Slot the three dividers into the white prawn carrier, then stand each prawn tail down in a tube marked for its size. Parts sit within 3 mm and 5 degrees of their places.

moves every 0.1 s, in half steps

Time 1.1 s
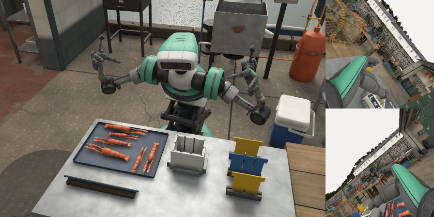C537 R435659558580500441446460426096t515488623i521606624m504606625r487607622l472604602e409746642 L585664520420499440440502580096t515512623i521394624m504394625r487393622l472396602e637745565

hold
R501496503 L501496503
R502486505e502488501 L501486503e498490499
R502474505e506478502 L502476505e495482502
R502462507497500501500e511466506 L504464508497500501500e492472505
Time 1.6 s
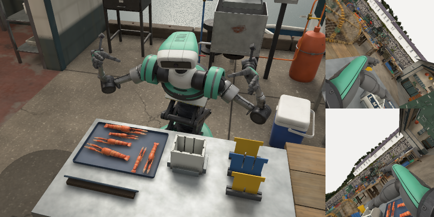C537 R436656559580500441446460426096t515488623i521606624m504606625r487607622l472604602e409744643 L585661520420499440440502580096t515512623i521394624m504394625r487393622l472396602e637743565

R502458505e512458507 L502458507e493466508
R501450503e512450507 L501452504e494456511
R501444503e511442506 L501444503e498448512
R501444503e511442506 L502444501e498446512
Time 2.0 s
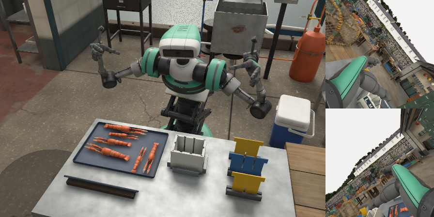C537 R436646560581500441446459427096t515488623i521606624m504606625r487607622l472604602e412734644 L585651521420498440440502580096t515512623i521394624m504394625r487393622l472396602e636734567

R500448500e512446507 L502446501e496450511
R500450500e512446507 L500450500500500500500e494454511
R500454500e514450509 L500456500e493460512
R500456500e514452509 L500458500e493460512
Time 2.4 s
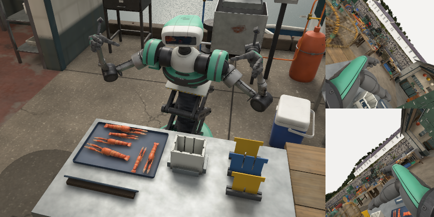C537 R436635560581500441446459427096t515488623i521606624m504606625r487607622l472604602e414723645 L585641522420498440440502580096t515512623i521394624m504394625r487393622l472396602e635724569

R501456498e514452507 L500456500e493458512
R500454500e512450507 L500452500e494454511
R500456500e512452509 L500456500e493458512
R500460500e512454509 L498460499e491462512
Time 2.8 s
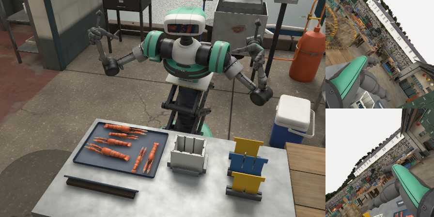C537 R436626560581500441446459427096t515488623i521606624m504606625r487607622l472604602e417713646 L585632522420498440440502580096t515512623i521394624m504394625r487393622l472396602e634715572

R501458498e512454507 L498458499e492460510
R499458497e512454507 L498458499e492460510
R498456499e511452504 L500456500e494456511
R500458500e511454506 L500458500e494460511
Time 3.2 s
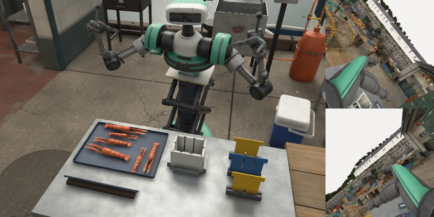C537 R436618560581500441446459427096t515488623i521606624m504606625r487607622l472604602e419703647 L585623521420498440440502580096t515512623i521394624m504394625r487393622l472396602e632707574

R500462500e511456506 L500460500e492462510
R501460498e511454506 L501460498e492460510
R499458497e511454504 L501458498e493458508
R501458498e509454503 L499458497e493458508
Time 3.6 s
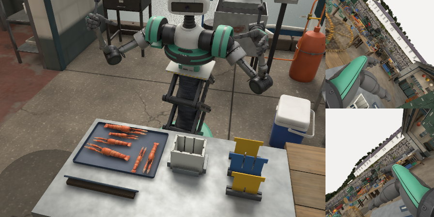C537 R436609560581500441446459427096t515488623i521606624m504606625r487607622l472604602e421694648 L585615521420498440440502580096t515512623i521394624m504394625r487393622l472396602e631699576

R498458499e509454503 L498458499e492458505
R498460499e509456503 L498460499e490460505
R499462497e509456503 L501462498501500498500e490460505
R501462498e510458502 L499462497e490462505
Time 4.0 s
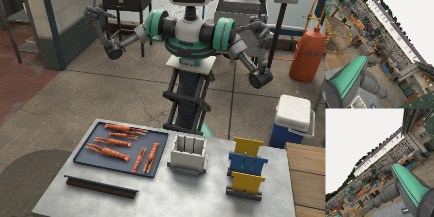C537 R436602559581500441446459427096t515488623i521606624m504606625r487607622l472604602e423685649 L585606521420498440440502580096t515512623i521394624m504394625r487393622l472396602e629691577

R501460498e510456502 L499460497e488460504
R499462497e510456502 L498462499502500501500e485462505
R499468497e511460504 L498468499e482470508
R499478497502500501500e509470503 L499478497e483478506
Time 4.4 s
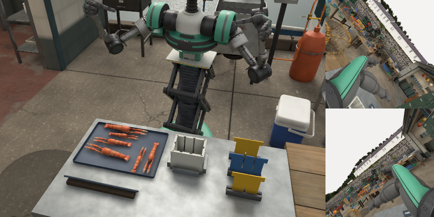C537 R436594559581500441446459427096t515488623i521606624m504606625r487607622l472604602e425676649 L585599520420499440440502580096t515512623i521394624m504394625r487393622l472396602e626684578

R499488497e506484500 L499486497e483490500
R499498497 L499496497e489498496
Le493498495
hold
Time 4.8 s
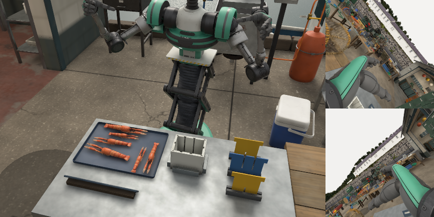C537 R435593558581501441446460426096t515488623i521606624m504606625r487607622l472604602e426674649 L584598520420499440440501580096t515512623i521394624m504394625r487393622l472396602e624683578

hold
hold
hold
B502501500
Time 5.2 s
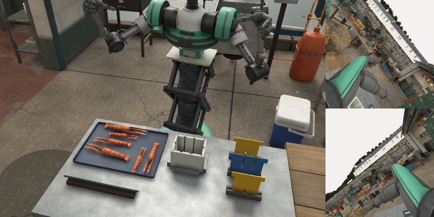C537 R435593558581501441446459426096t515488623i521606624m504606625r487607622l472604602e426674649 L584598520420499440440502580096t515512623i521394624m504394625r487393622l472396602e623683578

B507503501
B513506503
R500500494501500498500 B520510504
B526513505
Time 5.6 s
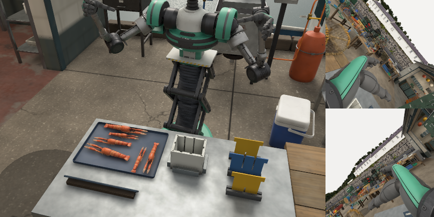C537 R436593554581500441446459426096t515488623i521606624m504606625r487607622l472604602e426674644 L585597516420499440440502580096t515512623i521394624m504394625r487393622l472396602e624683574

L503502492 B531515505
B535517507
B539519507
B542520508
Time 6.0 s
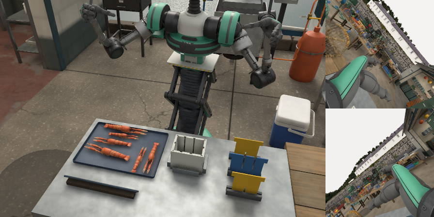C537 R439593536582500443447460425096t515488623i521606624m504606625r487607622l472604602e428674626 L589597501421499438438502579096t515512623i521394624m504394625r487393622l472396602e627683560

B543520508
B544521509
B544521508
B543521508
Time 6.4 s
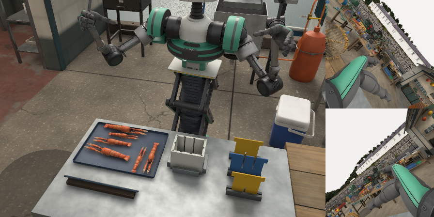C537 R443593513583500445449460424096t515488623i521606624m504606625r487607622l472604602e430674604 L594598482423499436436502577096t515512623i521394624m504394625r487393622l472396602e630683542

B540520507
B537518507
B533516506
B528513506
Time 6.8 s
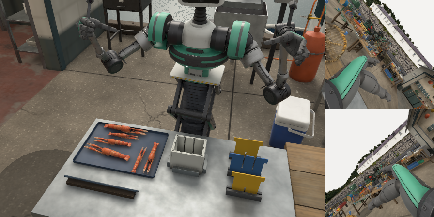C537 R447593494584500446451460423096t515488623i521606624m504606625r487607622l472604602e432674585 L599598466424499435435501576096t515512623i521394624m504394625r487393622l472396602e633683527

B523511504
B517508503
B510505502
hold
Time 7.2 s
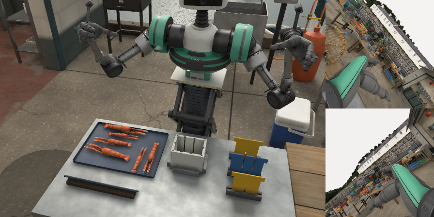C537 R449593485585500447452460422096t515488623i521606624m504606625r487607622l472604602e433674576 L601598458425499434434501575096t515512623i521394624m504394625r487393622l472396602e635683520

hold
R499496508
hold
hold
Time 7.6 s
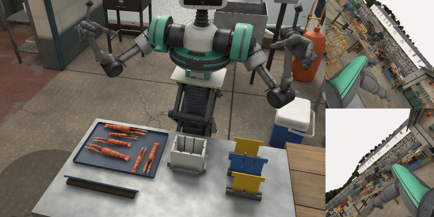C537 R449593486585500447452460422096t515488623i521606624m504606625r487607622l472604602e433674576 L601597459425499434434502575096t515512623i521394624m504394625r487393622l472396602e635683520

hold
hold
Li501500500r500513502l500503502
Li502500500m501500500r501546492l502524507
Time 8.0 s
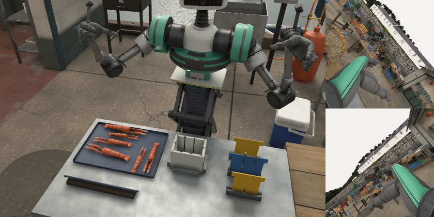C537 R449593485585500447452460422096t515488623i521606624m504606625r487607622l472604602e433674575 L601598458425499434434502575096t515512623i521394624m504394625r487396622l472396603e635683520

Li502500500m502500500r502561468l506556494
Lr502549450l507561465
Lr502521458l504537454
Ll501509465
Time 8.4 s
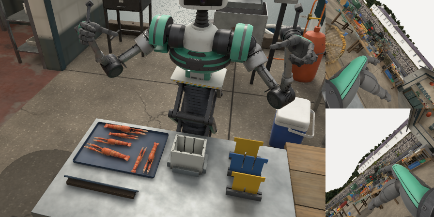C537 R449593485585500447452460422096t515488623i521606624m504606625r487607622l472604602e433674575 L601598459425499434434502575096t515512623i523394624m506394625r490460576l479463575e635683520

Ll500500488
Lr500500495l501499495
Rm500497500
Ri498500500m500480498r500487501l500497502 Lr500499497
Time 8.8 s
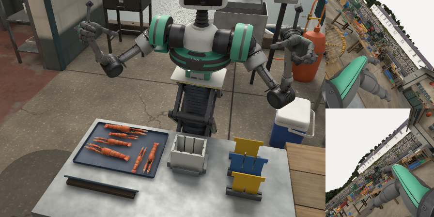C537 R449593486585500447452460422096t515488623i521606624m504606625r487607622l472604602e433674575 L601598459425499434434502575096t515512623i523394624m506394625r490460568l479461560e635683520

Ri496500500m500453483r500460494l502476507
Ri495500500m502444459r502439468l506444494
Rm503461454r503450451l507439465 Lr500500499
Ri498500500m502485468r502476457l504463454
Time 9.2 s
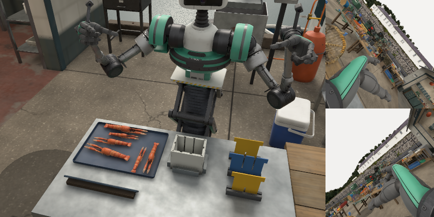C537 R449593486585500447452460422073t515488623i516605624m506546588r489544592l477548596e433674575 L601598459425499434434502575096t515512623i523394624m506394625r490460567l479461560e635683520

Rr501495478l501491465
Rm500500496l500501488
Rt500501500i500499500r500500494l501501495 Lt500499500i500503501m500501500
R501510503502502505500t500506501i500493501 L500508500502502494500t500494501i500510501m500507500
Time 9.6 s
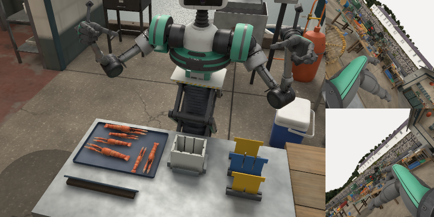C537 R449593486585500447452460422071t515488623i515605624m506544575r490540569l479539562e433674575 L601598459425499434434502575096t515512623i523395624m506394625r490460566l479461560e635683520

R502524505506504513500t500511501i500489501 L498520499503504486500t500488501i500514501m500512500
R505542510511506523500t500514500i500486498 L497538497506508477500t500486501i501512500m500512500
R506558513514506531500t500513495i500486491 L493550495507510470500t500488500i501511500m500512500
R508566514516508533500t500512489i500486484 L493558495509512465500t500489500i500511500m500512500
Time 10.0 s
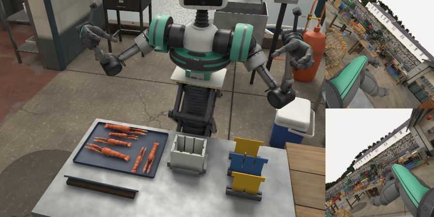C537 R450601487582515445454458421047t515504623i516587622m506544574r490540566l479539560e431675581 L600605458423512438438508578072t515497624i524411626m506408625r490460566l479461560e637684523

R508570514517508536500t500512484i500489486 L491560495509512463500t500487500i500511500m500512500
R510570514517508536500t500506490i500497492 L492560493510514461500t500487500i500511500m500512500
R510570514517508536500t500505492i500498497 L492560493509514463500t500489500i500512500m500512500
R512570513519508537500t499503499i500499500 L492560493509512463500t500490500i500512500m501512500
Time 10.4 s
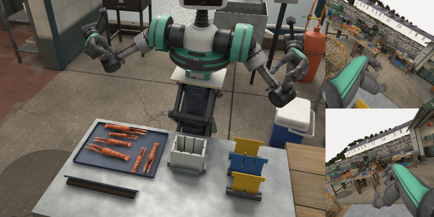C537 R451616490572540443460457419031t516515609i516578608m506544574r490540566l479539560e429675590 L598618457424536447449518584043t515483624i524426626m506424625r490460566l479461560e640686527

R512570513518508538500t500500499i500500499 L491562495509512463500t500491500i500506500m501507500
R510570512518508538500t500501499i500498499 L489562494510512461500t500497500i500504500m500505500
R510570512517508536500t501506498i501493498m500500497r500501498l500500498 L489562494510512461500t500497500m500503500
R510572512517508536500t501502499i500499500m500499500r500501500l500500499 L490562492510512461500t500498499i500503499m500502499
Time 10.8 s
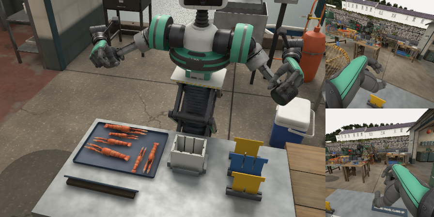C537 R453632492555564445466457416027t516518607i516575607m506544574r490540566l479539559e427673598 L597631456432559456462524589028t515476625i524433626m506432625r490460566l479461560e644685531

R513572511517510536500m500500501l500500501 L490562492511512464500t500499500i500501500m500501500
R513572511517510536500t500498500i499504501r500500501l500500501 L489560494509512463500t500498500i500501500m500501500
R513572511519508537500 L489562494509514463500t500493498i499503499m500504499r500500498l500500498
R512572513519508537500 L489564494509514463500t500499500i500499500m500501500r500499500l500500499
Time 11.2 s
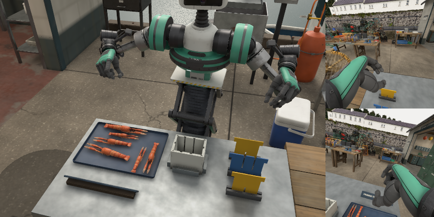C537 R454647495533581451471459413027t516518607i516576607m506544575r490540566l479539560e426670604 L595645455447577466477526594022t515472624i524436625m506434625r490460566l479461559e648683534

R513572511517508536500 L488562493509512463500r500500501l500500501
R513574511517508536500 L488562493509512463500m500498501r500500501l500500501
R513576511517508536500 L488562493509512463500
R511582510517508534500 L488564493509512463500
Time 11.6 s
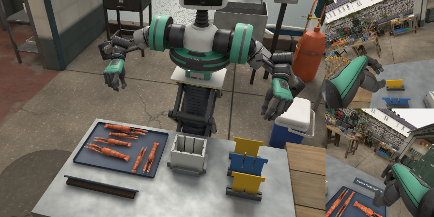C537 R456663497508591460476463410028t516518607i516577607m506544575r490540566l478539560e424667607 L593658454466591475492523597024t515473624i524434625m506434625r490460566l479461560e652678535

R510592508514508531500 L488564493510512461500
R507586505510506521500 L487564495509512463500
R505572504505502510500 L487564495509512463500
R501544503 L485564495509514463500
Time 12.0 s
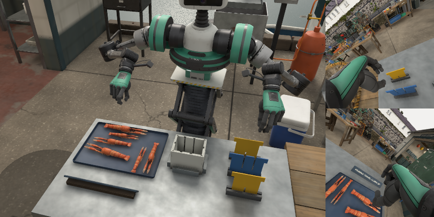C537 R457680499493594466478466409028t516518607i516577607m506544575r490540566l478539560e425669608 L591672453490598484505517598024t515473624i524434625m506434625r490460566l479461560e655672532

R499520502 L485564495509514463500
L485564495509512463500
L485566495509512463500
L488576493509512465500
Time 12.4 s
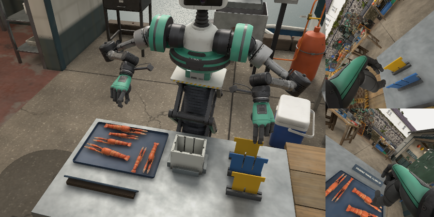C537 R457682499492594467478466409028t516518607i516577607m506544575r490540566l478539560e426670609 L590685452515598490517507598024t515473624i524434625m506434625r490460566l479461560e651671527

L489588496507512469500
L492584499506508479500
L496568501502504490500
L500542500
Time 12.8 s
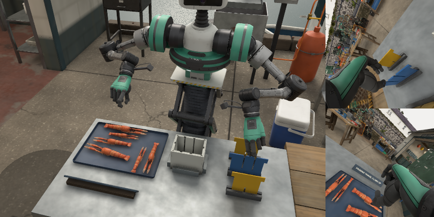C537 R457682499492594467478466409028t516518607i516577607m506544575r490540566l478539560e426670609 L588701451530595493524500597024t515473624i524434625m506434625r490460566l479461560e648675526

L500520500
L500502500500500500500
hold
hold
L500500500
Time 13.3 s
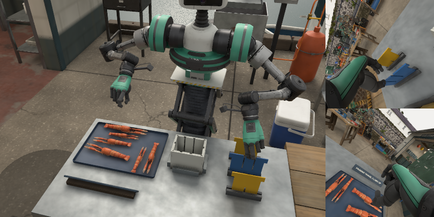C537 R457682499492594467478466409028t516518607i516577607m506544575r490540566l478539560e426670609 L588704451530595493524500597024t515473624i524434625m506434625r490460566l479461560e648676527

hold
L502510501
L503524503
L504536506503500499500
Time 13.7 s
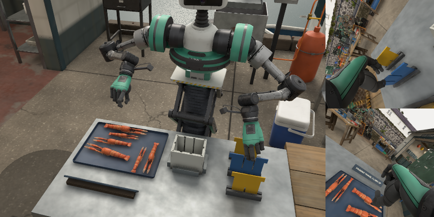C537 R457682499492594467478466409028t516518607i516577607m506544575r490540566l478539560e426670609 L589707452530595493524500597024t515473624i524434625m506434625r490460566l479461560e648676527

L505538504
L501538503
L499534502
L500524500
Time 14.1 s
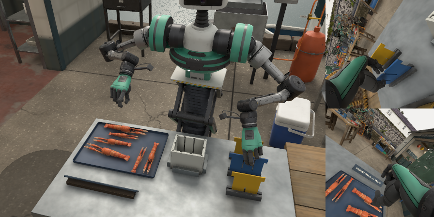C537 R457682499492594467478466409028t516518607i516577607m506544575r490540566l478539560e426670609 L589714452531595494524499597024t515473624i524434625m506434625r490460566l479461560e649678529

hold
L500502500
Lt500499500i500501500m500502500
Lt500495500i500505500m500505500
Lm500505500
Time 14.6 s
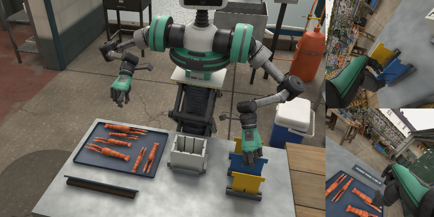C537 R457682499492594467478466409028t516518607i516577607m506544575r490540566l478539560e426670609 L589715452531595494524499597021t515472624i524435626m506436626r490460566l479461560e649678529

Lt500495500i500506500m500506500
Lt500496500i500506500m500506500
Lt500496500i500506500m500506500
Lt500496500i500506500m500506500
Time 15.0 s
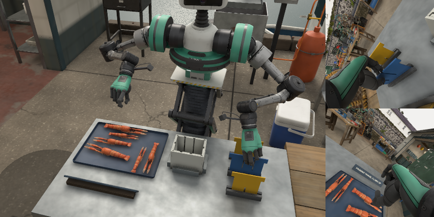C537 R457682499492594467478466409028t516518607i516577607m506544575r490540566l478539560e426670609 L589715452531595494524499597008t515466624i524443626m506443626r490460566l479461560e649678529

Lt500496500i500506500m500506500
Lt500496500i500505500
Lt500499499i500502499m500502499
Lt500494498i499502498m499502498r500500499l500500499
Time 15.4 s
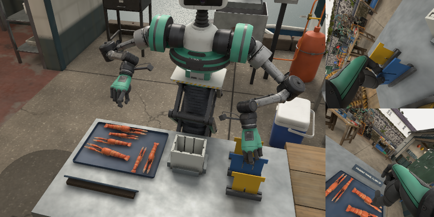C537 R457682499492594467478466409028t516518607i516577607m506544575r490540566l478539560e426670609 L589715452531595494524499597001t515464625i524448626m507447626r490460566l479461560e649678529

Lt501490496i498504498m499504497r500500497l501500497
Lt501488496m499505497
Li499505498r500500497l501499497
Lt501490497r500500497l501500498
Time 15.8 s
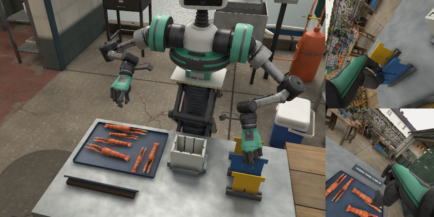C537 R457682499492594467478466409028t516518607i516577607m506544575r490540566l478539560e426670609 L589715452530595494524499597000t515462624i524448625m506447625r490460563l479460556e649678529

Lr500500497l500500498
Lr500500497l500500498
hold
L500492500r500499497l500499498
L500470500
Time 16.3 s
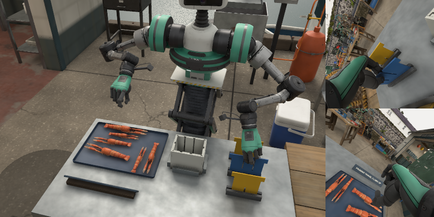C537 R457682499492594467478466409028t516518607i516577607m506544575r490540566l478539560e426670609 L589715452531595494524499597000t515462624i524448625m506448625r490460559l479460553e649678529

L500446500500504500500
L497432503500512500500r500499498l500499498
L492434504500522500500e517466494
L490446505500532500500
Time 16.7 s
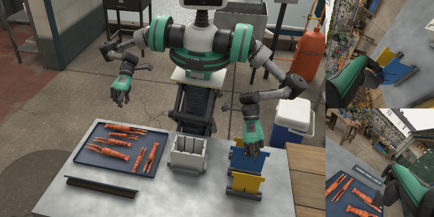C537 R457682499492594467478466409028t516518607i516577607m506544575r490540566l478539560e426670609 L588703452530595491531499595000t515462624i524448625m506448625r490458557l478459551e650674528

L490460505500538500500r499499499
L489466507502540501500
L489466507502540501500
L489466507499540502500
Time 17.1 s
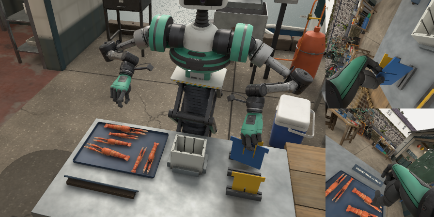C537 R457682499492594467478466409028t516518607i516577607m506544575r490540566l478539560e426670609 L586696453527595484556499583000t515462624i524448625m506448625r490458556l478459551e654667529

L490466505499542502500
L490466505500542500500
L490466505500540500500
L490466505500540500500
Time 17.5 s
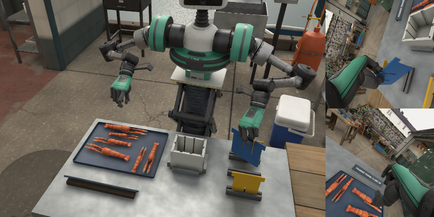C537 R457682499492594467478466409028t516518607i516577607m506544575r490540566l478539560e426670609 L584689454521595476577499564000t515462624i524448625m506448625r490458556l478459551e657662530

L487468506502540501500
L485470507502540501500
L480476508502540501500
L476482508499540502500
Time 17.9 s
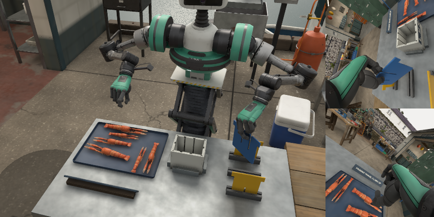C537 R457682499492594467478466409028t516518607i516577607m506544575r490540566l478539560e426670609 L580683455514595472592499540000t515462624i524448625m506448625r490458556l478459551e657662529

L468490512499540502500
L465494513500540500500
L461496513500540500500
L461498513500540500500
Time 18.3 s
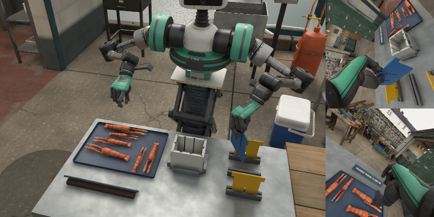C537 R457682499492594467478466409028t516518607i516577607m506544575r490540566l478539560e426670609 L573681457505595469599499513000t515462624i524448625m506448625r490458556l478459551e653665525

L460500515502540501500
L461498513502540501500
L459498513500540500500
L459498513500540500500
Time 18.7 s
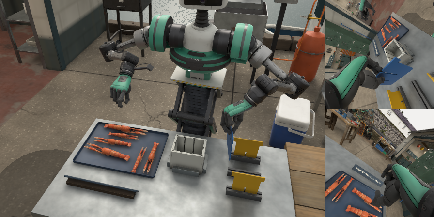C537 R457682499492594467478466409028t516518607i516577607m506544575r490540566l478539560e426670609 L565681460496595469599499484000t515462624i524448625m506448625r490458556l478459551e646669519

L461498513500540500500
L461498513500542500500
L461498513500542500500
L461498513500540500500
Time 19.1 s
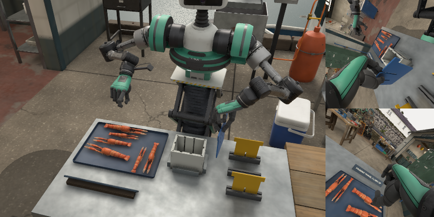C537 R457682499492594467478466409028t516518607i516577607m506544575r490540566l478539560e426670609 L556681463487595471590499457000t515462624i524448625m506448625r490458556l478459551e637671513

L464498512502540501500
L466498511502540501500
L469500510500540500500
L471500509500540500500
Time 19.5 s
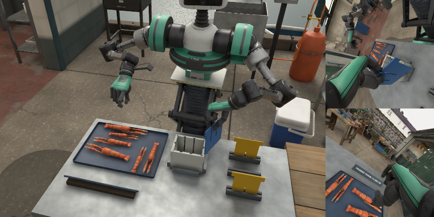C537 R457682499492594467478466409028t516518607i516577607m506544575r490540566l478539560e426670609 L549681465479595476574499433000t515462624i524448625m506448625r490458556l478459551e628672508

L471500509500540500500
L471498509500540500500
L471500509500540500500e464478476
L474500508501540498500e468470476
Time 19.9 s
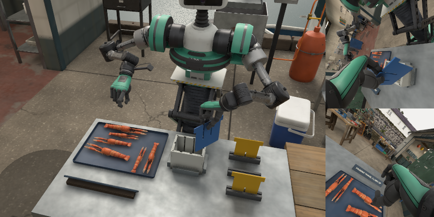C537 R457682499492594467478466409028t516518607i516577607m506544575r490540566l478539560e426670609 L543681467474595483553499415000t515462624i524448625m506448625r490458556l478459551e619670503

L474500508500540500500e468466476
L471498509500540500500t500490496r500499500e468464478
L471498509500540500500e467458479
L472500507500540500500e465452479
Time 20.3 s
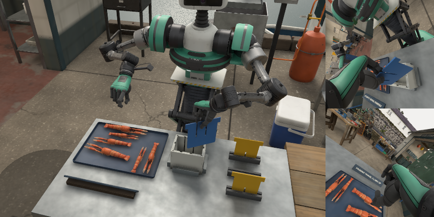C537 R457682499492594467478466409028t516518607i516577607m506544575r490540566l478539560e426670609 L537682469471595491527499404000t515462624i524448625m506448625r490457556l478459551e613662499

L472500507502540501500e464454483
L474500508502540501500e459456483
L471498509500540500500e455458488
L472498507500538500500e452460491
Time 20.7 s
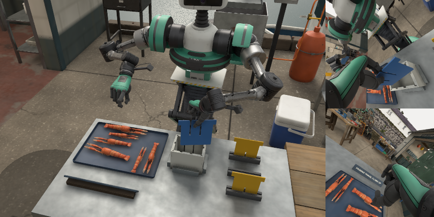C537 R457682499492594467478466409028t516518607i516577607m506544575r490540566l478539560e426670609 L532682471469595501499500400000t515462623i524448625m506448625r490457556l478459551e605653495

L474500508500536500500e451466493
L480500508500528500500e458476493
L485500505500520500500e471484498
L493498502500510500500
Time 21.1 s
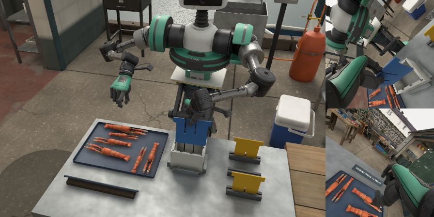C537 R457682499493594467478466409028t516518607i516577607m506544575r490540566l478539560e426670609 L527682472470595507478500402000t515462623i524448625m506448625r490457556l478459551e597648494

hold
hold
L499504504505504498500
L497510508510506495500e481496499
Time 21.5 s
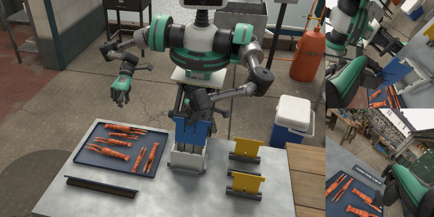C537 R457682499492594467478466409028t516518607i516577607m506544575r490540566l478539560e426669609 L527682473470595509476501403000t515462623i524448625m506448625r490457556l478459551e595647494

L495522507510506495500e484496503
L499528502e494494500
L500532500
L502530501
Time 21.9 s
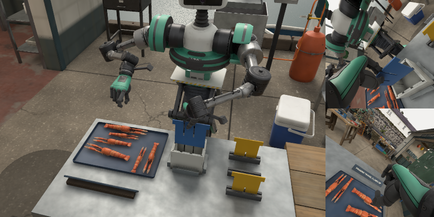C537 R457682499492594467478466409028t516518607i516577607m506544575r490540566l478539560e426669609 L526687474473595514473506404000t515462623i524448625m506448625r490457556l478459551e593647495

hold
L500506500
hold
hold
hold
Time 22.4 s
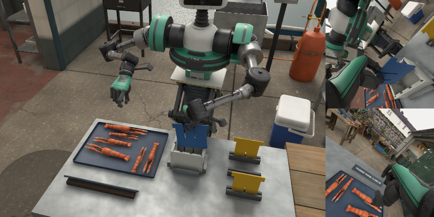C537 R457682499492594467478466409028t516518607i516577607m506544575r490540566l478539560e426669609 L526690474473595514473506404000t514462623i524448625m506447625r490457556l478459551e593648495

L502488501
L502476501
L500468500e501480498
L499470502e503478499
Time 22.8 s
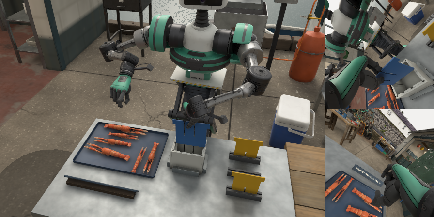C537 R457682499492594467478466409028t516518607i516577607m506544575r490540566l478539560e426669609 L526685474473595514473506404000t514462623i524448625m506447625r490457556l478459551e593646494

L500480500e501482498
hold
hold
hold
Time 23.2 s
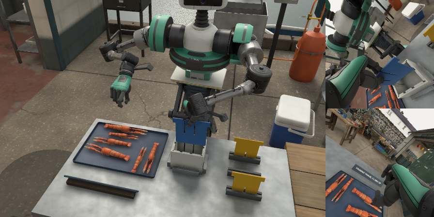C537 R457682499492594467478466409028t516518607i516577607m506544575r490540566l478539560e426670609 L526684474473595514473506404000t514462623i524448625m506447625r490457556l478459551e593644494

hold
L499498502
hold
L499504504502498505500
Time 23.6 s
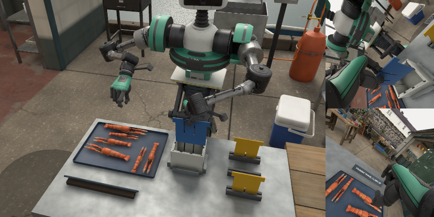C537 R457682499492594467478466409028t516518607i516577607m506544575r490540566l478539560e426670609 L526684474472595514473506404000t514462623i524448625m506447625r490457556l478459551e593644494

L501510504504496508500
L501520504
L501524503501498503500
L499526502
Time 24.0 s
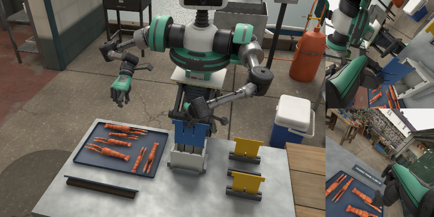C537 R457682499492594467478466409028t516518607i516577607m506544575r490540566l478539560e426670609 L526688474469594515475507403000t514462623i524448625m506447625r490457556l478459551e595647494

L500524500
L500516500
hold
hold
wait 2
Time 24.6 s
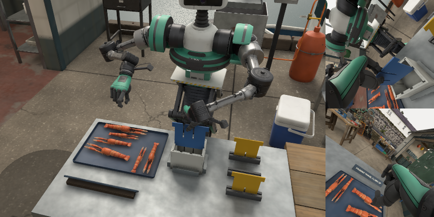C537 R457682499492594467478466409028t516518607i516577607m506544575r490540566l478539560e426670609 L526690474469594515475507403000t514462623i524448625m506447625r490457556l478459551e596648494

hold
Lt502490497i498505498m500505498
hold
hold
L501518503
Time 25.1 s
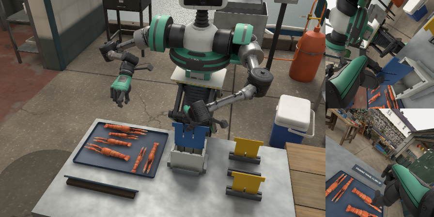C537 R457682499492594467478466409028t516518607i516577607m506544575r490540566l478539560e426670609 L526690474469594515475507403000t515462624i523448625m506447625r490457556l478459551e596648494

L499540502
L500568500
L500580500e494528504
L502578501e494526504
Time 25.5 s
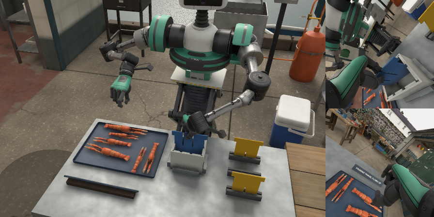C537 R457682499492594467478466409028t516518607i516577607m506544575r490540566l478539560e426670609 L526704475469594515475507403000t515462624i523448625m506447625r490457556l478459551e595653495

L502564501e492522504
L499548502
L500532500t501492498i500504499m500504498
L500516500t500497499i500501499m500501499
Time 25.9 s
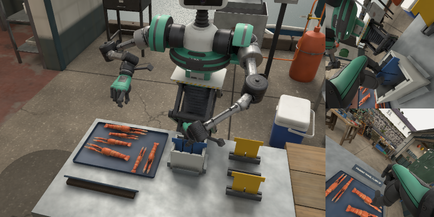C537 R457682499492594467478466409028t516518607i516577607m506544575r490540566l478539560e426670609 L526713475469594515475507403000t515462624i524447625m506447625r490457556l478459551e593657496

Lt500501500i500499500m500499500
Lt500501500m500499500
Lt500502500i499498500m500498500
Lt500502500i500497500m500497500
Lt500505500i500493500m500494500r500501501l500501501
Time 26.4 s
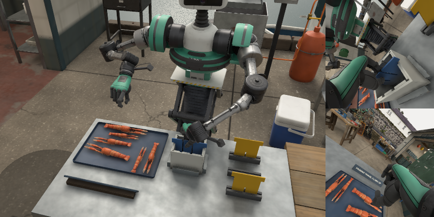C537 R457682499492594467478466409028t516518607i516577607m506544575r490540566l478539560e426670609 L526714475469594515475507403005t515465624i523445625m506445625r490457556l478459551e593657496

Lm500493500r500500503l501502503
Lt500502500m500495500r500501504l501502505
Lr500502507
Li501499500
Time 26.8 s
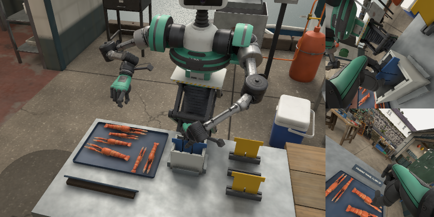C537 R457682499492594467478466409028t516518607i516577607m506544575r490540566l478539560e426670609 L526714475469594515475507403014t515468624i523439625m506438625r490459561l479461555e593657496

Lr500501504l500500502
Lr500500502
Lr500500502l500500502
hold
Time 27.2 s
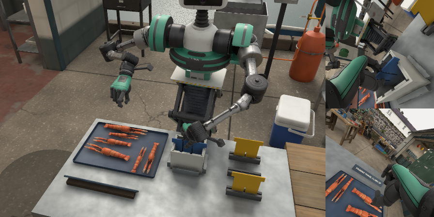C537 R457682499492594467478466409028t516518607i516577607m506544575r490540566l478539560e426670609 L526714475469594515475507403015t515468624i524438625m506438625r490460565l478461558e593657496

Ll500500502
L500486500
L502462501
L523448502t500505500i500495500m500496500
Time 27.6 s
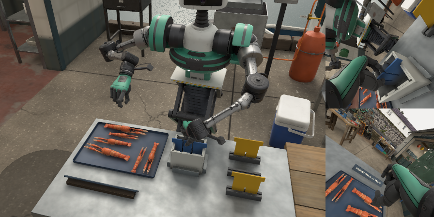C537 R457682499492594467478466409028t516518607i516577607m506544575r490540566l478539560e426670609 L526709475469594515475507403015t515468624i524438625m506438625r490460566l478461559e594656496

L557450506498500499500
L593464508l501500500e599482502
L611480511496500499500e611486511
L617492511m500499500e610488521
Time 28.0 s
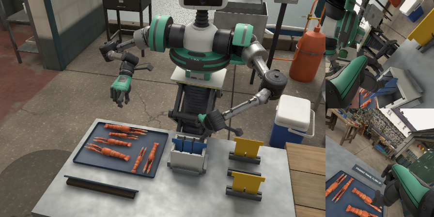C537 R457682499493594467478466409028t516518607i516577607m506544575r490540566l478539560e426670609 L545703476469594512475504403024t515473624i524434625m506434625r490460566l479461559e611653496

L619496512496500499500
L619496512
L619498513496498499500
L617496513
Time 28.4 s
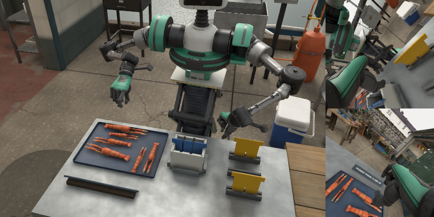C537 R457682499493594467478466409028t516518607i516577607m506544575r490540566l478539560e426670609 L568702478469595509476501403024t515473624i524434625m506433625r490460566l479461559e632651503

L616496510496500499500
L603498510e565482545
L580498508
L549496505
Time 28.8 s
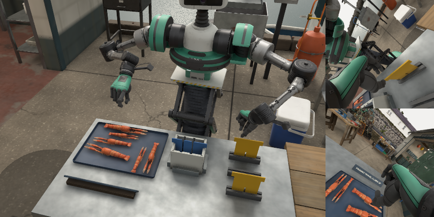C537 R457682499492594467478466409028t516518607i516577607m506544575r490540566l478539560e426669609 L587701480469595508476500403024t515473624i524434625m506433625r490460566l479461559e646648513

L523498502499500497500
hold
hold
hold
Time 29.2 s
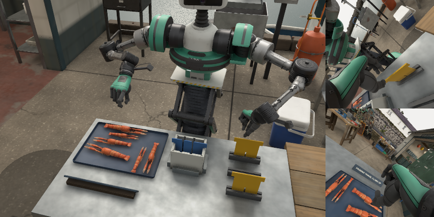C537 R457682499492594467478466409028t516518607i516577607m506544575r490540566l478539560e426670609 L589701480470595507476500403024t515473624i524434625m506433625r490460566l479461559e648648514

L498514499
L499530497502502501500
L499542497
L499542497500502500500
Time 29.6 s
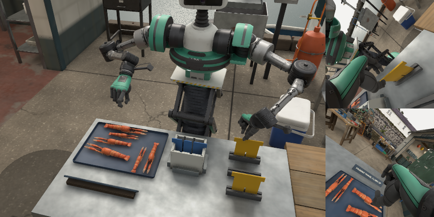C537 R457682499492594467478466409028t516518607i516577607m506544575r490540566l478539560e426670609 L589707480470595508475501403024t515473624i524434625m506433625r490460566l479461559e647650513

L498538499
L500530500
L500518500
hold
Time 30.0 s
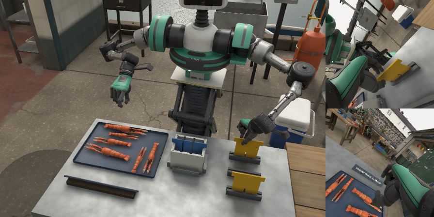C537 R457682499492594467478466409028t516518607i516577607m506544575r490540566l478539560e426670609 L588713480470595508475500403024t515473624i524434625m506433625r490460566l479461559e646652513

L500500500
Lt500499501i500502500m500503500
Lt500497501i500504500m500505500
Lt500496500i500504500m500505500
Lt500494500i500504500m500505500
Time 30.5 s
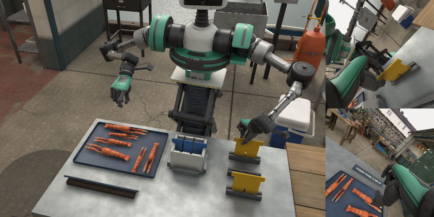C537 R457682499492594467478466409028t516518607i516577607m506544575r490540566l478539560e426669609 L588713480470595508475500403017t515470624i524437625m506438625r490460566l479461559e646652513

Lt500495500i500504500m500505500
Lt500495500i500505500m500505500
Lt500495500i500505500m500506500
Lt500495500i500505500m500506500
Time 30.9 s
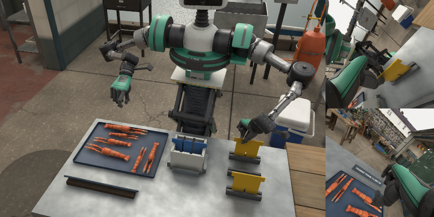C537 R457682499492594467478466409028t516518607i516577607m506544575r490540566l478539560e426669609 L588713480470595508475500403005t515464625i524443625m506445626r490460566l479461559e646652513

Lt500495500i500505500m500506500
Lt500499500i500505500m500501500
Lt500497499i499501500m500502499
Lt501492497i499501499m499504497r500500499l500500499
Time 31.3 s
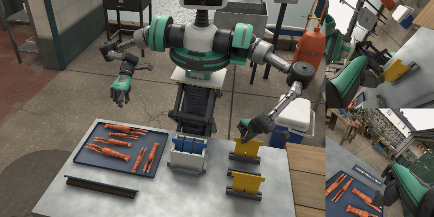C537 R457682499492594467478466409028t516518607i516577607m506544575r490540566l478539560e426669609 L588713480470595508475500403001t515463625i524446626m507447626r490460566l479461559e646652513

Lt501487496i499503498m499506497r500500497l500500497
Lt501487496i499504498m499507497
Lm500507497r500500497l501499497
Lr500500497l501499498
Ll501499498
Lr500500497l500500498
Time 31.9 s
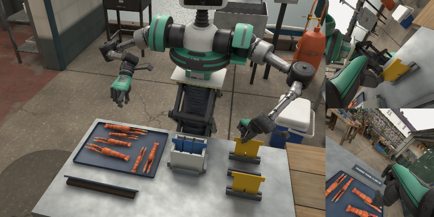C537 R457682499492594467478466409028t516518607i516577607m506544575r490540566l478539560e426669609 L588713480470595508475500403000t515461624i524446625m507447626r490460561l479460554e646652513

hold
Lr500499497l500500498
L500486500
L500462500
L496434501500494500500r500499498l500499499
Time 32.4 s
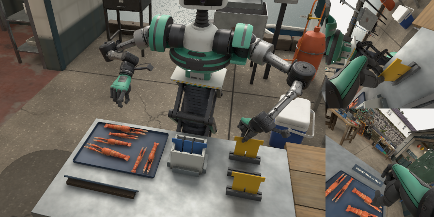C537 R457682499492594467478466409028t516518607i516577607m506544575r490540566l478539560e426670609 L588710480470595508475500403000t515461624i524446625m507447626r490459558l479460552e646651513

L489412500500486500500
L481400499500474500500e508472503
L473398499500466500500t501489496i499505498m499507496r499499499l500499499e509472505
L467406498500460500500e509472505
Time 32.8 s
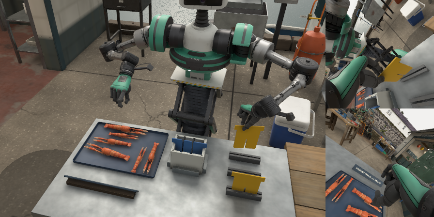C537 R457682499492594467478466409028t516518607i516577607m506544575r490540566l478539560e426669609 L585691479469595503490500400000t515461624i524446625m507447626r490458556l478459551e648646514

L463418497500460500500
L459434496500460500500
L453448496501460503500
L444468495501458503500
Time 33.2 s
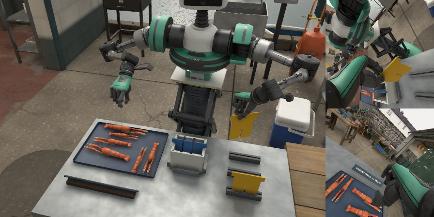C537 R457682499492594467478466409028t516518607i516577607m506544575r490540566l478539560e426670609 L577677478470595494519500402000t515461624i524446625m507448625r490458556l478458551e648642514

L438484494499458502500
L434494493500460500500
L434498493500460500500
L434498493500458500500
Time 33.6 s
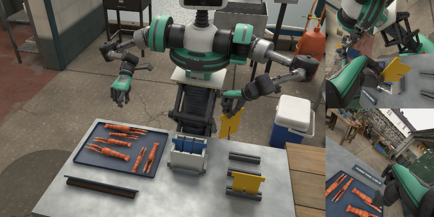C537 R457682499492594467478466409028t516518607i516577607m506544575r490540566l478539560e426670609 L564675477473595486546500411000t515461624i524446625m507448625r490458556l478458551e646642512

L434498493497458501500
L432498494497460501500e485492488
L430500494499460502500e485490488
L428500493499460502500
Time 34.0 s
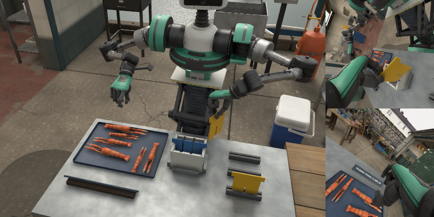C537 R457682499492594467478466409028t516518607i516577607m506544575r490540566l478539560e426669609 L550674475478595479569500428000t515461624i524446625m507448625r490458556l478458551e643641510

L427502490498458499500
L424502492498458499500
L422502491497458501500
L421502490497460501500
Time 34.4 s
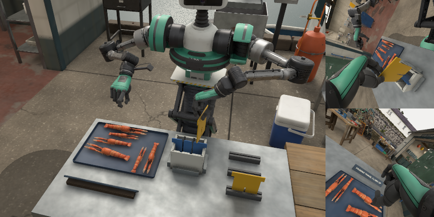C537 R457682499492594467478466409028t516518607i516577607m506544575r490540566l478539560e426670609 L536675473485595474587500451000t515461624i524446625m507448625r490458556l478458551e637640505

L422502491497460501500e452482474
L431502492497464501500t500489496i499504499m499506497r500499500e455480477
L445500493497472501500
L465502496500482500500
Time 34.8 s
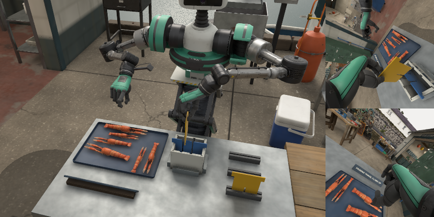C537 R457682499493594467478466409028t516518607i516577607m506544575r490540566l478539560e426670609 L522675471492595470596500473000t515461624i524445625m506448625r490457556l478458551e628637501

hold
L498500499
hold
hold
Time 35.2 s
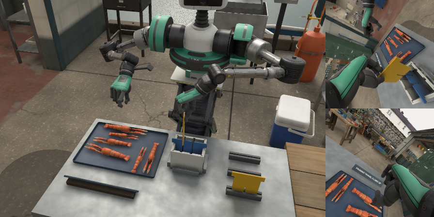C537 R457682499492594467478466409028t516518607i516577607m506544575r490540566l478539560e426670609 L520675471493595470597500477000t515461624i524446626m506448625r490457556l478458551e626637500

L501502498502506501500
L499504496506512500500
L499506496508516501500
L499508496508516501500
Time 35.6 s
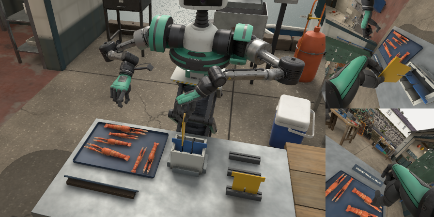C537 R457682499492594467478466409028t516518607i516577607m506544575r490540566l478539560e426670609 L520676470491596474595501470000t515461624i524446626m506448625r490457556l478458551e625638499

L501518498506512500500t499489496i499505498
L501524498
L500528500
L500528500
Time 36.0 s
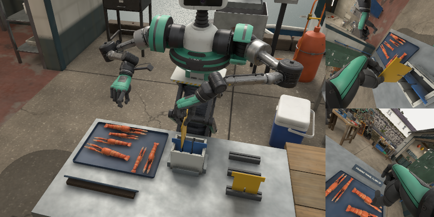C537 R457682499492594467478466409028t516518607i516577607m506544575r490540566l478539560e426670609 L520680470489597477594502465000t514461624i524446625m506448625r490457556l478458551e625641499

L499528502
L502530501
L502528501e500504500
L500526500
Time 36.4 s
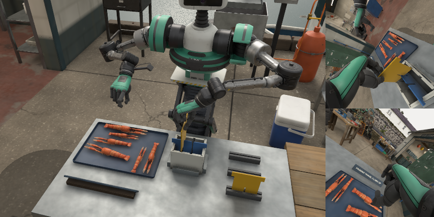C537 R457682499492594467478466409028t516518607i516577607m506544575r490540566l478539560e426670609 L520686470489597477594502465000t514461624i524446625m506448625r490457556l478458551e625643499

L500514500
L500506500
hold
hold
L499518502
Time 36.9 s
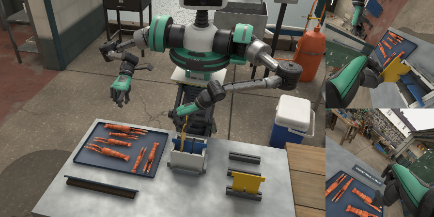C537 R457682499492594467478466409028t516518607i516577607m506544575r490540566l478539560e426670609 L520688470489597477594502465000t514461624i524446625m506448625r490457556l478458551e625643499

L499540502
L501568503
L502578501
L502578501
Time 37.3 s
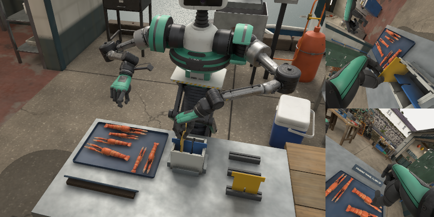C537 R457682499492594467478466409028t516518607i516577607m506544575r490540566l478539560e426670609 L520700470489597477594502465000t514461624i524446625m506448625r490457556l478458551e625648499

L500564500e494518500
L500546500
L500530500t499492497i499503498m500504498
Lt500497499i500501499m500501499
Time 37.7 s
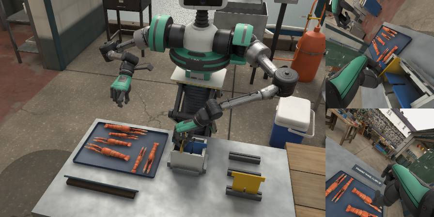C537 R457682499492594467478466409028t516518607i516577607m506544575r490540566l478539560e426670609 L520710470489597477594502465000t514461624i524446625m506448625r490457556l478458551e624652500

L500504500t500501500i500499500m500499500
Lt500501500i500498501m500499500
Lt500502500i500498500m500498500
Lt500502500i500497500m500497500
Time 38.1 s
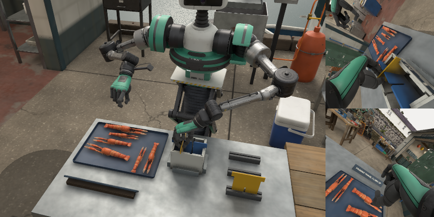C537 R457682499492594467478466409028t516518607i516577607m506544575r490540566l478539560e426670609 L520711470489597477594502465003t515464624i523445625m506446625r490457556l478458551e624652500

Lt500506500i500493500m500493500r500501501l500501501
L501500503t500505500i501492501m500493500r500500503
Lt500503500i501492501r500502506l501502505
Lr500501503l501501503
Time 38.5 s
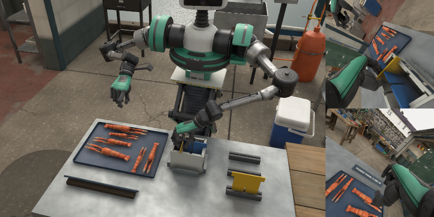C537 R457682499492594467478466409028t516518607i516577607m506544575r490540566l478539560e426670609 L520711470489597477594502465015t514469624i524438625m506439625r490458559l478459553e624652500

Lr500503504l501501506
Lr500502504
Ll500501504
Li500499500
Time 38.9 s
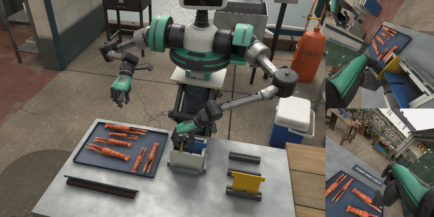C537 R457682499492594467478466409028t516518607i516577607m506544575r490540566l478539560e426670609 L520711470489597477594502465016t515469624i524436625m506438625r490461565l478461559e624652500

Lr500499501
Li500499500r500499501
L500486500i501500500r500499501
L500464500i500501500
L508450495501494498500t500504500i500496500m500496500
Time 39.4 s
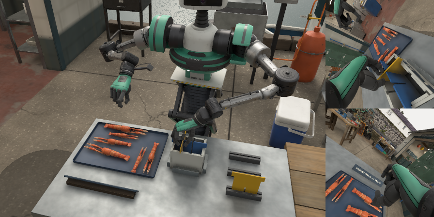C537 R457682499492594467478466409028t516518607i516577607m506544575r490540566l478539560e426670609 L520707470489597477594502466016t515469624i524436625m506438625r490460566l478461559e624651500

L525452484501480498500i500497500
L541466475498470499500i500498500
L552482468498464499500
L552496468498462499500m500499500
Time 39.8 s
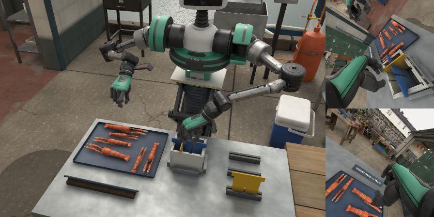C537 R457682499492594467478466409028t516518607i516577607m506544575r490540566l478539560e426670609 L529701465495597475599501486023t514472624i524434625m506434625r490460566l478461559e631647502

L552500468499460497500e534482517
L552500468499460497500
L551498465498460499500
L553500466498462499500
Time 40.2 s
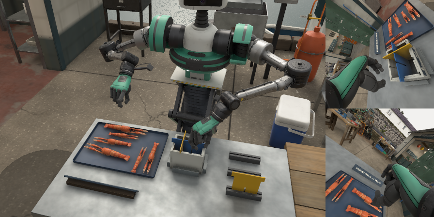C537 R457682499493594467478466409028t516518607i516577607m506544575r490540566l478539560e426670609 L539701458503597474599501514024t514472624i524434625m506433625r490460566l478461559e637645506

L553500466499462497500
L553500466499460497500
L550500467498460499500
L550500467498460499500
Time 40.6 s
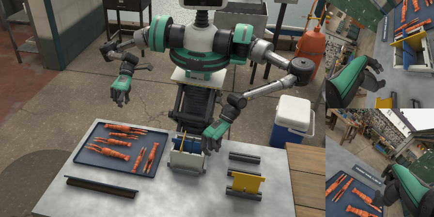C537 R457682499492594467478466409028t516518607i516577607m506544575r490540566l478539560e426670609 L550701451511596475592500540024t514472624i524434625m506433625r490460566l478461559e642644509

L553500466499462497500
L553500466499462497500
L553500466499460497500
L553500466498460499500
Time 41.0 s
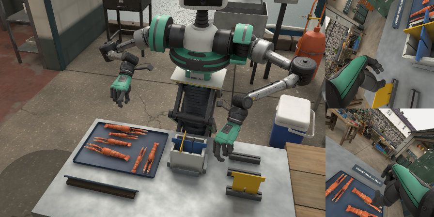C537 R457682499492594467478466409028t516518607i516577607m506544575r490540566l478539560e426670609 L561701444518596479577499564024t514472624i524434625m506433625r490460566l478461559e645645511

L553500466499460497500e505494504
L553500466499462497500e500490500
L551498465497462497500e500494500
L551500465496460499500
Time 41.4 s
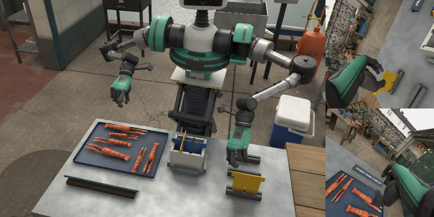C537 R457682499492594467478466409028t516518607i516577607m506544575r490540566l478539560e426670609 L572701438524596484557500582024t514472624i524434625m506433625r490460566l478461559e645643511

L552500468498460499500
L553500466499462497500
L550500467499462497500
L543500471499468497500
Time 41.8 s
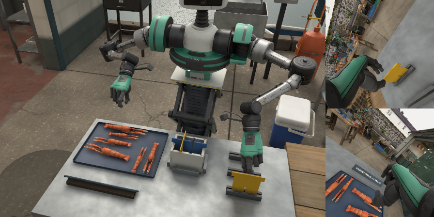C537 R457682499492594467478466409028t516518607i516577607m506544575r490540566l478539560e426670609 L583702431529595490533500594024t514472624i524434625m506433625r490460566l478461559e644644511

L534500476498474499500
L523500485498484499500
L510500495
L504498499501498498500
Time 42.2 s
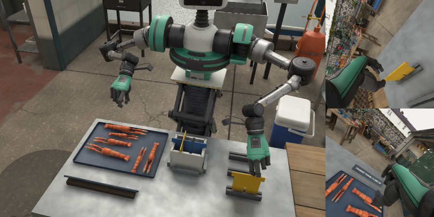C537 R457682499492594467478466409028t516518607i516577607m506544575r490540566l478539560e426670609 L586702429530595492524500597024t514472624i524434625m506433625r490460566l478461559e644645510

hold
hold
L498516499
L501532498
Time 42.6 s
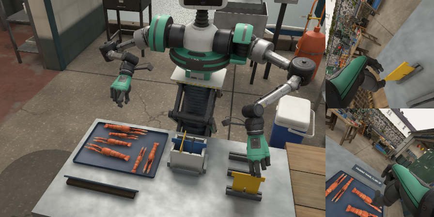C537 R457682499492594467478466409028t516518607i516577607m506544575r490540566l478539560e426670609 L586704428530595493523500597024t514472624i524434625m506433625r490460566l478461559e643645510

L501544496500502500500
L502544494500502500500
L501542498
L500534500e493506495
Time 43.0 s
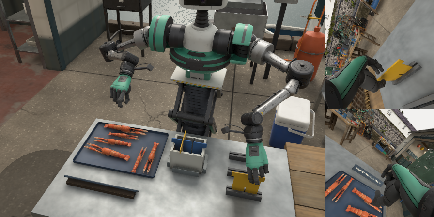C537 R457682499492594467478466409028t516518607i516577607m506544575r490540566l478539560e426670609 L587712428530595493524499597024t514472624i524434625m506433625r490460566l478461559e642648509

L500520500e495498496
Le500496500
hold
Lt501497500i500503500m500503500
Lt501495500i500505500m500505500
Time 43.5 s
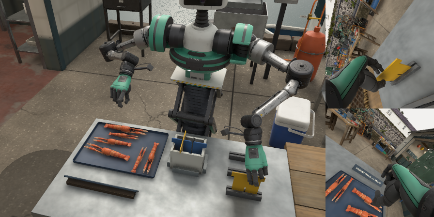C537 R457682499492594467478466409028t516518607i516577607m506544575r490540566l478539560e426670609 L587714428530595493524500597023t515472624i524434625m506434625r490460566l478461559e642647509

Li500505500m500505500
Lt500496500i500505500m500505500
Lt500496500i500505500m500505500
Lt500496500i500505500m500505500
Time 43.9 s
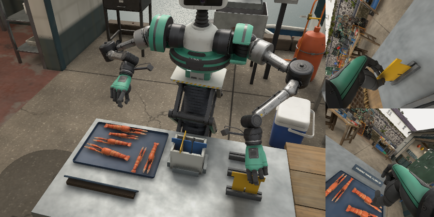C537 R457682499492594467478466409028t516518607i516577607m506544575r490540566l478539560e426670609 L587714428530595493524500597010t515466624i524441626m506441625r490460566l478461559e642647509

Lt500496500i500506500m500505500
Lt500496500i500506500m500505500
Lt500496500i500506500m500505500
Lt500499500i499502500m500501500
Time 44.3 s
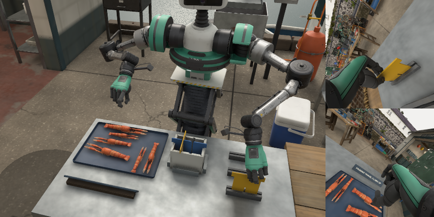C537 R457682499492594467478466409028t516518607i516577607m506544575r490540566l478539560e426670609 L587714428530595493524500597001t515463625i524447626m506446626r490460566l478461559e642647509

Lt500495498i499503498m500502498
Lt501490496i498504497m500503497r500500497l501499498
Lt501487495i499505497m500504497
Lt501489496r500500497l501499497
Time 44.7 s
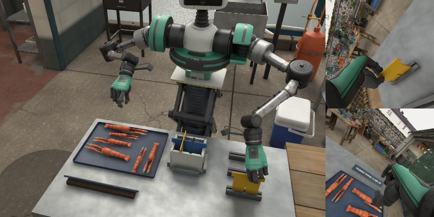C537 R457682499492594467478466409028t516518607i516577607m506544575r490540566l478539560e426670609 L587714428530595493524500597000t515461624i524447625m507446625r490460564l479460558e642647509

Li499506498m499505498r500500497
Ll500500498
Lr500500497l500500498
hold
L499486502r500499497l500499498
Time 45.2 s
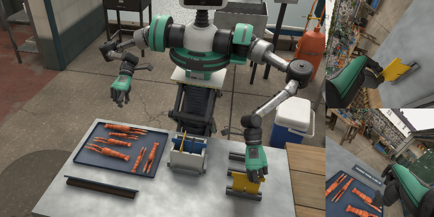C537 R457682499492594467478466409028t516518607i516577607m506544575r490540566l478539560e426670609 L587714428530595493524500597000t515462624i524447625m506447625r490460560l479460554e642647509

L499462502
L497434503500506500500m500504498r500499498l500499498
L491410507502514501500
L485400512502524501500i498506498r500499498l500499498
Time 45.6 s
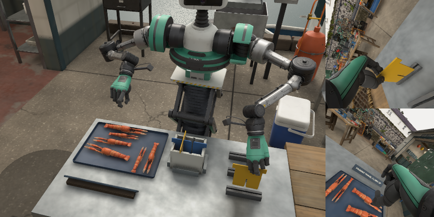C537 R457682499492594467478466409028t516518607i516577607m506544575r490540566l478539560e426670609 L586700429530595491530499595000t515461624i524447625m506447625r490459557l478459552e644644510

L479396516500532500500
L475404521500538500500
L470414523500540500500
L467430526502542501500e511478510
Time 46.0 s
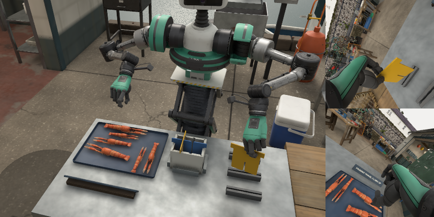C537 R457682499492594467478466409028t516518607i516577607m506544575r490540566l478539560e426670609 L580681432527595483554500584000t515461624i524447626m506447625r490458556l478458551e647640513

L462446529502542501500
L457464531500540500500
L451480535500540500500
L450492539502540501500
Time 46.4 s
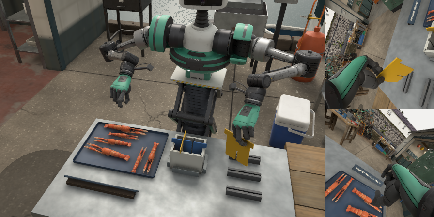C537 R457682499492594467478466409028t516518607i516577607m506544575r490540566l478539560e426670609 L571675439521595477576499565000t515461624i524447626m506447625r490458556l478458551e648638514

L447498540502540501500
L447498540500540500500
L447498540500540500500
L447498540502540501500
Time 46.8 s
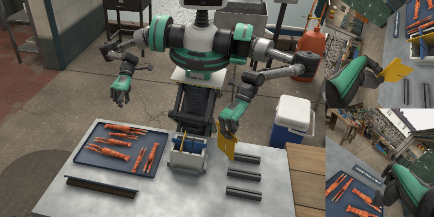C537 R457682499492594467478466409028t516518607i516577607m506544575r490540566l478539560e426670609 L560675447514595472591499542000t515461624i524447626m506447625r490458556l478458551e647638513

L447498540502540501500e487498489
L444500541502540501500e487494489
L442500543499540502500
L439500546499540502500
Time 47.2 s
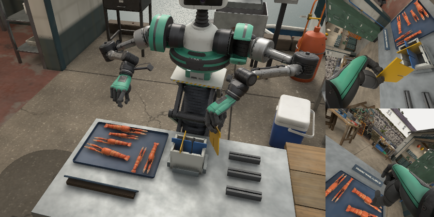C537 R457682499492594467478466409028t516518607i516577607m506544575r490540566l478539560e426669609 L548675455505595469599499515000t515461624i524447626m506447625r490458556l478458551e644637511

L436502547502540501500
L436502547502540501500
L437502545502540501500
L443500541499534502500
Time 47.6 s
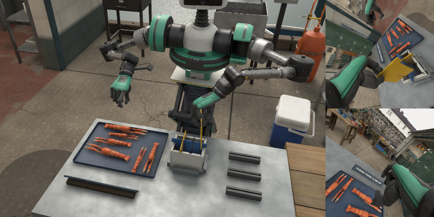C537 R457682499492594467478466409028t516518607i516577607m506544575r490540566l478539560e426669609 L535675464496595469599499487000t515461624i524447626m506447625r490458556l478458551e638639506

L456500533499526502500
L473500522500518500500
L488500510
L497498501502502501500
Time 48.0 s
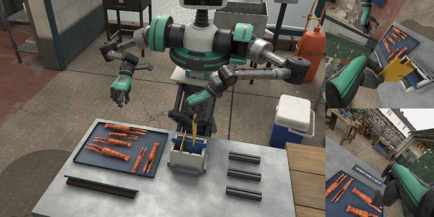C537 R457682499492594467478466409028t516518607i516577607m506544575r490540566l478539560e426669609 L530675468493595470597499476000t515461624i524447626m506447625r490458556l478458551e634639503

hold
hold
L500504500504502506500e502502501
L499510497509504510500
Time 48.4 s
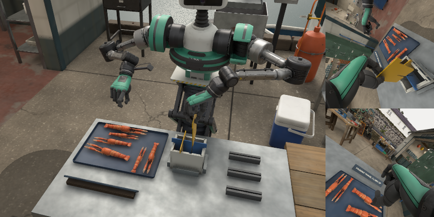C537 R457682499492594467478466409028t516518607i516577607m506544575r490540566l478539560e426670609 L530676468490595472597503476000t515461624i524447626m506447625r490458556l478458551e634640504

L499520496507502509500
L501526498504502506500
L500532500
L500530500502500501500
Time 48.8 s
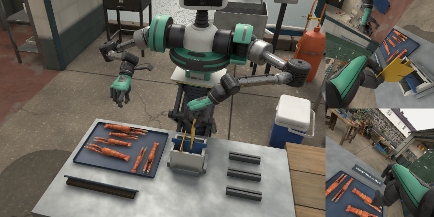C537 R457682499492594467478466409028t516518607i516577607m506544575r490540566l478539560e426670609 L530681468487596475596507474000t515461624i524447626m506447625r490458556l478458551e635643504

L500530500
L499530502
L501532503
L502530501e503504503
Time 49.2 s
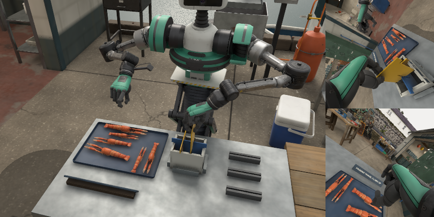C537 R457682499492594467478466409028t516518607i516577607m506544575r490540566l478539560e426670609 L530688468487596475597507475000t515461624i524447626m506447625r490458556l478458551e635645504

L500518500
hold
hold
hold
hold
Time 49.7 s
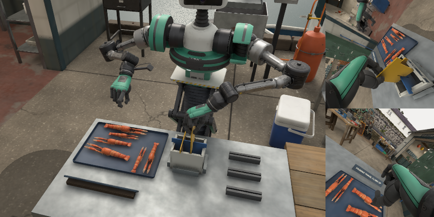C537 R457682499492594467478466409028t516518607i516577607m506544575r490540566l478539560e426669609 L530689468487596475597507475000t515461624i524447626m506447625r490458556l478458551e635645504

L502518501
L502540501i499507497m500503499r499499500
L502568501
L500578500
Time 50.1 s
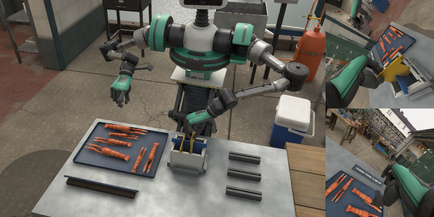C537 R457682499492594467478466409028t516518607i516577607m506544575r490540566l478539560e426669609 L530699468487596475597507475000t515462624i525447625m506446625r490457556l478458551e635648505

L499578502
L499564502e494516498
L501546503
L502530501t501492498i498505498
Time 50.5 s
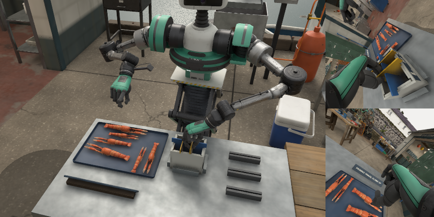C537 R457682499492594467478466409028t516518607i516577607m506544575r490540566l478539560e426670609 L530711468487596475597507475000t515462624i525447625m506446625r489457556l478458551e634652505

L500516500t500497500i499501500m500501500
Lt500501500i500499500m500499500
Li501499500m500498500
Lt500502500i501498500m500498500
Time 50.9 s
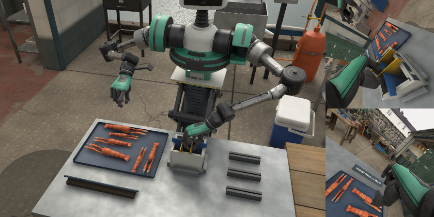C537 R457682499492594467478466409028t516518607i516577607m506544575r490540566l478539560e426670609 L530712468487596475597507475002t515463624i525446625m506445625r489457556l478458551e634653505

Lt500502500i500497500m500497500
Lt500505500i501492500m500494500r500501501l500501501
Lt500505500i501491500r500502504l500500503
Lt500503500i500491500m500496500l500501504
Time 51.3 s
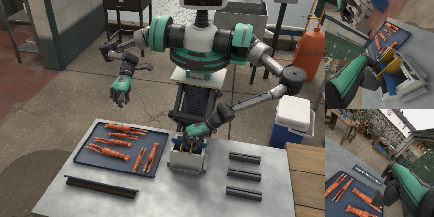C537 R457682499492594467478466409028t516518607i516577607m506544575r490540566l478539560e426670609 L530712468487596476597507475013t515468624i525440625m507439625r490459559l478458553e634653505

Li499493500r500501507l501502506
Li498495500
Lr500500504l501500502
Li499499500r500500502l500500502
Li500503500r500500502
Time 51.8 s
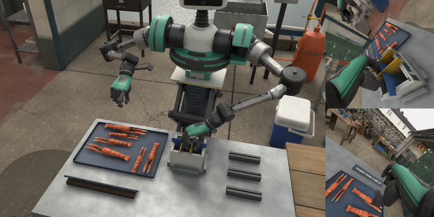C537 R457682499492594467478466409028t516518607i516577607m506544575r490540566l478539560e426670609 L530712468487596476597507475017t515469624i523434625m506439625r490460565l478460558e634653505

Li501504500
Ll501501501
R498508506503502503500i500499500 L500486500m500499501
R494524517507506505500 L500466500
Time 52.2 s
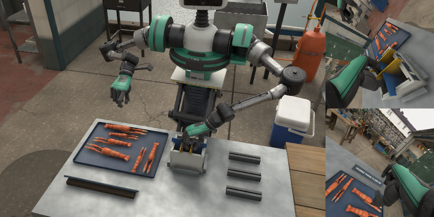C537 R457683499492594467478466409028t516518607i516576607m506544575r490540566l478539560e426670609 L530712468487596476597507475015t515469624i524438625m506438625r490460566l479461560e634653505

R490546533512510507500 L512442502497496501500
R485568548518512509500 L534428506498490506500
R481586557523514513500 L562430510496482511500m500500499
R482598562527516514500 L589448513496476516500
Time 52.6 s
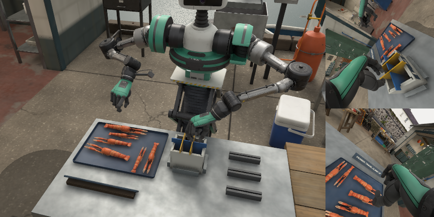C537 R453695508484596479472475407027t516518607i516576608m506544575r490540566l478539560e425667615 L536699469485595473598510481016t515469624i524438625m506438626r490460566l479461560e642648509

R482604562529518515500 L603464516496472518500
R481608557529520515500 L607472516495470519500
R481606553527518514500e515532501 L605472517495468519500
R484600550525516513500e514530503 L603472516496470518500
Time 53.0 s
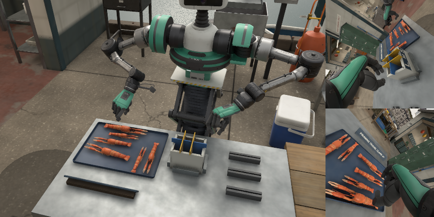C537 R449717520473596500462490408027t516518607i516576608m506544575r490540566l478539560e428671617 L557692472479591465597523501016t515469624i524438625m506438625r490460566l479461560e661644530

R484584543519512511500e513524505 L590476516496474516500
R488562534514508507500 L571482511496480511500
R492540521 L545490506497486508500
R497516508504502501500 L521496501
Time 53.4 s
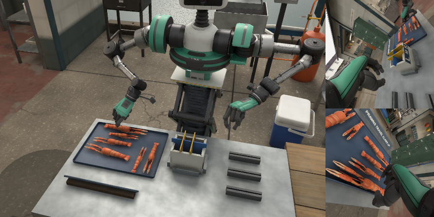C537 R446730528468594512457497410027t516518607i516576608m506544575r490540566l478539560e430675618 L571688474476588459594532514016t515469624i524438625m506438625r490460566l479461560e669640548

L504500499
hold
hold
R498516499
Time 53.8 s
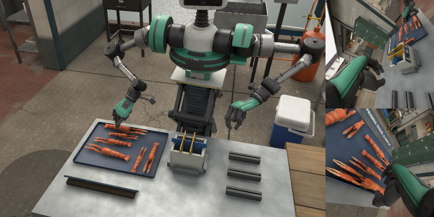C537 R446731528468594513456497410027t516518607i516576608m506544575r490540566l478539560e430675618 L572688474476588459593532515016t515469624i524438625m506438625r490460566l479461560e669639549

R497534497
R498546495
R498542493
R498526487
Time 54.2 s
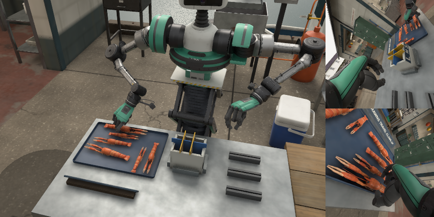C537 R446738527468594513456497410027t516518607i516576608m506544575r490540566l478539560e432679618 L572688474476588459594532515016t515469624i524438625m506438625r490460566l479461560e669639549

R497508480
R494498476
R493494478
R499478485
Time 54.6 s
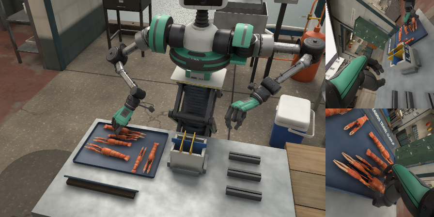C537 R445739523468594513456497410027t516518606i516576608m506544575r490540566l478539560e433682615 L572688474476588459594532515016t515469624i524438625m506438625r490460566l479461560e669639549

R510464491
R537468486
R565482475t500501500
R585494465i500499500
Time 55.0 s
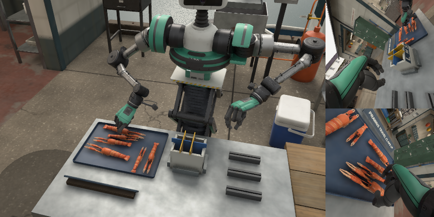C537 R451734519468594512456497410027t516518606i516576608m506544575r490540566l478539560e436687611 L572688474476588459594532515016t515469624i524438625m506438625r490460566l479461560e669639549

R588498464
R573500469
R553500477
R528500489
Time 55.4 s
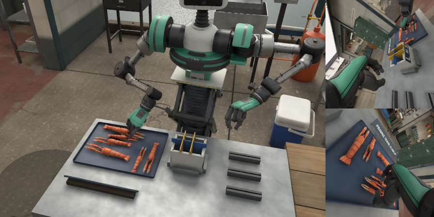C537 R466734513468594513456497410026t516518606i516575608m506544575r490540566l478539560e445697601 L572688474476588459594532515016t515469624i524438625m506438625r490460566l479461560e669639549

hold
R500500500
hold
hold
R479500510t500497500i500503500e480482514
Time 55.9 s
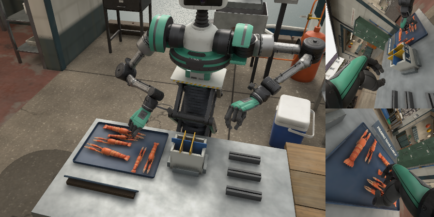C537 R467734513468594513456497410026t516518606i516575608m506544575r490540566l478539560e446698600 L572688474476588459594532515016t515469624i524438625m506438625r490460566l479461560e669639549

R454498521
R428496535
R417498542500498500500t500499500
R425508537
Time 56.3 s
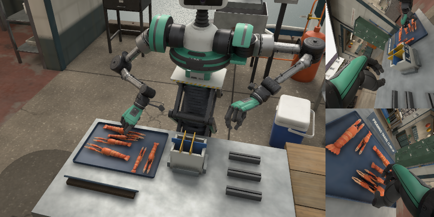C537 R455733518468594512457497410030t516516607i516578607m506544575r490540566l478539560e438689609 L572688474476588459594532515016t515469624i524438625m506438625r490460566l479461560e669639549

R447520523
R472528507
R487526495
R495510490
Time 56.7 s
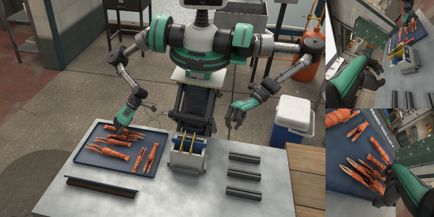C537 R447738521468594512457497410030t516516607i516578607m506544575r490540566l478539560e435685614 L572688474476588459594532515016t515469624i524438625m506438625r490460566l479461560e669639549

R498490489
R516474487
R540468483t500502499i500497500
R570478477t500502500i500498500m500500499
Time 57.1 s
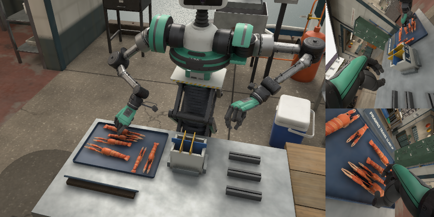C537 R450735518468594512457497410029t516516607i516577607m506544575r490540566l478539560e437687610 L572688474476588459594532515016t515469624i524438625m506438625r490460566l479461560e669639549

R586494469t500506499i500494499m500500497r500500498l501500498e541552445
R581502472t500501500i500499500m500499500r500499500l501500500
R561502478m500500501r500500501
R534500489r500500501l500500501
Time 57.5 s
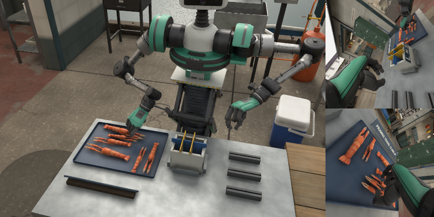C537 R466734513468594512457497410025t516519606i516574607m506543574r490540566l479539559e445696601 L572688474476588459594532515016t515469624i524438625m506438625r490460566l479461560e669639549

R512500496
hold
hold
hold
R479498510500498500500t500497500i500503500
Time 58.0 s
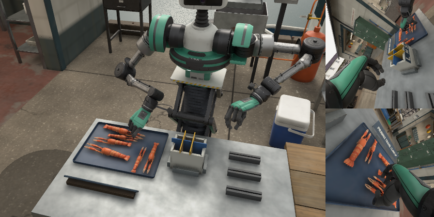C537 R467734512468594512457497410026t516519606i516574607m506544574r490540566l479539560e446697600 L572688474476588459594532515016t515469624i524438625m506438625r490460566l479461560e669639549

R456498520
R429496532
R416498538
R424506532500498500500
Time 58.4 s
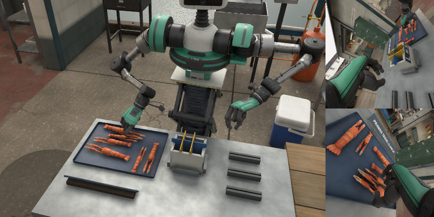C537 R455734518468594512458497409030t516516607i516577607m506544574r490540566l479539560e438689609 L572688474476588459594532515016t515469624i524438625m506438625r490460566l479461560e669639549

R447518523
R471528509
R487530500
R496512492
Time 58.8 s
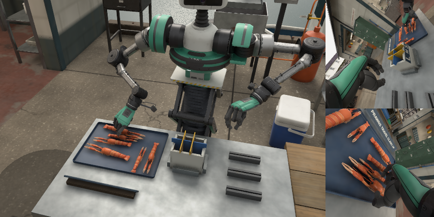C537 R448738520468594512459497409030t516516607i516577607m506544574r490540566l479539560e435685613 L572688474476588459594532515016t515469624i524438625m506438625r490460566l479461560e669639549

R499490491
R517474487
R542470483t500502499i500498500
R570480477t500502500m500500499e528542457
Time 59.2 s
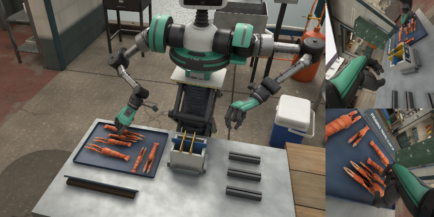C537 R451735518467594512459497409029t516517607i516577607m506544574r490540566l479539560e437687611 L572688474476588459594532515016t515469624i524438625m506438625r490460566l479461560e669639549

R585492471t500506499i500494499m500500497r500500498l500500498e541550447
R580498474t500501500i500499500m500499500r500501500l501500500e542546449
R561500480m500500501r500500501l500500501
R532500488r500500501l500500501
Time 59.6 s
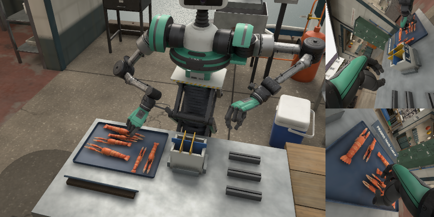C537 R466734513467594512459497409024t516519606i516574607m506543574r490540566l479539559e444696601 L572688474476588459594532515016t515469624i524438625m506438625r490460566l479461560e669639549

R512500496
hold
hold
hold
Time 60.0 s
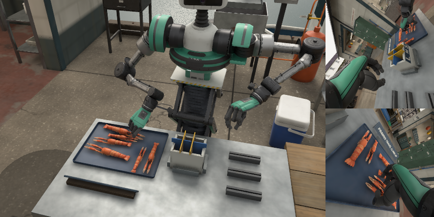C537 R467734512467594512459497409026t516519606i516575607m506544574r490540566l479539560e445697600 L572688474476588459594532515016t515469624i524438625m506438625r490460566l479461560e669639549

R501516503
R501532504500498500500
R501542504
R501540503
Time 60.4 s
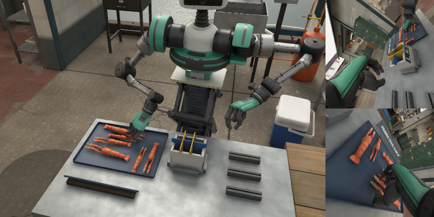C537 R467740513467594511459497409026t516519606i516575607m506544574r490540566l479539560e446697601 L572688474476588459594532515016t515469624i524438625m506438625r490460566l479461560e669639549

R502534501
R502524501
R499514502
hold
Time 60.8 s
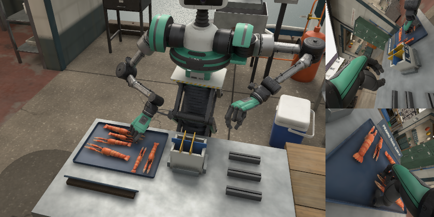C537 R468743513467594510459495409026t516519606i517574606m506544574r490540566l479539560e447698602 L572688474476588459593532515016t515469624i524438625m506438625r490460566l479461560e669639549

Ri499501502
L499500497
Ri499501503
R501506503
R501494503
R499490502t501505500i500501501
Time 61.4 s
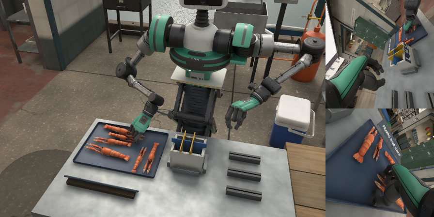C537 R468742513467594510459496409026t516519606i516575608m506544574r490540566l479539560e447698602 L572688474476588459594532515016t515469624i524438625m506438625r490460566l479461560e669639549

R497492501
hold
hold
hold
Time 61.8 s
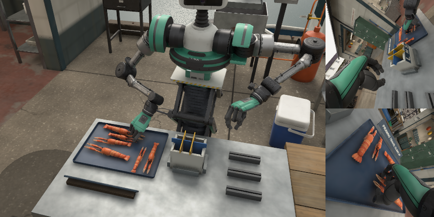C537 R468741513467594511459497409021t517523606i516575608m506544574r490540566l479539560e446698602 L572688474476588459594532515016t515469624i524438625m506438625r490460566l479461560e669639549

R501498498t500499500
Rt499498500i500497499m500500499r500500499
Rt500501499i501494498m500500497r500500497l500500498
Rt500505499i501492498l501500497
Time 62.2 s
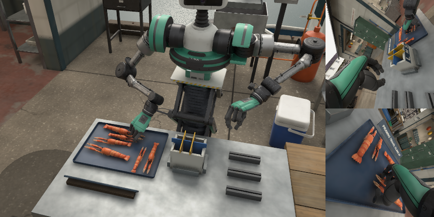C537 R468741513467594511459497409021t517523606i517573607m506544573r490540565l478539559e447698602 L572688474476588459594532515016t515469624i524438625m506438625r490460566l479461560e669639549

Rt500504500i500497501m500500501r500500501l500500501
Rt500502501i500497502
Rt500498500i500500501l500500502
Rt500500499i500497498m500500499r500500499l501500499
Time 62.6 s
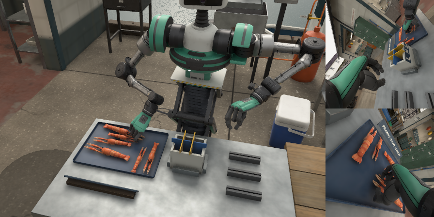C537 R468741513467594511459497409016t517525607i517569608m506544574r490540566l478539560e447698602 L572688474476588459594532515016t515469624i524438625m506438625r490460566l479461560e669639549

Rt501504498i501495497m500500497r500500497l501500497
R499492502498500495500
R497478501494500487500t501507499i501494499m500500497r500500497l501500497
R493460502490500479500t500507498m500500497r500500497
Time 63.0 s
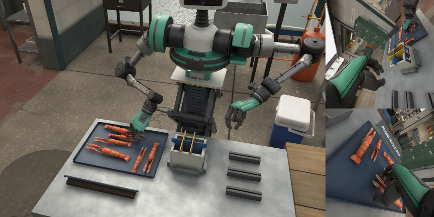C537 R468739513471595510459497409016t517525606i517568607m506544571r490540563l479539557e445697603 L572688474476588459594532515016t515469624i524438625m506438625r490460566l479461560e669639549

R490444505487500472500i501493498m500500497l501500498
R487434506483500464500m500500497r500500497l500500498e457454542
R486430508482500462500i501492497m500500497l500500498e453444547
R483432506482500462500
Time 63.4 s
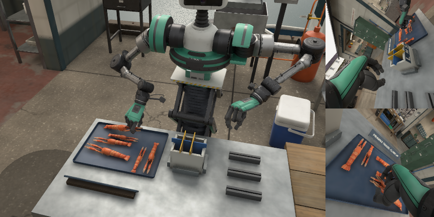C537 R466728514493600499459496409016t517525607i517568608m506544567r490540559l479539554e438689611 L572688474476588459594532515016t515469624i524438625m506438625r490460566l479461560e669639549

R480434508482502462500m500500497r500501498l500501498
R478436509484502462500
R477440511484500462500
R477442511482500462500t500507497m500501498r499501499l500501499e491440565
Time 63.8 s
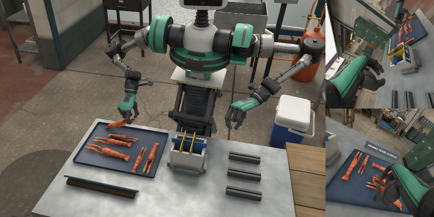C537 R463715515519597488458497409016t517525607i517568608m506544564r491541558l479540552e430674622 L572688474476588459594532515016t515469624i524438625m506438625r490460566l479461560e669639549

R474444512482500462500e514474567
R470448512482500462500
R465454515482500462500r500501499l500501499
R463458514482502462500
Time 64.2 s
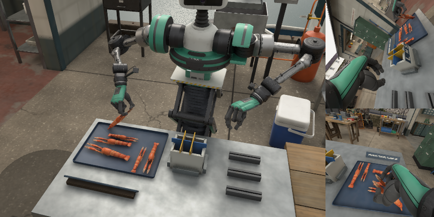C537 R459704517544586476458497410016t517525607i517568608m506545562r490541557l478541551e435673635 L572688474476588459594532515016t515469624i524438625m506438625r490460566l479461560e669639549

R462462516482502462500
R464466517482500462500
R464468517482500462500
R466468517483502464500
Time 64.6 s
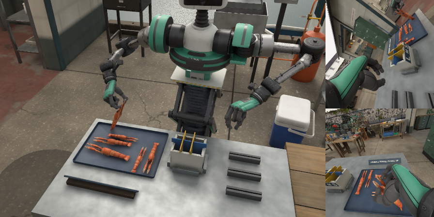C537 R452696520565568466456497410016t517525607i517568608m506545562r490542556l478542551e444679641 L572688474476588459594532515016t515469624i524438625m506438625r490460566l479461560e669639549

R467460516481506463500
R473452509483508464500
R486444497484510467500
R517444476488508474500
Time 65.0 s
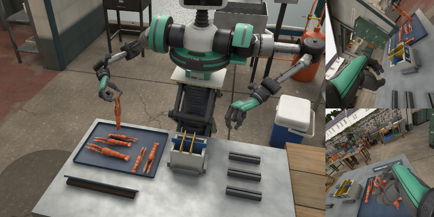C537 R447686521577546456451498413016t517525607i517568608m506545562r490542556l478542551e450685642 L572688474476588459594532515016t515469624i524438625m506438625r490460566l479461560e669639549

R553450449492504486500
R578456431e445470465
R587456425e429454455
R589456426501500498500e424444440
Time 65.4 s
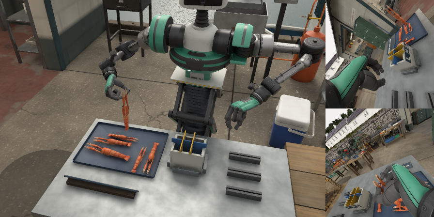C537 R461677509579540453450499414016t517525607i517568608m506545562r490542556l478542551e441681635 L572688474476588459594532515016t515469624i524438625m506438625r490460566l479461560e669639549

R589454426499500497500
R583456430e428434416
R571462439e452462416
R565468445e490524411
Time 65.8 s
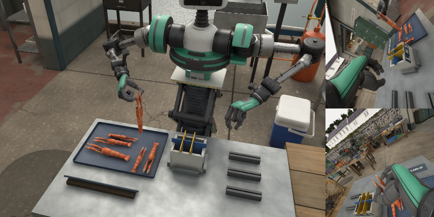C537 R477668496580539454450499413016t517525606i517568608m506545562r490542556l478542551e427670619 L572688474476588459594532515016t515469624i524438625m506438625r490460566l479461560e669639549

R571464441e518570392
R582460432
R590458428498500499500
R592458427
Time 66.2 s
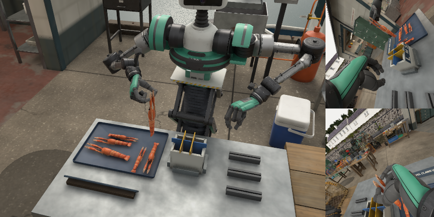C537 R492661483580538453450499414016t517526606i517568608m506545562r490542556l478542551e433683595 L572688474477588459594532515016t515469624i524438625m506438625r490460566l479461560e669639549

R598466436
R605474445
R612486456
R616496463
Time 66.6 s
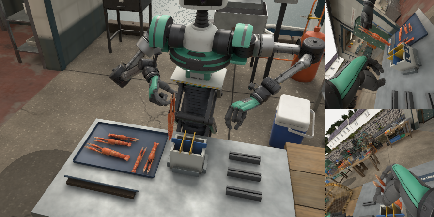C537 R513655471580538453450498413016t517526606i517568608m506545562r490542556l478542551e446688571 L572688474477588459594532515016t515469624i524438625m506438625r490460566l479461560e669639549

R615502470e575512427
R614502473e573506435
R595500479e563502449
R574502484e552502463
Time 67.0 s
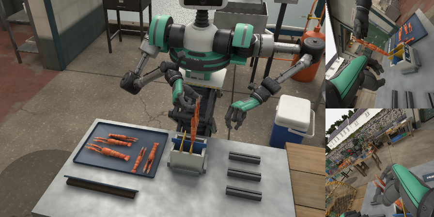C537 R535656465580538453450498414016t517526606i517568608m506545562r490542556l478542551e461690558 L572688474476588459594532515016t515469624i524438625m506438625r490460566l479461560e669639549

R541500492
R516500497
hold
hold
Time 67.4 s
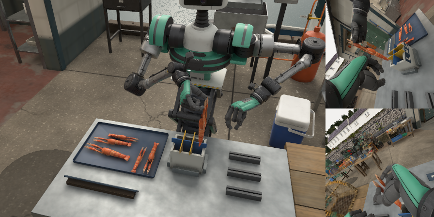C537 R541656464580538453449498414016t516526606i517568608m506545562r490542556l478542551e465690555 L572688474476588459594532515016t515469624i524438625m506438625r490460566l479461560e669639549

hold
hold
R491510501501500498500
R485522501501500496500
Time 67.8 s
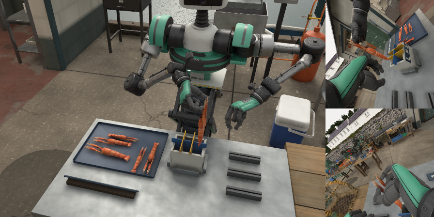C537 R540657464580537453449499414016t517526606i517568608m506545562r490542556l478542551e464690556 L572688474476588459594532515016t515469624i524438625m506438625r490460566l479461560e669639549

R487536502501500496500
R496546501
R500552500
R502548501
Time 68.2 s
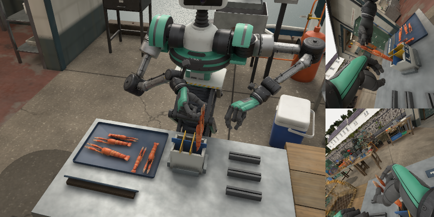C537 R538665464580536453449500414016t516526606i517568608m506545562r490542556l478542551e463694561 L572688474476588459594532515016t515469624i524438625m506438625r490460566l479461560e669639549

R499530502
hold
hold
hold
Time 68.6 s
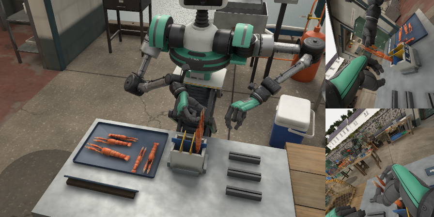C537 R538669464580536453449500414016t516526606i517568608m506545562r490542556l478542551e463696563 L572688474476588459594532515016t515469624i524438625m506438625r490460566l479461560e669639549

hold
hold
R500518500
R500538500e496510516
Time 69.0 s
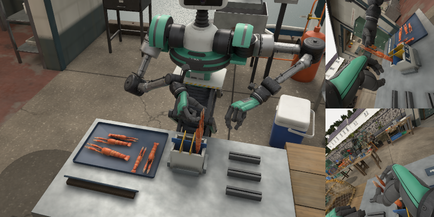C537 R538670464580536453449500414016t516526606i517568608m506545562r490542556l478542551e463696563 L572688474476588459594532515016t515469624i524438625m506438625r490460566l479461560e669639549

R500564500e496516528
R500576500e498520533
R501574503
R501562503
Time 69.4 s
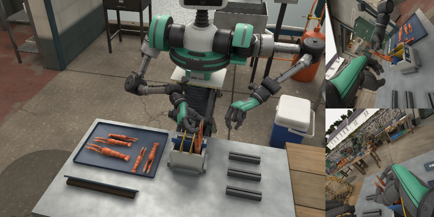C537 R539684464580536453449500414016t516526606i517568608m506545562r490542556l478542551e463700570 L572688474476588459594532515016t515469624i524438625m506438625r490460566l479461560e669639549

R500544500
R498532499
R500520500
R500514500
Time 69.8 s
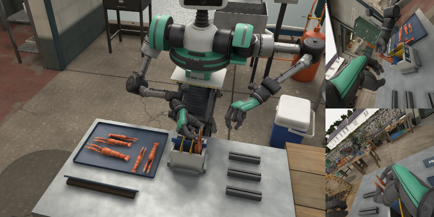C537 R539691464580536453449500414016t517526606i517568608m506545562r490542556l478542551e464702573 L572688474476588459594532515016t515469624i524438625m506438625r490460566l479461560e669639549

R500508500
hold
Rt500507498r500501499
Rt501504500i500497500
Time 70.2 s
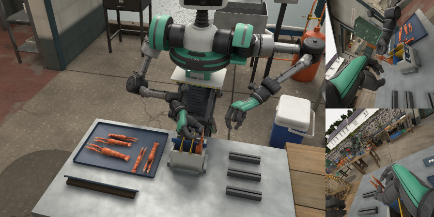C537 R539692464580536453449500414006t517532604i518560605m506545562r490542556l478542551e464702573 L572688474476588459594532515016t515469624i524438625m506438625r490460566l479461560e669639549

Rt500497502i499501503m500499512r500498510l501497509
Rt500500502i500499503
Rt500501502i500498502
Rt500503501i500496501
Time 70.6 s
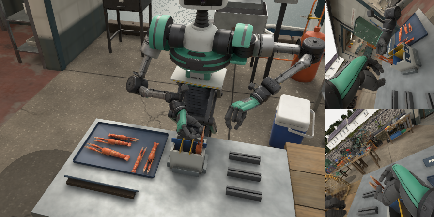C537 R539692464580536453449500414004t517533606i518559608m506544574r490540565l479539559e464702573 L572688474476588459594532515016t515469624i524438625m506438625r490460566l479461560e669639549

Rt500504500i500495500
Rt500504500i500495500
Ri501495500
Rt500502500i500496500
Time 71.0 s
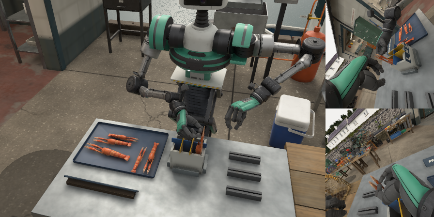C537 R539692464580536453449500414000t517537607i519554608m506544574r490540566l479539560e464702573 L572688474476588459594532515016t515469624i524438625m506438625r490460566l479461560e669639549

Rt500502500
R486492508t500504500i500498499
R470484517t500504500
R473486516t500502499
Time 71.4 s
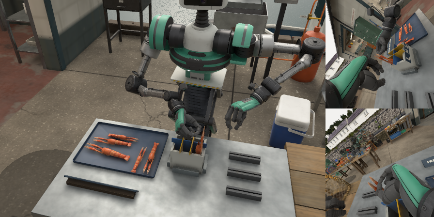C537 R536691466580536453449500414000t517540607i519552608m506544574r490540566l479539560e462702574 L572688474476588459594532515016t515469624i524438625m506438625r490460566l479461560e669639549

Rt501502498i501497498m500500499r500500499l500500499
Rm500500497r500500497l500500498
Rl501500497
R490498505501500503500t500501499i500499499l501500498
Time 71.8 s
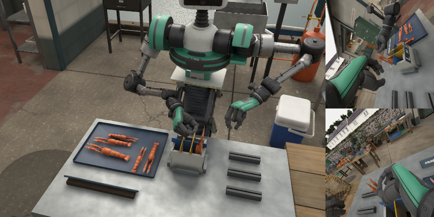C537 R535690467580536453449500414000t518540606i520551608m506544572r490540564l479539558e461702575 L572688474476588459594532515016t515469624i524438625m506438625r490460566l479461560e669639549

R467494514502498505500t500494502i499507500m500500501r500500501l501500500
R440496525506498513500t499487501i498516501m500500502r500500502l500500502
R417504534509496522500t499485501i498518500
R403514537514494531500t499488499i498513500m500500502r500500502e408438530
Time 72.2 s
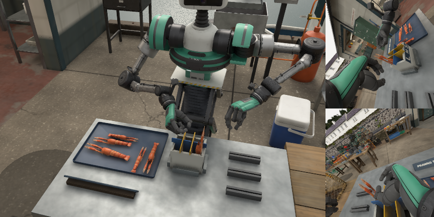C537 R524690471577545455450499413011t517529607i518565608m506544573r490540565l479539559e451697579 L572688474476588459594532515016t515469624i524438625m506438625r490460566l479461560e669639549

R400522536517492534500l500500501e408428530
R398526533517490536500
R398532533516490538500
R398530535516492538500
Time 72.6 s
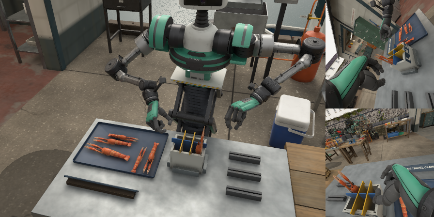C537 R503697478566567466456497410020t517523606i517571608m506544574r490540566l479539560e435683586 L572688474476588459594532515016t515469624i524438625m506438625r490460566l479461560e669639549

R400532536517492536500
R398536535515492535500
R398540535514492533500
R398542535512492530500
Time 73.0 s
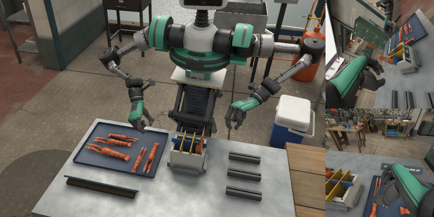C537 R482705486548584477462496408020t517523606i517571608m506544574r490540566l479539560e427672595 L572688474476588459594532515016t515469624i524438625m506438625r490460566l479461560e669639549

R400546536511492528500
R400548536510492525500
R400548536508490524500
R400548536506490524500
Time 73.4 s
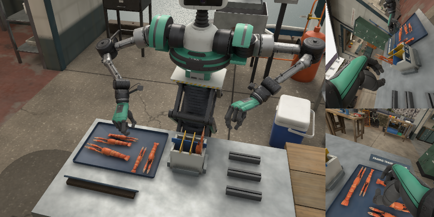C537 R461714493534593485468497405020t517523606i517571608m506544574r490540566l479539560e423663604 L572688474476588459594532515016t515469624i524438625m506438625r490460566l479461560e669639549

R400550536507492522500
R402550536506492519500
R400550536506492519500
R400548536505492517500
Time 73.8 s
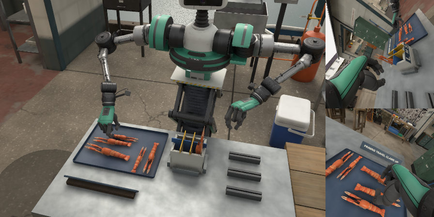C537 R441725501521597491475496403020t517523606i517571608m506544574r490540566l479539560e422657610 L572688474476588459594532515016t515469624i524438625m506438625r490460566l479461560e669639549

R402546536503494510500
R409540533501494504500
R427532526
R451522518499498502500
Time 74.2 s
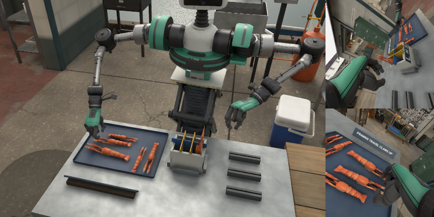C537 R422733507517598493479496402020t517523606i517571608m506544574r490540566l479539560e422655613 L572688474476588459594532515016t515469624i524438625m506438625r490460566l479461560e669639549

R478510509
hold
hold
hold
hold
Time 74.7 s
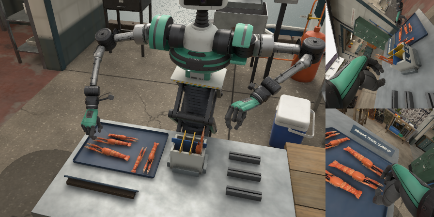C537 R420734508516598493479496402020t517523606i517571608m506544574r490540566l479539560e422655613 L572688474476588459594532515016t515469624i524438625m506438625r490460566l479461560e669639549

R502514501
R504530501
R504540501
R502536501
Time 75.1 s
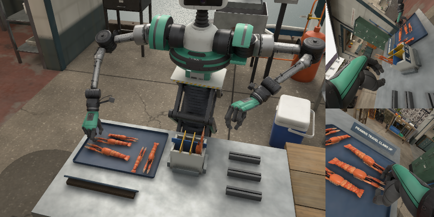C537 R420739509516598493479496402020t517523606i517571608m506544574r490540566l479539560e422657612 L572688474476588459594532515016t515469624i524438625m506438625r490460566l479461560e669639549

R500528500e502510490
R500520500
R500510500
hold
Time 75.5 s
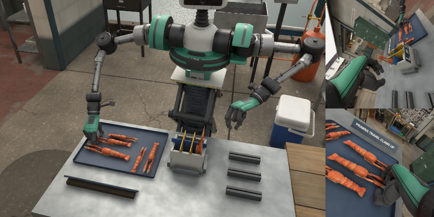C537 R420744508516598492479496402020t517523606i517571608m506544574r490540566l479539560e422659610 L572688474476588459594532515016t515469624i524438625m506438625r490460566l479461560e669639549

hold
R500502500
Rt500499501
R500504500
R500506500
R500508500
Rt500499502
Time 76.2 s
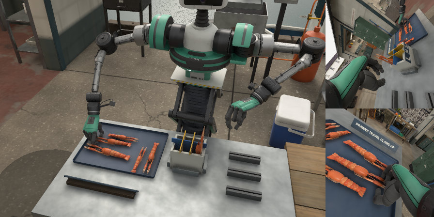C537 R420744508516598493479496402020t517523606i517571608m506544574r490540566l479539560e422659610 L572688474476588459593532515016t515469624i524438625m506438625r490460566l479461560e669639549

hold
hold
R499500502
R499494502t500502501i500497500
R500494500t501505500i501495500
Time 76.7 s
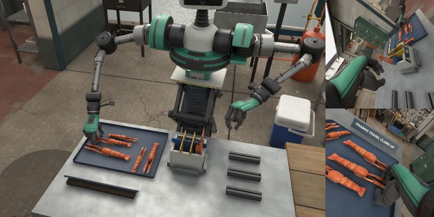C537 R420743508516598493479497402018t517523607i517570608m506544574r490540566l479539560e422659611 L572688474476588459594532515016t515469624i524438625m506438625r490460566l479461560e669639549

Ri501495500
Ri500495500
Rt500499500i500499500
Rt499499499i500498499m500500499r500500499l500500499
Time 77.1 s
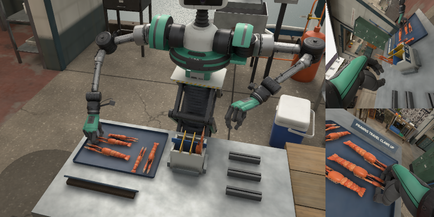C537 R420743508516598493479496402014t518526607i517566608m506544574r490540566l479539560e422658611 L572688474476588459594532515016t515469624i524438625m506438625r490460566l479461560e669639549

Rt500502498i501496497m500500497r500500497l500500498
Rt500504498i501495498l501500497
R502496501501500503500t500506499i501495499m500500497r500500497
R504486501503500510500i501495499m500500497r500500497l501501497
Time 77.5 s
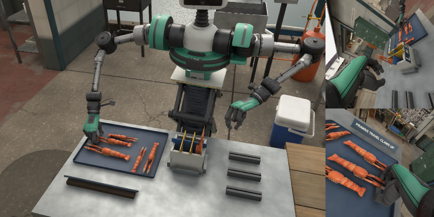C537 R420742509515599493479497402012t517527606i518565608m506544571r490540563l479539557e422658611 L572688474476588459594532515016t515469624i524438625m506438625r490460566l479461560e669639549

R504472499505500517500i501494498m500500497r500500497
R507456498506500525500m500500497r500500497l500500498
R511446498507500534500m500500497r500500497l500500498
R518440496509500539500
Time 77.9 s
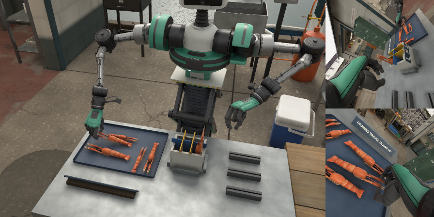C537 R421734508496600497480496402012t517528607i518565608m507544567r490540559l479539554e422655612 L572688474476588459594532515016t515469624i524438625m506438625r490460566l479461560e669639549

R521440495510500542500t501505498m500500497r500501498l500501498
R524442492508498541500
R528444493508498541500
R532448493509500539500m500501498r499501499l500501499
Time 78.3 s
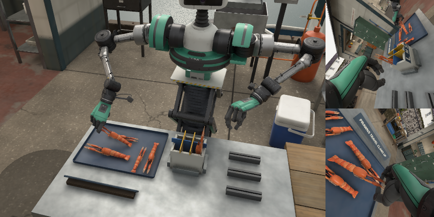C537 R425722507467594503481496402012t518528607i518565608m507544564r490541558l479540552e421656610 L572688474476588459594532515016t515469624i524438625m506438625r490460566l479461560e669639549

R537448492509500539500
R541452492511500540500
R544456490510500542500r500501499l500501499
R546460489510500542500
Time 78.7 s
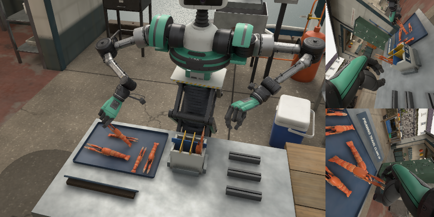C537 R432712506442581508482497402012t518528607i518565608m507545563r490542556l478542551e423663602 L572688474476588459594532515016t515469624i524438625m506438625r490460566l479461560e669639549

R548464490510500542500
R553466489510500542500e522540427
R555468488508500541500
R556462486509496539500
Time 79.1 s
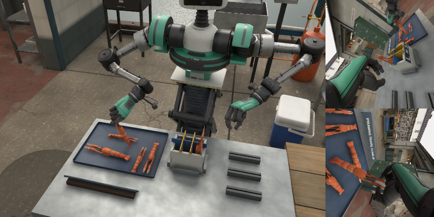C537 R442704504422561512483497402012t518528607i518565608m507545563r490542556l478542551e428672588 L572688474476588459594532515016t515469624i524438625m506438625r490460566l479461560e669639549

R555456488507492539500
R553450488507488539500
R554450486506484536500
R554452479503476527500
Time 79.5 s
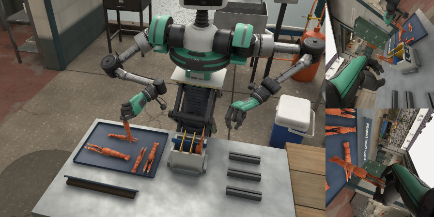C537 R453693501408539506493498400012t518528607i518565608m507545563r490542556l478542551e433675576 L572688474476588459594532515016t515469624i524438625m506438625r490460566l479461560e669639549

R555458477498466516500
R554464475497460508500
R551468476499458504500
R549468475499460504500e489480500
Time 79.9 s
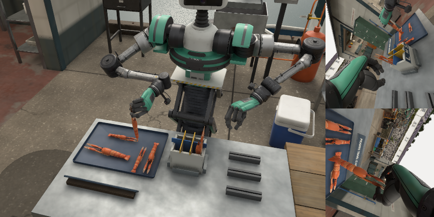C537 R464686495408533480520497402012t518528607i518565608m507545563r490542556l478542551e433673574 L572688474476588459594532515016t515469624i524438625m506438625r490460566l479461560e669639549

R550468474497458503500e489478502
R550468474497458503500e488478504
R549468475497458503500
R549466475497458503500
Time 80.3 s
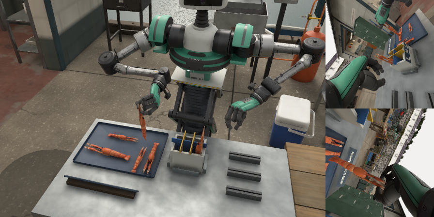C537 R474679488416530454547496412012t518528607i518565608m507545563r490542556l478542551e431669574 L572688474476588459594532515016t515469624i524438625m506438625r490460566l479461560e669639549

R549466475499458504500
R548468473499458504500
R548468473497458503500
R546468472497458501500
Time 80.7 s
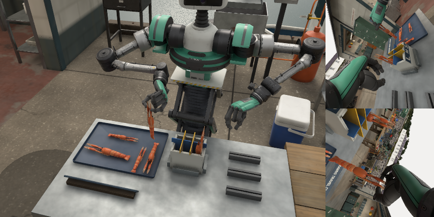C537 R485673482432527432570497429012t518528607i518565608m507545563r490542556l478542551e429665575 L572688474476588459594532515016t515469624i524438625m506438625r490460566l479461560e669639549

R546466472497458503500
R546466472497458503500
R546466472497458503500
R546468472499460502500
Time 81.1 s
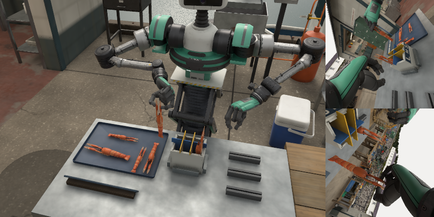C537 R495666476454524415588498452012t518528607i518565608m507545563r490542556l478542551e427661576 L572688474476588459594532515016t515469624i524438625m506438625r490460566l479461560e669639549

R549470471499458502500e495468490
R555476473497458501500e499470485
R558484474497458501500
R566492477500458500500
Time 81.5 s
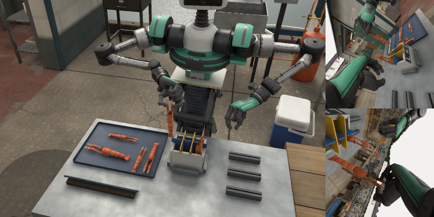C537 R508662470479522405598499479012t518528607i518565608m507545563r490542556l478542551e427656572 L572688474476588459594532515016t515469624i524438625m506438625r490460566l479461560e669639549

R572498477500458500500
R576500479500458500500
R573502480500460500500
R559500485500468500500
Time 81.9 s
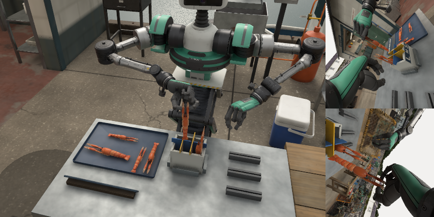C537 R524662466507522403600499507012t518528607i518565608m507545563r490542556l478542551e430649564 L572688474476588459594532515016t515469624i524438625m506438625r490460566l479461560e669639549

R542502490500476500500
R523500496500486500500
hold
hold
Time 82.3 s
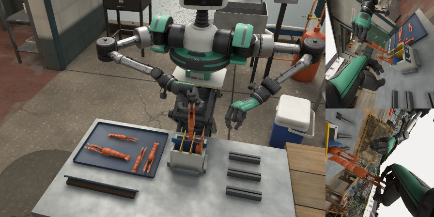C537 R528662465515522404599499515012t518528607i518565608m507545563r490542556l478542551e432644560 L572688474476588459594532515016t515469624i524438625m506438625r490460566l479461560e669639549

R500500500
hold
R498506499502500501500
R492514497502500505500
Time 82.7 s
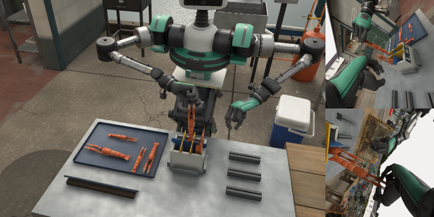C537 R528663465515523404599500515012t518528607i518565608m507545563r490542556l478542551e432644560 L572688474476588459594532515016t515469624i524438625m506438625r490460566l479461560e669639549

R489522496502500505500
R492528497502500505500
R496538501
R497546501
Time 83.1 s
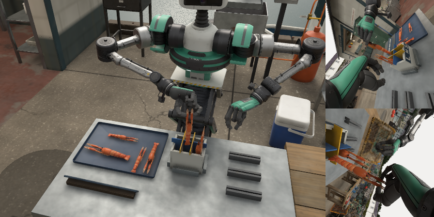C537 R526669465514525404599503515012t518528607i518565608m507545563r490542556l478542551e432644560 L572688474476588459594532515016t515469624i524438625m506438625r490460566l479461560e669639549

R498550499
R500546500
R502534501
R501516503
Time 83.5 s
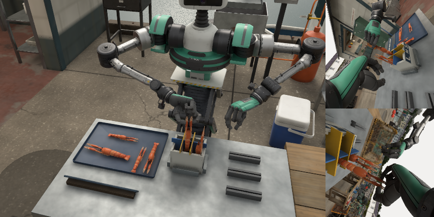C537 R526678464514525404599502515012t518528607i518565608m507545563r490542556l478542551e433652561 L572688474476588459594532515016t515469624i524438625m506438625r490460566l479461560e669639549

hold
hold
R500500500
R500504500
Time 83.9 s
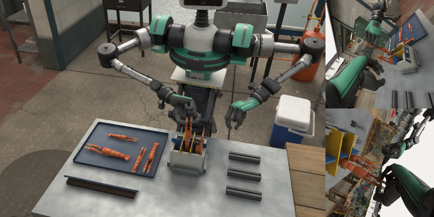C537 R526678465514525404599503515012t518528607i518565608m507545563r490542556l478542551e433652561 L572688474476588459594532515016t515469624i524438625m506438625r490460566l479461560e669639549

R498520499498500499500
R497538501
R497564501498500499500
R499576502
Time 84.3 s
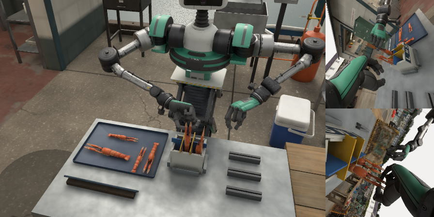C537 R526687465514524404599502515012t518528607i518565608m507545563r490542556l478542551e434659562 L572688474476588459594532515016t515469624i524438625m506438625r490460566l479461560e669639549

R499578502498500499500
R499562502
R500544500
R502530501
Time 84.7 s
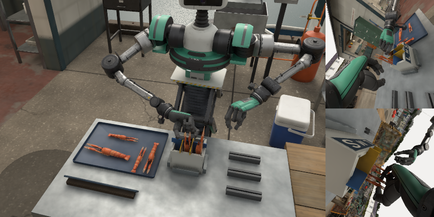C537 R526699465514522404599502515012t518528607i518565608m507545563r490542556l478542551e436669564 L572688474476588459594532515016t515469624i524438625m506438625r490460566l479461560e669639549

R500520500
R499514502
R497514501
hold
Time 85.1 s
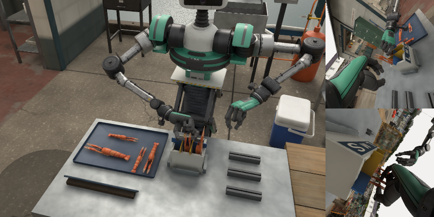C537 R526701465514522404599502515012t517528606i518565608m507545563r490542556l478542551e437671565 L572688474476588459594532515016t515469624i524438625m506438625r490460566l479461560e669639549

hold
hold
hold
R498506499
R498508499
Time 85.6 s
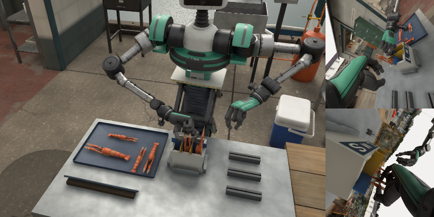C537 R526701465514522404599502515012t517528606i518565608m507545563r490542556l478542551e437671565 L572688474476588459594532515016t515469624i524438625m506438625r490460566l479461560e669639549

R498508499
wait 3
R500502500t501504498i501495498r500501500
Rt500501500i500498500
Rt500499500i500501500r500499500
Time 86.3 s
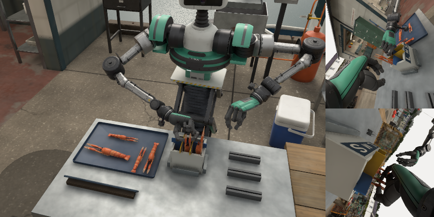C537 R526702465514522404599502515012t517528607i517565608m507545563r490543556l478542551e437672565 L572688474476588459594532515016t515469624i524438625m506438625r490460566l479461560e669639549

R498502499t500498500r500499500
Rt500497500i500502499
Rt500496500i500505500m500499502r500500502l500499501
Rt500495500i499507500m500499506r500500504l500498504
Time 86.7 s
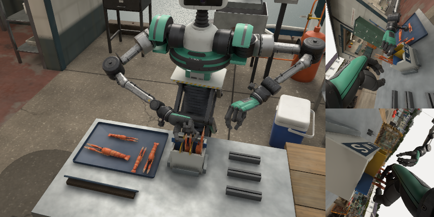C537 R526702465514523404599502515017t517524607i517569608m507544564r490542557l478541551e437672565 L572688474476588459594532515016t515469624i524438625m506438625r490460566l479461560e669639549

Ri499505500r500499503l501497504
R500498500m500500506r500499506l501499505
Rm500500506
R499498504r500499504l500500503
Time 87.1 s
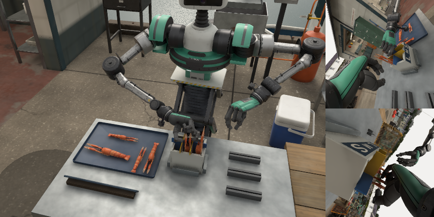C537 R526702465514523404599502515022t517521607i517572608m507544572r490541563l479540557e437672565 L572688474476588459594532515016t515469624i524438625m506438625r490460566l479461560e669639549

R496494522r500500502l500499502
R492488544r500500502l500500502
R483486553507506498500
R469490550517514495500t500497500i500503500
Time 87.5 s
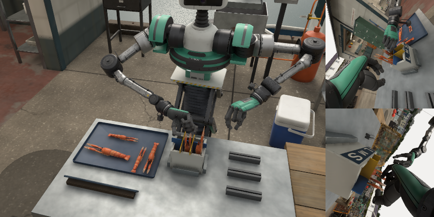C537 R523700473512525404599501512022t517521607i517572608m507544574r490540566l478539559e434672571 L572688474476588459594532515016t515469624i524438625m506438625r490460566l479461560e669639549

R451498535529526489500t499496500
R436506519537534486500i500503500
R428510512544538484500
R424510511547540483500
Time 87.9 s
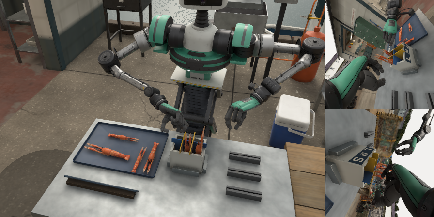C537 R510702477494550414599491488028t516518607i516576608m507544574r490540566l478539559e430670579 L572688474476588459594532515016t515469624i524438625m506438625r490460566l479461560e669639549

R424510511547540483500
R423512508546542485500
R423512508546540485500
R421512507547542483500
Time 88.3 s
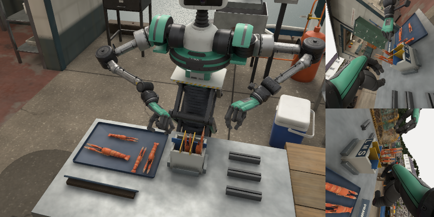C537 R494706480480576438590489458028t516517607i516576608m507544574r490540566l478539559e426665582 L572688474476588459594532515016t515469624i524438625m506438625r490460566l479461560e669639549

R418512508545542482500
R417516510543542482500
R411520510538544478500
R407526511531548473500
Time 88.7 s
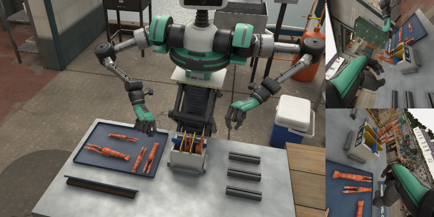C537 R476710483479593469571493430028t516517607i516576608m507544574r490540566l478539559e424661585 L572688474476588459594532515016t515469624i524438625m506438625r490460566l479461560e669639549

R402530513524552470500
R399532514518552468500
R398534516514552469500
R398536516512554468500
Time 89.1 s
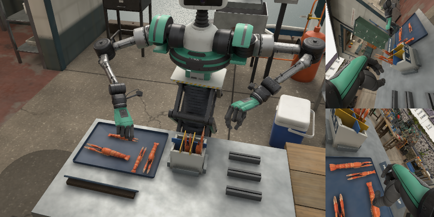C537 R457717487492599487540491409028t516517607i516576608m507544574r490540566l478539559e423660592 L572688474476588459594532515016t515469624i524438625m506438625r490460566l479461560e669639549

R398536516511554470500
R398536516511554470500e495488526
R396538517509554469500
R393540519508556473500
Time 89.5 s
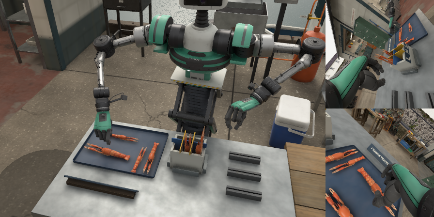C537 R436725490511599494501493400028t516517607i516576608m507544574r490540566l478539559e422658598 L572688474476588459594532515016t515469624i524438625m506438625r490460566l479461560e669639549

R392546522505556481500
R394544521503552491500
R412538519501542496500
R438528512500530500500
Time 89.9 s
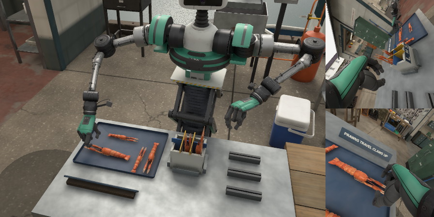C537 R417733494516598491468497405028t516517607i516576608m507544574r490540566l478539559e422659601 L572688474476588459594532515016t515469624i524438625m506438625r490460566l479461560e669639549

R468514507499516502500
R489504502
hold
hold
R499516497500498500500
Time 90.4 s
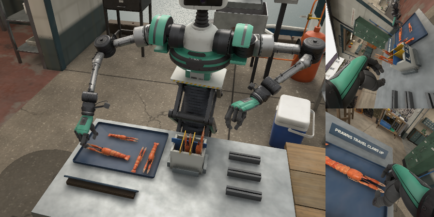C537 R414734495515598490463496407028t516517607i516576608m507544574r490540566l478539559e422659602 L572688474476588459594532515016t515469624i524438625m506438625r490460566l479461560e669639549

R498532495500496500500
R497540497
R497536497
R500530500
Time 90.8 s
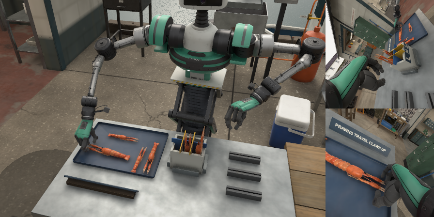C537 R414741494515598491465496406028t516517607i516576608m507544574r490540566l478539559e423662599 L572688474476588459594532515016t515469624i524438625m506438625r490460566l479461560e669639549

R500524500
R500512500
hold
hold
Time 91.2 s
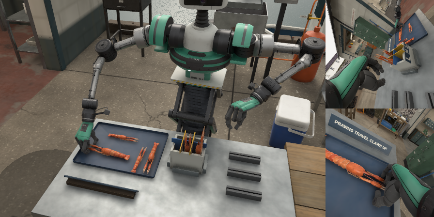C537 R414743494515598491465496406027t516518606i516576608m507544574r490540566l478539559e423664598 L572688474476588459593532515016t515469624i524438625m506438625r490460566l479461560e669639549

hold
R500498500
R500490500t501503500i500497500
Rt501505500i500495500
R500492500
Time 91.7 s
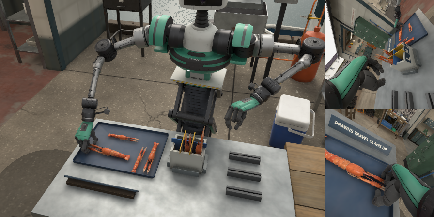C537 R414742494515598491465496406024t517520606i516573608m507544574r490540566l478539559e423663599 L572688474476588459594532515016t515469624i524438625m506438625r490460566l479461560e669639549

Ri500495500
Ri501495500
Rt500501500i501495500
Rt500496500i501495500
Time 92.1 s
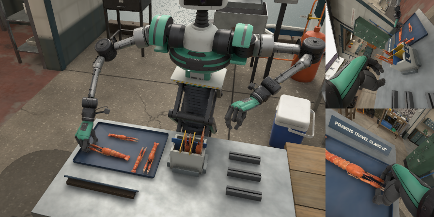C537 R414742494515598490465496406018t517523606i517568608m507544574r490540566l478539559e423663599 L572688474476588459594532515016t515469624i524438625m506438625r490460566l479461560e669639549

Rt500500499i500499499
Rt500504499i500498498m500500499r500500499l501500499
Rt500509498i500496498m500500497r500500497l501500497
R500498500i501495498
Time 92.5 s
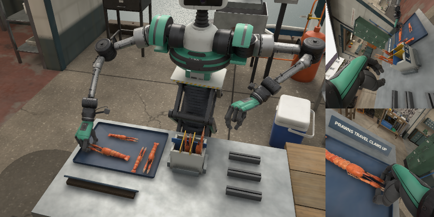C537 R414742494515598490465496406016t517524606i517566607m507544573r490540565l479539558e423663599 L572688474476588459594532515016t515469624i524438625m506438625r490460566l479461560e669639549

R503486499504498508500t500507499i501493498m500500497r500500497
R507468498507498515500i501492498m500500497r500500497l500500498
R510448495509500527500t501506498m500500497l500500498
R512436496511500534500m500500497r500500497l500501498
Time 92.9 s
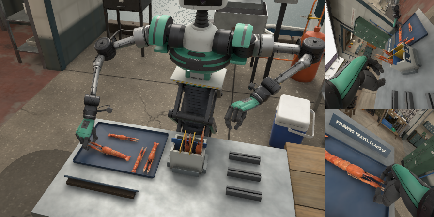C537 R414737494505600494466497406015t517525607i517566608m507544569r490540561l479540555e422661599 L572688474476588459594532515016t515469624i524438625m506438625r490460566l479461560e669639549

R518430492514500537500e496482488
R522430491516500538500m500500497r500501497l500501498
R528432489516500538500
R532436488514500537500m500500497l500501498
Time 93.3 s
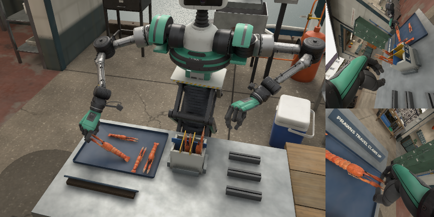C537 R417723492479598504467497406015t518526607i517566608m507544565r490541558l478541553e422659596 L572688474476588459594532515016t515469624i524438625m506438625r490460566l479461560e669639549

R537438486513500539500m500501498r499501498l500501498
R542440485515500540500
R547444483515500540500
R549446482516500538500i501492496r500502499
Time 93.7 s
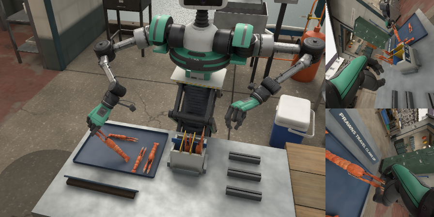C537 R424710490453588513467496406015t518526607i517566608m507545563r490542556l478542551e424660586 L572688474476588459594532515016t515469624i524438625m506438625r490460566l479461560e669639549

R554450481516500538500
R554454479516500538500
R559460479515500540500e533502421
R561464480515500540500e540498421
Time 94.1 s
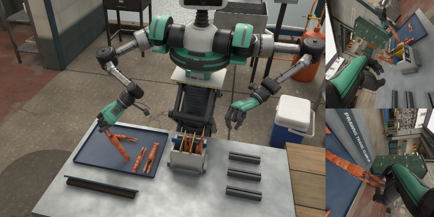C537 R434700486432571521468497405015t518526607i517566608m507545563r490543556l478542551e429662571 L572688474476588459594532515016t515469624i524438625m506438625r490460566l479461560e669639549

R563468478513500539500e546498421
R564468476513498539500
R564466476514494537500
R561458478512492536500
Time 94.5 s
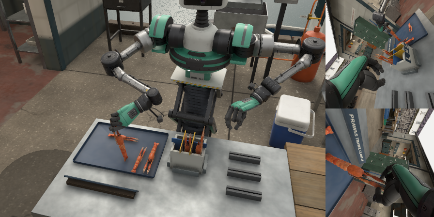C537 R447693482416548525470498405015t518526607i517566608m507545563r490543556l478542551e439661556 L572688474476588459594532515016t515469624i524438625m506438625r490460566l479461560e669639549

R556458480510488531500
R553462483509486527500e530464458
R548462490507482522500e521422461
R548462498503474514500e504420478
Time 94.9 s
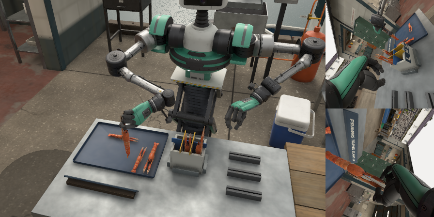C537 R457684478406528519480499402015t518526607i517566608m507545563r490543556l478542551e445653547 L572688474476588459594532515016t515469624i524438625m506438625r490460566l479461560e669639549

R550464508500466506500e489446500
R552468515499462502500
R552466515500460500500
R551466512500460500500t499505498m500500499
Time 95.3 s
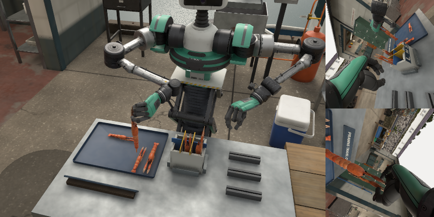C537 R467677479403525494506499400015t518526607i517566608m507545563r490543556l478542551e442645549 L572688474476588459594532515016t515469624i524438625m506438625r490460566l479461560e669639549

R552466510500460500500
R549466511499460502500
R549468511499460502500
R549466511500458500500e478474526
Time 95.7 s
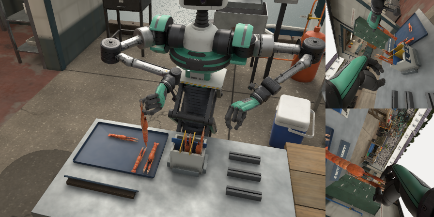C537 R478670480409524467533499406015t518526607i517566608m507545562r490543556l478542551e438641553 L572688474476588459594532515016t515469624i524438625m506438625r490460566l479461560e669639549

R549466511500458500500e477474528
R548466513500460500500e480476527
R549468511500460500500
R547466511500460500500
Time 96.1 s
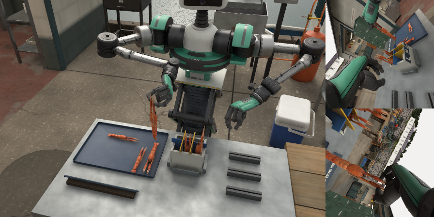C537 R489664482422524443559499419015t517526607i517566608m507545562r490543556l478542551e434637558 L572688474476588459594532515016t515469624i524438625m506438625r490460566l479461560e669640549

R547466511499460502500
R547468511499458502500
R549468507500458500500
R552472504500458500500e488484528
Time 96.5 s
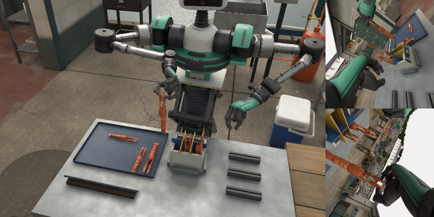C537 R499657483441523423579499439015t517526607i517566608m507545562r490543556l478542551e430634565 L572688474476588459594532515016t515469624i524438625m506438625r490460566l479461560e669640549

R556480499500460500500e491486518
R560488492498460499500e497490508
R564496487501458498500
R569500485500458500500
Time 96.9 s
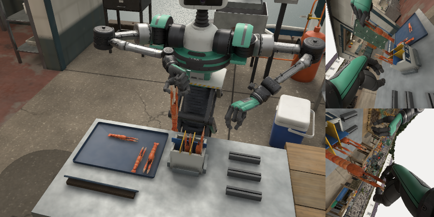C537 R512654482465522409593499464015t517526607i517566608m507545562r490543556l478542551e429632566 L572688474476588459594532515016t515469624i524438625m506438625r490460566l479461560e669639549

R570500483500458500500
R570502483500458500500
R570502483501458498500
R568500482501460498500
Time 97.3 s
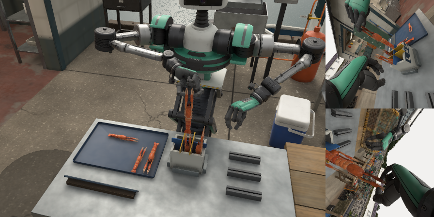C537 R527655478492522403600500492015t517526607i517566608m507545562r490543556l478542551e432633562 L572688474476588459594532515016t515469624i524438625m506438625r490460566l479461560e669639549

R564500483500462500500
R550500484500470500500
R536500490500478500500
R518500496
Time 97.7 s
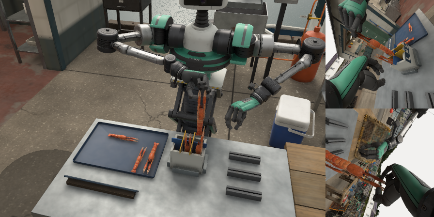C537 R539655475513523403599500513015t517526607i517566608m507545562r490543556l478542551e435631557 L572688474476588459594532515016t515469624i524438625m506438625r490460566l479461560e669639549

hold
hold
R499508497499500502500t498505497
R498518493500500506500
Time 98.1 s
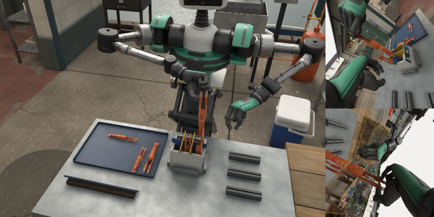C537 R540655475514522404599500515015t517526607i517566608m507545562r490543556l478542551e436631557 L572688474476588459594532515016t515469624i524438625m506438625r490460566l479461560e669639549

R500528494
R501534496
R500542500
R500546500
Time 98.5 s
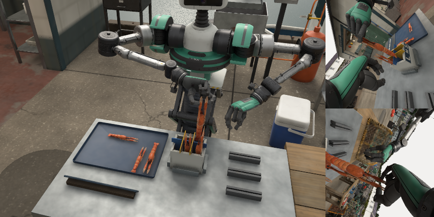C537 R540662474514523404599502515015t516526606i517567608m507545562r490543556l478542551e436636555 L572688474476588459594532515016t515469624i524438625m506438625r490460566l479461560e669639549

R499544502
R499540502
R500524500
hold
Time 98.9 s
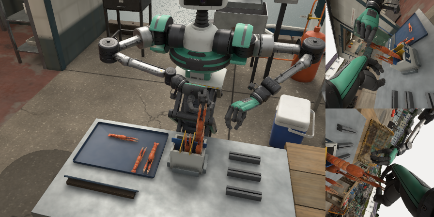C537 R540670474514523404599502514015t516526606i517567608m507545562r490543556l478542551e436643555 L572688474476588459594532515016t515469624i524438625m506438625r490460566l479461560e669639549

hold
hold
R499518502e500510500
R499542502501500498500e501536503
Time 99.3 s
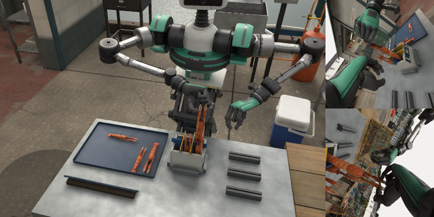C537 R540671474514523404599502514015t516526606i517567608m507545562r490543556l478542551e436644555 L572688474476588459594532515016t515469624i524438625m506438625r490460566l479461560e669639549

R499568502e502566507
R500578500499500497500e505578510
R501574503
R501560503
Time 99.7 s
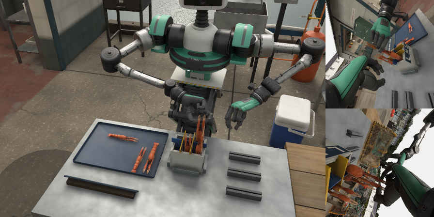C537 R540685474514522404599501514015t516526606i517567608m507545562r490543556l478542551e437657557 L572688474476588459594532515016t515469624i524438625m506438625r490460566l479461560e669639549

R501542503
R500532500
R500522500
R500516500t501505498
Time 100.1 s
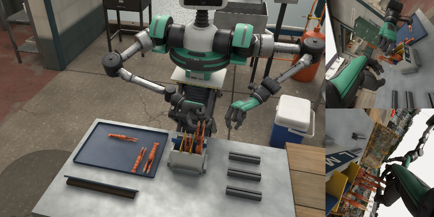C537 R540692474514522403599501515015t515526606i517567608m507545562r490543556l478542551e438664558 L572688474476588459594532515016t515469624i524438625m506438625r490460566l479461560e669639549

R500514500
R498512499
hold
hold
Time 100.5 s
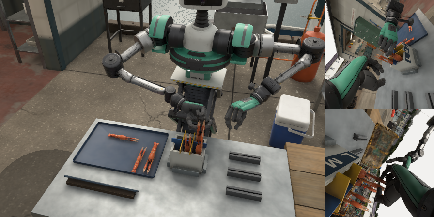C537 R540693474514522403599501515015t514526606i517567608m507545562r490543556l478542551e438665559 L572688474476588459594532515016t515469624i524438625m506438625r490460566l479461560e669639549

hold
R498504499
R498502499t503504499i501493498
Rt501501499i500498499
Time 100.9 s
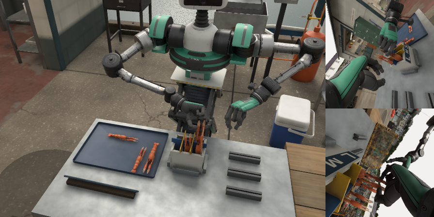C537 R540693474514522403599501515015t514526606i517567609m507545562r490543556l478542551e438664559 L572688474476588459594532515016t515469624i524438625m506438625r490460566l479461560e669639549

Rt500499500i500501500
R500502500i500501500
Rt499497500i500502500
Rt499497500i500503500
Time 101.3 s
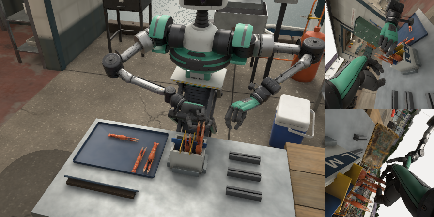C537 R540693474514522404599501514018t514524606i517569609m507545562r490543556l478542551e438664559 L572688474476588459594532515016t515469624i524438625m506438625r490460566l479461560e669639549

Rt500493500i499507499m500499504r500498504l500499503
Rt501495500m500499506
Rt502497500m500500506r500498507l501498506
Ri500501500m500500506r500500504l500499503
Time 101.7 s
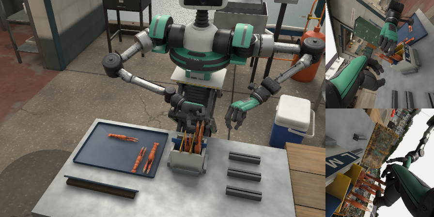C537 R540693474514522403599501514026t515519606i516575608m507544568r490541561l478540556e438664559 L572688474476588459594532515016t515469624i524438625m506438625r490460566l479461560e669639549

R499498504m500500506r500500504l500500503
R496494522t501500500r500500502l500500502
R492490544503500499500r500500502
R484492556507508498500r500500502
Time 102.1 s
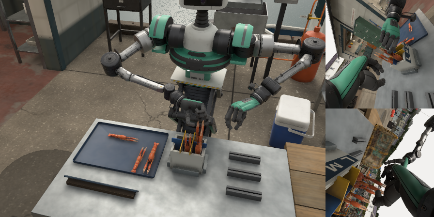C537 R539692480514523404599500514026t516519606i516575608m507544574r490541564l478540558e436664561 L572688474476588459594532515016t515469624i524438625m506438625r490460566l479461560e669639549

R471496551512518496500t500502500i500497500m500500501r500499502l501499502
R456508539524530492500t500501500i500499500
R445518529534542489500t500504500i500496499m500500499r500500499l501500500
R437524522538548488500i500497500m499500500r499500500l501500500
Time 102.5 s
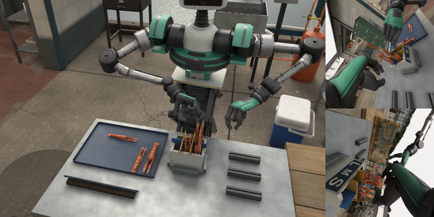C537 R529694487494540409599494491022t516521606i517572607m507544574r490541565l479539559e432663567 L572688474476588459594532515016t515469624i524438625m506438625r490460566l479461560e669639549

R436526519538550488500t500501499i500497499r500500499
R434526518538550488500t500499500i500499500m500500501r500500501l500500501e492492510
R435526521538552488500t500499500i500499500
R432528518536552488500t501503500i501497500m500500498r500500499l500500499
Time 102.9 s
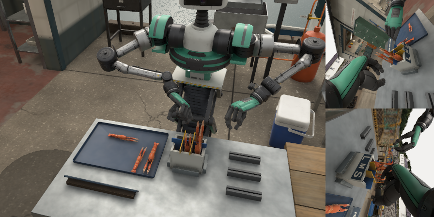C537 R514701492469564429589493455021t516521606i517570607m506544574r490540566l479539560e430662570 L572688474476588459594532515016t515469624i524438625m506438625r490460566l479461560e669639549

R432532518533554484500t500501500i500499500m500499500r500499500l500500499
R427538518528556481500t501501500i500501500m500500501r500499500l501500500
R427540520523556478500m500500501r500500501l500500501
R425546519518558479500e492510529
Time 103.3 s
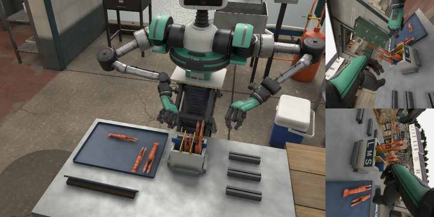C537 R499709497458580457565494424019t517523606i517570607m506544574r490540566l479539560e429664574 L572688474476588459594532515016t515469624i524438625m506438625r490460566l479461560e669639549

R425546519514558480500e492510529
R425548519510560478500e490510533
R422550521510560478500
R422548521510560478500
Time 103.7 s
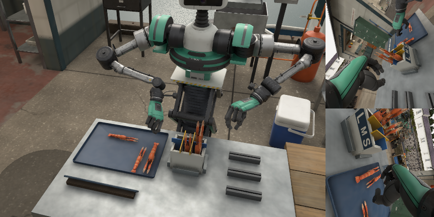C537 R484720502459589482527493404019t517523606i517571607m506544574r490540566l478539560e427666581 L572688474476588459594532515016t515469624i524438625m506438625r490460566l479461560e669639549

R420550522510560478500
R418552521506558483500
R417554523503556491500
R430546521501546496500
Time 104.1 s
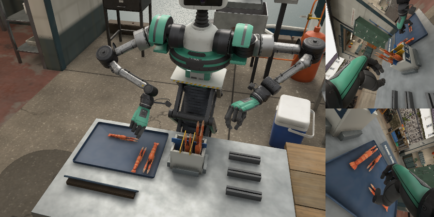C537 R467730507465594501487496401019t517523606i517571607m506544574r490540566l478539560e426668587 L572688474476588459594532515016t515469624i524438625m506438625r490460566l479461560e669639549

R450534516501532498500
R471516509500516500500
R490504503499506502500
hold
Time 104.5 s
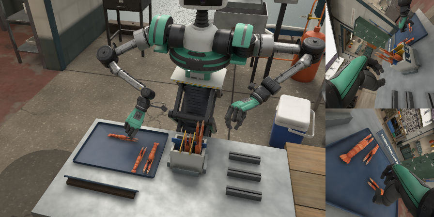C537 R463734509466594505476496403019t517523606i517571607m506544574r490540566l478539560e426668590 L572688474476588459594532515016t515469624i524438625m506438625r490460566l479461560e669639549

R503500499
R500500500
hold
R500500500
R503512499500502500500e502500490
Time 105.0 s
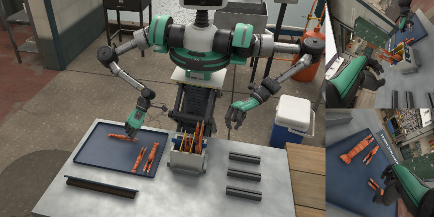C537 R463734509466594505476496403019t517523606i517571607m506544574r490540566l478539560e426669589 L572688474476588459594532515016t515469624i524438625m506438625r490460566l479461560e669639549

R503528497500506500500
R503538497
R504540501
R501532503
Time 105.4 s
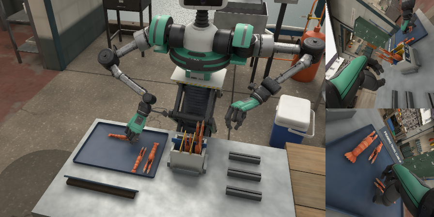C537 R463741508466594506473496404019t517523606i517571607m506544574r490540566l478539560e427671587 L572688474476588459594532515016t515469624i524438625m506438625r490460566l479461560e669639549

R500524500
R500512500
hold
Rt500500501
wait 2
R497500501i500500501
R498498499t501502501i500498501
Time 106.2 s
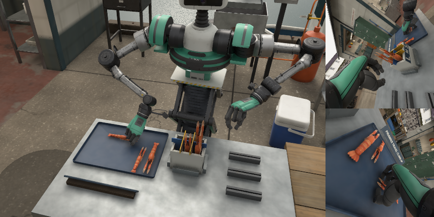C537 R463743508466594506474496404019t516524606i517571607m506544574r490540566l478539560e428672587 L572688474476588459594532515016t515469624i524438625m506438625r490460566l479461560e669639549

R498498499500502500500t501504500i500495500
Rt501505500
Ri501495500
Ri501495500
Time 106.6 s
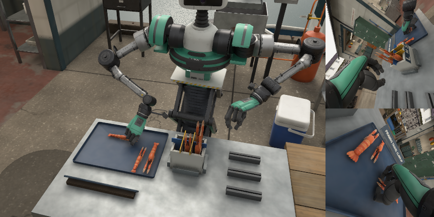C537 R463743508466594506473496404012t517528606i517566608m506543574r490540566l478539560e428672587 L572688474476588459594532515016t515469624i524438625m506438625r490460566l479461560e669639549

Rt500501500i500495500
Rt500502500i500495500
Rt500499499i500499499r500500499
Rt500502498i500497498m500500497r500500497l501500498
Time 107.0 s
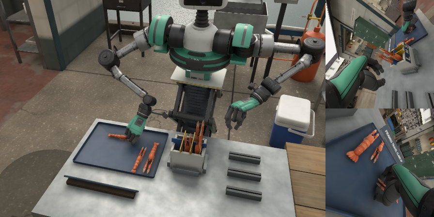C537 R463743508466594506473496404010t517528606i518562608m506543574r490540566l478539560e428672587 L572688474476588459594532515016t515469624i524438625m506438625r490460566l479461560e669639549

hold
R499498502t501504499i501496499m500500497r500500497l501500497
R497488501498500493500m500500497r500500497l501500497
R496478501495500483500m500500497r500500497
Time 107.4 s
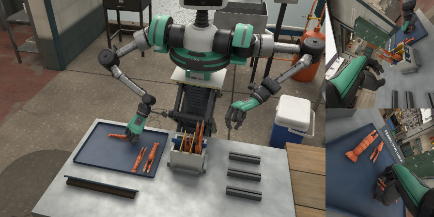C537 R463742508469595505473497404008t518530606i518562608m506544570r490540562l479539556e428672588 L572688474476588459594532515016t515469624i524438625m506438625r490460566l479461560e669639549

R493466502491500473500t500502499m500500497r500500497l500500498
R490458503490500464500m500500497r500500497l500500498
R488454504488500462500
R483454505488500462500m500500497r500501498l500501498
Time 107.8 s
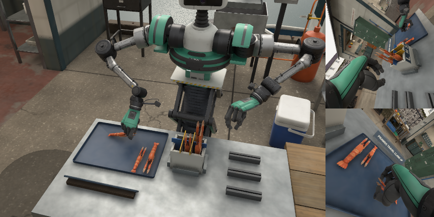C537 R462734509492600498472496404008t518530606i518562608m506544566r490540559l479539554e423664597 L572688474476588459594532515016t515469624i524438625m506438625r490460566l479461560e669639549

R481456506489500460500
R479456505489500460500
R476458508489500460500m500501499r499502499l500501499
R471460509488500462500
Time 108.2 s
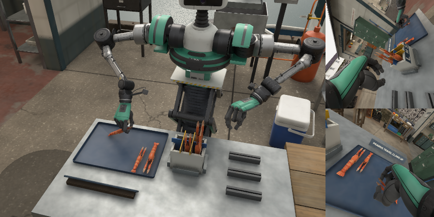C537 R459725510519598491471497404008t518530606i518562608m506544564r490542558l478541552e421653609 L572688474476588459594532515016t515469624i524438625m506438625r490460566l479461560e669639549

R469462510487500459500
R467464509487500461500
R469468508490500464500
R471476509491500467500
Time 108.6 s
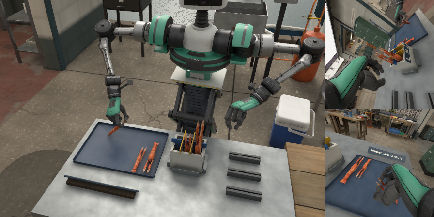C537 R453718511543589484471497404008t518530606i518562608m506545564r490542557l478541552e421645618 L572688474476588459594532515016t515469624i524438625m506438625r490460566l479461560e669639549

R472478507492500469500
R471480509491502473500
R474478508492502474500
R474476508492504474500
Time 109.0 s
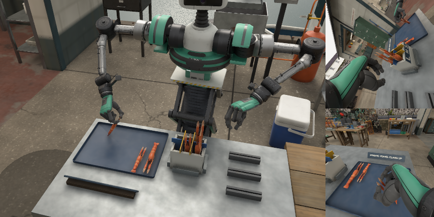C537 R448714513559578479469497405008t518530606i518562608m506545564r490542557l478541552e422642622 L572688474476588459594532515016t515469624i524438625m506438625r490460566l479461560e669639549

R469464508490506469500
R471450504487510465500
R489440490486512467500
R520440475489512471500
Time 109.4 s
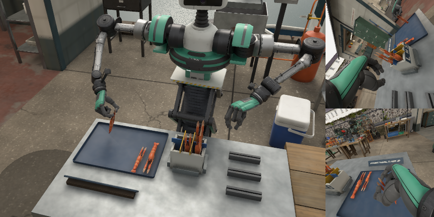C537 R445703512572561468462497408008t518530606i518562608m506545564r490542557l478541552e423640625 L572688474476588459594532515016t515469624i524438625m506438625r490460566l479461560e669639549

R556444457493508478500
R577450447495506485500
R576458449495504492500t499501499i501495497
R564466457496504494500
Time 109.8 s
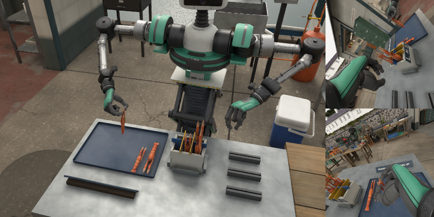C537 R459694502576553463458498409008t518530606i518562608m506545564r490542557l478541552e422642621 L572688474476588459594532515016t515469624i524438625m506438625r490460566l479461560e669639549

R557470461498502495500
R554470464498502493500
R550472467496504492500
R548474468
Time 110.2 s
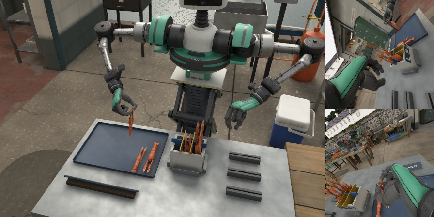C537 R469688495578549461456498410009t518530606i519562607m506545564r490542557l478541552e421646616 L572688474476588459594532515016t515469624i524438625m506438625r490460566l479461560e669639549

R552474468498502495500
R559468460498504493500
R570464453497504490500e500538442
R577456445495506490500e504546429
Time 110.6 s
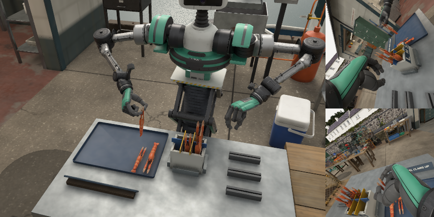C537 R482681487579545459455498411009t518530606i519562607m506545564r490542557l478541552e420652607 L572688474476588459594532515016t515469624i524438625m506438625r490460566l479461560e669639549

R585452442495506492500e510552419
R591458442496506492500
R596462446496504492500
R600474453496504492500
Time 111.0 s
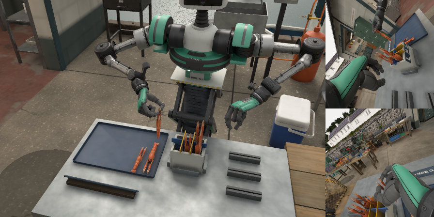C537 R501673475580539455452499412009t518530606i519562607m506545564r490542557l478541552e424663589 L572688474476588459594532515016t515469624i524438625m506438625r490460566l479461560e669639549

R602484460498506495500
R587494472e546546425
R566498482
R537500492
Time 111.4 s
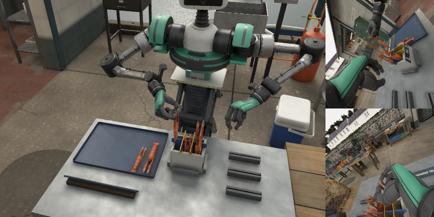C537 R517672470580537453450499414009t518530606i519562607m506545564r490542557l478541552e433673574 L572688474476588459594532515016t515469624i524438625m506438625r490460566l479461560e669639549

hold
hold
hold
R500500500
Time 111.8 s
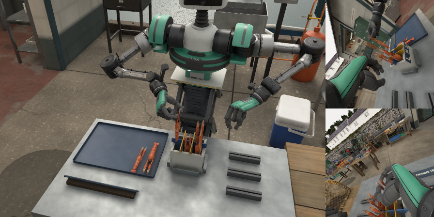C537 R518671470580537453449499414009t518530606i519562607m506545564r490542557l478541552e434674573 L572688474476588459594532515016t515469624i524438625m506438625r490460566l479461560e669639549

R503502499502500501500
R506504496507500505500
R506510494511500506500
R506520496509500505500
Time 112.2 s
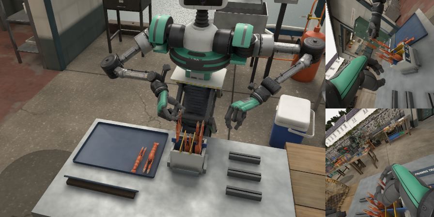C537 R519673469579542455449502414009t518530606i519562607m506545564r490542557l478541552e435673571 L572688474476588459594532515016t515469624i524438625m506438625r490460566l479461560e669639549

R503534499506500502500
R502546501
R500550500
R500550500e505516510
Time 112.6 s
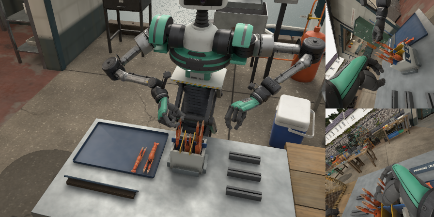C537 R519682469579543455450503414009t518530606i519562607m506545564r490542557l478541552e436676572 L572688474476588459594532515016t515469624i524438625m506438625r490460566l479461560e669639549

R499538502
R499520502
hold
hold
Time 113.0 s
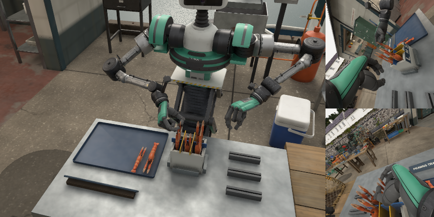C537 R519686469579543455450503414009t518530606i519562607m506545564r490542557l478541552e436678573 L572688474476588459594532515016t515469624i524438625m506438625r490460566l479461560e669639549

hold
R500522500
R500550500
R500580500
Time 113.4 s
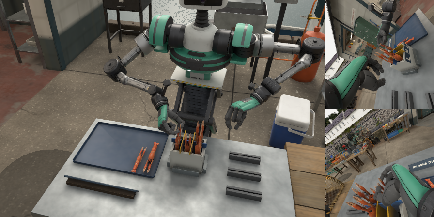C537 R519693469579543455450503414009t518530606i519562607m506545564r490542557l478541552e437680574 L572688474476588459594532515016t515469624i524438625m506438625r490460566l479461560e669639549

R500588500
R499578502e516530514
R501556503
R500534500
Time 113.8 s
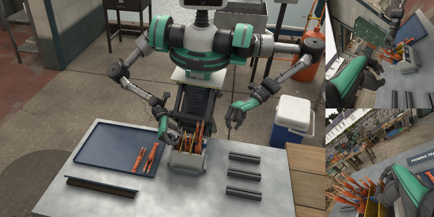C537 R519707469579542455450503414009t518530606i519562607m506545564r490542557l478541552e440686577 L572688474476588459594532515016t515469624i524438625m506438625r490460566l479461560e669639549

R500522500
R498510499
R499508502i500496499
hold
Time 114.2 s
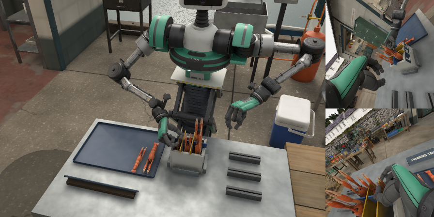C537 R519708469579542455450502414009t518530606i518562607m506545564r490542557l478541552e441687578 L572688474476588459594532515016t515469624i524438625m506438625r490460566l479461560e669639549

hold
hold
R500504500
R500500500i500497499
Rt500501500i500499500
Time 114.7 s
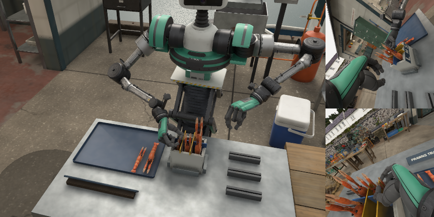C537 R519708469579543455449502414009t518530606i518562607m506545564r490542557l478541552e441687578 L572688474476588459594532515016t515469624i524438625m506438625r490460566l479461560e669639549

Rt500499500i500501500
Rt500498500i500501500
Rt500497500i500501499
Rt500497501i500502500
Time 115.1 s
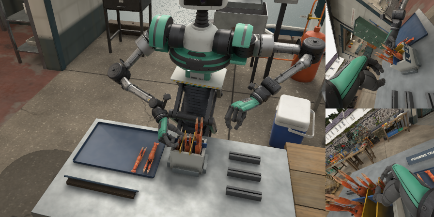C537 R519708469579543455449503414012t519527606i518564607m506545564r490542557l478541552e441687578 L572688474476588459594532515016t515469624i524438625m506438625r490460566l479461560e669639549

Rt499495500i499506500m500500502r500499501l500500501
Rt499497500m500499505r500500503
Rm500499507r500500504l501498505
Rt499500500m500499507r500499503
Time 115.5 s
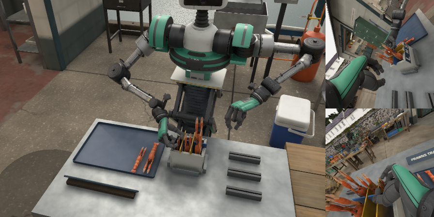C537 R519708469579543455449503414018t518524606i517570608m506543570r490542561l479540555e441687578 L572688474476588459594532515016t515469624i524438625m506438625r490460566l479461560e669639549

R497498501m500500505r500500502l500500503
R481490510r500500502l500500503
R463480520r500500502l500500502
R445470529m500500501r500500502
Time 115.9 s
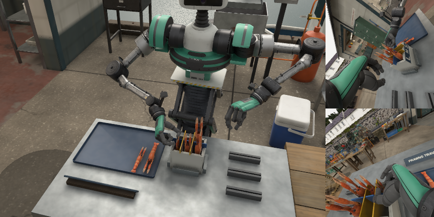C537 R514706471578543455449503414018t517524606i517570608m506543573r490541563l478539558e438685580 L572688474476588459594532515016t515469624i524438625m506438625r490460566l479461560e669639549

R438462531r500500502l501500501
R440464525501500498500
R451472518r500499501e464454527
R471484509r500499501
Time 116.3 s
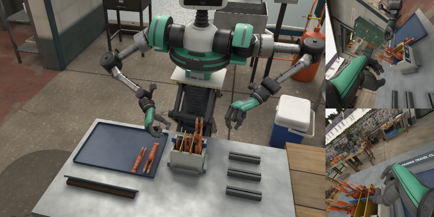C537 R503699476579542455449503414018t517524606i517570608m506543574r490541565l479539559e430677588 L572688474476588459594532515016t515469624i524438625m506438625r490460566l479461560e669639549

R489494502
R500498500
hold
hold
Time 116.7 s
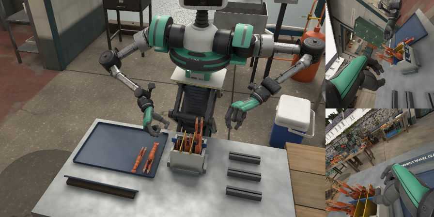C537 R503699476579542455449503414018t517524606i517570608m506543574r490540566l479539559e429675588 L572688474476588459594532515016t515469624i524438625m506438625r490460566l479461560e669640549

L500498500
R500498500e498504499 Le499506502
Re494510498 L500496500e501514504
R500498500e491516495 Le501524504
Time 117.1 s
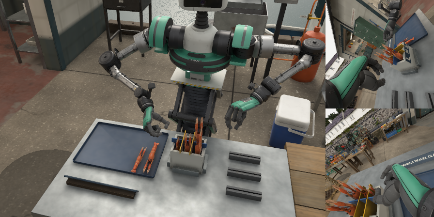C537 R503699476579542455449503414018t517524606i517570608m506543574r490540566l479539559e429676588 L572688474476588459594532515016t515469624i524438625m506438625r490460566l479461560e669641549

Re488520493 Le500530506
Re488522491 Le500536506
Re488524491 Le501538504
R500496500e488522491 L500498500e499536504
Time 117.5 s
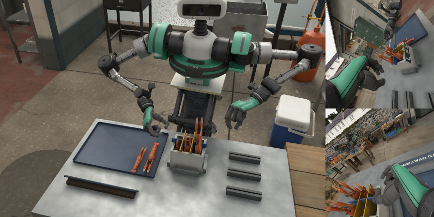C537 R503699476579542455449503414018t517524606i517570608m506543574r490540566l479539559e426680587 L572688474477588459594532515016t515469624i524438625m506438625r490460566l479461560e669647550

Re490522492 Le499532502
R500500500e492518493 L500500500e499526502
Re496512494 Le500516500
hold
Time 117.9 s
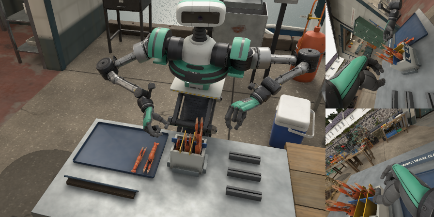C537 R503699476579542455449503414018t517524606i517570608m506543574r490540566l479539559e425684585 L572688474477588459594532515016t515469624i524438625m506438625r490460566l479461560e669653551

hold
hold
hold
hold
hold
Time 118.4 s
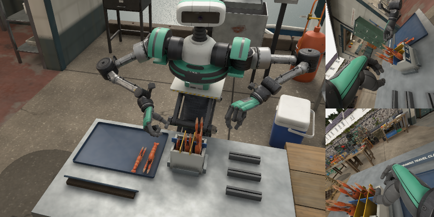C537 R503699476579542455449503414018t517524606i517570608m506543574r490540566l479539559e425684585 L572688474476588459594532515016t515469624i524438625m506438625r490460566l479461560e669653551

hold
R496504501502492507500t500497500i500503500
R491508501505484517500
R485514501507472528500i500503500
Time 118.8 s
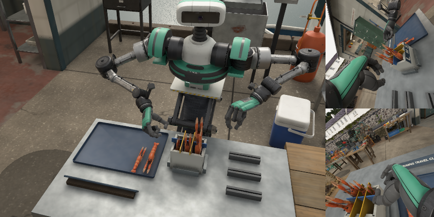C537 R502701477578549462456501410022t517521606i517572608m506543574r490540566l479539559e424681585 L572688474476588459594532515016t515469624i524438625m506438625r490460566l479461560e669653551

R483518500510464536500
R479518499512458538500
R478520501511456540500
R482524502506452541500
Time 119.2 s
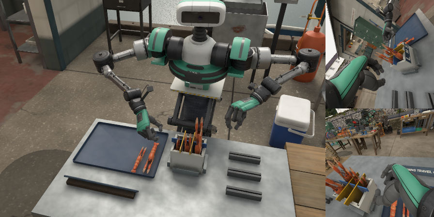C537 R497706477569571488483500402023t517521606i517573608m506543574r490540566l479539559e422671580 L572688474476588459594532515016t515469624i524438625m506438625r490460566l479461560e669653551

R484526503502450541500
R486528503497448537500
R488532504491448535500
R488534504488446532500
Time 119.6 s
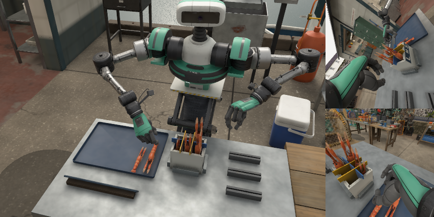C537 R494712479550586507519497402023t517521606i517573608m506543574r490540566l479539559e423670574 L572688474476588459594532515016t515469624i524438625m506438625r490460566l479461560e669653551

R490534505485446531500
R488534504483446528500
R489536507483444528500
R489538507483444528500
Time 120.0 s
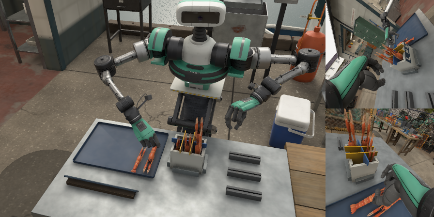C537 R490720480528595512555494417023t517521606i517573608m506543574r490540566l479539559e426672569 L572688474476588459594532515016t515469624i524438625m506438625r490460566l479461560e669653551

R489540507484444526500e513506475
R487542506489444517500
R485544505494446511500
R488540504496456505500
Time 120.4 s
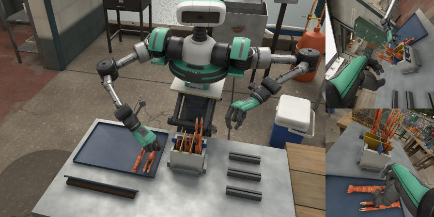C537 R487729481513598513582497444023t517521606i517573608m506543574r490540566l479539559e429675564 L572688474476588459594532515016t515469624i524438625m506438625r490460566l479461560e669653551

R489530502497468501500
R493516502
R497506501500494500500
hold
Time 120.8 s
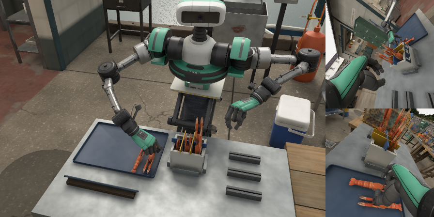C537 R486732481511598514588496453023t517521606i517573608m506543574r490540566l479539559e431677562 L572688474476588459594532515016t515469624i524438625m506438625r490460566l479461560e669653551

hold
hold
R499520502500502500500
R499538504
R494546504500502500500
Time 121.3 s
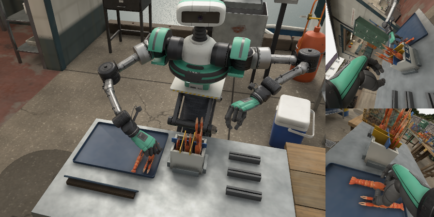C537 R486735482511598514588496452023t517521606i517573608m506543574r490540566l479539559e431679562 L572688474476588459594532515016t515469624i524438625m506438625r490460566l479461560e669653551

R489536502
R482522504
R476508506
R472498507
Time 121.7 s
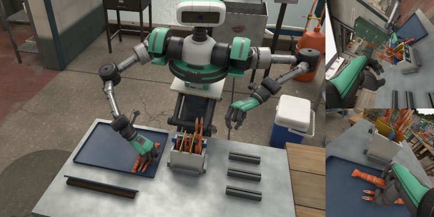C537 R483740482512598513587496452023t517521606i517573608m506543574r490540566l479539559e431681564 L572688474476588459594532515016t515469624i524438625m506438625r490460566l479461560e669653551

R475492506
R484476496e494484500
R490462481
R482468451
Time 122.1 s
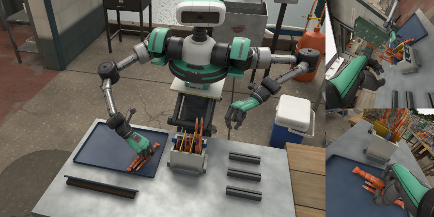C537 R479736482512598513587496452023t517521606i517573608m506543574r490540566l479539559e430678564 L572688474476588459594532515016t515469624i524438625m506438625r490460566l479461560e669653551

R472488426 L500500500
R469502423
R476502438
R487500465
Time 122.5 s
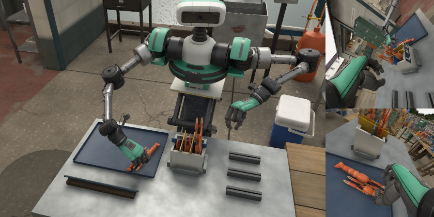C537 R473735468512598514587496452023t517521606i517573608m506543574r490540566l479539559e439678552 L572688474477588459594532515016t515469624i524438625m506438625r490460566l479461560e669653551

hold
hold
hold
R498500499
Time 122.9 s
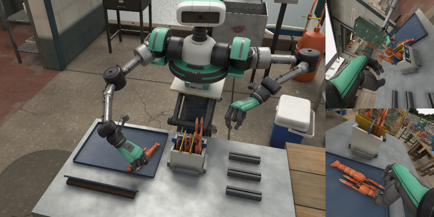C537 R473735466512598513587496452023t517521606i517573608m506543574r490540566l479539559e440678551 L572688474476588459594532515016t515469624i524438625m506438625r490460566l479461560e669653551

hold
hold
R509496516504504508500
R519492537508508514500e471482526
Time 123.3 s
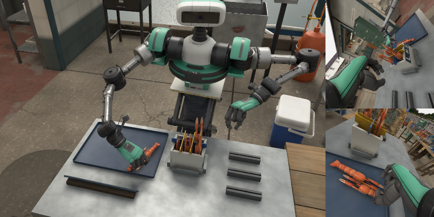C537 R473735467510598514587498451023t517521606i517573608m506543574r490540566l479539559e439678551 L572688474476588459594532515016t515469624i524438625m506438625r490460566l479461560e669653551

R527490559511512521500e458470538
R532490569514514526500e463472538
R531502562513514524500e475480529
R521514546511510517500
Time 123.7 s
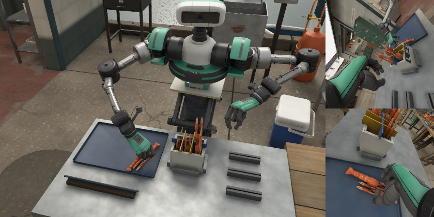C537 R479734479496598522581516444023t517521606i517573608m506543574r490540566l479539559e432673558 L572688474476588459594532515016t515469624i524438625m506438625r490460566l479461560e669653551

R509530527505506508500
R500536513
R489520507
R485498505
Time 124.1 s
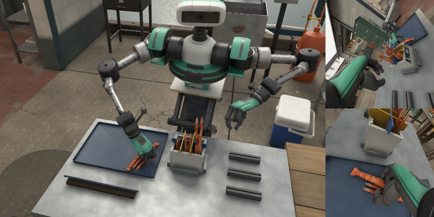C537 R479739483493597524579521442023t517521606i517573608m506543574r490540566l479539559e431674560 L572688474476588459594532515016t515469624i524438625m506438625r490460566l479461560e669653551

R485476495498500495500
R483464477495500490500
R472474449490500481500
R461492431484500475500
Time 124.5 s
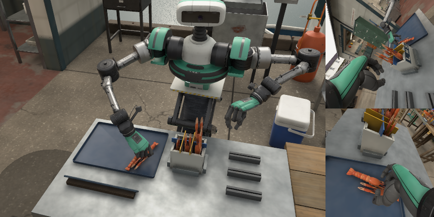C537 R475734479499598521580513442023t517521606i517573608m506543574r490540566l479539559e431674560 L572688474476588459594532515016t515469624i524438625m506438625r490460566l479461560e669653551

R460504434484500475500
R469502450488500481500
R484500473493500491500
hold
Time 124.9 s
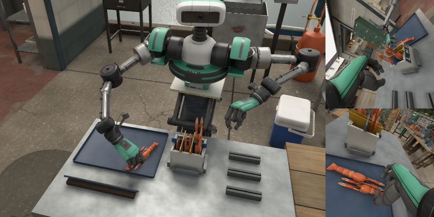C537 R469735468513598513581497441023t517521606i517573608m506543574r490540566l479539559e435678556 L572688474477588459594532515016t515469624i524438625m506438625r490460566l479461560e669653551

R500500500498500499500
hold
hold
hold
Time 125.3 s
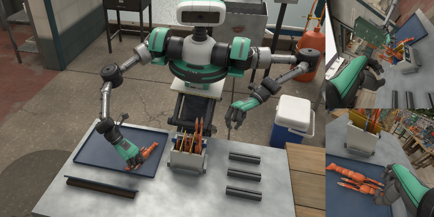C537 R469735468513598512581496441023t517521606i517573608m506543574r490540566l479539559e435678556 L572688474476588459594532515016t515469624i524438625m506438625r490460566l479461560e669653551

R512498515500492500500e492492504
R523496532500482500500
R537496550500470500500
R546496561500464500500
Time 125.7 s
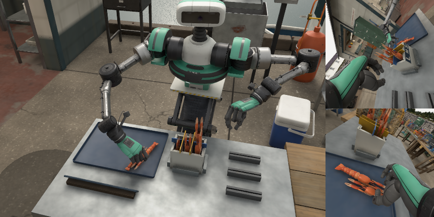C537 R473734473512598513587496450023t517521606i517573608m506543574r490540566l479539559e434677558 L572688474476588459594532515016t515469624i524438625m506438625r490460566l479461560e669653551

R544502561500466500500
R537512550502472501500
R522528527502482501500
R514540509
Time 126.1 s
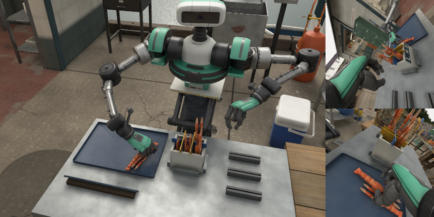C537 R481737483508599515595497469023t517521606i517573608m506543574r490540566l479539559e433679560 L572688474476588459594532515016t515469624i524438625m506438625r490460566l479461560e669653551

R513530494
R519512488
R524498485
R523494485
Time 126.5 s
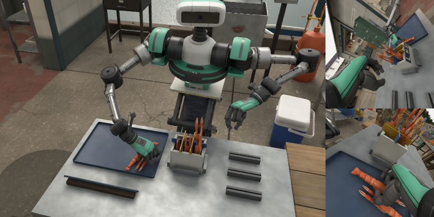C537 R484741481508598516595497469023t517521606i517573608m506543574r490540566l479539559e435681557 L572688474476588459594532515016t515469624i524438625m506438625r490460566l479461560e669653551

R510476484e505486487
R495460479t500501500i500498500e503478486
R477464453t500503500m500500499e521480467
R469482427t500501500m500501500e547490441
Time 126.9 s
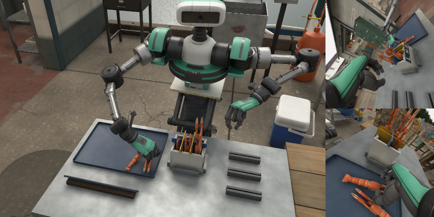C537 R484735476508598515595497469021t517522606i517572608m506543574r490540566l479539559e438678553 L572688474476588459594532515016t515469624i524438625m506438625r490460566l479461560e669653551

R469496423t500502500i500498500m500500499e560492435
R476498438t500499500i500499500m500500501e557490444
R485498465i500501500
Rt500499500i500501500
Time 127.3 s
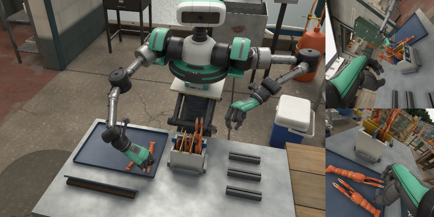C537 R479734463509598516595497469020t517522606i517571607m506544574r490540566l479539559e448676542 L572688474476588459594532515016t515469624i524438625m506438625r490460566l479461560e669653551

hold
hold
hold
R505498521502498507500t500498500i500502500
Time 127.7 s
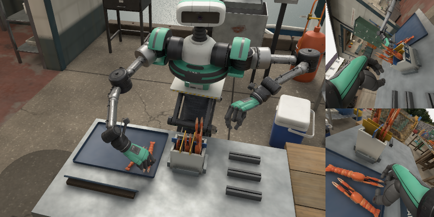C537 R478734463508598516595497469021t517522606i517572608m506544575r490540566l479539559e448676542 L572688474476588459594532515016t515469624i524438625m506438625r490460566l479461560e669653551

R513494547503494516500
R519492577504488525500
R522494591504486529500
R522506580506488525500
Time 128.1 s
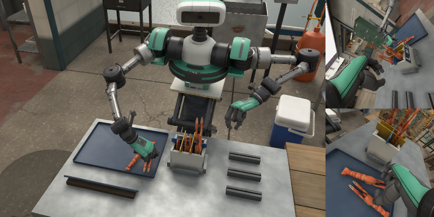C537 R481734477492598517596512476023t517520606i517573608m506544575r490540566l479539559e439675550 L572688474476588459594532515016t515469624i524438625m506438625r490460566l479461560e669653551

R516518557504492518500e479490522
R506532530503494510500e493498508
R496534511
R490520505
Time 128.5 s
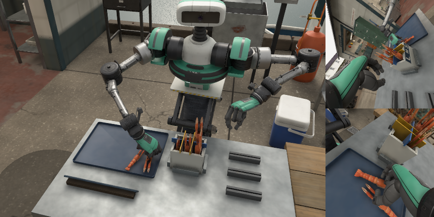C537 R482739484483597518596521480023t517520606i517573608m506544575r490540566l479539559e436674553 L572688474476588459594532515016t515469624i524438625m506438625r490460566l479461560e669653551

R485496499501500498500
R488474485500500494500
R493464466498500489500t500502500i500498500
R492472433497500478500t500503500m500500499
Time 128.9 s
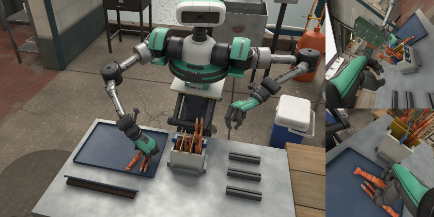C537 R480735481487597518597517480023t517521606i517573608m506544575r490540566l479539559e437674552 L572688474476588459594532515016t515469624i524438625m506438625r490460566l479461560e669653551

R488490410498500471500t500502500m500500499
R488502415498500471500t500502500i500498500
R492502435497500478500t499500500i500499500m500500501
R496500464496500488500m500500501
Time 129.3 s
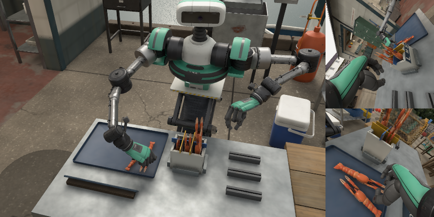C537 R479735466505598517598498480019t517523606i517571607m506544574r490540566l479539559e450676540 L572688474477588459594532515016t515469624i524438625m506438625r490460566l479461560e669653551

R500500487t500499500i500501500
hold
hold
hold
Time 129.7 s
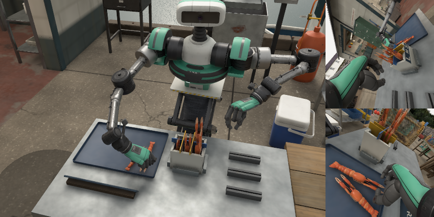C537 R479735464507599516598496480020t517522606i517572608m506544575r490540566l479539559e452676539 L572688474476588459594532515016t515469624i524438625m506438625r490460566l479461560e669653551

R498514499500502500500
R496530499
R498540499
R500538500
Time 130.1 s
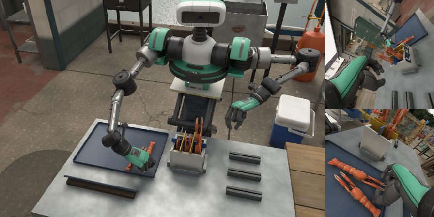C537 R478739464507598516598496479020t517522606i517572608m506544575r490540566l479539559e454678538 L572688474476588459594532515016t515469624i524438625m506438625r490460566l479461560e669653551

R500530500
R500522500
hold
R499506502
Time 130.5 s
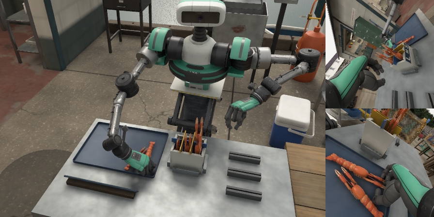C537 R478744463507599516598496479020t517522606i517572608m506544575r490540566l479539559e457680538 L572688474476588459594532515016t515469624i524438625m506438625r490460566l479461560e669653551

hold
hold
R500500500
R500494500t500502501i500497500
Rt500504501i500495500
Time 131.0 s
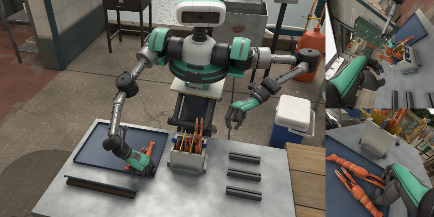C537 R478743463507599516598497479019t517523606i517570608m506544575r490540566l479539559e456680538 L572688474476588459594532515016t515469624i524438625m506438625r490460566l479461560e669653551

R499496502t500505500
Ri500495500
Ri501495500
Rt500497500i500499500
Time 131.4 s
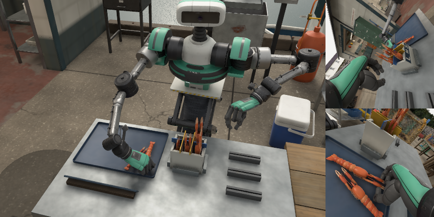C537 R478743464507599516598496479013t517526607i517566608m506544575r490540566l479539559e456680538 L572688474476588459594532515016t515469624i524438625m506438625r490460566l479461560e669653551

Rt500500499i500498499m500500499r500500499l500500499
Rt500504498i500497498m500500497r500500497l500500497
R500498500i501496498
R500486500493500502500t501505499i501494498m500500497r500500497e471492515
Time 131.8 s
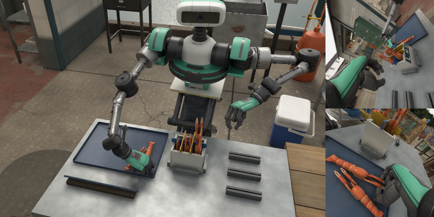C537 R478743464507599516598496479012t517527606i518565607m506544572r490540563l479539557e456680538 L572688474476588459594532515016t515469624i524438625m506438625r490460566l479461560e669653551

R501474503483500505500m500500497r500500497l501501498e445490533
R500458506475500506500m500500497l501501498
R501446509466500507500m500500497r500500497l501501498
R500442511461500507500t500504498i501494498m500500497l500500498
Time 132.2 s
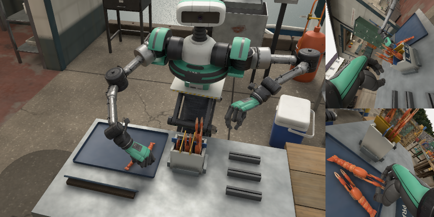C537 R478734464502600496598497480012t518528606i518565608m506544568r490540560l479540554e443677547 L572688474476588459594532515016t515469624i524438625m506438625r490460566l479461560e669653551

R503442514461500507500m500500497r500501497l500500498
R505442517461500507500
R506444519461500507500m500500497r500501498l500501498
R505446521461500507500e457482561
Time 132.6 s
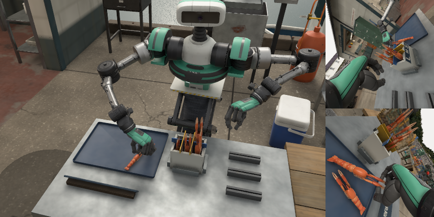C537 R479723466497595469598497480011t518528606i518565608m506544565r490541557l478541552e431675560 L572688474476588459594532515016t515469624i524438625m506438625r490460566l479461560e669653551

R507450522461498507500e463482561
R506452524461498507500m500501499r500501499l500501499e467484560
R506456525461500507500
R505460527461500507500
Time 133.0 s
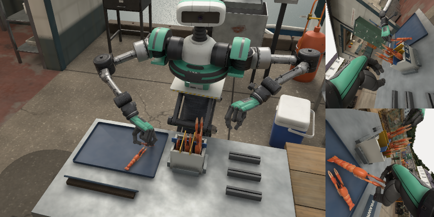C537 R480713470492583444598497481012t518528606i518565608m506545563r490542556l478542551e424672572 L572688474476588459594532515016t515469624i524438625m506438625r490460566l479461560e669653551

R505462527461500507500
R506466530461500509500
R507468532461500507500
R507466532461496507500
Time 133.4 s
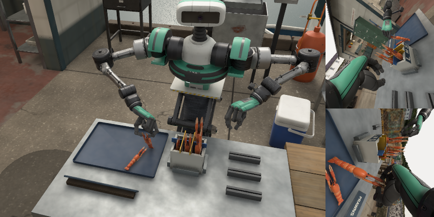C537 R481705475488564424598497482012t518528606i518565608m506545563r490542556l478542551e421670585 L572688474476588459594532515016t515469624i524438625m506438625r490460566l479461560e669653551

R508462531461494507500
R508456531461490507500
R511448529464488506500
R523434525469484504500
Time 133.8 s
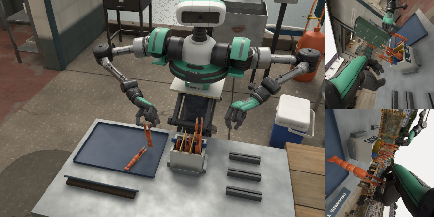C537 R483695481491541409599498490012t518528606i518565608m506545563r490542556l478542551e419667596 L572688474476588459594532515016t515469624i524438625m506438625r490460566l479461560e669653551

R540418519473480503500
R553408511480478501500
R560406505485476501500
R567408503487476500500
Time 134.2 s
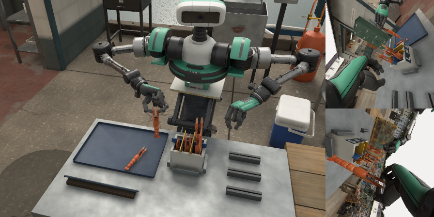C537 R494676483506529404600499506012t518528606i518565608m506545563r490542556l478542551e419664596 L572688474476588459594532515016t515469624i524438625m506438625r490460566l479461560e669653551

R572414501487474500500e504494448
R586432493490476498500
R597452486494476500500
R606476479498478499500
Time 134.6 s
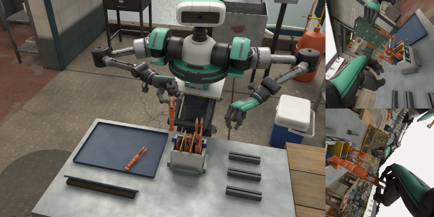C537 R512664482522523405597500522012t518528606i518565608m506545563r490542556l478542551e420664582 L572688474477588459594532515016t515469624i524438625m506438625r490460566l479461560e669653551

R603492476498480499500
R586502480498486499500e531504422
R562502487498490499500
R534498495
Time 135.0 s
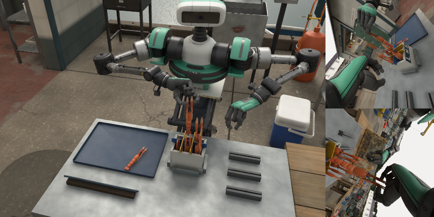C537 R529663478531522407595499531012t518528606i518565608m506545563r490542556l478542551e426665566 L572688474476588459594532515016t515469624i524438625m506438625r490460566l479461560e669653551

hold
R500500500
hold
hold
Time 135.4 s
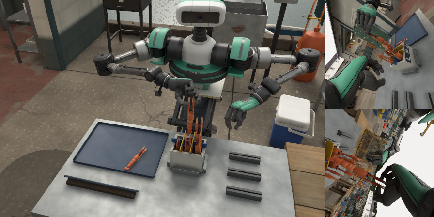C537 R529664478531522407595499531012t518528606i518565608m506545563r490542556l478542551e427666564 L572688474476588459594532515016t515469624i524438625m506438625r490460566l479461560e669653551

R501506496499500504500t498503499r499501500
R503512492497500509500
R503522492
R503532497499500504500
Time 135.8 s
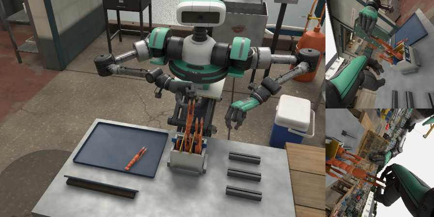C537 R529667476530522407595504531012t516528607i518565608m506545563r490543556l478542551e427666563 L572688474476588459594532515016t515469624i524438625m506438625r490460566l479461560e669653551

R503542499
R502548501
R500548500
R499542502
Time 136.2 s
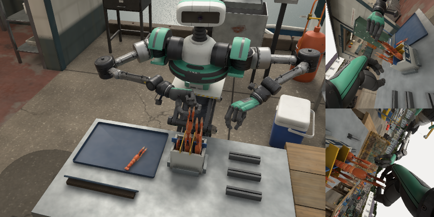C537 R530676476530522407595504531012t516528607i518565608m506545563r489543556l478542551e428670564 L572688474476588459594532515016t515469624i524438625m506438625r490460566l479461560e669653551

R499524502
R499510502
hold
R500500500
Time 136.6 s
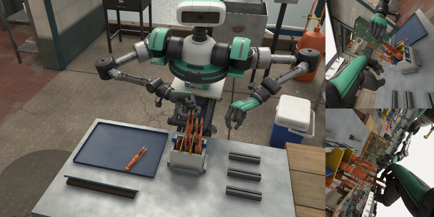C537 R530678476530522407595504531012t516528607i518565608m506545563r489543556l478542551e428672565 L572688474476588459594532515016t515469624i524438625m506438625r490460566l479461560e669653551

hold
R500508500t501503498
R500528500502500501500
R500552500
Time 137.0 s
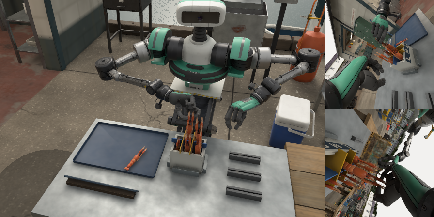C537 R530682476530522407595504531012t517528606i517565608m506545563r489543556l478542551e428672565 L572688474476588459594532515016t515469624i524438625m506438625r490460566l479461560e669653551

R500572500503500499500
R500590500
R499584496
R501554498
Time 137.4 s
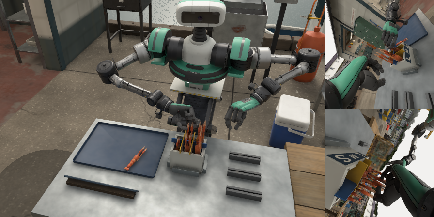C537 R530697476530523407595503531012t517528606i518565608m506545563r489543556l478542551e429678566 L572688474476588459594532515016t515469624i524438625m506438625r490460566l479461560e669653551

R499538502
R499524502
R499518502
R498516499
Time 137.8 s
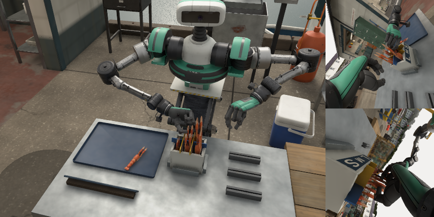C537 R530701477530522407595503531012t516528606i517565608m506545563r489543556l478542551e429679567 L572688474476588459594532515016t515469624i524438625m506438625r490460566l479461560e669653551

R498514499
hold
Rt502504498
hold
R500506500
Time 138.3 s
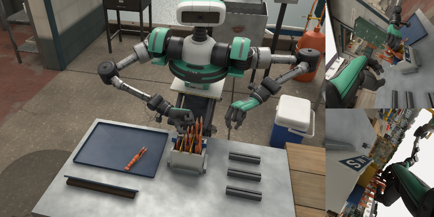C537 R530701476530522407595503531012t516528606i517565608m506545563r489543556l478542551e429679567 L572688474476588459594532515016t515469624i524438625m506438625r490460566l479461560e669653551

R500504500
Rt502503499i501495498
Rt500501500i500498500
Rt500499500i500501500
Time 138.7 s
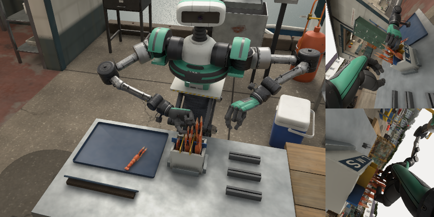C537 R530701476530523407595503531012t516528606i517565608m506545563r489543556l478542551e429680567 L572688474476588459594532515016t515469624i524438625m506438625r490460566l479461560e669653551

Rt500498500i500501500
Rt500497500i500502499
Ri500503500
Rt500495500i499506499m500499504r500498503l500499503
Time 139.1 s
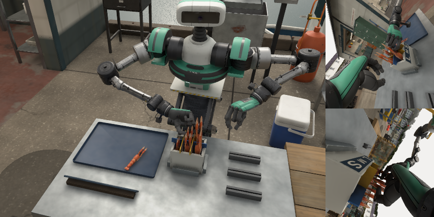C537 R530702476530523407595503531016t516526606i517568608m506545563r489543556l478542551e429680567 L572688474476588459594532515016t515469624i524438625m506438625r490460566l479461560e669653551

R500498500i499505500m500499507r501497504
Rm500498507r500498506l501498506
Ri500501500m500500506l500499503
R499498504t501500500m500500504l500500503
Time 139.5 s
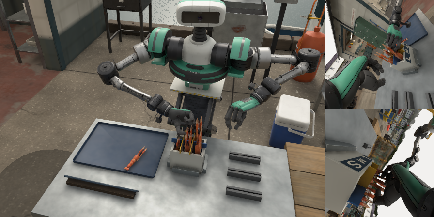C537 R530702476530523407595503531021t516522606i517573608m506543571r490540562l478540556e429680567 L572688474476588459594532515016t515469624i524438625m506438625r490460566l479461560e669653551

R492492521m500501503r500500502l500500502
R485488541502500501500
R473490550508504501500r500500502
R464496546516510502500r500500502l501499502
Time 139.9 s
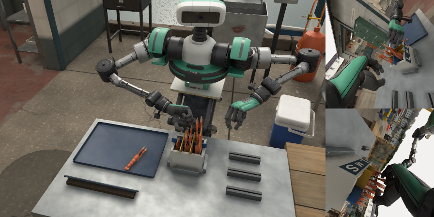C537 R527700483529525408595503531022t517522606i517573608m506544574r490540564l478540558e426679573 L572688474476588459594532515016t515469624i524438625m506438625r490460566l479461560e669653551

R449508530531520503500t500503499i500497499r500500501l501499501
R437520515544530503500t500501500i500498500r500500501l501499501
R428532506551536501500t500502500i500498500
R422536504551538501500t500500501i500500501
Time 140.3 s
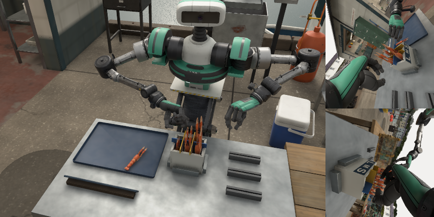C537 R514705487512549414599499513019t517523606i517570607m506544574r490540566l479539559e423678581 L572688474476588459594532515016t515469624i524438625m506438625r490460566l479461560e669653551

R420544505549538499500
R417552506546542496500
R413562505543544492500
R411568504541546492500
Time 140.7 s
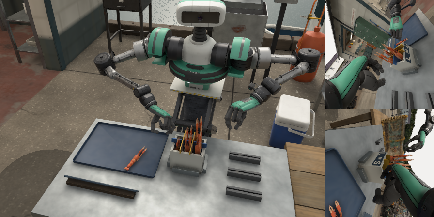C537 R497716489492575434599496484019t517523607i517571608m506544574r490540566l479539559e422676586 L572688474476588459594532515016t515469624i524438625m506438625r490460566l479461560e669653551

R411574504535546491500
R415574505524542492500
R431562507515532495500
R451546506507522498500
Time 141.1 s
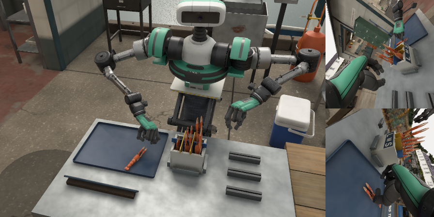C537 R479731491481586454590496456019t517523607i517571608m506544574r490540566l479539559e421677591 L572688474476588459594532515016t515469624i524438625m506438625r490460566l479461560e669653551

R475524504
R491510501499504502500
R500500500
hold
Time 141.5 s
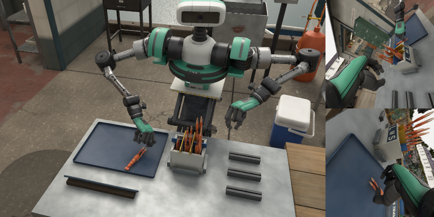C537 R476734491478587455587497451019t517523607i517571608m506544574r490540566l479539559e421677592 L572688474476588459594532515016t515469624i524438625m506438625r490460566l479461560e669653551

hold
hold
R499514502500502500500
R497530503500504500500
R497540503
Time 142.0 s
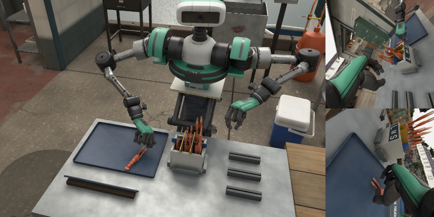C537 R476737491477587455587497450019t517523607i517571608m506544574r490540566l479539559e422678593 L572688474476588459594532515016t515469624i524438625m506438625r490460566l479461560e669653551

R497536501e501506496
R500530500
R500520500
R500510500
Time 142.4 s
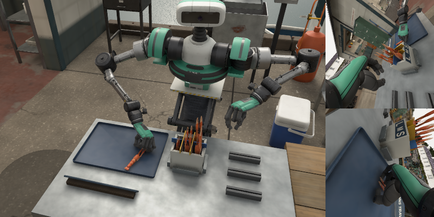C537 R476743491477586455586497450019t516523606i517571608m506544574r490540566l479539559e422680592 L572688474476588459594532515016t515469624i524438625m506438625r490460566l479461560e669653551

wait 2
Ri500500499
R499506502
R499504502
R500500500t502499501
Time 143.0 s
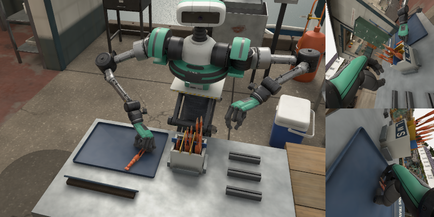C537 R476743491477586455586497450019t516524606i517571607m506544574r490540566l479539559e422680592 L572688474476588459594532515016t515469624i524438625m506438625r490460566l479461560e669653551

R500498500t502502501i500498501
R500498500t502504501i501496501
Rt501505500i500496500
Ri501495500
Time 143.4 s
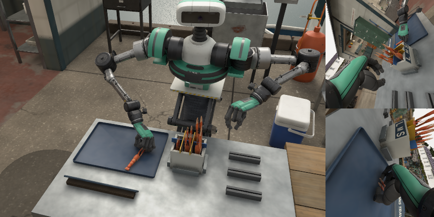C537 R476743491477587456586497450013t517527606i517567608m506544574r490540566l479539559e422679592 L572688474476588459594532515016t515469624i524438625m506438625r490460566l479461560e669653551

Ri500495500
Rt500501500i500495500
Rt500502500i500495500
Rt500499500i500499500
Rt500501499i500498499m500500499r500500499l500501499
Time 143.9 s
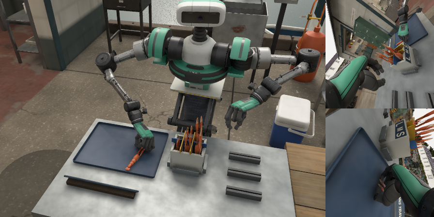C537 R476743491477587455586497450010t517528607i518562608m506544574r490540566l479539559e422679592 L572688474476588459594532515016t515469624i524438625m506438625r490460566l479461560e669653551

Rt501502498m500500497r500500497l501500497
R500498500t501504499i501496499
R499490497506500496500m500500497r500500497l501500497
R497478497514502490500t500501500i501497499m500500497r500500497
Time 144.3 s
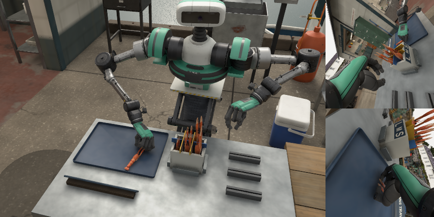C537 R476742491479588458586497450009t518530606i518562608m506544570r490540562l479539556e422679592 L572688474476588459594532515016t515469624i524438625m506438625r490460566l479461560e669653551

R496466494524502485500m500500497r500501498l500501498
R498458493530500481500
R497452490534500478500
R495452492536500477500
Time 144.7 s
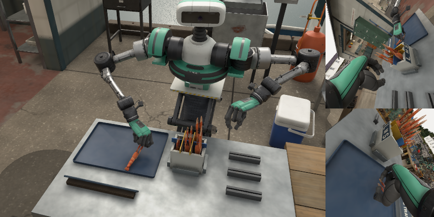C537 R475734491490597477586497448009t518529606i518562608m506544568r490541561l479540555e422676587 L572688474476588459594532515016t515469624i524438625m506438625r490460566l479461560e669653551

R495454490536500477500
R493456489535500479500
R492458486535500479500
R491460484535500479500
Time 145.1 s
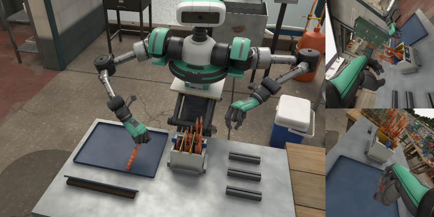C537 R474725489505600502585497448009t518529606i518562608m506544568r490541561l479540555e423676579 L572688474476588459594532515016t515469624i524438625m506438625r490460566l479461560e669653551

R492462482536500477500
R491464484535500479500
R490466481535500479500
R488470481535500479500e528492442
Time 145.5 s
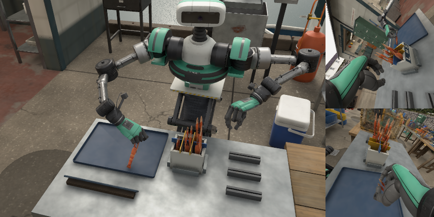C537 R473718486520594527585497447009t518529606i518562608m506544568r490541561l479540555e428676568 L572688474477588459594532515016t515469624i524438625m506438625r490460566l479461560e669653551

R489470479535500479500
R487468478534502478500
R489460479534506478500
R490452479531512479500
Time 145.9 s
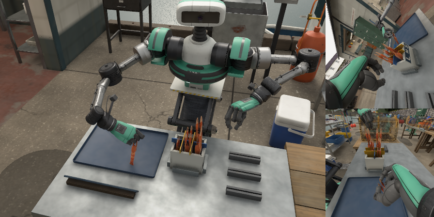C537 R471710483535581547583496444009t518529606i518562608m506544568r490541561l479540555e434675556 L572688474477588459594532515016t515469624i524438625m506438625r490460566l479461560e669653551

R496448482528518481500
R503450486523524483500
R515456495514532486500
R526462503506538489500
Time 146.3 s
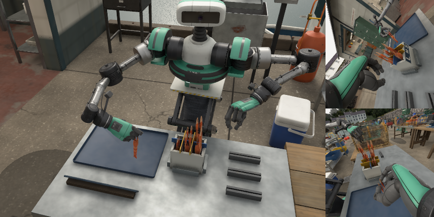C537 R473700481553569549570496429009t518529606i518562608m506544568r490541561l479540555e435674554 L572688474476588459594532515016t515469624i524438625m506438625r490460566l479461560e669653551

R531466509503540491500e454502568
R533466510503540492500
R531468509503540492500
R533468508501542492500r500501499
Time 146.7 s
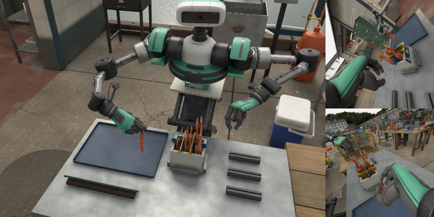C537 R480694482568565533548495412009t518529606i518562608m506544568r490541561l479540555e427674567 L572688474476588459594532515016t515469624i524438625m506438625r490460566l479461560e669653551

R533466508502542490500
R533466510502540490500
R533466510503540492500
R533468510503540492500
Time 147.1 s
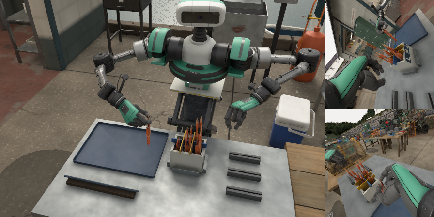C537 R488687483578561513521494402009t518529606i518562608m506544568r490541560l479540555e422672579 L572688474476588459594532515016t515469624i524438625m506438625r490460566l479461560e669653551

R533466508503540492500
R533466508501542492500
R535466509501542492500
R536468511503540492500
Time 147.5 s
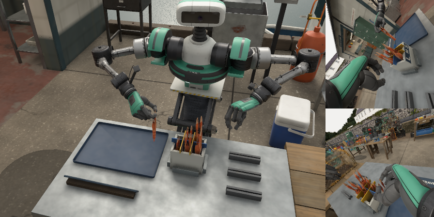C537 R495680484582557490492494400009t518529606i518562608m506544568r490541560l479540555e420666587 L572688474476588459594532515016t515469624i524438625m506438625r490460566l479461560e669653551

R537466509503540491500
R540468508503540491500
R542472507503540492500
R546478502502540494500
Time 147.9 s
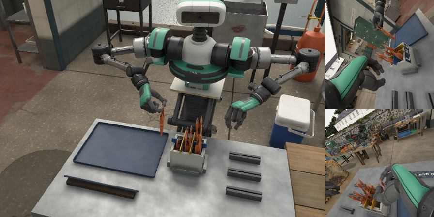C537 R503674485579553470465498406009t518529606i518562608m506544568r490541560l479540555e419663588 L572688474476588459594532515016t515469624i524438625m506438625r490460566l479461560e669653551

R550484497501542496500e514512439
R556492493499542497500e524518415
R561498490499542497500e536522396
R559500490498540499500
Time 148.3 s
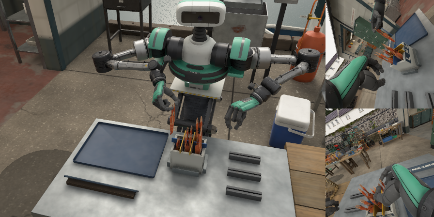C537 R514673483568552448440498420009t518529606i518562608m506544568r490541560l479540555e423666573 L572688474477588459594532515016t515469624i524438625m506438625r490460566l479461560e669653551

R550500491500534500500
R538500495500526500500t500502499i500496498
R520502497t500501499m500500499
Ri500497498
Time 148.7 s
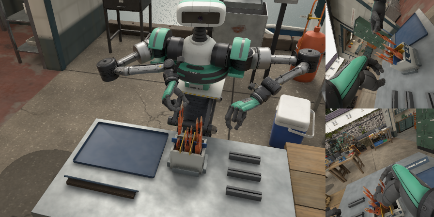C537 R520673481560551438429498430009t518530606i518562608m506544567r490541560l479540555e432669557 L572688474476588459594532515016t515469624i524438625m506438625r490460566l479461560e669653551

hold
Rm500500501
hold
R503500499501500503500
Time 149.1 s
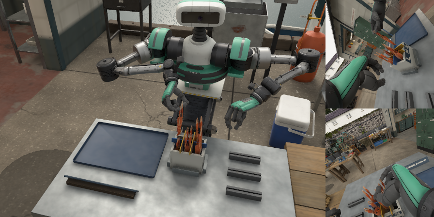C537 R520673481560551439429498429009t518530606i518562608m506544568r490541560l479540554e432669557 L572688474476588459594532515016t515469624i524438625m506438625r490460566l479461560e669653551

R506502496506500506500
R506508494507500509500
R504516495505500508500
R503530499
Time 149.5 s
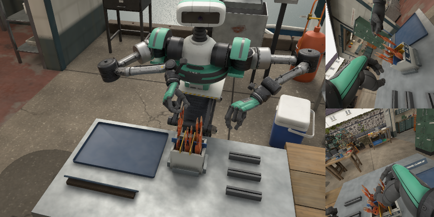C537 R521675480557557441429497429009t518530606i518562608m506544568r490541560l479540554e434669554 L572688474476588459594532515016t515469624i524438625m506438625r490460566l479461560e669653551

R500542500e500514506
R500546500e499516508
R500544500e499516508
R500534500
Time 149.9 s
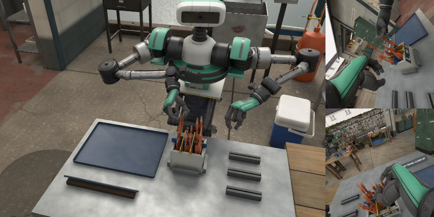C537 R521685480557557441429497429009t518530606i518562608m506544568r490541560l479540555e433672556 L572688474476588459594532515016t515469624i524438625m506438625r490460566l479461560e669653551

R500518500
hold
hold
hold
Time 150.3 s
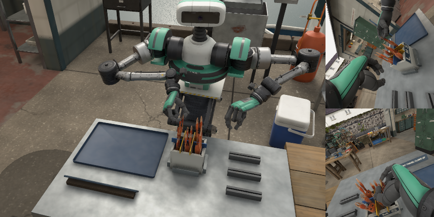C537 R521686480557557441429497429009t518530606i518562608m506544568r490541560l479540555e433673556 L572688474476588459594532515016t515469624i524438625m506438625r490460566l479461560e669653551

R500522500502500501500
R500550500
R497578501
R497588501e503536516
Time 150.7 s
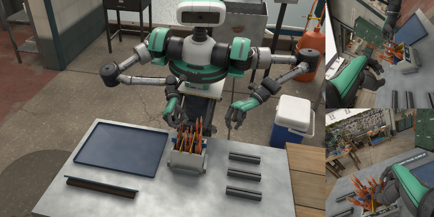C537 R521697480557558441429498429009t518530606i518562608m506544568r490541560l479540555e434677558 L572688474476588459594532515016t515469624i524438625m506438625r490460566l479461560e669653551

R499578502e504528512
R502556501e504520508
R500534500
R500522500
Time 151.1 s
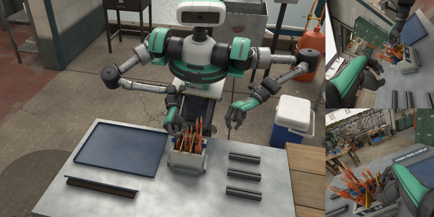C537 R521707480557557441429497429009t518530606i518562607m506544568r490541560l479540555e434682560 L572688474476588459594532515016t515469624i524438625m506438625r490460566l479461560e669653551

R499512502
R499508502t498501500
Rt499501500i500498500
R500498500499500502500t500501500r500500501
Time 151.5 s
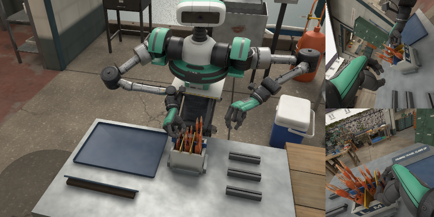C537 R521709480557558441429498429006t517531606i518559606m506544568r490541560l479540554e434683560 L572688474476588459594532515016t515469624i524438625m506438625r490460566l479461560e669653551

Rt500504501i500497502m500500506r500499506l500499505
Rt500504501i500497502
R500500500t500504501i500496501
R500504500t500504500i501495500
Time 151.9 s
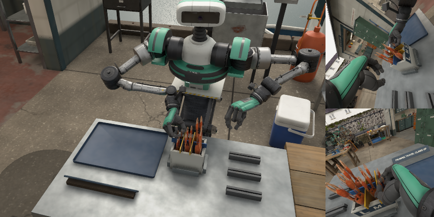C537 R521709480556558441429497429000t517535607i519556609m506544574r490540566l479539559e434683560 L572688474476588459594532515016t515469624i524438625m506438625r490460566l479461560e669653551

R500506500i501495499
Rt500499499i500499499
Rt500500498i500498498r500500499l500500499
R500500500t500501499i500498499m500500499
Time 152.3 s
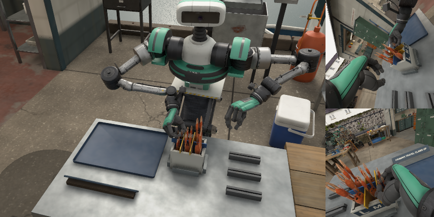C537 R521709480556558441429497429000t517535606i519554608m506544574r490540565l479539559e434683560 L572688474476588459594532515016t515469624i524438625m506438625r490460566l479461560e669653551

Rt500501501i500500501m500500499r500500501l501500500
Rt500500501i500501501m500500501r500500501l500500501
Rt500499501i500502501m500500501
Rt500498501i500503500
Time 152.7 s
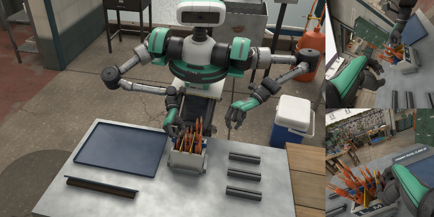C537 R521709480556558441429497429000t517534607i519555609m506544574r490540566l478539560e434683560 L572688474476588459594532515016t515469624i524438625m506438625r490460566l479461560e669653551

Rt500497500i500503500
Rt500493501i499510499
Rt499488499i498514499
Rt499491500
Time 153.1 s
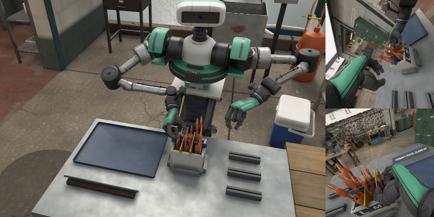C537 R521709480556558441429497429015t517525607i518567608m506544574r490540566l478539560e434683560 L572688474476588459594532515016t515469624i524438625m506438625r490460566l479461560e669653551

Rt499492500
Rt499495500
Rt499496499
R496494505
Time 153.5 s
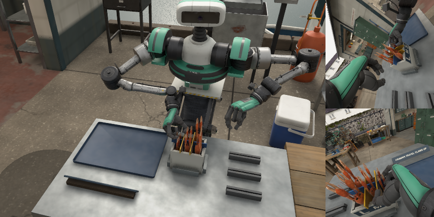C537 R521709480556558441429497429023t517519607i517571608m506544574r490540566l478539560e434683560 L572688474476588459594532515016t515469624i524438625m506438625r490460566l479461560e669653551

R486480516m499500501
R473468526t500502500
R469464531t501504500
R475470527m501500500
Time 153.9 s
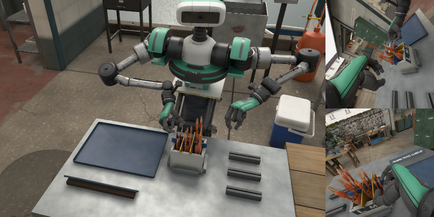C537 R516703485556558441429497429021t517521606i517571608m505544575r490540566l478539560e430680565 L572688474476588459594532515016t515469624i524438625m506438625r490460566l479461560e669653551

R486484514
Rt500501500
hold
hold
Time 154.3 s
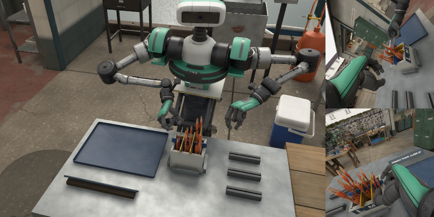C537 R515702486556558441429497429019t517523606i517571608m507544575r490540566l478539560e429679567 L572688474476588459594532515016t515469624i524438625m506438625r490460566l479461560e669653551

R485490499
R470480500
R451468501e472462543
R438462501e467454554
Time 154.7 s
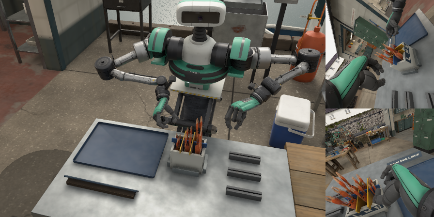C537 R508698486556558441429497429019t517523606i517571608m507544575r490540566l478539560e426676572 L572688474476588459594532515016t515469624i524438625m506438625r490460566l479461560e669653551

R432456501
R434460499
R447466500
R461476501
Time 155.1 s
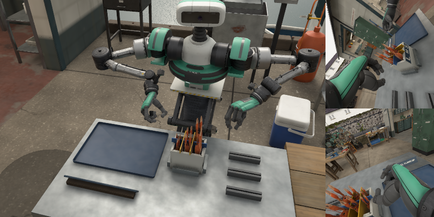C537 R496691486556558441429497429019t517523606i517571608m507544575r490540566l478539560e420668584 L572688474476588459594532515016t515469624i524438625m506438625r490460566l479461560e669653551

R481486499
R492494499
hold
R500500500
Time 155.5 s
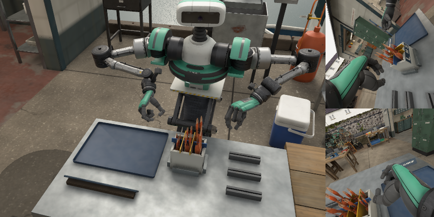C537 R494689486556558441429497429019t517523606i517571608m507544575r490540566l478539560e420666586 L572688474476588459594532515016t515469624i524438625m506438625r490460566l479461560e669653551

hold
hold
hold
hold
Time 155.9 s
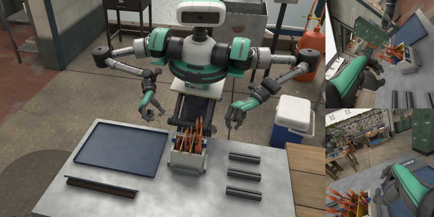C537 R494689486556558441429497429019t517523606i517571608m507544575r490540566l478539560e420666586 L572688474476588459594532515016t515469624i524438625m506438625r490460566l479461560e669653551

hold
hold
hold
hold
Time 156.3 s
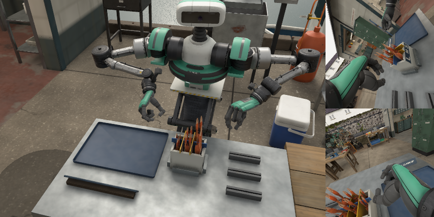C537 R494689486556558441429497429019t517523606i517571608m507544575r490540566l478539560e420666586 L572688474476588459594532515016t515469624i524438625m506438625r490460566l479461560e669653551

done
